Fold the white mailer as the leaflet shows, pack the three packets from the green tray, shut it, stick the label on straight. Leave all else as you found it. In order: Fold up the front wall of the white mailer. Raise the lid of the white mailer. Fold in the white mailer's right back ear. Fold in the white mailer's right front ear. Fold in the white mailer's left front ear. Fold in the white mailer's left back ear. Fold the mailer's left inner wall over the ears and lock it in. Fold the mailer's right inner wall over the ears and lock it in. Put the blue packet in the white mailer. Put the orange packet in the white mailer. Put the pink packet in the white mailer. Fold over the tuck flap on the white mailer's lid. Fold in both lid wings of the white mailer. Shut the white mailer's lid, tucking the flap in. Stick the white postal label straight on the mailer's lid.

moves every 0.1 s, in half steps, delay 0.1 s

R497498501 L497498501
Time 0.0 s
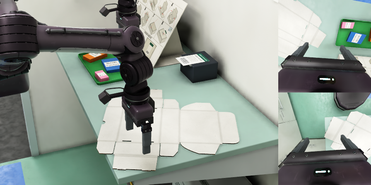C530 R494685495500600500461500592110e431593461 L485670616500600500461500592110e418591651

R497494501 L496496502
R497484501e506486502 L496486502e502488497
R497470501e506472502 L496472502e504474498
R494458501e506462502 L494458501e503462495
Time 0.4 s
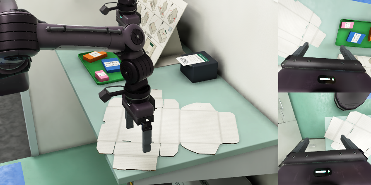C530 R494683495500600500461500592110e431592461 L485668616500600500461500592110e418590651

R494450501e503456502 L494450501e503458492
R497446501e502454504 L497446501e503456492
R497452501e505458503 L497454501e504460493
R497460501e506460502 L497460501e505462496
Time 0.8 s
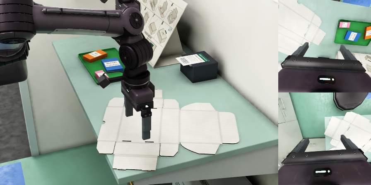C530 R494672495500600500461500592110e431582461 L485657616500600500461500592110e418580650

R497458501e506458502 L497458501e505460496
R497456501e506456502 L497456501e503460495
R496454502e505458503 L496456502e503460495
R494458501e505460503 L496458502e503462495
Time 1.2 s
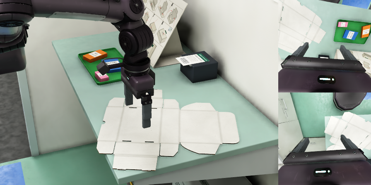C530 R494663495500600500461500592110e431573461 L485648616500600500461500592110e418571650

R496458499e506460502 L496460502e503462495
R497458501e506460502 L497460501e505462496
R497458501e506460502 L497458501e505462496
R497462501e509462501 L497464501e505464496
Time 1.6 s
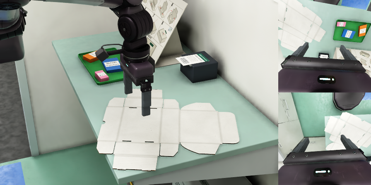C530 R494654495500600500461500592110e431564461 L485639616500600500461500592110e418562650

R497474501e509468501 L494474501e506470499
R496488502e509482501 Le506486499
hold
hold
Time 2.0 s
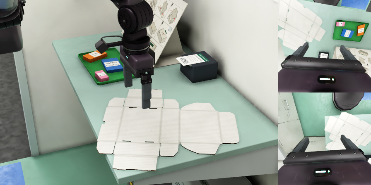C530 R494650495500600500461500592110e431557461 L485634616500600500461500592110e418556651

hold
R496496499
hold
B501500493
B503501480
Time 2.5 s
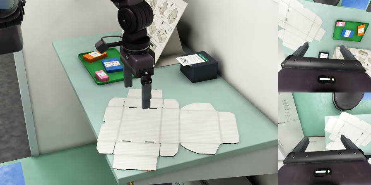C530 R494650495500600500461500592110e431557461 L485634616500600500461500592110e418556651

B504502464
B506503451
B508503441
B509503434
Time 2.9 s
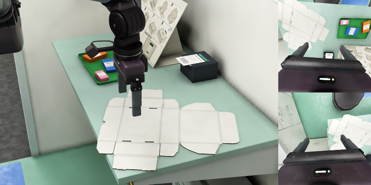C530 R488650485499600500470500595110e422557456 L491634606500600500470500595110e428556647

B509504430
B508504430
B508503433
B507503440
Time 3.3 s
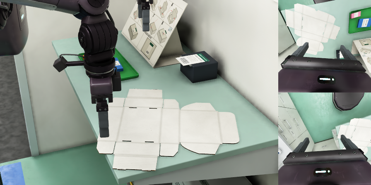C530 R472650464500600500491500600110e401557450 L500635582500600500491500600110e446556636

B506503451
B505502464
B503501478
hold
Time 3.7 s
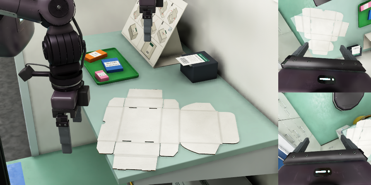C530 R457650451500600501506499600110e385557449 L503634564500600500506500600110e459556625

hold
hold
hold
hold
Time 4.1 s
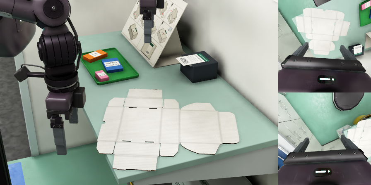C530 R456650451500600500507500600110e384557449 L503634563500600500508500600110e460556624

hold
hold
hold
hold
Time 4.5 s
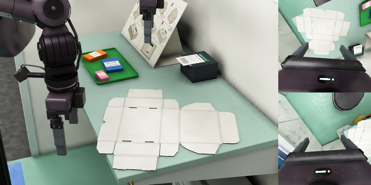C530 R456650450500600500507500600110e384557449 L503634562500600500508500600110e460556624

hold
L498500503500502500500
L499500502500504500500
L500502500497508501500
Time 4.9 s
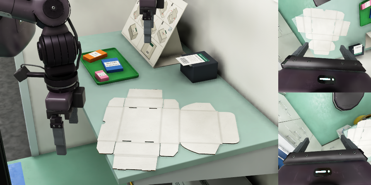C530 R456650450500600500507500600110e384557449 L503635562500600500509500600110e460556624

L500504500497514501500
L501506503497518501500
L502508501496520499500
L504510501496524499500
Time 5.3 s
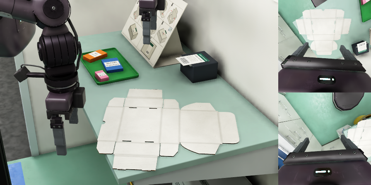C530 R456650450500600500507500600110e384557449 L504636562499600498520502598110e460556624

L504512501494530501500
L506514499494534501500
L507516500493536500500e509516501
L507516500491540499500e511518505
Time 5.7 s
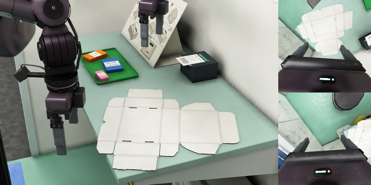C530 R456650450500600500507500600110e384557449 L506639561498600495542506591110e461557625

L507516500492542497500e509516504
L509518501492546497500
L509520501491550496500
L508522498489552495500
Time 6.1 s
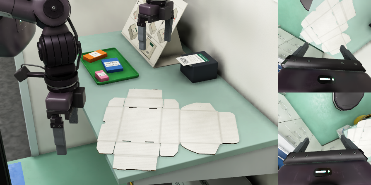C530 R456650450500600500507500600110e384557449 L508643561497599490566510574110e463560627

L508524498489554495500e511522505
L510524499487556494500e511522505
L512524500487560491500e510520507
L511526502486562488500e510520507
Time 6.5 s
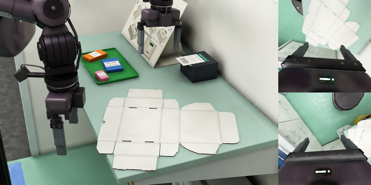C530 R456650450500600500507500600110e384557449 L511649560494598482593512535110e464564629

L509526501486562488500e508520505
L511528502485564486500e508522505
L511528502484566485500e509524508
L511528502485566483500e508522505
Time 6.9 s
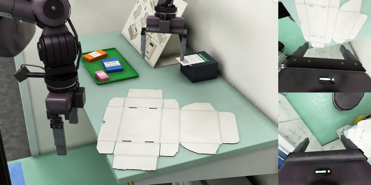C530 R456650450500600500507500600110e384557449 L514655560493597475599503486110e466568631

L511528502484566480500e508522505
L509530504484566480500e507524507
L508530505484566477500e507524507
L508530505484568477500e507524507
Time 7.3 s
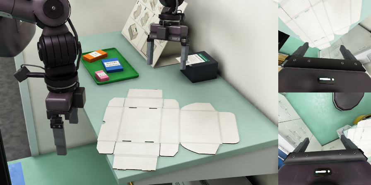C530 R456650450500600500507500600110e384557449 L516661560492594468583489446110e467572634

L507530507483566475500e507524507
L507530507484564473500e506526509
L506530509483564472500e505526510
L506530509484564470500e505524508
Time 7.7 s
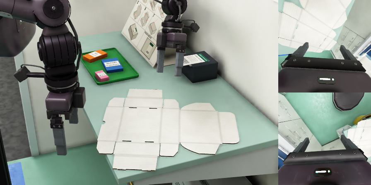C530 R456650450500600500507500600110e384557449 L519669561491591460537466414110e468577637

L506528509484562470500e505524508
L505528508484560470500e505524503
L503528509485558469500e504524505
L502528511486556467500e502524511
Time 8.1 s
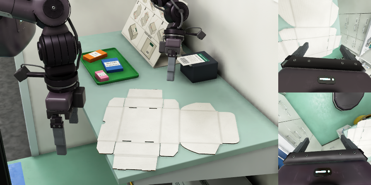C530 R456650450500600500507500600110e384557449 L521675562491588453485452413110e469582639

L502524511486554467500e502520508
L500524512488552468500e502520504
L500524512488550468500e502522508
L501524513488546468500e501522506
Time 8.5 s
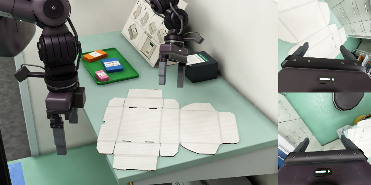C530 R456650450500600500507500600110e384557449 L521681564492585448442454434110e469586642

L500522512488544471500e502520501
L498520511490542472500e502520501
L500520512490540472500e501522506
L500518512491536473500e501516506
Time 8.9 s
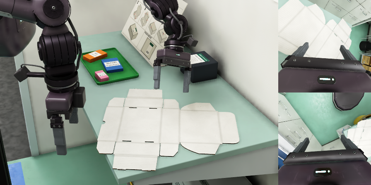C530 R456650450500600500507500600110e384557449 L522687566492582443414465461110e469589644

L498514511491534473500e501512503
L496514509492532476500e501516503
L496516509493528478500
L497512508494524480500
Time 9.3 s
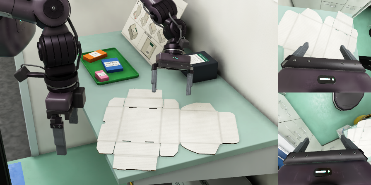C530 R456650450500600500507500600110e384557449 L522691568493580440403482487110e469592646

L497510508495520482500
L497508508495518485500
L497506508496516488500e502514504
L498504506498512489500
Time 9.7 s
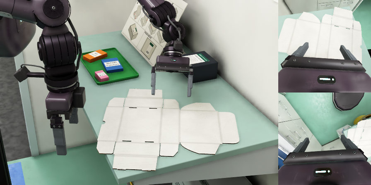C530 R456650450500600500507500600110e384558449 L522693569494578438400494503110e469593647

L497504505498508492500
L498502503499506494500
L498500503499504497500
L496500502498502499500
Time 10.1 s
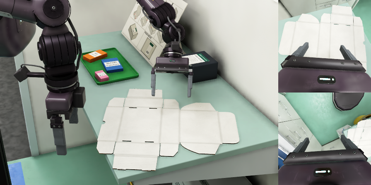C530 R456650450500600500507500600110e384557449 L522694570494578438400500509110e468595648

hold
hold
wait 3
L496496502
L495496504
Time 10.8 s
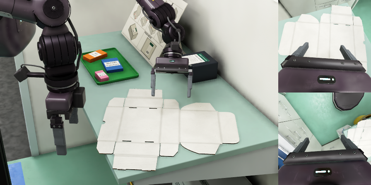C530 R456650450500600500507500600110e384557449 L522694570494578437400500509110e468595648

hold
L498498503
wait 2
R496500502
R496504502501496498500
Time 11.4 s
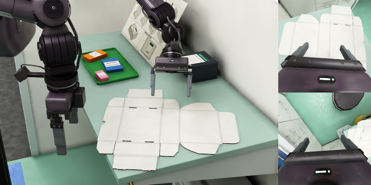C530 R456650450500600500507500600110e384557449 L521694570494578437400500509110e468595648

R495508504504492498500
R495514504507488497500e502522487
R496520507507484497500e500532481
R496526509508478495500e496536481
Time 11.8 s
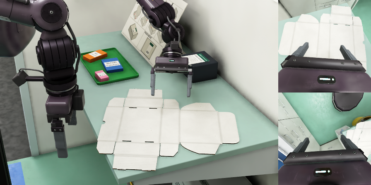C530 R456651451501600502503498600110e383560447 L521694570494578437400500509110e468595648

R496532514510474495500e499542480
R500536519512470493500e500550478
R501542524513466492500e503556478
R503546535514460490500e501564477
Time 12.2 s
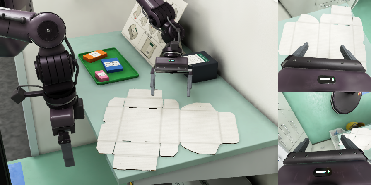C530 R456659453503599511482489598110e381569443 L521694570494578437400500509110e468595648

R507550545515454488500e510572478
R510554554516450487500e511576479
R512554565515444484500e516580482
R518554579515438481500e527588484
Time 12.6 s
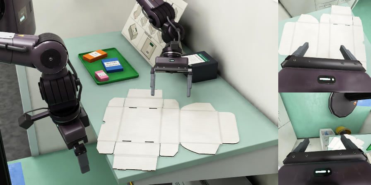C530 R458671462506597525450481584110e382582439 L521694570494578437400500509110e468595648

R522552591514434478500
R523548601514428475500e544590498
R524542609513424473500e556584506
R527536620514420468500e566576512
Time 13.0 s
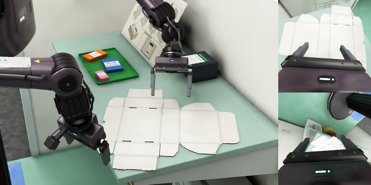C530 R463683481505592538413485547110e389601437 L521694570494578437400500509110e468595648

R525530626510416466500e573570519
R521524629508412462500e582562528
R516516630506410461500e587552535
R509510628506408461500e590544542
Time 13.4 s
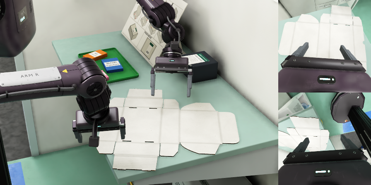C530 R469690508499588548402508484110e405615441 L521694570494578437400500509110e468595648

R504506625505406460500e594530547
R500504617501406458500e593518551
R497502608500406457500e590508556
R490502599499406458500e587498561
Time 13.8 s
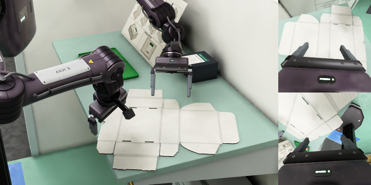C530 R471692535492588547442534426110e424622451 L521694570494578437400500509110e468595648

R488502588496408459500e582490565
R488502573493410460500e576482566
R488502562491412463500e569476567
R490502551489416466500e562470567
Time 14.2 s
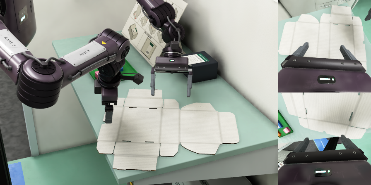C530 R469693554489592537516538409110e442620464 L521694570494578437400500509110e468595648

R493504541488422468500e552468563
R495504530488426471500e544466560
R497504522486432474500e538466556
R499504516485438476500e532468554
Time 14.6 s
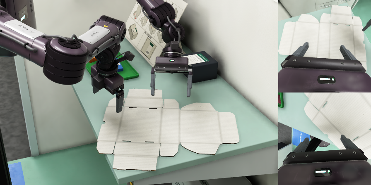C530 R468694563493597524568522430110e454613478 L521694570494578437400500509110e468595648

R501504510485444478500e524472547
R503502507488452482500e519472541
R503500502488460485500
R503500499489466488500
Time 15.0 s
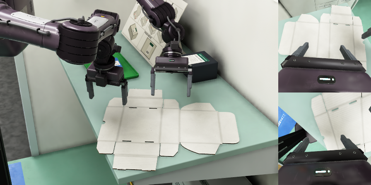C530 R469695567503599511596500471110e459606488 L521694570494578437400500509110e468595648

R503500499491474492500
R502500501494484494500e506488520
R500500500495492497500
R498498499498496499500
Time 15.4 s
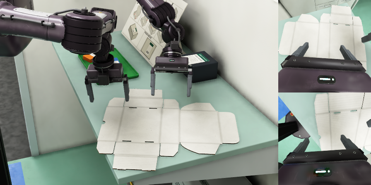C530 R470695567509599505599492491110e461603494 L521694570494578437400500509110e468595648

R497498498
hold
hold
hold
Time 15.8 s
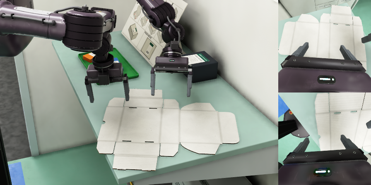C530 R470695567509599505599491493110e461602494 L521694570494578437400500509110e468595648

hold
hold
R494498498
hold
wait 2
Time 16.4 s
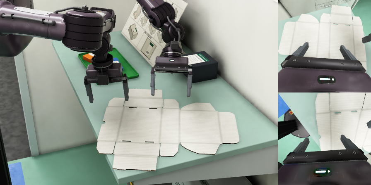C530 R469695567509600505599491493110e461603494 L521694570494578437400500509110e468595648

R500526500500500500460 L499524502e504532493
R501556503501498503500 L499554504e504562491
R502578504 L499576509500498500500e499572487
R504582505501498503500 L501582510
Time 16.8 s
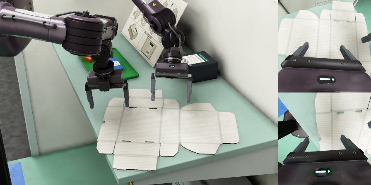C530 R470703567507600505600493494106e461606495 L522702571494578437400500509110e468601648

R502560501 L497566508500498500500
R502530497 L497542505
R501510498 L496526502
R499504497 L493530503
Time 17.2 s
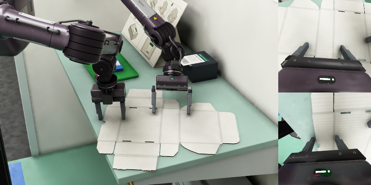C530 R471714568506600505600494495070e461613498 L522713573495577436400500508110e468611645

R507504497 L491532503
R514504497 L488532504
R519502496
R525500495
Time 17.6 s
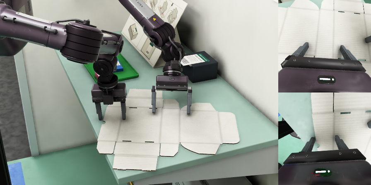C530 R472714568505600505600495495071e461613498 L522713573495576435400500508110e468612644

R519494496 L486532503
R519484496
R523474498
R525468498
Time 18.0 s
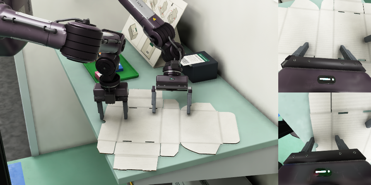C530 R472713567504600505600496495072e461612498 L522713573495576435400500508110e468612644

R533464497
R533462497
R514466500
R491478503 L484532502
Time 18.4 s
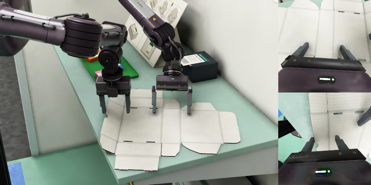C530 R475706567504600505600496495071e461608497 L523713573496576435400500507109e468612644

R467512503 L487532501
R466540501 L492532502
R479548499
R499540497
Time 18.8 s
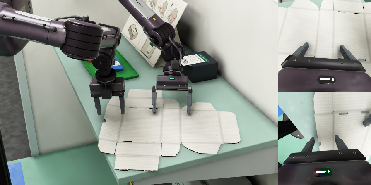C530 R470710568506600505600494495070e461610497 L523713573495576435400500507109e468612644

R506522499
hold
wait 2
R501500498
R504502498
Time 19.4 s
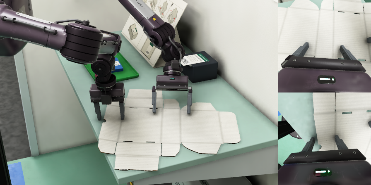C530 R470714568507600505600494495070e461613498 L523713573495576435400500507109e468612644

hold
hold
R512500496
R520500494
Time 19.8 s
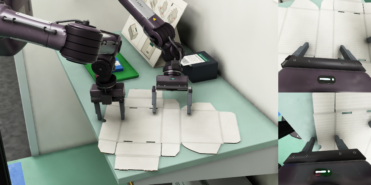C530 R470714568506600505600494495070e461613498 L523713573495576435400500507109e468612644

R520500494500498500500
R518498495
R515486495500498493500
R515474495499500483500
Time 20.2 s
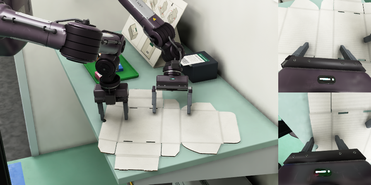C530 R473714567505600505600495496071e461612498 L523713573495576435400500507109e468612644

R518466495499500476500
R522460495499500473500
R529454495497500467500
R539452495497500467500
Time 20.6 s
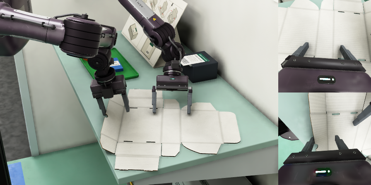C530 R475707567520598505598480496071e461608496 L523713573496576435400500507109e468613644

R559462493499500473500
R575478492499500483500
R579500492
R575518492501500498500
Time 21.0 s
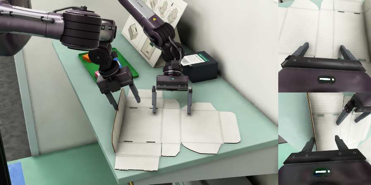C530 R487700566538593504593463496071e462604496 L523713573496576435400500507109e468613644

R558530492501500503500
R535528494499500504500
R492494497500500500500
R453462498501502496497
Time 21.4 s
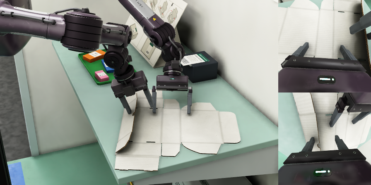C530 R496703566534594504594466496070e462605497 L523713573496576435400500507109e468612644

R436446496502504501500
R445444486505512508490
R491462463513532506500
R538482439519550500484
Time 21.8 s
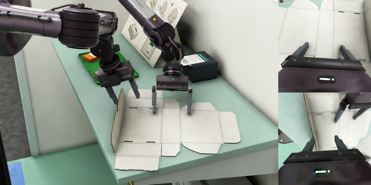C530 R485692564533594504594468488061e461601493 L523713573496576435400500507109e468612644

R559492424523558498500e472500429
R565496423523558498494e471502435
R569500428521558497500e473508449
R575504432521560497500
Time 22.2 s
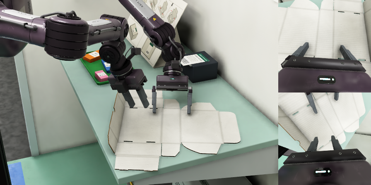C530 R497691548536593505579472445045e456601479 L523713573496576435400500507109e468612645

R583514439523558498500
R594522444525558498500
R599530448525556498500
R601532451524556499500
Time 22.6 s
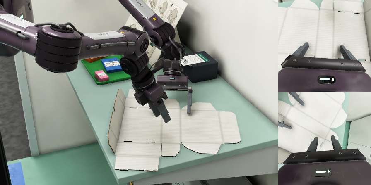C530 R513694536539592504550483415045e452605472 L523713573496576435400500507109e468612644

R603532452523556498500
R602532454524554496500
R587528462521546497500
R565520471516534498500
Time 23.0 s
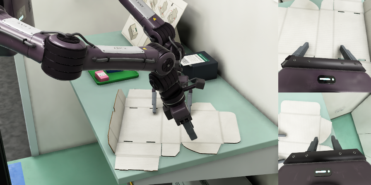C530 R538702524542591504505502400045e453612477 L523713573496576435400500507109e468612644

R536510485508520498500
hold
hold
hold
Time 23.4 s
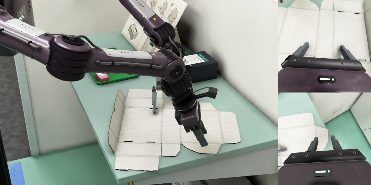C530 R544703521543590503493507401045e455615482 L523713573496576435400500507109e468612645

hold
R502502501
R502518504
R502548508499498502500
R501558510
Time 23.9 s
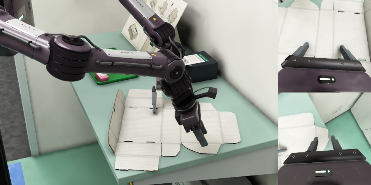C530 R544705522543590503493507400045e455616482 L523713573496576435400500507109e468612644

R502544508
R502524511
R502510523 L491532499
R502498525 L491532496
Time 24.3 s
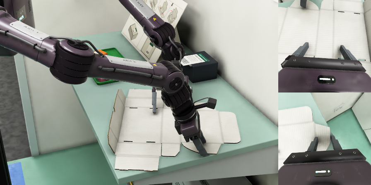C530 R545714524542591503494506400046e456620488 L523713573496576435400500507109e468612644

R502490523503498499497
R501476524503498499497
R502466530
R502468523507498500500
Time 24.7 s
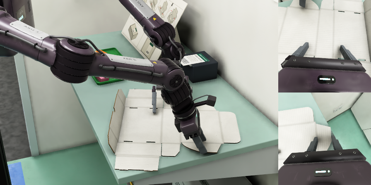C530 R545712524543590501493504400046e456619488 L523713573496577436400500507109e468612644

R499476502512498500500
R497502486 L491530496
R500536481507500500500 L490532501
R500548486 L491532503
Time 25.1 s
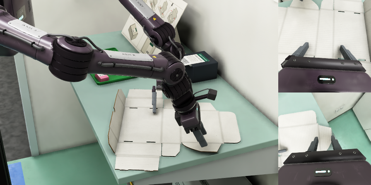C530 R545707525543590505494509401044e456618485 L523713573496576436400500507109e468612644

hold
R501504506
R502500518
R502492523507500500500
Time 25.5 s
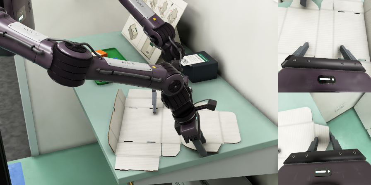C530 R545713523543590507493511401044e455621485 L523713573496576435400500507109e468612645

R502478518517498499500
R501468520530498498500
R501464527540498497500
R502472530543498497489
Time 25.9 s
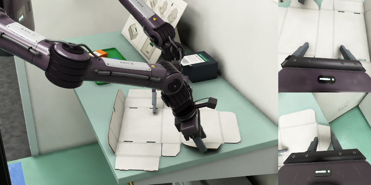C530 R545709525543589516493521403045e453620481 L523713573496576435400500507109e468612645

R501488534540498497500
R501508527530498498468
R503520514518498498500
R501522503510500499469
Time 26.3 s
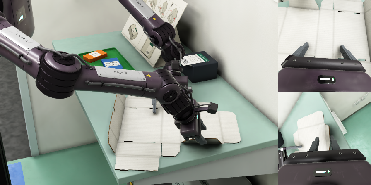C530 R545706530545581539494546411031e449623476 L523713573496576436400500507109e468612644

R499518497504500501500
R501512503
hold
hold
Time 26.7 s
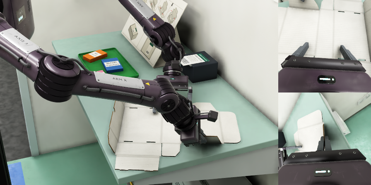C530 R545709529545578543494550414002e448625476 L523713573496576436400500507109e468612644

hold
R501506503 L494504498506502499460
R502502501 L485482497503500499460
L437480502483500501460
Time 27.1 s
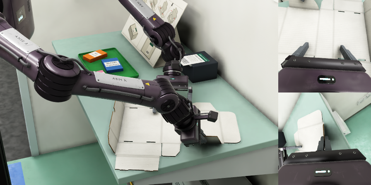C530 R545709529545578543495550414002e448625476 L523713573496577436400500507110e468612644

R494502498497500501500 L387484512461500501500
L359490518451500502460
L369492517453500503473
L419510511470500502500
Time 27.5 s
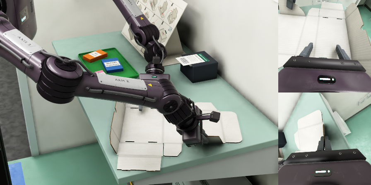C530 R546709529545578543495551414002e448625475 L503710574495561421400500506073e459613664

L473530504
L497538501
R499500497501500498500 L499542502
R495490497505498484500 L493546507
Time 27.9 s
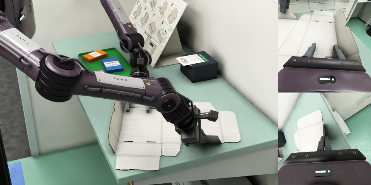C530 R545709529545578543495550414002e448625476 L493712575495548413400501506060e454619668

R491476496511498469500e457512445
R484460495518496454500 L490546512
R478450493524492444500 L491546513512498500500
R473448494530486443500
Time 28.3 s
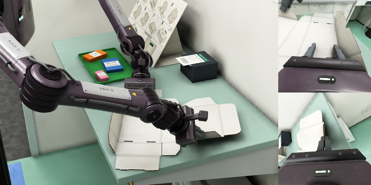C530 R544704529560563549508557418002e439628466 L494712575494545411400500507060e454621668

R470450495532480444500 L490546512
R466450497529472445500
R459452497524466444500
R452458500515458448500
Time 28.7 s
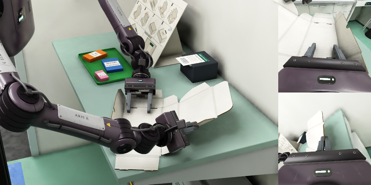C530 R537694527571521567543564436002e427636460 L494712575494545411400500507060e453622668

R447464501506452451500 L488546514
R441470502491450451500 L490546527
R436476503481454449500 L491544539
R433482504473460449500 L492544545
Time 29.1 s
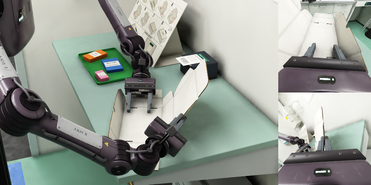C530 R526686527548492587580543459003e427641464 L494712576494545411400500507060e453622668

R433488504469466449500 L490544541
R432496506466470446500 L489544531
R430504505464474445500
R431514503468478443500
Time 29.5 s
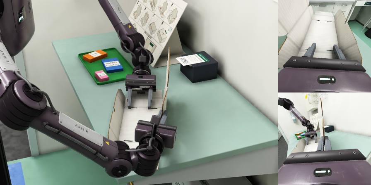C530 R512683528523497597597500477003e429633460 L494712582494545411400500507060e452621670

R433522504472480441500
R435530505476480441500
R442534505477480447500
R466524504483486467500
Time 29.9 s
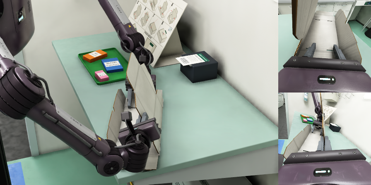C530 R499686528511507599591458493002e431623455 L494712582494545411400500507060e452621670

hold
R501502506
hold
R498504506496500499500
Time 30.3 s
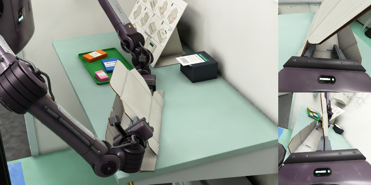C530 R492690528504513599580440504002e433620455 L494712582494545411400500507060e452621670

R482522510487494480500
R469534515478488464500
R493514514472484489500
R526486512469484522500
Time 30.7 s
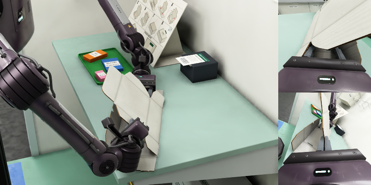C530 R488693529502519598569429512002e435616456 L494712581494545411400500507060e452621670

R548472510464484536500
R558470509469490537500
R558476509488512540500
R552484508507536545500
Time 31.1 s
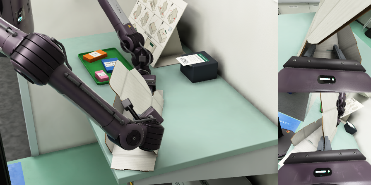C530 R495688529483538591578449536003e444605462 L494712582494545411400500507060e452621670

R547490505516548549500
R547492505516548549500
R553496506511544553500
R558498507509540556500 L490544515
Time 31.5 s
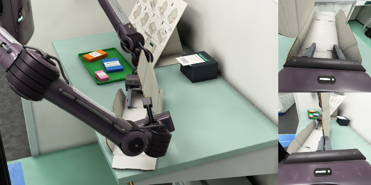C530 R505685527498524597597477508002e439615459 L494712581494545411400500507060e452621670

R559502508509538559500
R554502509509536556518
R533498507506522535500
R513496509504508512500
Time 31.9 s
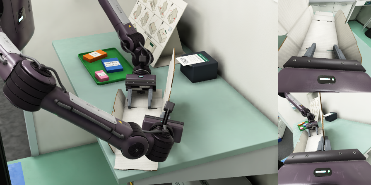C530 R516685527516521596596519480002e436621459 L494712582494545411400500507060e452621670

hold
hold
hold
R503500495505504503506
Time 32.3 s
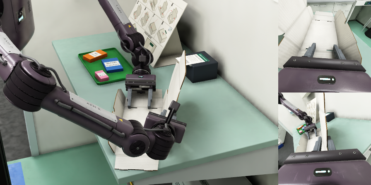C530 R518684528517521596594524478020e436621459 L494712582494545411400500507060e452621670

R513502465514514519500
R518504435520524528515
R504516436505512515500
R486528452483492493514
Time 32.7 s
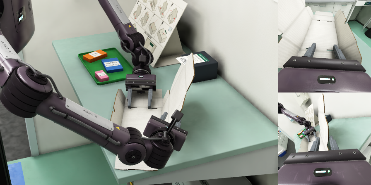C530 R520685521525515596588537471040e433626458 L494712582494545411400500507060e452621670

R476534470468478479500
R473538480460472474513
R469538482459468471500
R467540481461468472520
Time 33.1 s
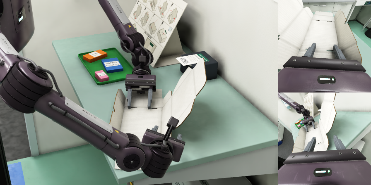C530 R515692512516532594595521477067e436619458 L494712582494545411400500507060e452621670

R464548489470476480500
R461552501482486488517
R466548509492494495500
R475536510
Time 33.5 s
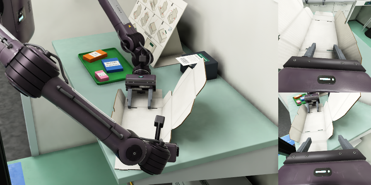C530 R507702510506550586600502492098e439612458 L494712582494545411400500507060e452621670

R486522507
R498508503499500502500
R503500502
hold
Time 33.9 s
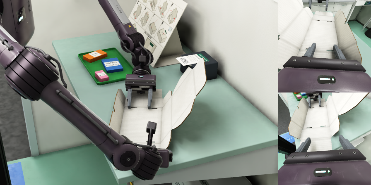C530 R503707511506551586600501493098e439614459 L494712582494545411400500507060e452621670

hold
hold
R501500503
R501500506
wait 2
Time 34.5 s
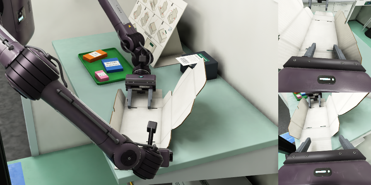C530 R503707511506551586600501493098e439613459 L494712582494545411400500507060e452621670

hold
R516504520501500498500
R526508541
R509508559501498498500
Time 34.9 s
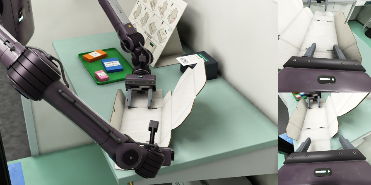C530 R505708514506550586600500493098e440614460 L494712582494545411400500507060e452621670

R482504565e500498500
R453500558e481488478
R439498546e472488470
R457498555e484500485
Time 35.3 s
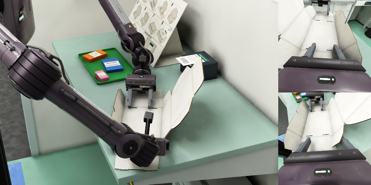C530 R500708526506550586600500493098e440614460 L494712582494545411400500507060e452620670

R482502572e506510509
R501508575
R508512560
R499502502
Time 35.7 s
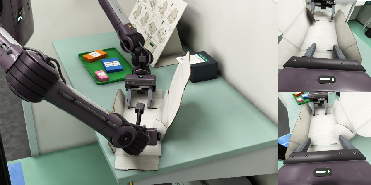C530 R496709539506550586600500493098e439615459 L494712582494545411400500507060e452620670

R486492438
R482490403
R483492398
R482496403e463492469
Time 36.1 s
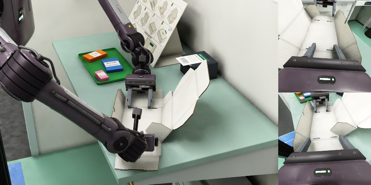C530 R493708526506550586600500493098e436613456 L494712582494545411400500507060e452620670

R474498419
R454502465
R441504517e467496478
R468508553
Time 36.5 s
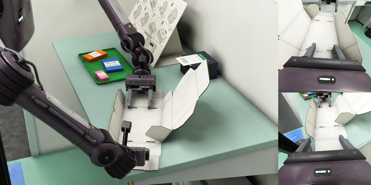C530 R485708513506550586600500494098e428611449 L494712582494545411400500507060e452621670

R511506564
R550502547
R570498524497500501500
R552496534490500501500
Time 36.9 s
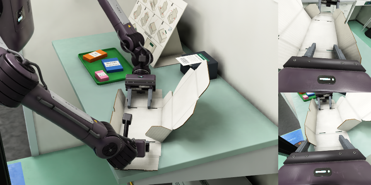C530 R489708524505550586600500494098e430613451 L494712582494545411400500507060e452621670

R527496558480502501500
R509502570473502501500
R505506570471500500500
R504512563470500502500
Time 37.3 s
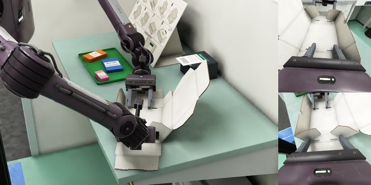C530 R495708535505563577600500493098e437611456 L494712582494545411400500507060e452621670

R504520553469500504500
R504528531477500502500
R501532513487500501500
R499532502
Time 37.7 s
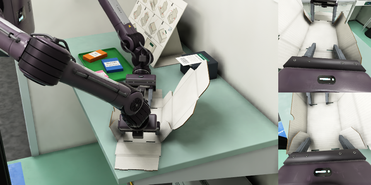C530 R495713544504576564600500494098e445608464 L494712582494545411400500507060e452621670

R500528500496502499500
R500530500
hold
R498530499
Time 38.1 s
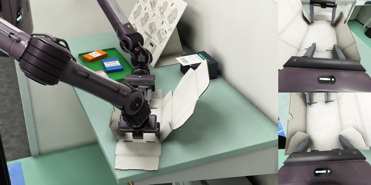C530 R495713544504577564600500494098e447609466 L494712582494545411400500507060e452621670

hold
L495540511
L493526510
L495508511512500500506
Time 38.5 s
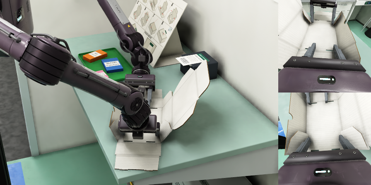C530 R495713544504577564600500494098e446609466 L494712582494546411400500507060e452621670

L501488520
L509468537506500499520
L515462565
L514474585503500499537
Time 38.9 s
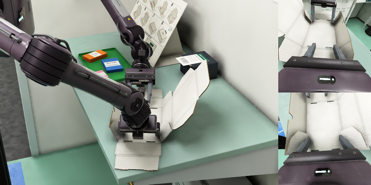C530 R495713544504577564600500494098e446609465 L494708588494549413400500507064e450616674

L505492594
L489504583
L466512530
L454514472
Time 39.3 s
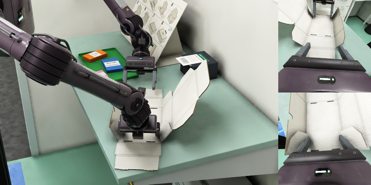C530 R495713544504577564600500494098e446609465 L494706605495550414400500506097e445611681

L480512439
L520506432
L545500434
L546498437
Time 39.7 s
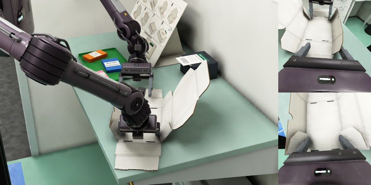C530 R495713544504577564600500494098e446609465 L492708594494550414400500507098e446613679

L529500433
L511508428
L499510440
L495510456
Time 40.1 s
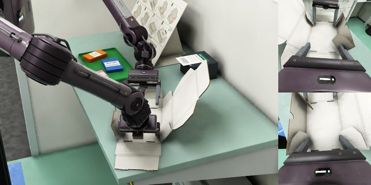C530 R495713544504577564600500494098e446609465 L497708580494550414400500507097e453616671

L496508476
hold
L500502500
hold
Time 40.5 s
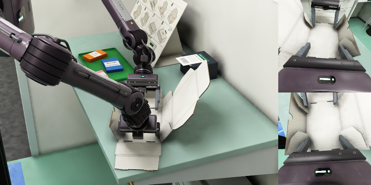C530 R495713544504577564600500494098e446609465 L496709575494550414400500507097e454618668

hold
hold
L502502501
L504504501
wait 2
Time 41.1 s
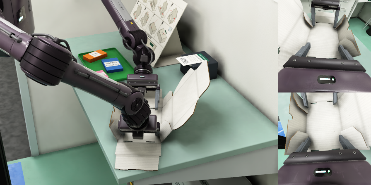C530 R495713544504577564600500494098e446609465 L496710575495550414400500507097e454618668

L507498526
L512492555
L514490581
L516492596
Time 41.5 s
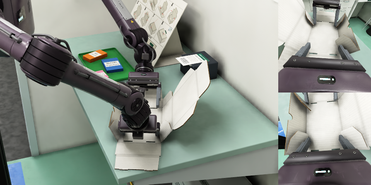C530 R495713544504577564600500494098e446609465 L498709581495550414400500506097e453617670

L516494604
L521496600
L545500570
L571502530
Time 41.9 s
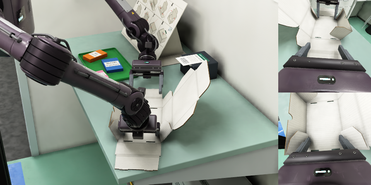C530 R495713544504577564600500494098e446609465 L501707603495550414400500506097e449614677

L565506473
L538510434
L486508441
L445502467
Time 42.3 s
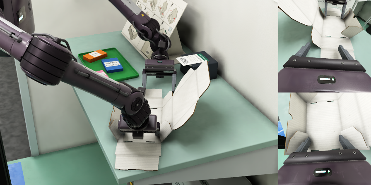C530 R495713544504577564600500494098e446609465 L513708600494550414400500507097e455618668

L434496476
L444498466
L468500443
L492504425
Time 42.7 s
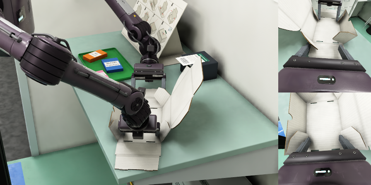C530 R495713544504577564600500494098e446609465 L501708593495550414400501506097e451615673

L505508420
L505514430
L504510457
L504502491499500502493
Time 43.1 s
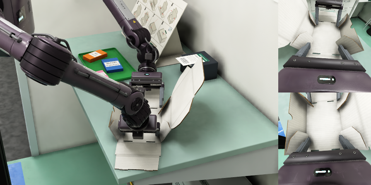C530 R495713544504577564600500494098e446609465 L500710577495550414400500506097e455619667

L495492533
L488482569500500500490
L491474590500498500492
L501470589501494503492
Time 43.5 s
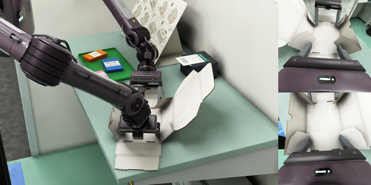C530 R495713544504577564600500494098e446609465 L499708582495550414400500506087e453617671

L508480572510476511500
L510492547518458519494
L509500530522448524500
L509502527524442525494
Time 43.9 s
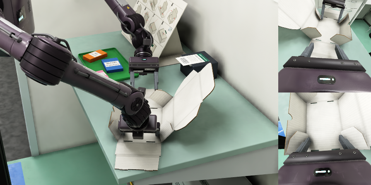C530 R495713544504577564600500494098e446609465 L500703598506556417401493488073e444610682

L509502527524442525500
L507504526524442525494
L506504528524442525500
L505504529524442525494
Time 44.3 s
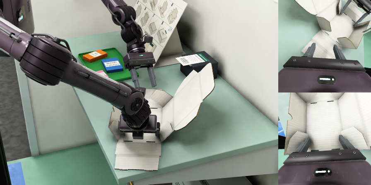C530 R495713544504577564600500494098e446609465 L501704604526573436419481445061e437607687

L503502528524442525500e514486493
L501504527524442525494
L500502529524442525500
L499502528524444525496
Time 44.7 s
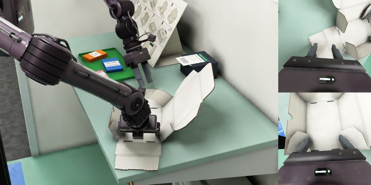C530 R495713544504577564600500494098e446609465 L501704610533588464454482413049e439605686

L499500523522452521500
L500502519516462515500
L500502512508480510500
L499500504502494504500
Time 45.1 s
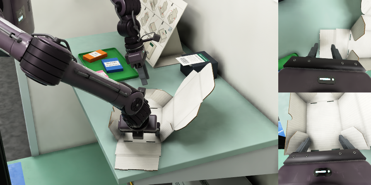C530 R495713544504577564600500494098e446609465 L501704615527596490491492401045e447604680

hold
hold
L502532494
L503558488
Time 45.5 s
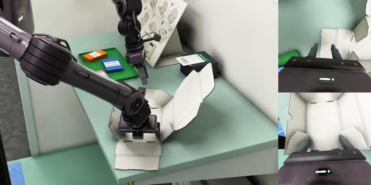C530 R495713544504577564600500494098e446609465 L500704616526596491494493400045e448604679

L500554488
L501534491
L498516484e514506483
L498504477e518498480
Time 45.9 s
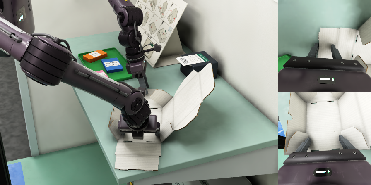C530 R495713544504577564600500494098e446609465 L501714614526596492494493400045e451609675

L499494476499502502500e512500486
L498480475e506492494
L498466470e504488498
L498456463
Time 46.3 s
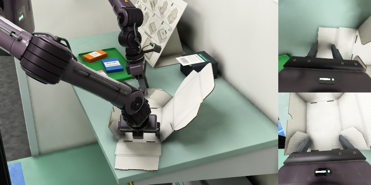C530 R495713544504577563600500494098e446609465 L501713613526596494494496400047e453608673

L497452450
L497456446
L498472477489500502500
L502494525487500501500
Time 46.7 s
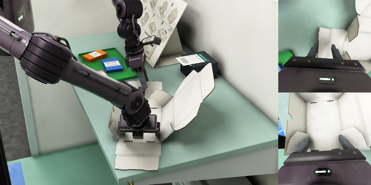C530 R495713544504577563600500494098e446609465 L500702607526596494493495400046e455604672

L504520545487500501500
L503544543490500501500
L504556524493500500500
L502554504
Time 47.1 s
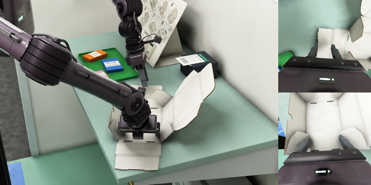C530 R495713544504577564600500494098e446609465 L501705612525596487494488401045e448606679

L500532486
R498530499 L499506473
L499478473493500500500
L500460471484502502500e493482510
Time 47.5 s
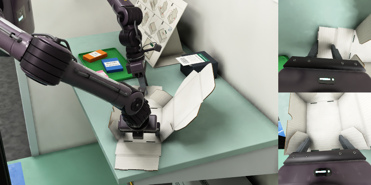C530 R495713544504577564600500494098e446609465 L501713612525596486494487401046e449609677

L498460456492502502500
L496470445504500501485
L497486450517500499500
L499498468527500499467
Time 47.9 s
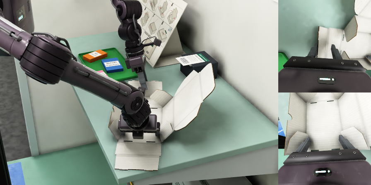C530 R495713544504577563600500494098e446609465 L500705605525595483494484402046e451606676

L502498487532500499500
L502498501530500498469
L501500506525502498500
L502500504517500499500
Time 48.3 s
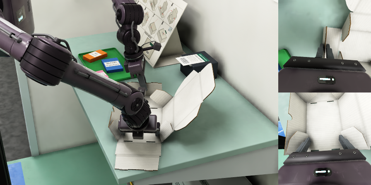C530 R495713544504577564600500494098e446609465 L500705601525597501494503400010e461606663

L502498501508500498500
hold
hold
hold
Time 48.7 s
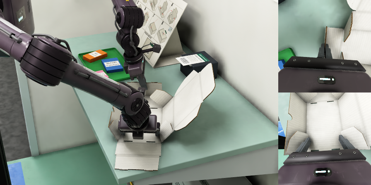C530 R495713544504577564600500494098e446609465 L500704602526596512494514401002e464605658

hold
R498516499498502499500
R497498498503502499500 L502502501
R494470494516502498500
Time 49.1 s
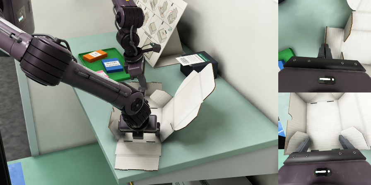C530 R495713544504577564600500494098e446609465 L500704602526596511493513401002e464605658

R493440488531500496500
R492424483545500496500
R492426480555500496507
R495446485558500495500
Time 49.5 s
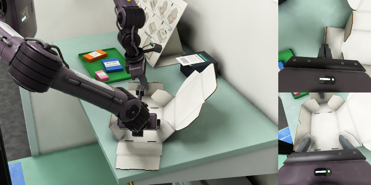C530 R495703542505561579600500493098e438609457 L501705603526596511494514401002e464605659

R499466494560500496512
R500480500560500496500
R497490501553500496500
R494508501533500497500
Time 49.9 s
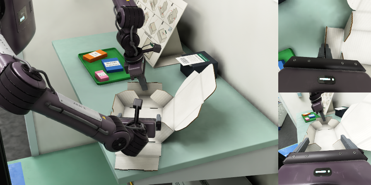C530 R495694540507522597600500493110e430622455 L500704602526596511493514401002e464605658

R494522501513500499479
R494524501500500500500
R494526498493502503460
R494530494491502503460
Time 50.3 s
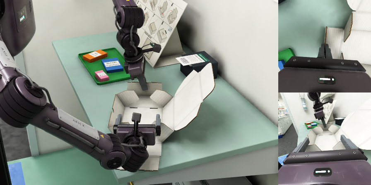C530 R494695540506506600600497494109e429631459 L500704602526596511494513401002e464605658

R493534493491502503460
R490536493490502501460
R489536495489502498460
R485530497491500499476
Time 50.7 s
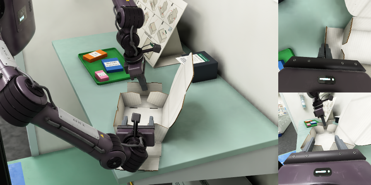C530 R494697540507510599600497493060e430630459 L500705602526596511493513401002e464605658

R486522500492500497500
R489520498
hold
hold
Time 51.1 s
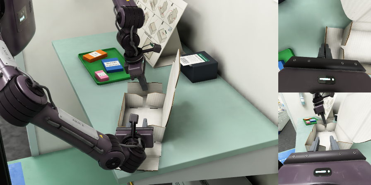C530 R494699540508512599600495493035e430630458 L500705602526596511493513401002e464605658

R489522498496500502500 L501482498499500497500
R489522498495500504500 L502462494496502495500
R489522498496500507500 L501448484495502490500
R490522501496500507500 L501444472495502485510
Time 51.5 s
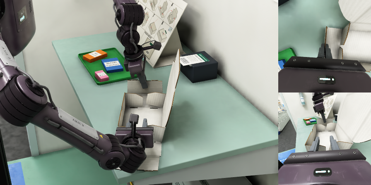C530 R494699540508512599600496493035e430630458 L500701602526596510493512401002e463604660

R490522501497500505500 L500452464494502487506
R491522499497500505500 L500466464492502490525
R491522496 L500490478484500495500
L501508496474500500540
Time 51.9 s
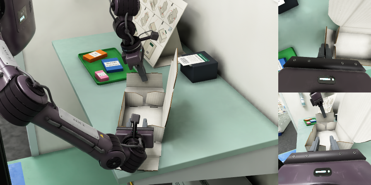C530 R494699540507512599600499493035e430630459 L500691596532595506493509401002e464600659

L499516509463500505536e450508577
L500516512457502508537e437512581
L498524513453502510500
L498532513451502509520
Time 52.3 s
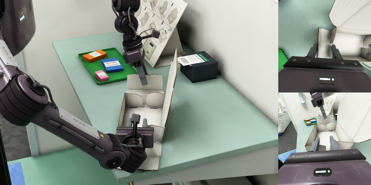C530 R494699541507512599600499493035e430630459 L500694596528594482494484402056e454603673

L500534507448502507500
L500534500448502507504
L498530484446502505500
L498520470447500504500
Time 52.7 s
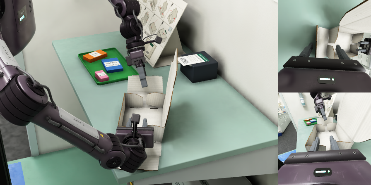C530 R494699541507512599600499493035e430630459 L500701598522583448494448415080e441609684

L495488468453500503500
L496456469458500501500
L496446469456500502500
L496452466452500504500
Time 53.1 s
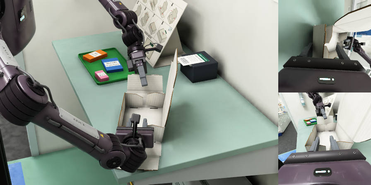C530 R494699541507512599600499493035e430630459 L500699592520559422496421439080e436614686

L497464467449500505500
L496476469450500503485
L497496483468500501500
L497514493490500501470
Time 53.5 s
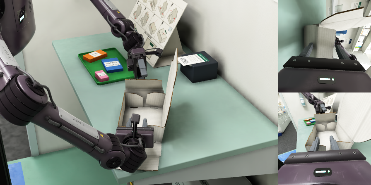C530 R494699541507512599600499493035e430630459 L500692587519532407498406467080e434621685

L498520499e512508489
L498520499500500500476
hold
L498504499
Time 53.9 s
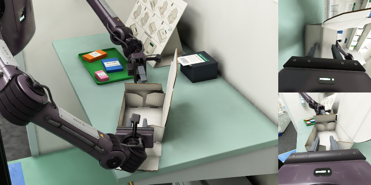C530 R494699541507512599600499493035e430630459 L500695586519523405499403476046e435624683

hold
L499500497
hold
hold
L504502493512494496500
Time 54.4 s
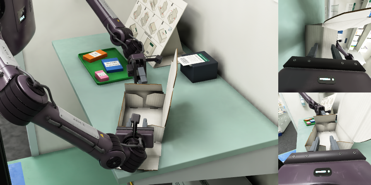C530 R494699541507512599600499493035e430630459 L500695586519524405499403476046e435624683

L509504489526488493500
L513506487537484491500
L516508487544482488500
L518510488548480486500
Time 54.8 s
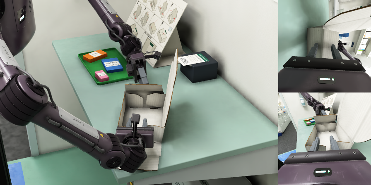C530 R494699541507512599600499493035e430630459 L501696585527538412497409459046e435621685

L517512489549480484500
L518514490546482480500
L523516491546482477500
L520518492548484478500
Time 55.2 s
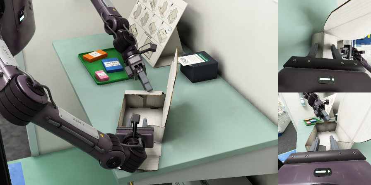C530 R494699541507512599600499493035e430630459 L505699583545561435494429430046e438618684

L517518492545486482500e546508459
L512520493541492489500e546508456
L505524496539496495500
L501524506538498496500
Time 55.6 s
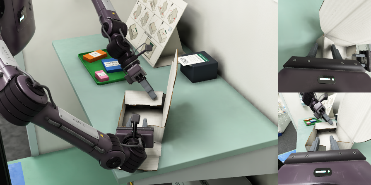C530 R494699541507512599600499493035e430630459 L509702581559571461493456410046e447620676

L500522514539500499497
L499516516539500499500
L500510512537500498500
L500510512532500499485
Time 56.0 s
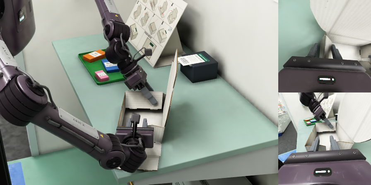C530 R494699541507512599600499493035e430630459 L509706583560578482493483402044e453622668

L499512509523498501465
hold
L502512516507498500500
L501520517508498498500
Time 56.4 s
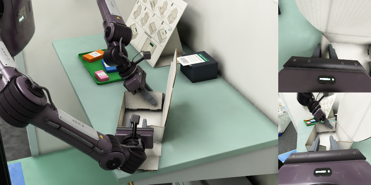C530 R494699540507511599600499493034e430630459 L509706582562579494493498400026e457624662

L498528518509498497500
L496536517509498497500
L496542517511498498500
L495546516513500499500
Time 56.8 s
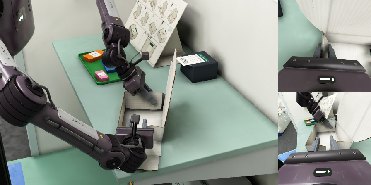C530 R494699540507512599600499493034e430630459 L509707583565576496493501400020e457624661

L495552516513498499500
L495556516513498502500
L493560514513498502500
hold
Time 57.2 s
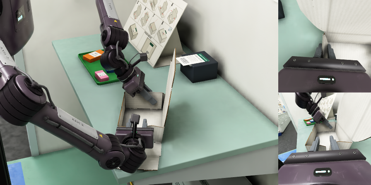C530 R494699540507512599600499493035e430631459 L509707584567574498492504400017e458624660

R504502501500500500500 L504504501500500500500
hold
hold
hold
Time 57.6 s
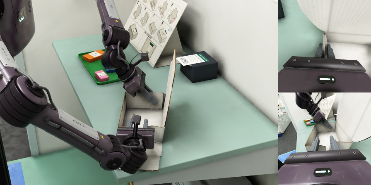C530 R494699540507511599600500493036e430631459 L509707584566575498493503400015e457624660

hold
hold
L497502501501500498490
L497502501
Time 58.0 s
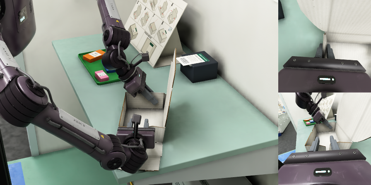C530 R495699540508512599600499493036e430630458 L510707584566575498492504400013e457624660

hold
hold
hold
L497502501502500497497
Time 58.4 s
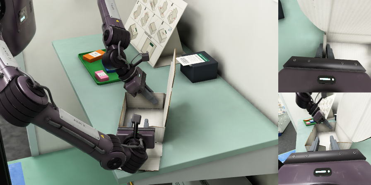C530 R495699540507512599600499493036e430630458 L510707584566575497492503400010e457624661

hold
L499502502504498498500
hold
hold
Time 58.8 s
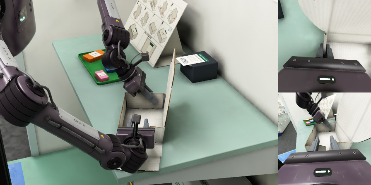C530 R495699540507512599600499493036e430630458 L510707584566575497492503400009e457624661

L500502500
hold
hold
hold
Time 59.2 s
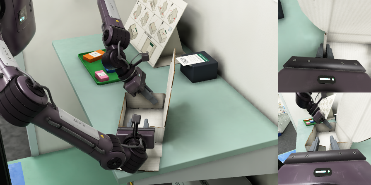C530 R495699540507512599600499493036e430630458 L510707584566575497492504400009e457624661

L496506502503498499500
L495512504504496501500
L491520506506496502500
L490526508508496503500
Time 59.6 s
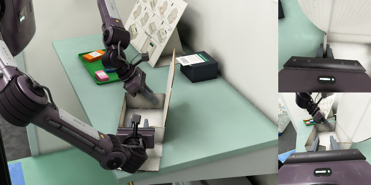C530 R495699540507512599600499493036e430630459 L510707584566575498492504400009e457624660

L490532508509498501500
L490538508510498499500
L489542510510498499505
L489544510
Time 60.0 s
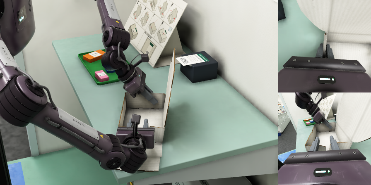C530 R494699540508512599600499492035e430630459 L510707584566575500492506401011e458625659

hold
L489542510
hold
hold
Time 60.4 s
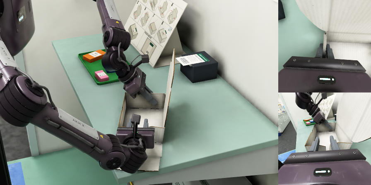C530 R494699540508512599600499492036e430631459 L510708584566576500492507401011e458625659

hold
hold
hold
hold
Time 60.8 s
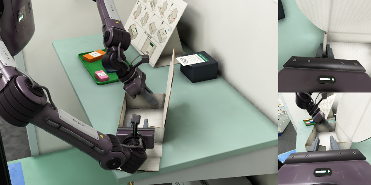C530 R494699540508512599600499492036e430631459 L510708584565576500492507401011e458626659

L489542510508498495507
L489544510
L489546510
hold
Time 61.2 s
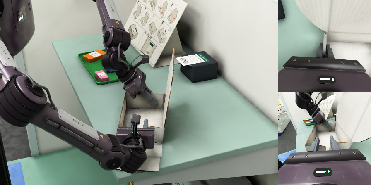C530 R494699540508512599600499492036e430631459 L510708584565576501492507401011e458626659

hold
L489542510507498493507
hold
hold
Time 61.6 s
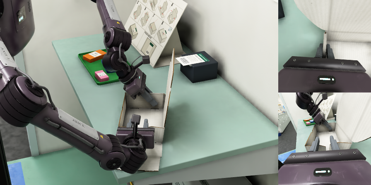C530 R494699540508512599600499492036e430631459 L509709584564577501492508401012e457627659

hold
hold
L490542508505496489509
L490544508
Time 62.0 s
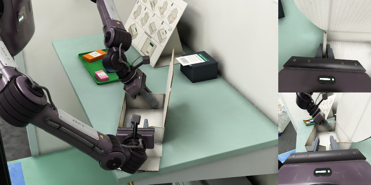C530 R494699540508512599600499492036e430631459 L509709584564577501492508401012e457627658

hold
hold
hold
hold
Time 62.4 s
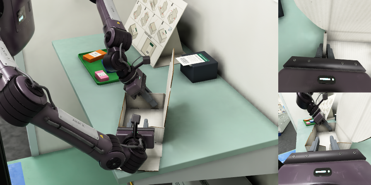C530 R494699540508512599600499492036e430631459 L509709584563578501492508401012e457627659

L492534509505498489500
R499504502499500502500 L492528509502498489500
R497506501498500506500 L493518507498498492500
R496510502499500509500 L494506506494498494500
R492512505500500512500 L497500505494498494500
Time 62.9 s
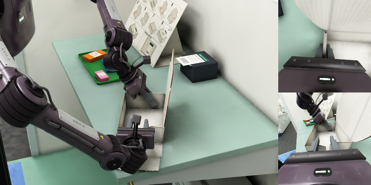C530 R495699539507511599600501492036e430630459 L509710584562578500493506400012e457627659

R489516502498500513500 L499494504494500494500
R487518501498500511500 L499496504
R486518500497500508500 L499498504499500497509
R486518500497500508500
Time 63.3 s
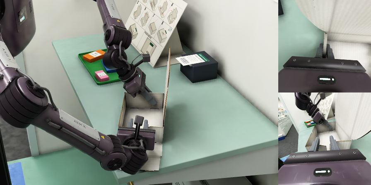C530 R494699540507511599599507493034e430631459 L509708584563578498493503400011e457626661

hold
hold
R499498502500500500500 L499498502500500500500
hold
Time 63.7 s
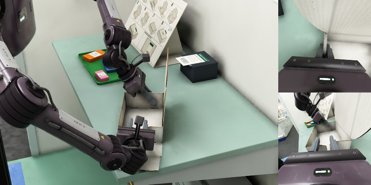C530 R494699540507510599599509492034e430631459 L509708584563578498493503400011e457625661

L499500502500500500509
hold
hold
R494504501499500502500 L498506503499498497507
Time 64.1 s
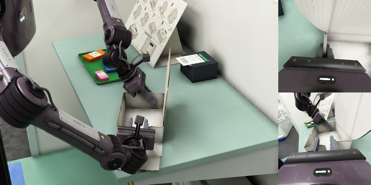C530 R494699540507510599599509492036e429631459 L509708584563578499493504400010e457625661

R494506501499500504500 L497510505
L498518506503498495500
L497524508506498494500
L495530508508500495500
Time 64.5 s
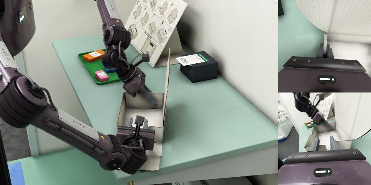C530 R494699540507510599599510492036e429631459 L509708584564577498494503400010e457625661

L495534508509500494500
L495536508507500493500
L495538508507500493507
L495538508
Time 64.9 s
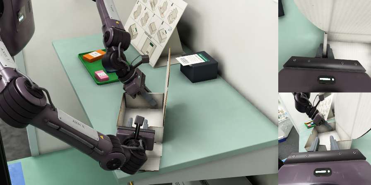C530 R494699540507510599599510492036e430632459 L509709584564577500493505400011e457626660

hold
hold
hold
L495536508
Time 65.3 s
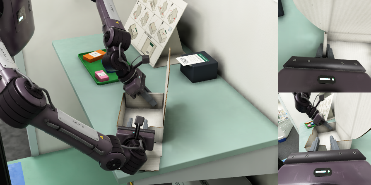C530 R494699540507510599599510492036e430632459 L509709584564577500493506400011e457626660

hold
hold
L496530507500498493504
R496504502 L498522503496498495500
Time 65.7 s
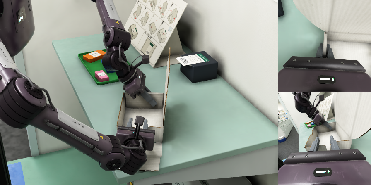C530 R494699540507510599599510492036e430632459 L509709584563577500493505400011e457626660

R498498499494498494500 L501514503494500494500
R503488492490498486510 L502508501493500496500
R504472469480498487500 L502506501494500494506
R501460443468498491520
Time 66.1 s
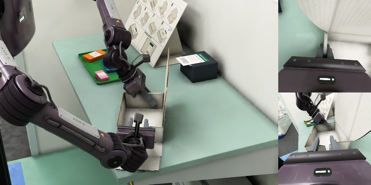C530 R494697538507515599600504493036e430629458 L509709584562578496494500400009e456625661

R499460425460504500500
R495468423457514510500
R498488441464530522500
R502508463473546527500
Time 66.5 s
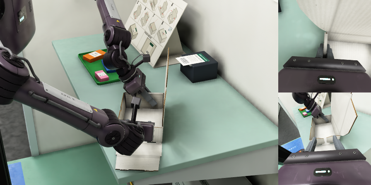C530 R494690524511540591599503487056e425609447 L509709584562578496494500400009e456625662

R504520476476552530500
R503522478476554530496
R503522478476554530500
R502522475477554528494
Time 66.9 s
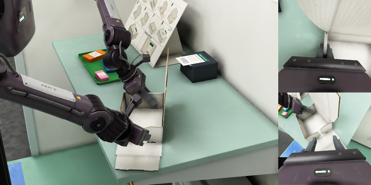C530 R495694516532563570582519445056e415604442 L509709584562578496494500400009e456625662

R502522475477554528500
R499522476479554529500
R498520475478554531500
R495520475476554530496e544490517
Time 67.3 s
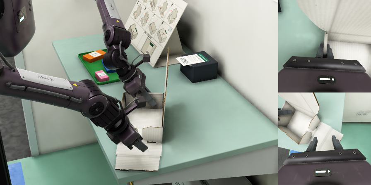C530 R495699510540581543547522415050e414604442 L509709584562578496494500400009e456625662

R495518475476554530500
R493518474477552528500
R493516478482546524500
R493512486485536519500
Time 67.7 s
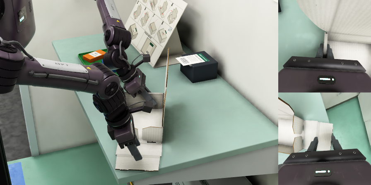C530 R494703504532594513507512401046e424602446 L509709584562578496494500400009e456625662

R494506494491520511500
hold
hold
hold
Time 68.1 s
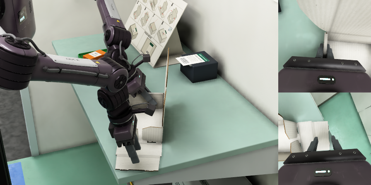C530 R493704503527596504493506400046e430602450 L509709584562578496494499400009e456625662

hold
R499500502
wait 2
R498528506501500503500
R498554511
R498552511
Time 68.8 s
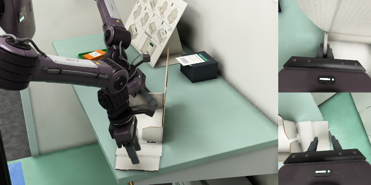C530 R493707503526596505493507400046e431604451 L509709584562578496494499400009e456625662

R499532509
R501514517 L502506497
R501502527 L502508494
R500492526 L503508492499500494500
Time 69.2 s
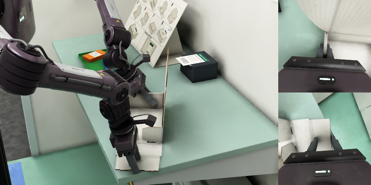C530 R493714505526597504493506400046e434607453 L509709584562578496494500400009e456625661

R501478527504500501497
R504464531506500499497e506482502
R504454538
R503450550
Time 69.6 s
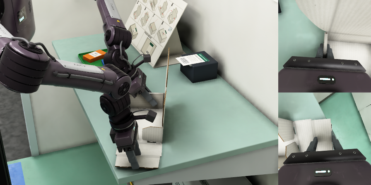C530 R493711506525597502492504400049e435605454 L509709584562578496493500400010e456625661

R503454554
R501472524513498499500
R498496482516498498500 L498508492
R495522456514500500500 L498508496
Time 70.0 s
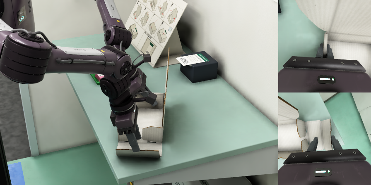C530 R494701512526597504493506400046e436602454 L509709584562578496493500400009e457625661

R494542458510500499500 L499508502
R496554476507500497500
R498550496
R501528517
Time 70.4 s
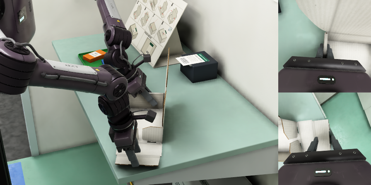C530 R493709504526596511493513401045e429605449 L509709584562578496493500400009e456625662

R502504530502500501500 L499508502
R501478527507500500500
R501458527513500499500
R501458542507498500500e511484505
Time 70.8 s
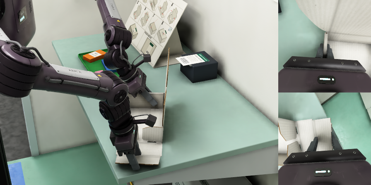C530 R493712507526596513493516401047e431607451 L509709584562578496494500400009e456625662

R501468553496498499485
R502482549482500502500
R501492532472500503466
R500496514467500503500
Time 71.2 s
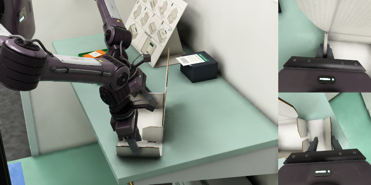C530 R494705514527596513493515401046e436604454 L509709584562578496494500400009e456625662

R499498502468500501465
R498498496476500501500
R499498494483500501500
R498498499490500501500
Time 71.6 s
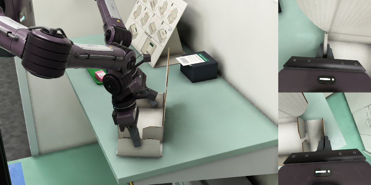C530 R494705516525596490493492401003e447604465 L509709584562578496494500400009e456625662

hold
hold
R497482501502500497500
R497464508504500493500
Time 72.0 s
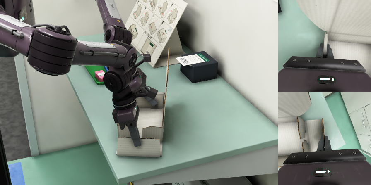C530 R494704516524596485493487401002e448604467 L509709585562578496494499400009e456625662

R500448519502498489500
R502442530502498487510
R505452539504498486506
R504468538508498488525e502488504
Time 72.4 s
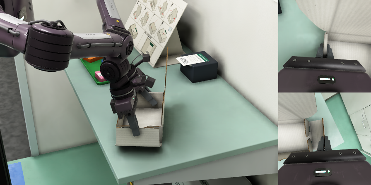C530 R494695519528595487492489401002e448600466 L509709584563577495493500400009e456624662

R504490524515498491500e487496480
R499508502525498498536
R497516491535500501500
R497516491544500502540
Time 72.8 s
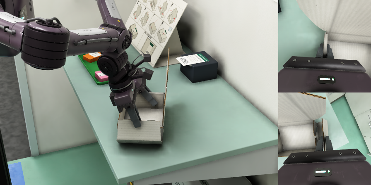C530 R494692524532595498493500400016e444599462 L509709585562578496494499400009e456625662

R498522489548498503534
R499530487551498502532
R499534490552498501500
R500534500553498499507
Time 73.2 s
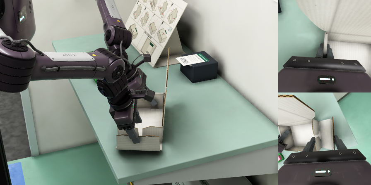C530 R494697521529591531493534406073e428604448 L509709584562578496493500400009e456625662

R501530517554500497500
R500520529553500496500
R501488532545500496500
R501454532541500496500
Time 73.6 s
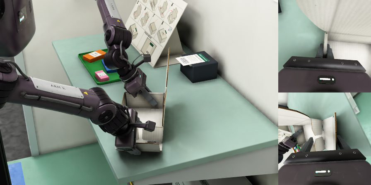C530 R494703523530571564494568427080e419612445 L509709584562578496493500400009e456625662

R501444534545500496500
R501454534550500497500e498520503
R501464534553500496500
R500476529550500497484
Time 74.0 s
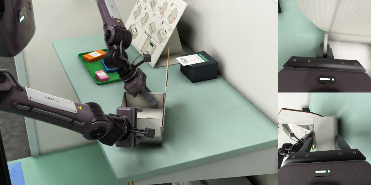C530 R495694529532545583496589454080e416615444 L509709584562578496494500400009e456625662

R499496516530500498500
R497512505510500499470
R497520501
R499520502500500500481
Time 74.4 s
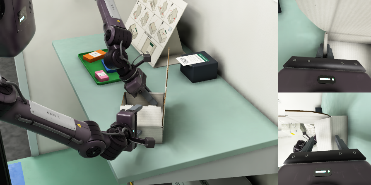C530 R495692533532524592497597476065e417621447 L509709584562578496493500400009e456625662

R499510502
hold
R499502502
R499502502500500500500
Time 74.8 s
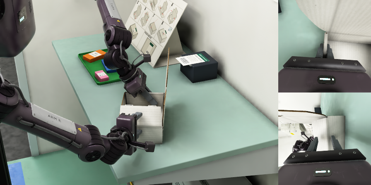C530 R495695532532524592498597476046e417623447 L509709584562578496493500400009e456625662

hold
hold
R504502505489506498500
R509504508476510496500
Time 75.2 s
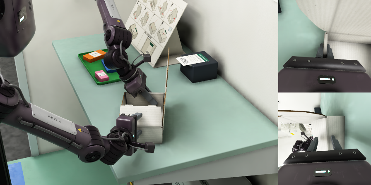C530 R495695532532524592498597476046e417623448 L509709584562578496493500400009e456625662

R513504509463514495500
R516506508456518495500
R516508508454518494500
R517510507453518491500
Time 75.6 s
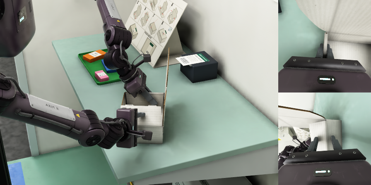C530 R498696534542544579497588453046e417618446 L509709584562578496494500400009e456625662

R520512506453518488500
R521514504454518487500
R521516504455518485500e540508524
R521516504454516487500e548508529
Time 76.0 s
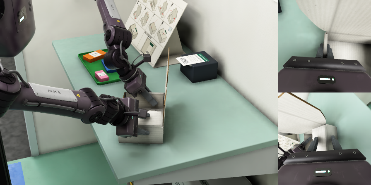C530 R502699535556563554496567426046e421617447 L509709584562578496494500400009e456625662

R514518507458510491500
R506522506462504499500
R500524500465502503500
R498524492465500503500
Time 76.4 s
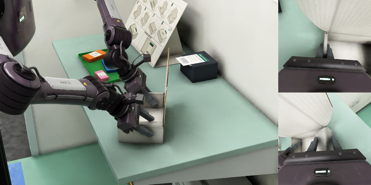C530 R505703536563572528493541409046e430619453 L509709585562578496494500400009e456625661

R498518484466500501500
R498510484466500501494
R499506490465500503500
R499506494467500503473
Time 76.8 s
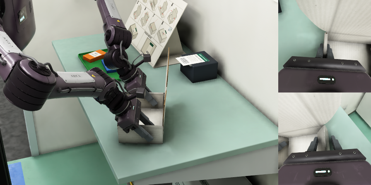C530 R504706534562578508493516402046e437620459 L509709584562578496494500400009e456625662

R499504497480500501500
R501502491492502502500
hold
R500502493500502500490
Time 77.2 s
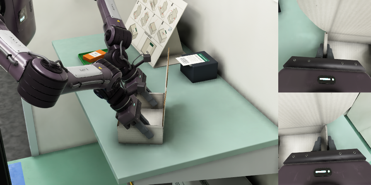C530 R504707534561579496493500400022e441622465 L509709584562578495494499400009e456625661

R500502493500500500490
R498502496500500500491
hold
hold
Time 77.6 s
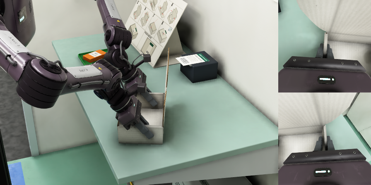C530 R505707533561579496493501400014e441622464 L509709584562578496494499400009e456625661

hold
hold
hold
R499500502497500501492
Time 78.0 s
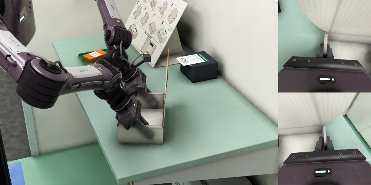C530 R504707533561579496493501400013e441622464 L509709584562578496494499400009e456625661

hold
R499500502500500500500
hold
R499500502500500500497
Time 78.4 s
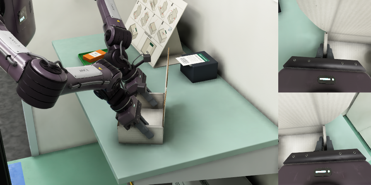C530 R505707532561579496493500400011e441622464 L509709584562578496494499400009e456625661

R499500502502500501500
R499500502510502499500
R498498499513502499500
R498498499510500499500
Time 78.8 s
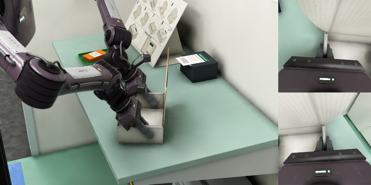C530 R505707532561579498493504400010e440622463 L509709584562578496494499400009e456625661

hold
hold
R499500497487500501500
R500498493477500502500
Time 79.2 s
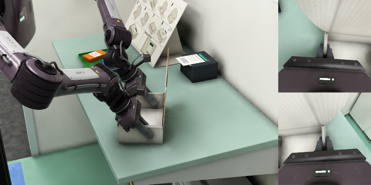C530 R504707532561579501493507401011e439621461 L509709584562578495494499400009e456625662

Re517500521
R499500494
hold
R499500494496502499500
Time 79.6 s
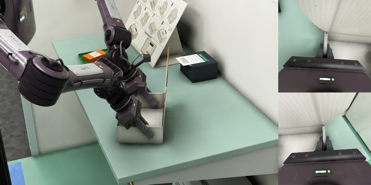C530 R504707532561579494493498400009e442621465 L509709584562578495494499400009e456625661

hold
hold
hold
hold
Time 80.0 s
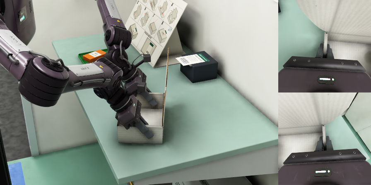C530 R504707532561579494493497400009e442622465 L509709584562578495493499400009e456625661

hold
hold
R499506497498500499500
R498512499498500496500
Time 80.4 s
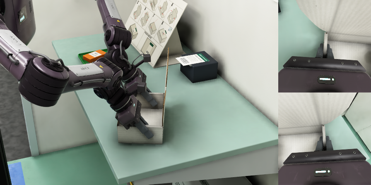C530 R504707532561579493493497400009e442622465 L509709584562578495493499400009e456625661

R496518499496500495500
R494528501493500496500
R493534500492502497500
R491538499491500499500
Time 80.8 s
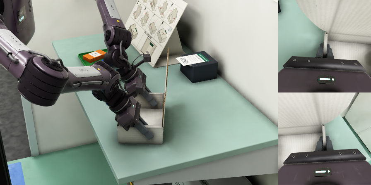C530 R505708532564577493493497400010e442621465 L509709584562578496494499400009e457625661

R489542498491500499500
R489544498491500499500
R489542498492500497507
hold
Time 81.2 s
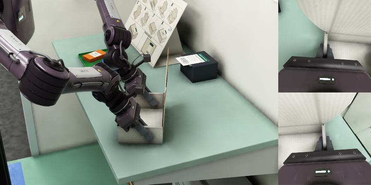C530 R505709532564577491493495400011e443622466 L509709584562578496494499400009e457625661

hold
hold
hold
hold
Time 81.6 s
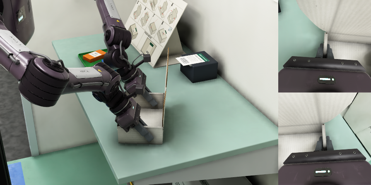C530 R504709532563577491493494400011e443623467 L509709584562578496494499400009e457625661

hold
R496522502504500493504
R500510507512500496511 L498508503502500494513
R501506506
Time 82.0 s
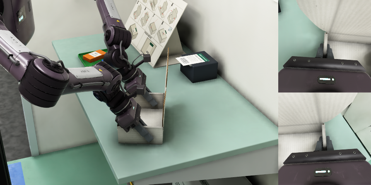C530 R504710532562578492493496400011e442623466 L509709584562578495494499400009e457625661

hold
hold
R502506504500500493500
hold
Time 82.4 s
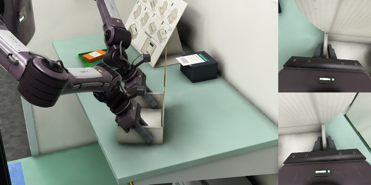C530 R504710532561579495493499400022e442622465 L509709584563578496494500400022e456625661

R498504503 L496506502
R491490503 L488490504
R478470505499500497506 L475472505499500497506
R464446508501500498500 L463446502498500499500
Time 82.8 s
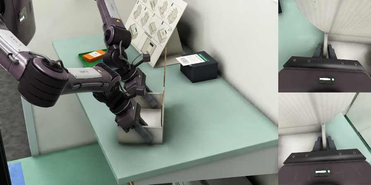C530 R504709532562578495493500400022e441622464 L509709585563578496494500400022e456625662

R456432502502500501511 L455430507499502502511
R455432478508500505500 L457430529493502507500
R459436454515500510516 L464436555486502515517
R465444429523496515500 L472448580479504517500
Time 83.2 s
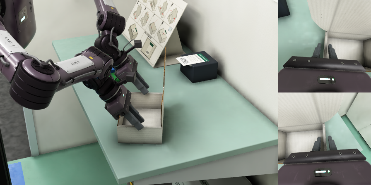C530 R495696531560580498493503400032e436619458 L500696588561579493493497400032e452623669

R473454418528488516500 L477460597478508519510
R493466433524468504500 L477480604487524516500
R516476458515450491500 L477500604499540509509
R530486472509442482500 L479518606508550503500
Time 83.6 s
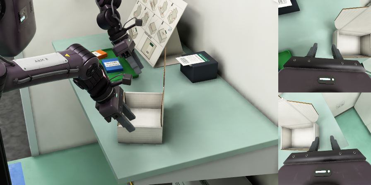C530 R491686516553583519504520402038e412608442 L495687607548585478485483403049e431610690

R536492481508442481500 L482526608510556499510
R536494485506442480500 L480528607512558500500
R532492488507440478497 L479528606513558499510
R528492487507440478500 L476526606513558499500
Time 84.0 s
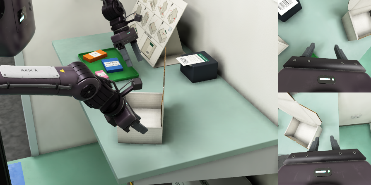C530 R498683511549574546547522415038e405606439 L491692631536587467448489415068e412602698

R524492485506442480500 L473526607513558499510
R524492485506442480500 L474526605513556499500
R526494486506440480500e570502524 L475526603513556499506
R525496483505440482500 L481522588511548498500
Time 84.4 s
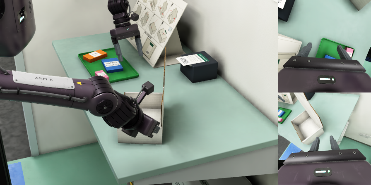C530 R504682508534565569582515445035e412607441 L486698654521590463417497444088e407599699

R524494482505444482500 L485518567510536499500
R519494486507452483500 L490510537507520500500
R513492487504462486500
R504494491501480491500 L496498499500502500500
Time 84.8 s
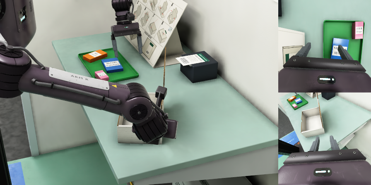C530 R510681504511558581599504484035e429606449 L483702669512593464405500469094e408600699

R499498494499494497500
hold
R497498501
hold
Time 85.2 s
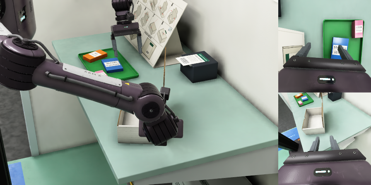C530 R511680503505557582600500494035e434604452 L483701669512593464405500470094e408600699

hold
L497498498
R497498498
hold
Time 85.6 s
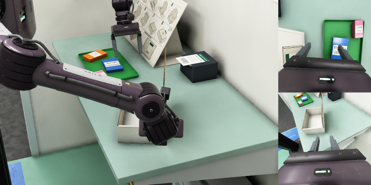C530 R511680503505558582600501493035e434604452 L483702669512593464405500470094e408600699

hold
hold
hold
B496499500
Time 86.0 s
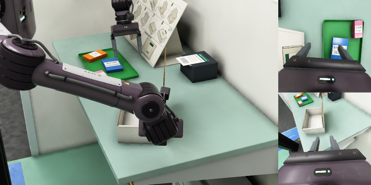C530 R511680503505558582600501493035e433604452 L483701669512593464405500470094e408600699

B483498500
B468496499
B459495499
B460494499
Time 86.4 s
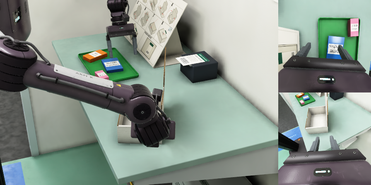C530 R503681502505558582600501493035e426604451 L475702668511593464405500470094e401600698

B470496499
B487498499
hold
hold
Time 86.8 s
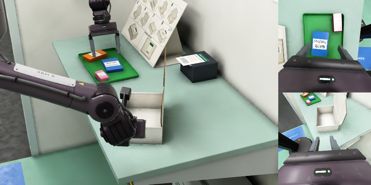C530 R488679501506557582600500493035e413604451 L461700667512592464405501470094e389600697

hold
hold
hold
hold
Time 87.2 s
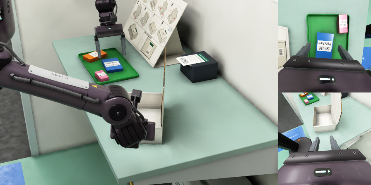C530 R492681501505558582600501493035e414604451 L465702667511593464405500470094e390600697

hold
hold
hold
L507518500500500500495
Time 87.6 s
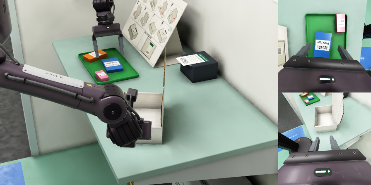C530 R491680501505558582600501493035e414604451 L464702667511593464405500470094e390600697

L507532500500502500500
L506540502
L506538502
L503532499
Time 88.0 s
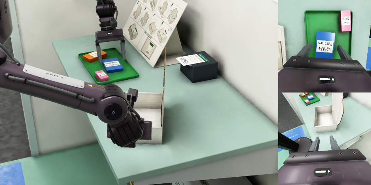C530 R491680501505558582600501493035e414604451 L466709668511593464404500471089e394603696

L500520500
L498510499
hold
hold
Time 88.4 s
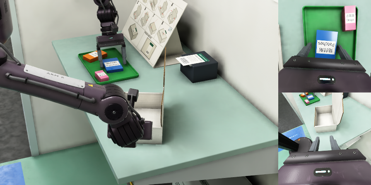C530 R492680501505558582600501493035e414604451 L466713668511593464404500471089e396605696

L497498501500500500496
L497498501
hold
hold
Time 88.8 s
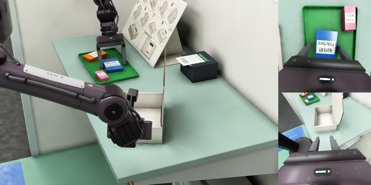C530 R491680501505558582600501493035e414604451 L466713668511593464404500471088e396605696

L498498499501500498496
hold
L497498498500500500496
hold
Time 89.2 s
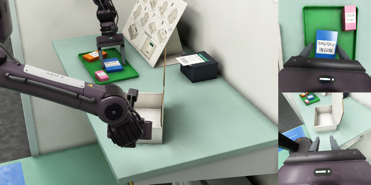C530 R491680501505558582600501493035e414604451 L466713668511593464404500471078e396605696

L498498499500500500496
hold
L498498499500500500496
hold
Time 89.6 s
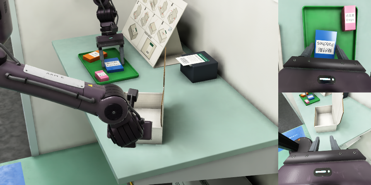C530 R491680501505558582600501493035e414604451 L466713668511593464404500471070e396605696

L498498499500500500496
hold
L498498499500500500496
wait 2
L497498501500500500506
L497494501
L496472499
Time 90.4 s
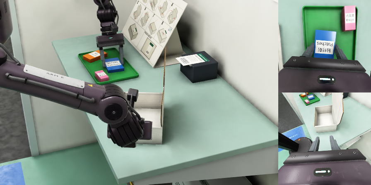C530 R491680501505558582600501493035e414604451 L466713668511593464404500471068e396605696

L498444496501500498500
L501420484501494498500
L507412467500486500500
R497498498 L521434435500472500500
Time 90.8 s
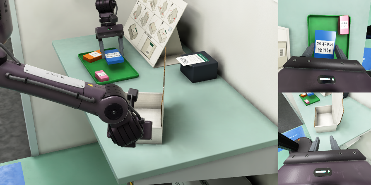C530 R491680501505558582600501493035e414604451 L467700666513593465405501468068e392601697

L536466404500460500500
L546488386500452500500
L547498385500450500500
L546500386500450500500
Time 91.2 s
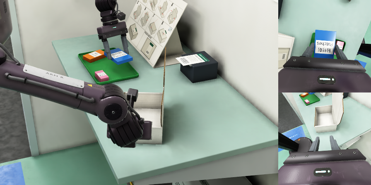C530 R491680501505558582600501493035e414604451 L475693645522593471420500440068e394602696

L543498387498450499500e581536467
L542498389499450497500e593536453
L540498388500450500500
L538500386500454500500
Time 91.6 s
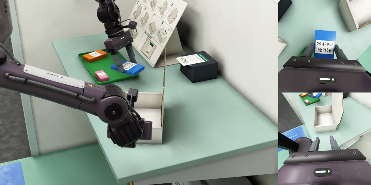C530 R491680501505558582600501493035e414604451 L485693620532593481447501415068e411610689

L537500385500460500500
L531500384500466500500
L526500383500470500500
L523500384499474497500
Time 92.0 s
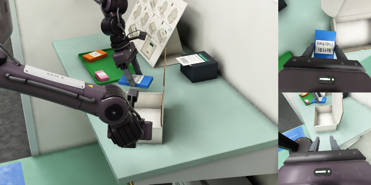C530 R492680501505558582600501493035e414604451 L493694595536593491474500404068e432619671

L522500386499476497500
L517500404500480500500
L513500425500484500500
L505500460498490499500
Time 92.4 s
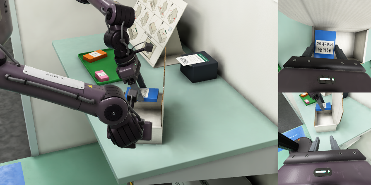C530 R491680500505557582600501493035e413604451 L498694572537593497490501400068e445623646

L499498490
hold
hold
hold
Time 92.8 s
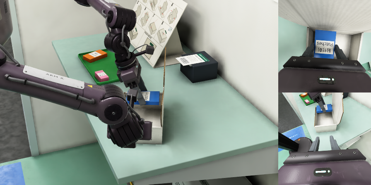C530 R491680501505558582600501493035e413604451 L499694568538592498493500400068e447623640

hold
L500526500
L503554502
L504572505499500502500
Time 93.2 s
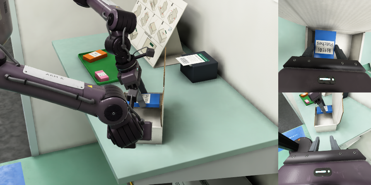C530 R491680500505557582600501493035e413604451 L499699568538593498493500400068e446624639

L504574505
L502554504
L499528502500500500510
L497508501500500500509
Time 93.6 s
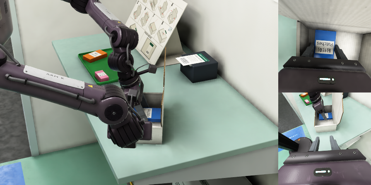C530 R492680501505558582600501493035e413604451 L501712568537593498493500400068e444629638

hold
hold
hold
hold
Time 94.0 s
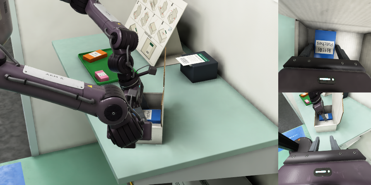C530 R491680501505557582600501493035e413604451 L500713568537593498493500400077e444629637

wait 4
L495498504
hold
hold
L498498503
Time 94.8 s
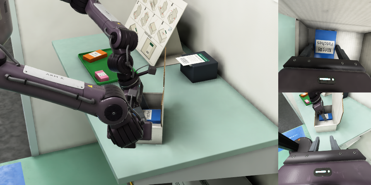C530 R491680501505557582600501493035e413604451 L500713569537593498493500400077e444629638

hold
L498494503
L499472502
L499446502
L499422502
L497410508501500498500
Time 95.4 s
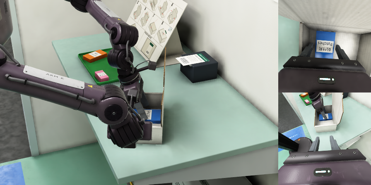C530 R491680501505557582600501493035e413604451 L500707569537593498493500400077e445627639

L494424539
L492448574e493464565
L491474602e479468587
L487492616
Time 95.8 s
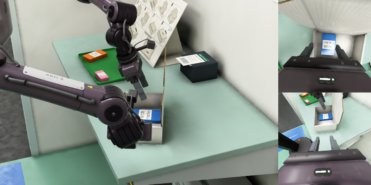C530 R491680500505557582600501493035e413604451 L500691576538593498493501400077e445620647

L479502620500496500500
L472504616500492500500
L459506610500486500500
L449510608500480500500
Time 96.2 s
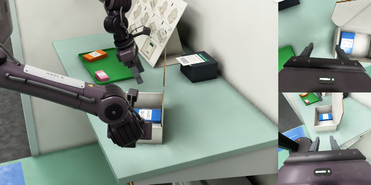C530 R491680501505558582600501493035e413604451 L497691599538593499495500400077e435617668

L444510607500478500500
L441512605500476500500
L439512604500474500500
L441512605500474500500
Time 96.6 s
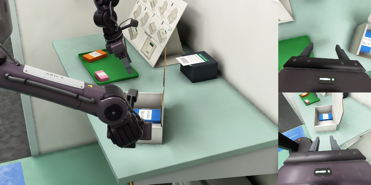C530 R491680501505557582600501493035e413604451 L484693625538592505512500401077e419614684

L441512605500476500500
L439512604500476500500
L439512604500476500500
L440512602499476502500
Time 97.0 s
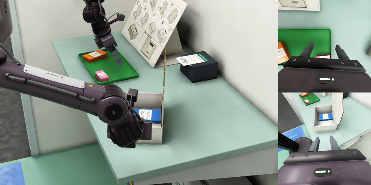C530 R491680501505558582600501493035e414604451 L471696648536592512531500405077e400606694

L440512602499474502500
L439510604500474500500
L439510604501476498500
L440510599500476500500e441466499
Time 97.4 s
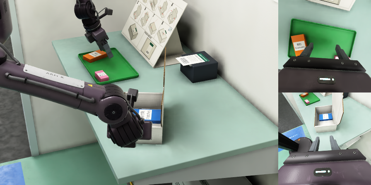C530 R491680501505558582600501493035e414604451 L459699671533593518549500413077e383596698

L449510586500480500500e456478498
L463506564500484500500
L477504535
hold
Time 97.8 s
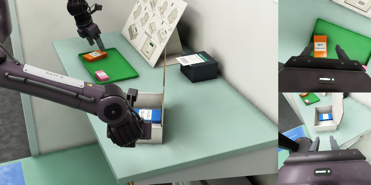C530 R491680501505558582600501493035e414604451 L448701690530593523562500421077e372589698

hold
hold
hold
hold
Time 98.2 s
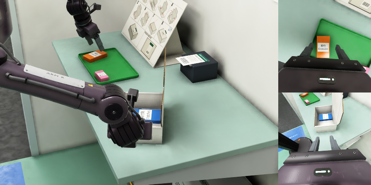C530 R491680501505558582600501493035e414604451 L447701691529593523562500422077e372588697

L497498498
L498498496
hold
hold
hold
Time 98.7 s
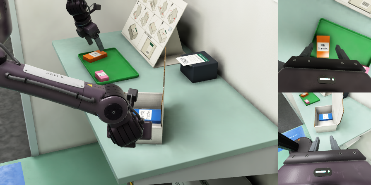C530 R491680501505558582600501493035e414604451 L447701691529593523562500422077e372588697

L492518502501492498497
L487536501501488498496
L490540501500490500500
L494536501
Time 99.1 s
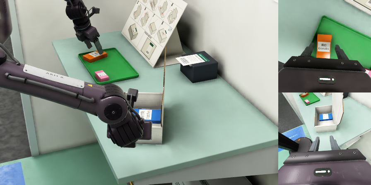C530 R491680501505558582600501493035e414604451 L446706691528593525567500425073e374590698

L497528501
L497520501
L497510501
hold
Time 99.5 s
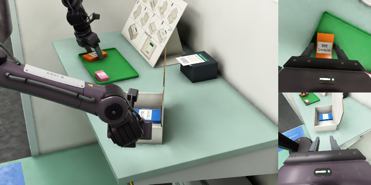C530 R491680501505558582600501493035e414604451 L446712691528593525568500426073e378592698

hold
L497498498500500500496
hold
L498498499
hold
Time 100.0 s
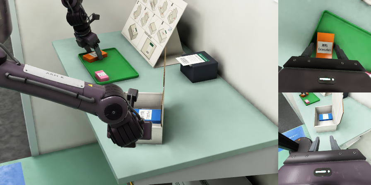C530 R491680501505558582600501493035e414604451 L445712691528593525568500426069e378593698

L498498499500500500496
hold
L498498499501500498496
hold
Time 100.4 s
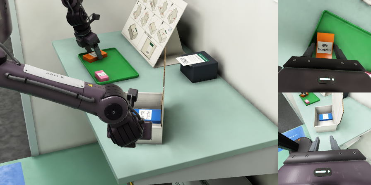C530 R491680501505558582600501493035e414604451 L446712691528593525568500426061e378593698

L497500501500500500496
hold
L498498499500500500496
hold
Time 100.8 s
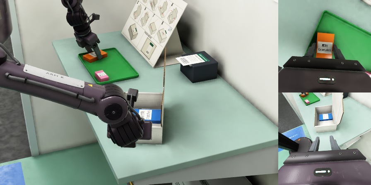C530 R491680501505558582600501493035e414604451 L446712691528593526568500426054e378593698

L498498499500500500496
hold
L498498499500500500496
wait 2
L498472499
L499444497
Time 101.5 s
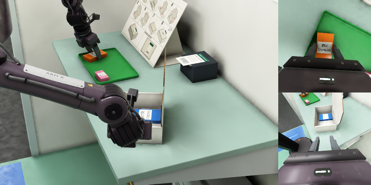C530 R491680501505558582600501493035e414604451 L446712691528593526568500426054e378593698

L500422488500502500500
L508414474500506500500
L526434443500512500500
L541466412500518500500
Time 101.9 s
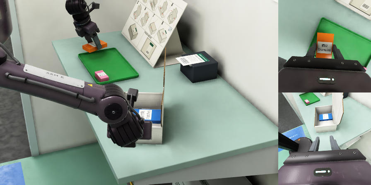C530 R491680501505558582600501493035e414604451 L446699689528593525567500425054e371587697

L550488394500522500500
L552496391500522500500
L550498391500522500500
L547498392500524500500
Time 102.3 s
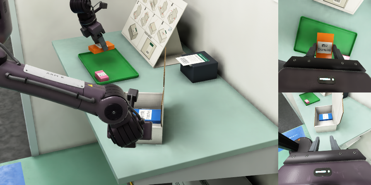C530 R492680501505558582600501493035e414604451 L457693667532593520554500416054e383596698

L547498392500524500500
L548500390500524500500e602552464
L550500391500524500500
L551498392501522498500
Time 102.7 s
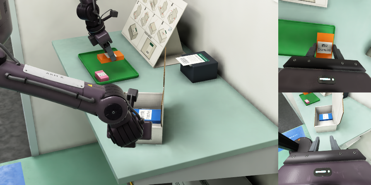C530 R491680501505558582600501493035e414604451 L468693643535593514538500407054e403608693

L547498392500522500500
L545498391498522499500
L542498389498522499500e587504425
L537500388500518500500e591486416
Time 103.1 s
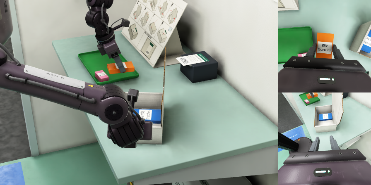C530 R492680501505558582600501493035e414604451 L479693619537593508521500402054e423616680

L533498388500514500500e585476410
L528500384498514499500e572480404
L527498386498512499500e563478400
L524500387500510500500e553490394
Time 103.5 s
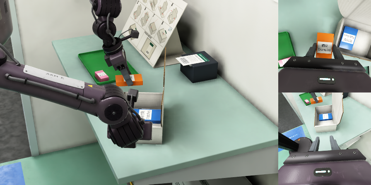C530 R492680501505558582600501493035e413604451 L487693594537593504509500400054e441612661

L523500388500510500500e540500395
L521500387498512499500
L524498387498512499500
L522500390498510499500
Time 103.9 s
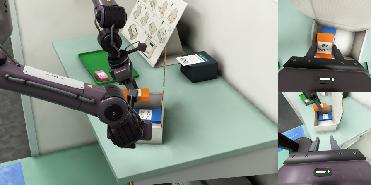C530 R491680501505557582600501493035e413604451 L493693569537593501501500400054e450611638

L518500407498508499500
L514498431498506499500
L507498464498504499500
hold
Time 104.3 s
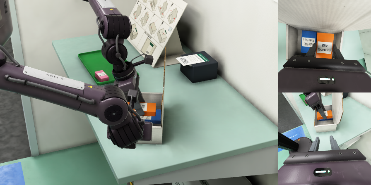C530 R491680500505557582600501493035e413604451 L498694547537593498495500400054e452612619

L497498505
L497498505500500500500
hold
L497502501
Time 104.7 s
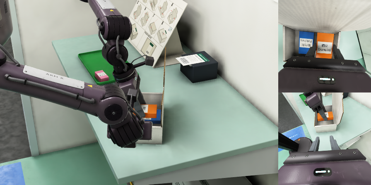C530 R491680501505558582600501493035e413604451 L498694546538593497494500400054e451612618

L499524502
L501552503
L502572504500502500500
L501576503
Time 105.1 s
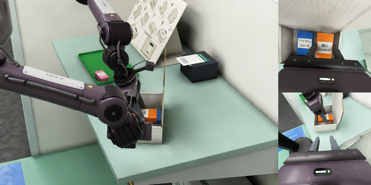C530 R491680501505557582600501493035e413604451 L498700546537593498494500400054e451614616

L498554503
L498526503500500500510
L498508503500500500509
hold
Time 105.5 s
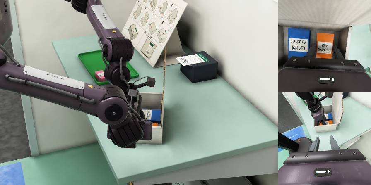C530 R492680501505557582600501493035e413604451 L499712546537593498493500400054e449620614

hold
hold
hold
hold
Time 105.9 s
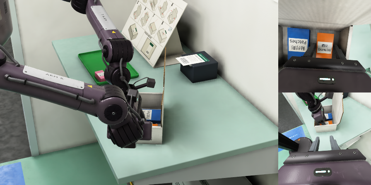C530 R491680501505557582600501493035e413604451 L499712546537593498493500400063e449620614

hold
hold
hold
L498498506
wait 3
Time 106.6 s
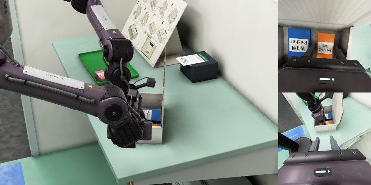C530 R491680501505557582600501493035e413604451 L499712547537593498493500400063e449620614

L497472501
L497442501
L497418501
L495410508500498500506
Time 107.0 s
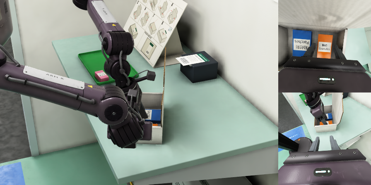C530 R491680501505557582600501493035e413604451 L499704546537593498493500400063e450618616

L496424543
L495452580500500500514
L495478607
L493494620500500500521e488488607
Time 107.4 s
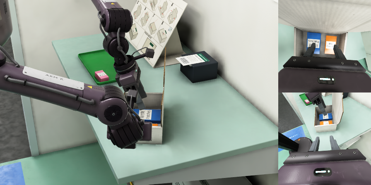C530 R491680500505557582600501493035e413604451 L498690557538593498493500400069e452611626

L494500623
L494500618500500500507
L490500618500498500500
L484502619500496500503
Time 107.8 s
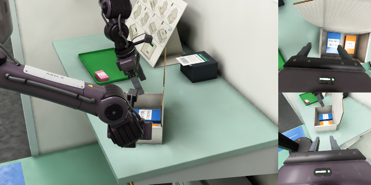C530 R491680501505557582600501493035e413604451 L497690584538593498494500400091e447609651

L468506615500490500500
L450512609500482500500
L431518598500474500500
L420522589500470500500
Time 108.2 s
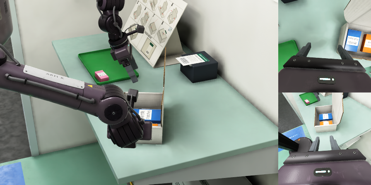C530 R491680501505557582600501493035e413604451 L489692608538592501504500400094e435608671

L414522585500468500500e443496551
L412522583502466501500
L415522583500466500500
L416522581500468500500
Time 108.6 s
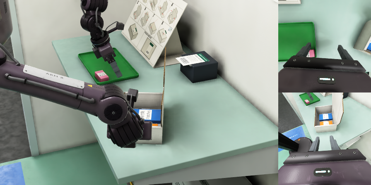C530 R491680501505557582600501493035e413604451 L471697627537592511528500404094e421607684

L428518570500472500500
L444514552500478500500
L469508530
L490502508
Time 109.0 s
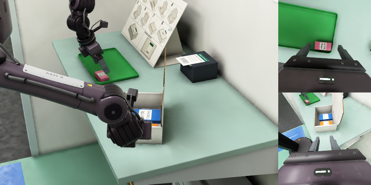C530 R491680501505558582600501493035e414604451 L457701640534593517546499411094e406606692

L497500501502500501500
hold
hold
hold
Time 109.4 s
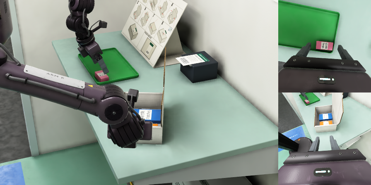C530 R492680501505558582600501493035e414604451 L457701641534593518546500411094e405606692

hold
L498498499
hold
L500500500
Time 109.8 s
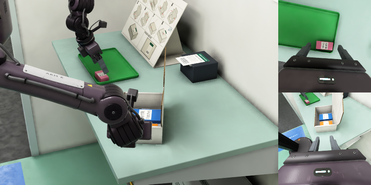C530 R491680501505558582600501493035e414604451 L457701641534593518546500411094e406606692

hold
hold
hold
L499522502500502500496
L499542502499504502500
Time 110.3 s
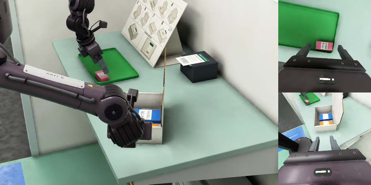C530 R491680501505558582600501493035e414604451 L457701641534593518546500411094e406606692

L499542502
L499530502
L498516499
hold
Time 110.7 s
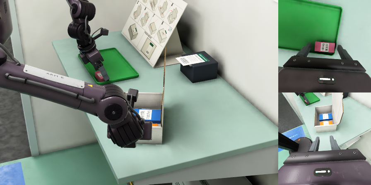C530 R491680501505558582600501493035e414604451 L457710641533593517545500411090e407608692

hold
L499498502500500500496
L499498502
L499498502498500499496
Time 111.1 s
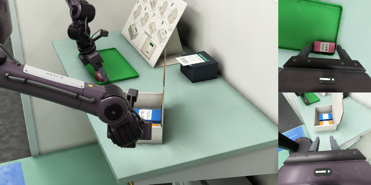C530 R491680501505558582600501493035e414604451 L457710641533593517545500410086e407609692

hold
L497500501500500500496
hold
L498498499501500498496
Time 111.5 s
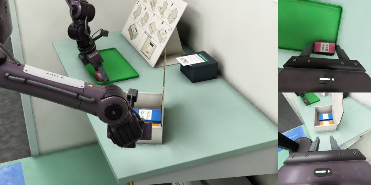C530 R491680501505558582600501493035e414604451 L457710641533593516545500411078e406609692

hold
L497500501500500500496
L497500501
L497500501500500500496
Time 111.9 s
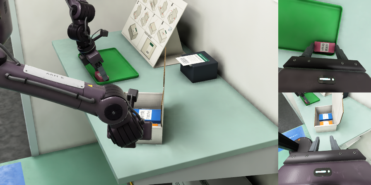C530 R491680501505558582600501493035e414604451 L457710641534593517545500411070e406609692

hold
L497500501500500500496
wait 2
L497474501500500500506
L498448499
L506424494500502500500
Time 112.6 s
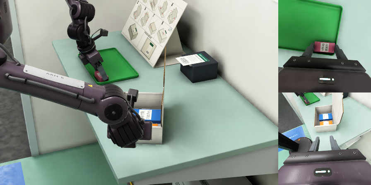C530 R491680501505558582600501493035e414604451 L457708641534593517545500410068e406608692

L515416484500506500500
L540434457500516500500e548488481
L565462433500524500500
L579484423502528501500
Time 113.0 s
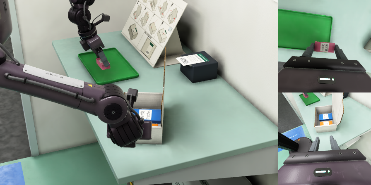C530 R491680501505558582600501493035e414604451 L461693636535593514539499408068e409605691

L580496418500530500500
L577498414498530499500
L571496413499528497500
L560498408501524498500e570508429
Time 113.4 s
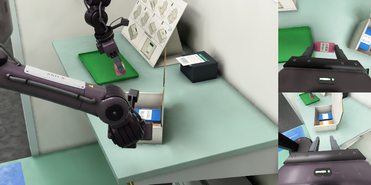C530 R492680501505558582600501493035e414604451 L479691618536593506518500402068e426607680

L551500400500520500500e569506421
L540500395498516499500e561506413
L531500391498512499500
L528500392499510497500
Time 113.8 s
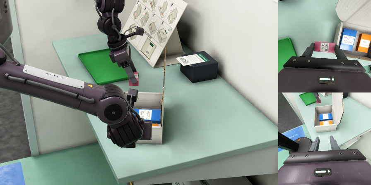C530 R491680501505558582600501493035e413604451 L491691596537593501502500400068e441608663

L526500395500510500500
L522500412500508500500
L515498433498506499500
L507498467
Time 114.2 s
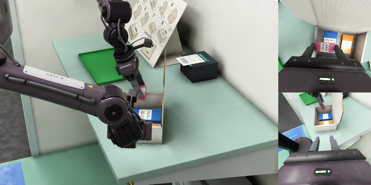C530 R491680501505557582600501493035e413604451 L497692573537593499495500400068e449610643

L500498493
hold
hold
hold
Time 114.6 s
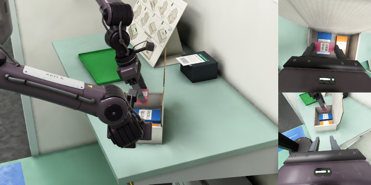C530 R491680501505557582600501493035e413604451 L499692569537593497494500400068e450610639

hold
L502522501
L503548502
L505562503501502498500
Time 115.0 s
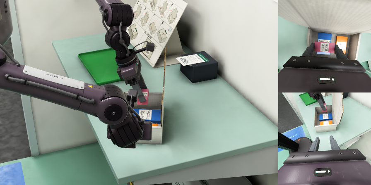C530 R491680501505557582600501493035e413604451 L499693568537593497494500400068e450611639

L506560502
L502542501
L498522503500500500510
L496506502500500500509
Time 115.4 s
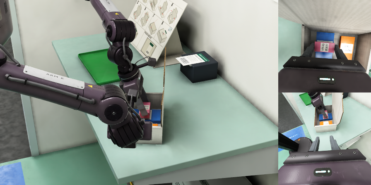C530 R492680501505557582600501493035e413604451 L500706568537593498493501400068e449617637

hold
hold
L499500502
hold
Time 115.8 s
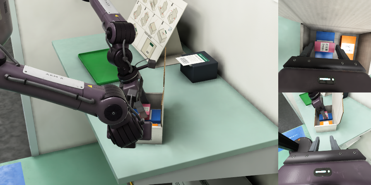C530 R491680501505557582600501493035e413604451 L500707568537593498493501400077e449617637

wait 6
L498498503
hold
L498498503
hold
hold
L498472503
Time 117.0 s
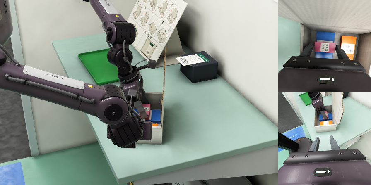C530 R491680501505557582600501493035e413604451 L500707569537593498493501400077e449617637

L498446503498500499497
L497422505
L493410510e507456512
L490406520499500502496e504448519
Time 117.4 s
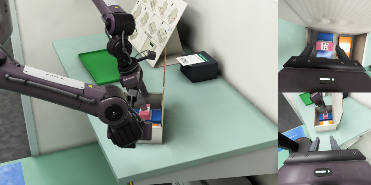C530 R491680501505557582600501493035e413604451 L500697569538592497493500400075e450613639

L486410532e500436529
L490410537498508499496e494428542
L496406538495520497500e484426554
L506400535492532495496
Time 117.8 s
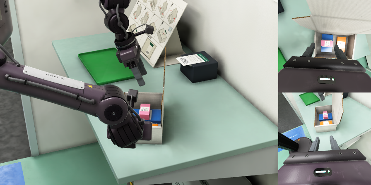C530 R491680501505557582600501493035e413604451 L498677574538592495490499400067e449599647

L515396529489544495500
L523394523486550493496
L531400511484544492500
L546436477486518496496
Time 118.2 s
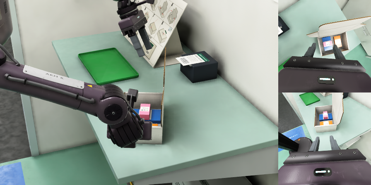C530 R491680501505557582600501493035e413604451 L502654580538589476461492408059e441589663

L560478437486490500500
L564512413486472503496
L562524412488462504500
L550526427491464503496
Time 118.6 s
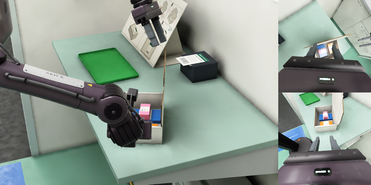C530 R491680501505558582600501493035e413604451 L514647570539586467461482409051e446589654

L535518446493472503500
L515510474497484501496
L502502497498494499500
L497500505498498499496
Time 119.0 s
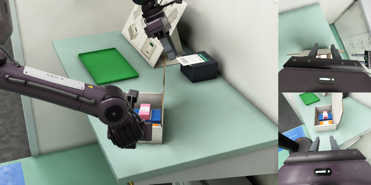C530 R492680500505557582600501493035e413604450 L523652557543586471481477405043e451591639

hold
L499500502500500500496
hold
L496498502500500500496
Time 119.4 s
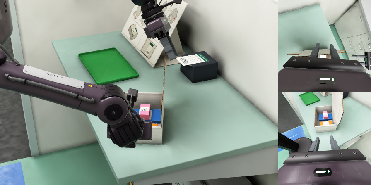C530 R491680501505558582600501493035e413604451 L523652557543585471481477405035e451591639

hold
L497498505500500500496
hold
L498498503500500500496
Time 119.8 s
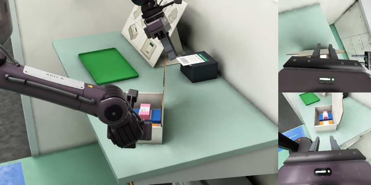C530 R491680501505557582600501493035e413604451 L523652557543585471481477405027e451591639

hold
L497498501498500499496
hold
L495498504500500500496
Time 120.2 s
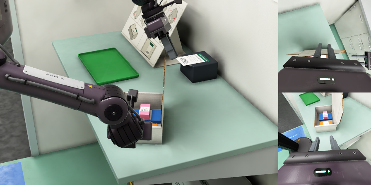C530 R491680501505557582600501493035e413604451 L523652557543585471481477405019e451591639

hold
L498498503500500500496
hold
L497500501500500500497
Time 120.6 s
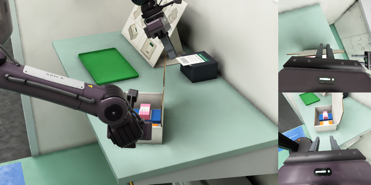C530 R491680501505557582600501493035e413604451 L523652557543585471481477405011e451591640

hold
L498498503500500500497
hold
R503492509
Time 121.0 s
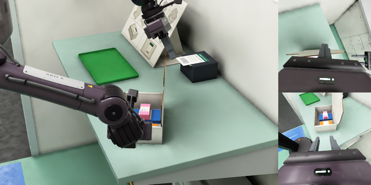C530 R491680501505557582600501493035e413604451 L523652557543585471481477405000e451591639

R519480526496500499500 L496500502
R539468547493500500500 L496502502
R555456565490500501500
R564450573487500501500
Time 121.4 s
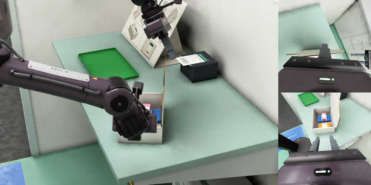C530 R496677506505559580600501493035e417603453 L523652557543585471481477405000e451591639

R567446577486500500500
R554462574488500500497
R529502569
R507538562
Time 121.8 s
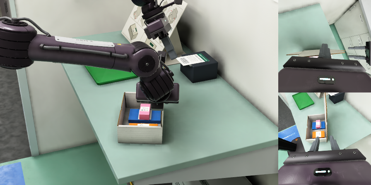C530 R511667522505567574600501493035e429597466 L523652557543585471481477405000e451591639

R501552558
R499548552501500498483
R499534542
R497522527498500499482
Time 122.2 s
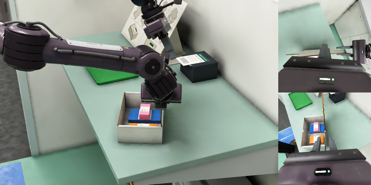C530 R512677534505567574600500493018e433603472 L523652557543585471481477405000e451591639

R497508512
hold
hold
hold
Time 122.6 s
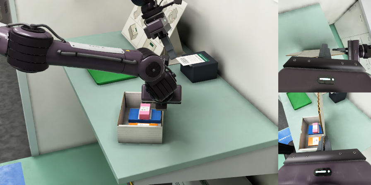C530 R513679538505567574600500493002e434605474 L523652557543585471481477405000e451591639

hold
L489514502
L479524503
L463518505
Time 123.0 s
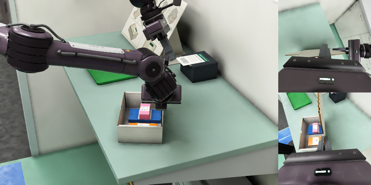C530 R513679538505567574600500493002e434605474 L522653557543585471481477405000e451592640

L446504505501500498500e493498522
L437506504501500496500
L437518504500500493500
R498502499501504503500 L449536505499500487500
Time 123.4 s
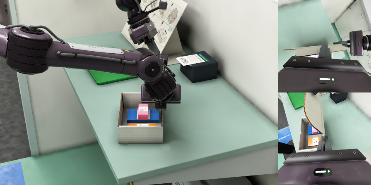C530 R512679538505567574600498495003e434606473 L511657558546584471481478404000e450593645

L462554504499500480500
L480562501498500475500
L497562501498502470500
L509554501499502468500
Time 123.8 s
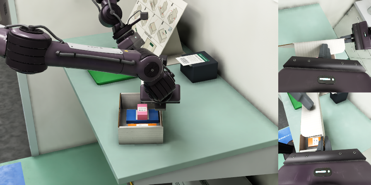C530 R512679538505567574600498495003e434606473 L506666558561573469477479405000e448599651

L504546505501502472500
L475524527506506487500
L441512550513516506509
L451490571518532512500e462462573
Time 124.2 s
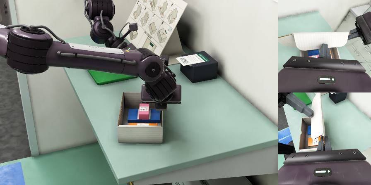C530 R513679538505567574600500493003e434606474 L502672561569565468470485406000e445604656

L474482583524548511517
L495476585525558509500
L503478583526562508522
L510476583526560508500
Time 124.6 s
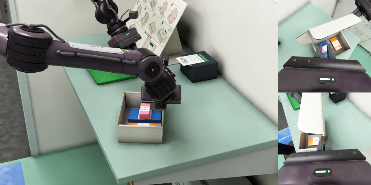C530 R513679538506567574600499493002e434605474 L498669579550576458438498421023e435595673

R496502499499500502511 L512478580523560508505
L524488566521562509500
R496502495497500501512 L538498548517564507500e534472463
R494502477484500502500 L554508528512564508500e559476431
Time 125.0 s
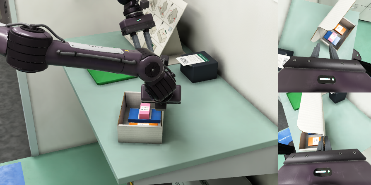C530 R512679538505567574600500493009e434605474 L503666595525585454409504458030e429589677

R495496456472500503500 L562514514507562507504e573482402
R493494445466500501500 L556516506504554505500
R493494445466500501500 L543508504502542504500
R490494453470500502500 L519502503502524501500
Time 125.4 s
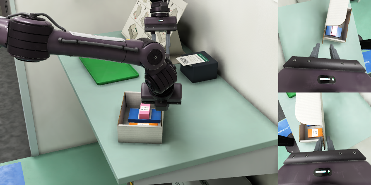C530 R512680529504581559600500493014e434599474 L516669598500588453400500500034e442585660

R491492466477500502500
R492494483487500501500 L495498504
hold
hold
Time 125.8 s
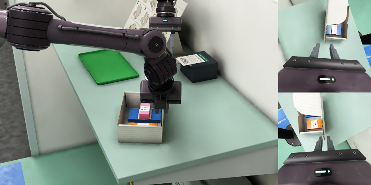C530 R511678522503588547600500493014e435593475 L517669598497588453400500507034e446585653

hold
hold
hold
R493498500 L494498498
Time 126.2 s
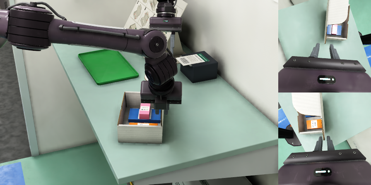C530 R512679522503588547600500493014e435593476 L518669598497588453400500507034e446585653

R491498499 L494498498
R493498500
hold
hold
L496510495500500500496
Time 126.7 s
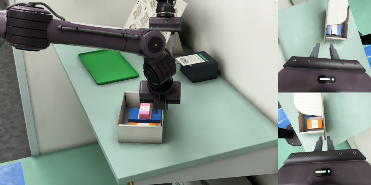C530 R511679522503588547600500493014e435593475 L517669598497588453400500507034e446585653

L495520490500500500491
R495500504 L494530487
L495534485500500500488
R495498504 L494534487
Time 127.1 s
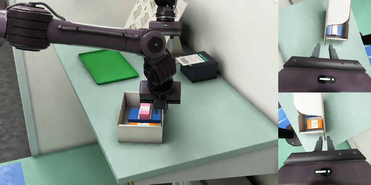C530 R511679523503588547600500493014e435593475 L517673596497588453400500507025e447587652

R496498502 L495524490
L494512494
L497502498
hold
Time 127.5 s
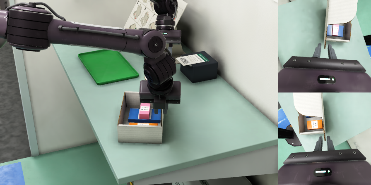C530 R511679523503588547600500493014e435593475 L517679594497588453400500507022e448590650

R494498501500500500485 L497498501500500500478
hold
R497498501
hold
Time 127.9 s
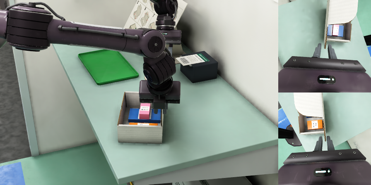C530 R511679523503588547600500493014e435593475 L517679594497588453400500507022e448590650

hold
hold
hold
hold
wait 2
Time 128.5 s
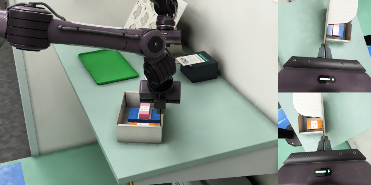C530 R511679523503588547600500493002e435593475 L517679594497588453400500507002e448590650

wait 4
R489500502499512497500 L490498501499488497500
R482500502501528496500 L483498501499474494500
R475502505501540496500 L474500500497460493500
R472502506502546494500 L472500499497452493500
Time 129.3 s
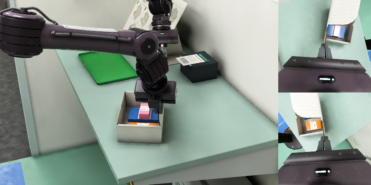C530 R509679523512588545598498479002e432594469 L515679594505588454400503494002e445591656

R473502509502550494500 L474500495496450495500
R476502511503550495500 L477500492494450494500
R478502512504550493500 L478500490494448494500
R478502512505550496500 L478500490493448496500
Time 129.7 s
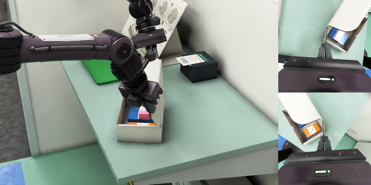C530 R504679525533587538583494444002e422598458 L510680593527587458410507456002e437594669

R480502516505550496500 L480500487493450496500
R485502516505550496500 L483500486494450498500
R485502516506550499500 L484502485494450498500
R486502517506550499500 L485502483494450498500e520504480
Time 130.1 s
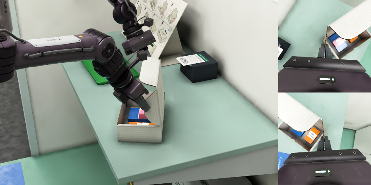C530 R500679528548584525555494417002e419601455 L506680591544584468434506425002e435597672

R490502520506550499500 L488500482494450498500
R491500521506550499500 L490498482496450499500
R494500520506550499500 L492498480494450501500
R494500520504550501500 L492500480494450501500
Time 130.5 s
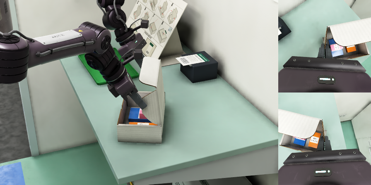C530 R498680532555583508519497402002e424604460 L504680587554583484467503406002e439599666

R497500519504552501500 L493500481494448501500
R497502519505548496500 L494502484495452497500
R487512513501528479500 L485510490494472480500
R475522505499506461500e490516493 L474520500496494462500
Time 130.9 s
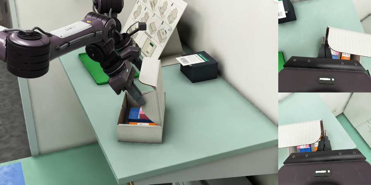C530 R498680537558581491483501401002e433608473 L503681583559581500502499400002e446602654

R468526501495494456500e483508475 L469524504500506457500
R469526499493490460500e494482484 L472524503500508460500e499490504
R475526498495492463500 L477524502501508462500
R482524498496494466500 L484522502502506468514
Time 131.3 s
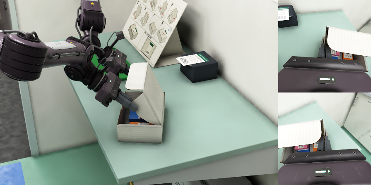C530 R492686537581559491488502401002e431608470 L497686583581559497498497400002e445604656

R491516496495496478500 L491514503501502477500
R495506497498498492500 L496506502
L499500502501500498500
hold
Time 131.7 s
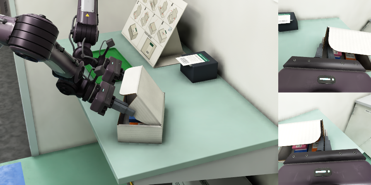C530 R491688536588547492490502401002e436600477 L496689584588547495496497400016e449597647

L480488501502504501500
L458474506501508503500
L460476507502508501500e490478522
L482488502e489506528
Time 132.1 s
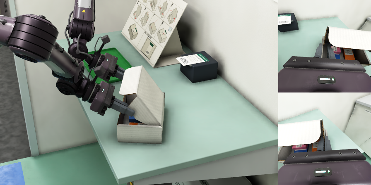C530 R491688536588547492490502401002e436600477 L490685585588548492492498400016e449594648

L496498499500500500500e488524530
Le488526530
Re500500500 Le488528526
Le485532523
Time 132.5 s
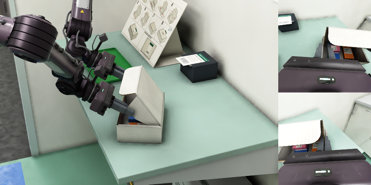C530 R491688536588547492490502401002e436600477 L489685585587548492492499400016e446597655

Le489534521
Le487538520
Le482540520
Le480546520
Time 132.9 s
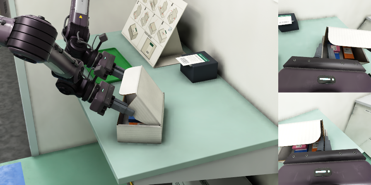C530 R491688536588547492490502401002e436601476 L489685585587548492492499400016e443604660

Le478548519
Le474552519
L498496503500508500500e459548538
L501488513504528505500e425524582
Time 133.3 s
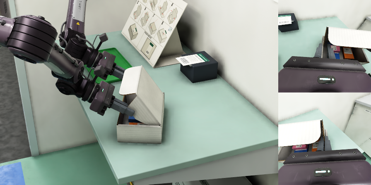C530 R491688536588547492490502401002e436601476 L489685585587548491491498400016e439614664

L502478523508546510503e405484605
L499476531508556513500
L495476530509562515508
L495474518512562518500
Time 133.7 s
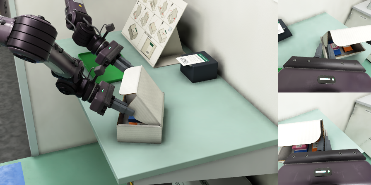C530 R491688537588547492490502401002e436601476 L490681590576555466458502409016e421612683

L498468506518560519513
L502462487526556519500
L505454470531552518511
Re503500499 L505450463533552519500e578448446
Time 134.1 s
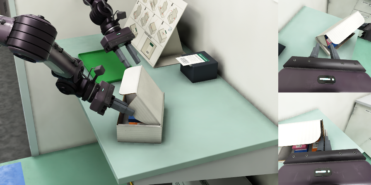C530 R491688537588547492490501400002e436601476 L490673590548570448423506437042e416602688

L505450460536552519506
L505460453535552520500
L502474439533550522500
L500496416531546522500
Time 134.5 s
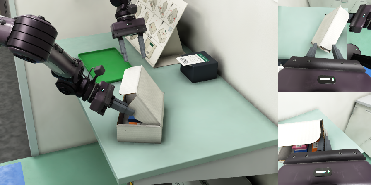C530 R491688537588547492490501400002e436601476 L492664581517588455404505473052e433591674

L498516401529542526500
L496524407523536523500
L495518423518528516500
L496510459511516509500
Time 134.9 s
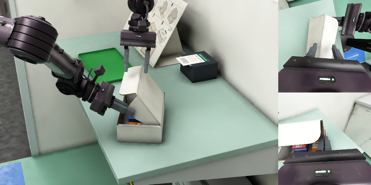C530 R491688536588547492490502401002e436601476 L492667563492595470400491500052e450584640

L496500488
hold
hold
L498500503
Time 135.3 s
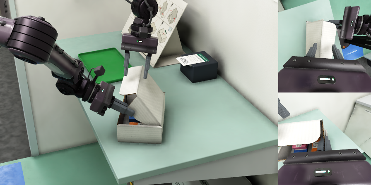C530 R491689536588547492490501401002e436601476 L492668558486596475401487507052e452584629

hold
hold
L498502499
hold
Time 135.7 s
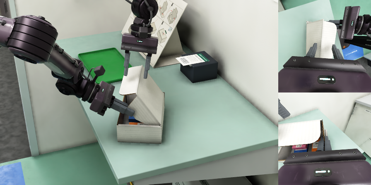C530 R491688536588547492490502400002e436600476 L492668558486596475401487507052e452584629

hold
hold
L496506502
L496516502500502500500
L498524503
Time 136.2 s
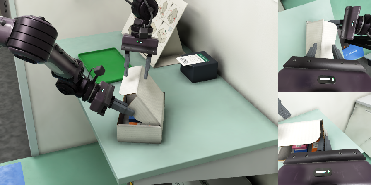C530 R491688536588547492490502400002e436601476 L492669558486596475401487507052e452584629

L498528503499502497500
L498522503498502492500
R498500499500500500514 L496514502499502487500
L496506502499500490500
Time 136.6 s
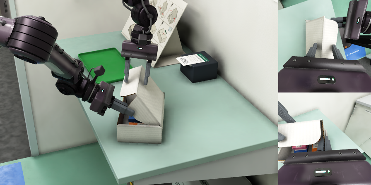C530 R491689536588547492490501400002e436601476 L492675558488596475401489509052e452587630

hold
R500498500
hold
hold
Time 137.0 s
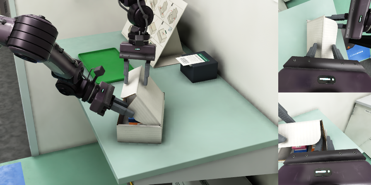C530 R491689536588547492490501400016e436600477 L492675558492596475401494509052e452587632

R494496501
R473484501502498501500
R455472499502496501506
R465474491501492503500 L496504499499500497500
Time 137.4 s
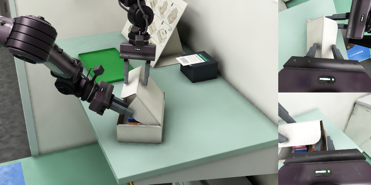C530 R489687536588548493491502400016e435600475 L492675558492596475401494509052e452587632

R485484483501488506500 L496506499499500494500
R495488482503486507500e496422507 L497508501499500494500
R494490484503486509500e484448485 L497508501501500496500
R491494485502486511500e451512425 L497510501501500496500
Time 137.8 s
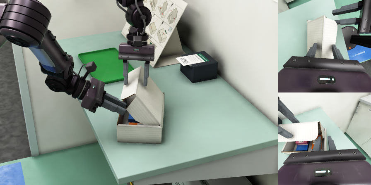C530 R484683533586551501499503400022e434587474 L492676558495596474400497509052e452587634

R495488475501486506500e428546395 L497510501499500494500
R498482470502486504500e433526423 L496508499499500494500
R496478466505480508505e432486436 L494512501501500491500
R492472454505466515500e393474418 L495526504500500486500
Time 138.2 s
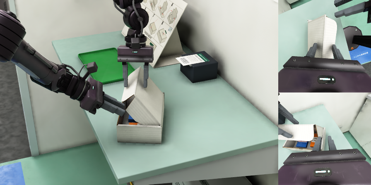C530 R483681528582556510509505401022e421590457 L492678558499597474400501509052e451588635

R488466442506458520508e362492415 L494538506497500479500
R484466444508460520500e369510433 L491542503498500475500
R485474457506468516500e408518461 L489542502497500472500
R493488478503484509500 L491540503496500469500
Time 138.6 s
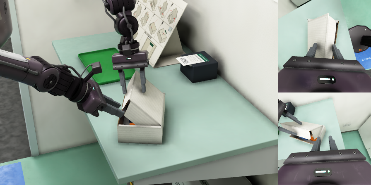C530 R481674517569564534535512407030e394588441 L491684558513595473402516509052e451591640

L490540505497500467500
L490534505498500470500
L490526505499500480503
R497498501 L488520504504498501500
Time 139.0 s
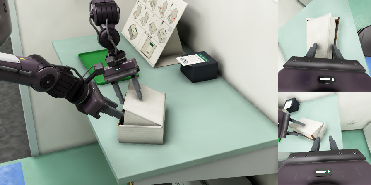C530 R480673514563566540541515410030e389590439 L489691558533590471407536509052e450595644

L488516504513494516511
L486514503523490515500
L486514503527490513513
L489510502522494517500
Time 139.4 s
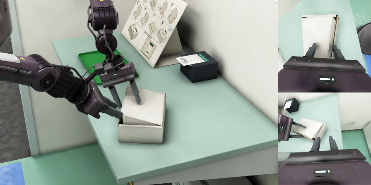C530 R480673514563566540540515410030e389590439 L486695559532593481406534508063e452596637

R498498503 L489510502514498526500
L491508503507498533500
L493506503505500537500
L495508504503500535500
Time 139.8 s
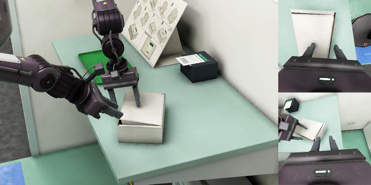C530 R480673514563566540540515410030e389590439 L485697558516599493402516508066e453597627

L496508502502500530500
L496508502501500517500
L496506502
hold
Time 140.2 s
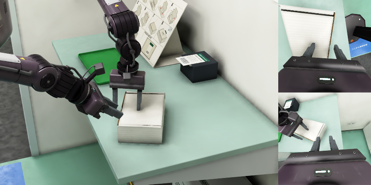C530 R480673514563566540540515410030e389590439 L485699558495600495400495509066e453599620

L496504502
hold
hold
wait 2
R501498503
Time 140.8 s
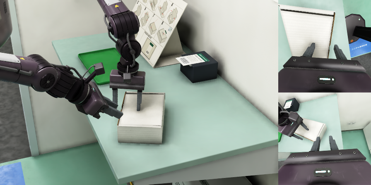C530 R480673514563566540540515410030e389590439 L485699558495600495400496508066e453599620

hold
hold
hold
L496484502
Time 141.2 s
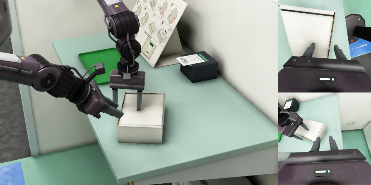C530 R481673514563566540540515410030e389590439 L485699558495600495400496508066e453599620

L497462505499498502500
L501442513496488502500
L505434522491476503497
L507452533487460506500
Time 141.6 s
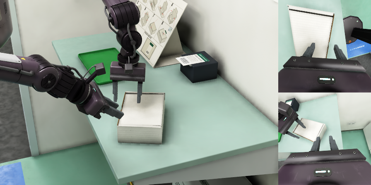C530 R481673513563566540540516410030e389590439 L485690560494600493400495502066e453595624

L510474543484448506500
L513486546482442505497
L514486545482442505495
L512488544481442507500
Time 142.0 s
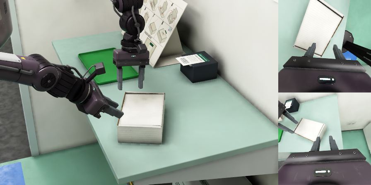C530 R481673514563566540540515410030e389590439 L488684569496598479407489465058e451596641

R497498505498498499492 L514488545481442507497
R498490532495492497500e524498506 L515486546482442505500
R499482564492486495479e545506515 L516486544482444505500
R498476594488482492500e562510522 L515488546481444507500
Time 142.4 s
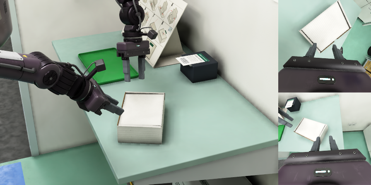C530 R481671518563566541544513411030e391590439 L491681578504594466432478431055e445600658

R498472609487478491470e576506530 L516488549481442507495
R498472602488478492500e577492539 L519486548482442505500
R496478579490482493500e564486537 L517488547482444505500
R497486541 L517486547482444505500
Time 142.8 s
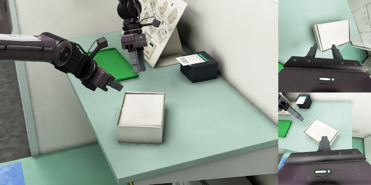C530 R481666540560567544558502419000e405590445 L496679588517589457468464412050e436604671

R498494511498498499500 L519484548481442504495
R497498498 L518490550478444500500
L520492554478444497500
L524494559476446494500
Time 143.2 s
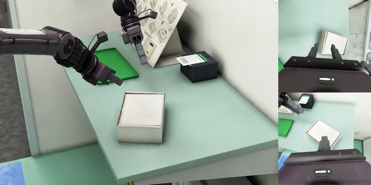C530 R481665543560567544560500420000e409589448 L500677599534582455508450414045e425606681

L526496562474446488496
L527500565474446485500
L528500566475448484500
L527500568474450481500
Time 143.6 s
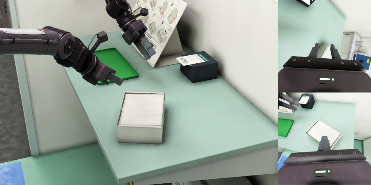C530 R481665543559567544560500420000e409589448 L507676614559570459535433435041e412608689

L527500568474450481497
L528502571474448481500
L527500572473448480500
L525500571473448480500
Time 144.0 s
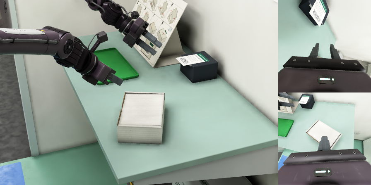C530 R481665543559567544560500420000e409589448 L513677629581553475544417466038e404609693

L523500570474450481496
L518500560479458484500
L513498546484466487500e515516491
L507498526491480492500e514510493
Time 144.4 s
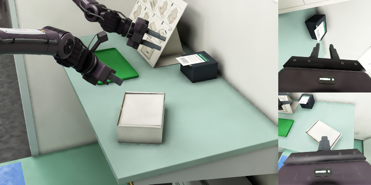C530 R481665543559567544560500420000e409589448 L518678644592540496540408496034e403613692

Le510506495
hold
hold
hold
hold
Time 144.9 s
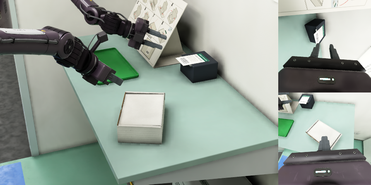C530 R481665543559567544560500420000e409589448 L519678646593538501537407501034e404613692

R498500496 L499496497
L499494497
hold
R497498498
L497498498
hold
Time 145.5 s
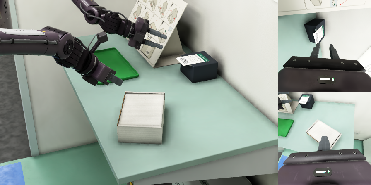C530 R481665543559567544560500420000e409589448 L519677646593538501538407501034e404613692

L501508498501500496500
L508524498500500488500
L514542500500500481500
L519558500502500475500
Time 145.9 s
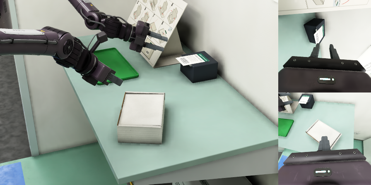C530 R481665543560567544560500420000e409589448 L521681645595532501532405501034e406616690

L523562501501500472497
L526558500500500474500
L532542499500500481500
L534522499
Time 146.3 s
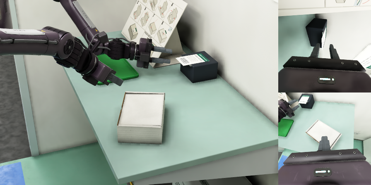C530 R481665543559567544560500420000e409589448 L527694646599514500514401500034e413631680

L534506499501500498490
L532502499
L522500500e521502483
L509500501
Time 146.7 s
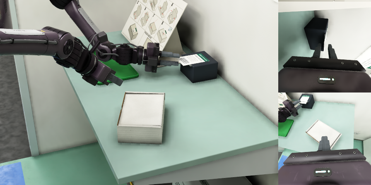C530 R481665543559567544560500420000e409589448 L535696646599511500511401500024e417636674

hold
L497498498
L497496498500500500488
L498496499
hold
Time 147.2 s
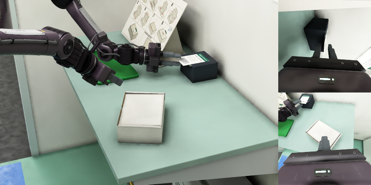C530 R481665543559567544560500420000e409589448 L535696646599512500512401500024e419636673

hold
hold
hold
L496498499500500500488
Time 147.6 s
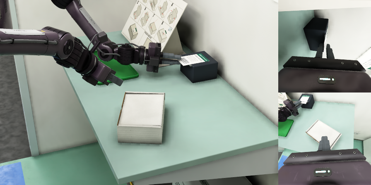C530 R481665543559567544560500420000e409589448 L536696646599512500512401500012e419636673

hold
hold
hold
hold
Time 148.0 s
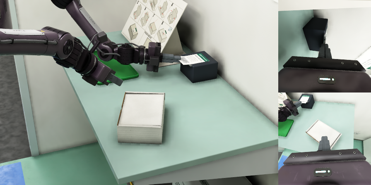C530 R481665543560567544560500420000e409589448 L535696646599511500511401500000e419636673

hold
L498498499
L498490499
L498478499
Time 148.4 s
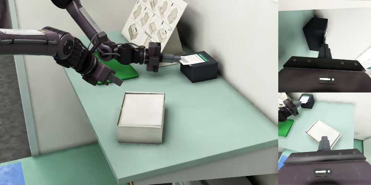C530 R481665543559567544560500420000e409589448 L535695646599511500511401500000e419636673

L497470501
L496462499
L497454498
L497444498
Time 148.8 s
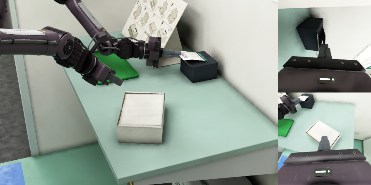C530 R481665543559567544560500420000e409589448 L535689646599512500512401500000e418632676

L491442492500502500500
L466456461500510500500
L440476427499518497500
L422492408499524497500
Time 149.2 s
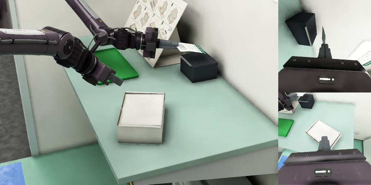C530 R481665543559567544560500420000e409589448 L531679640599512495512401499000e414626682

L417500400501526496500e493502503
L417504400499526494500e499508497
L416504398498526496500e499514494
L414506401499526497500e497516493
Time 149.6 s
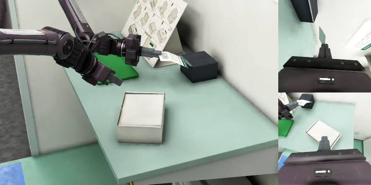C530 R481665543559567544560500420000e409589448 L513679619597509477509400498000e412626684

L417504405499524497500e499518490
L429504418499522497500e502518489
L445504435499518497500e505516489
L470500466
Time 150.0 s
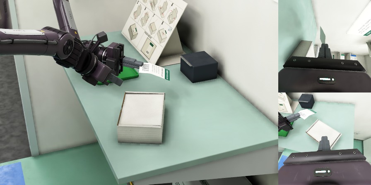C530 R481665543559567544560500420000e409589448 L498680601592508462507400497000e411629682

hold
hold
hold
hold
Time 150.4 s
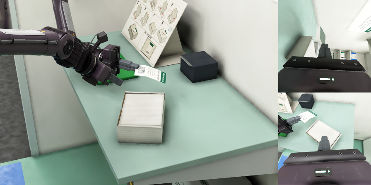C530 R481665543559567544560500420000e409589448 L494680597591507458506400497000e411631682

hold
L497500501
hold
hold
hold
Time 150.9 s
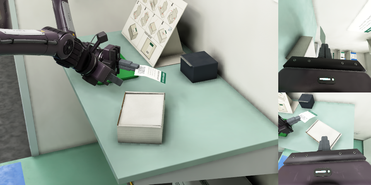C530 R481665543559567544560500420000e409589448 L494681597591507458506400497000e411631682

L493502481
L489506459
L486510441499500497500
L485512428
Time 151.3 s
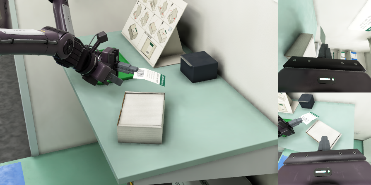C530 R481665543559567544560500420000e409589448 L493682591591507458506400497000e412633679

L483512424499500497500
R502502501499500502500 L483512424e522542445
R520518510495506508500 L482512426498500499500e521540442
R543540521489514517500 L482512426498500499500
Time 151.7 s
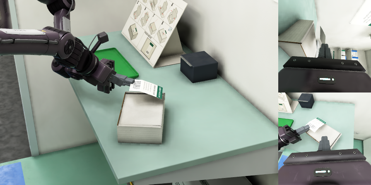C530 R482666543559568544559500419000e409589448 L490684574591505458504400497000e416643669

R567560532482520527500 L483514427498500499500
R579570537480524530500 L488514435499500497500
R571570537484518525500 L490518460
R557568530489510517500 L493520488
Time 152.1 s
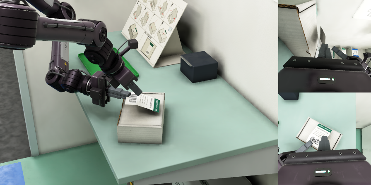C530 R497680550549583526547500412000e429589467 L487688559591504458503400498000e418652655

R545566522492504512500 L494520498
R537564517495502508500e530536567 L496520499
R522550507498500503500e518526543 L498516499
R507532500 L500510500
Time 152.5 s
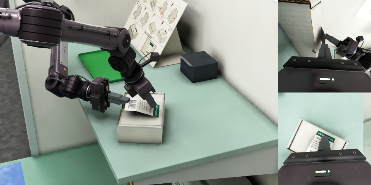C530 R507694555542588520544500410000e439596485 L486693559591503458503400498000e417655652

R498520499 L498504499
R497514498 L498500499500500500512
R497510498
hold
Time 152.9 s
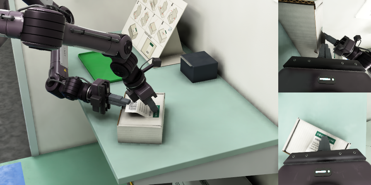C530 R508698555543588521544500410000e440598487 L487694559591503458503400498000e417655651

hold
hold
hold
L496498499
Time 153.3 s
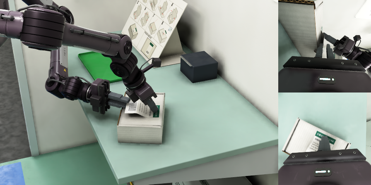C530 R508698555543588521544500410000e440599487 L487694559591503458503400498012e417655651

L483498508
L467498514
L456500519e491496518
L458494528500500500503
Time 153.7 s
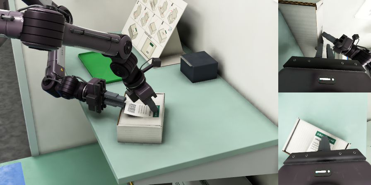C530 R508698555543588521544500410000e440599487 L482694561591503458503400498012e415655653

L471482555503500507500
R498508496 L485470586507500512506
R498500496499500502500 L496460605507500514500e490418603
R494492498 L499458607506500516503e482406601
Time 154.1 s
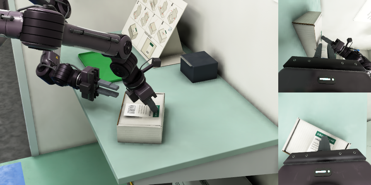C530 R508698555543588521544500410000e440599487 L477689575590510458509401495018e413648665

R476488501 L500462591506500513500e475412582
R454488501 L496468569503500509500
R451498499 L493482536502500504500
R461506498 L496494509502500501500
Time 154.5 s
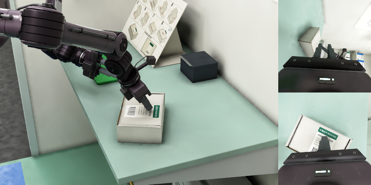C530 R502696555542588520544500410000e439597484 L477682594589520459518402491020e408630684

R477514499
R491514499
R490500501
R480488501 L498498499
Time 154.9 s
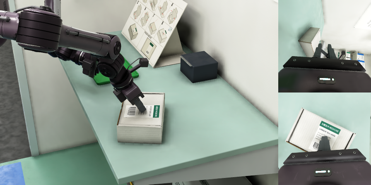C530 R498698555543588520544500410000e439598483 L477682594589521459519402491020e407628685

R465486503
R453492503
R460506500
R478514497
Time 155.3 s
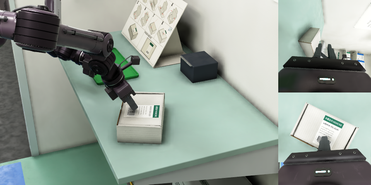C530 R490697556542588521544500410000e438597481 L477682594589521459519402491020e407628685

R491516499
R497510501
R498508499
hold
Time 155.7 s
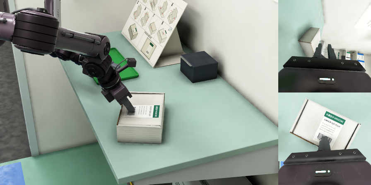C530 R488698556543588520544500410000e438598480 L477682594589521459519402491020e407628685

hold
hold
hold
L499500497
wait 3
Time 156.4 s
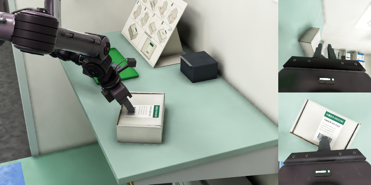C530 R488698556543588521544500410000e438598480 L477682594589521459519402491020e407629685

R498502499500500500511
R498496499500500500529
R498484499
R494472498500500500540
R480458490501500498500
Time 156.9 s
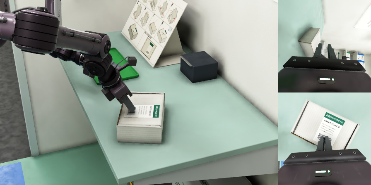C530 R489696556543588520544500410012e437597480 L477682594589521459519402491020e407629685

R465444480502500497500e483466467
R451434468503500495500e471458453
R440430463504500493500
R435426460505500492500
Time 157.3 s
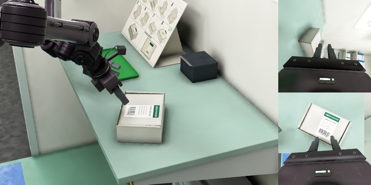C530 R480684551545586522544500410040e433590472 L477682594589521459519402491020e407628685

R437428461503500492500
R445440467502500494500
R459454475503500495500
R477474487
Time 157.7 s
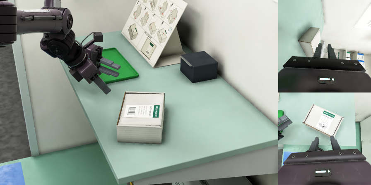C530 R468670544550583524544500410040e422584459 L477682594589521459519402491020e407628685

hold
hold
hold
hold
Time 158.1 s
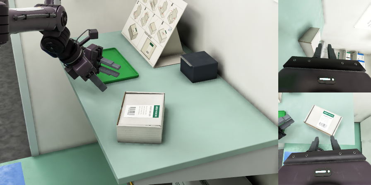C530 R466668543550583525544500410040e418583456 L477682594589521459519402491020e407628685

hold
R496498499
hold
hold
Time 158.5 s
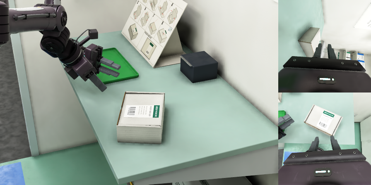C530 R466668543550583525544500410040e419583456 L477682594589521459519402491020e407628685

hold
hold
hold
hold
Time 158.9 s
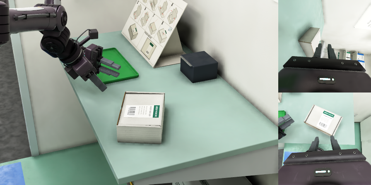C530 R466668543550583525544500410040e419583456 L477682594589521459519402491020e407628685

hold
hold
hold
hold
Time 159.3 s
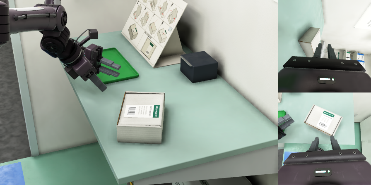C530 R466668543550583525544500410040e419583456 L477682594589521459519402491020e407628685

done
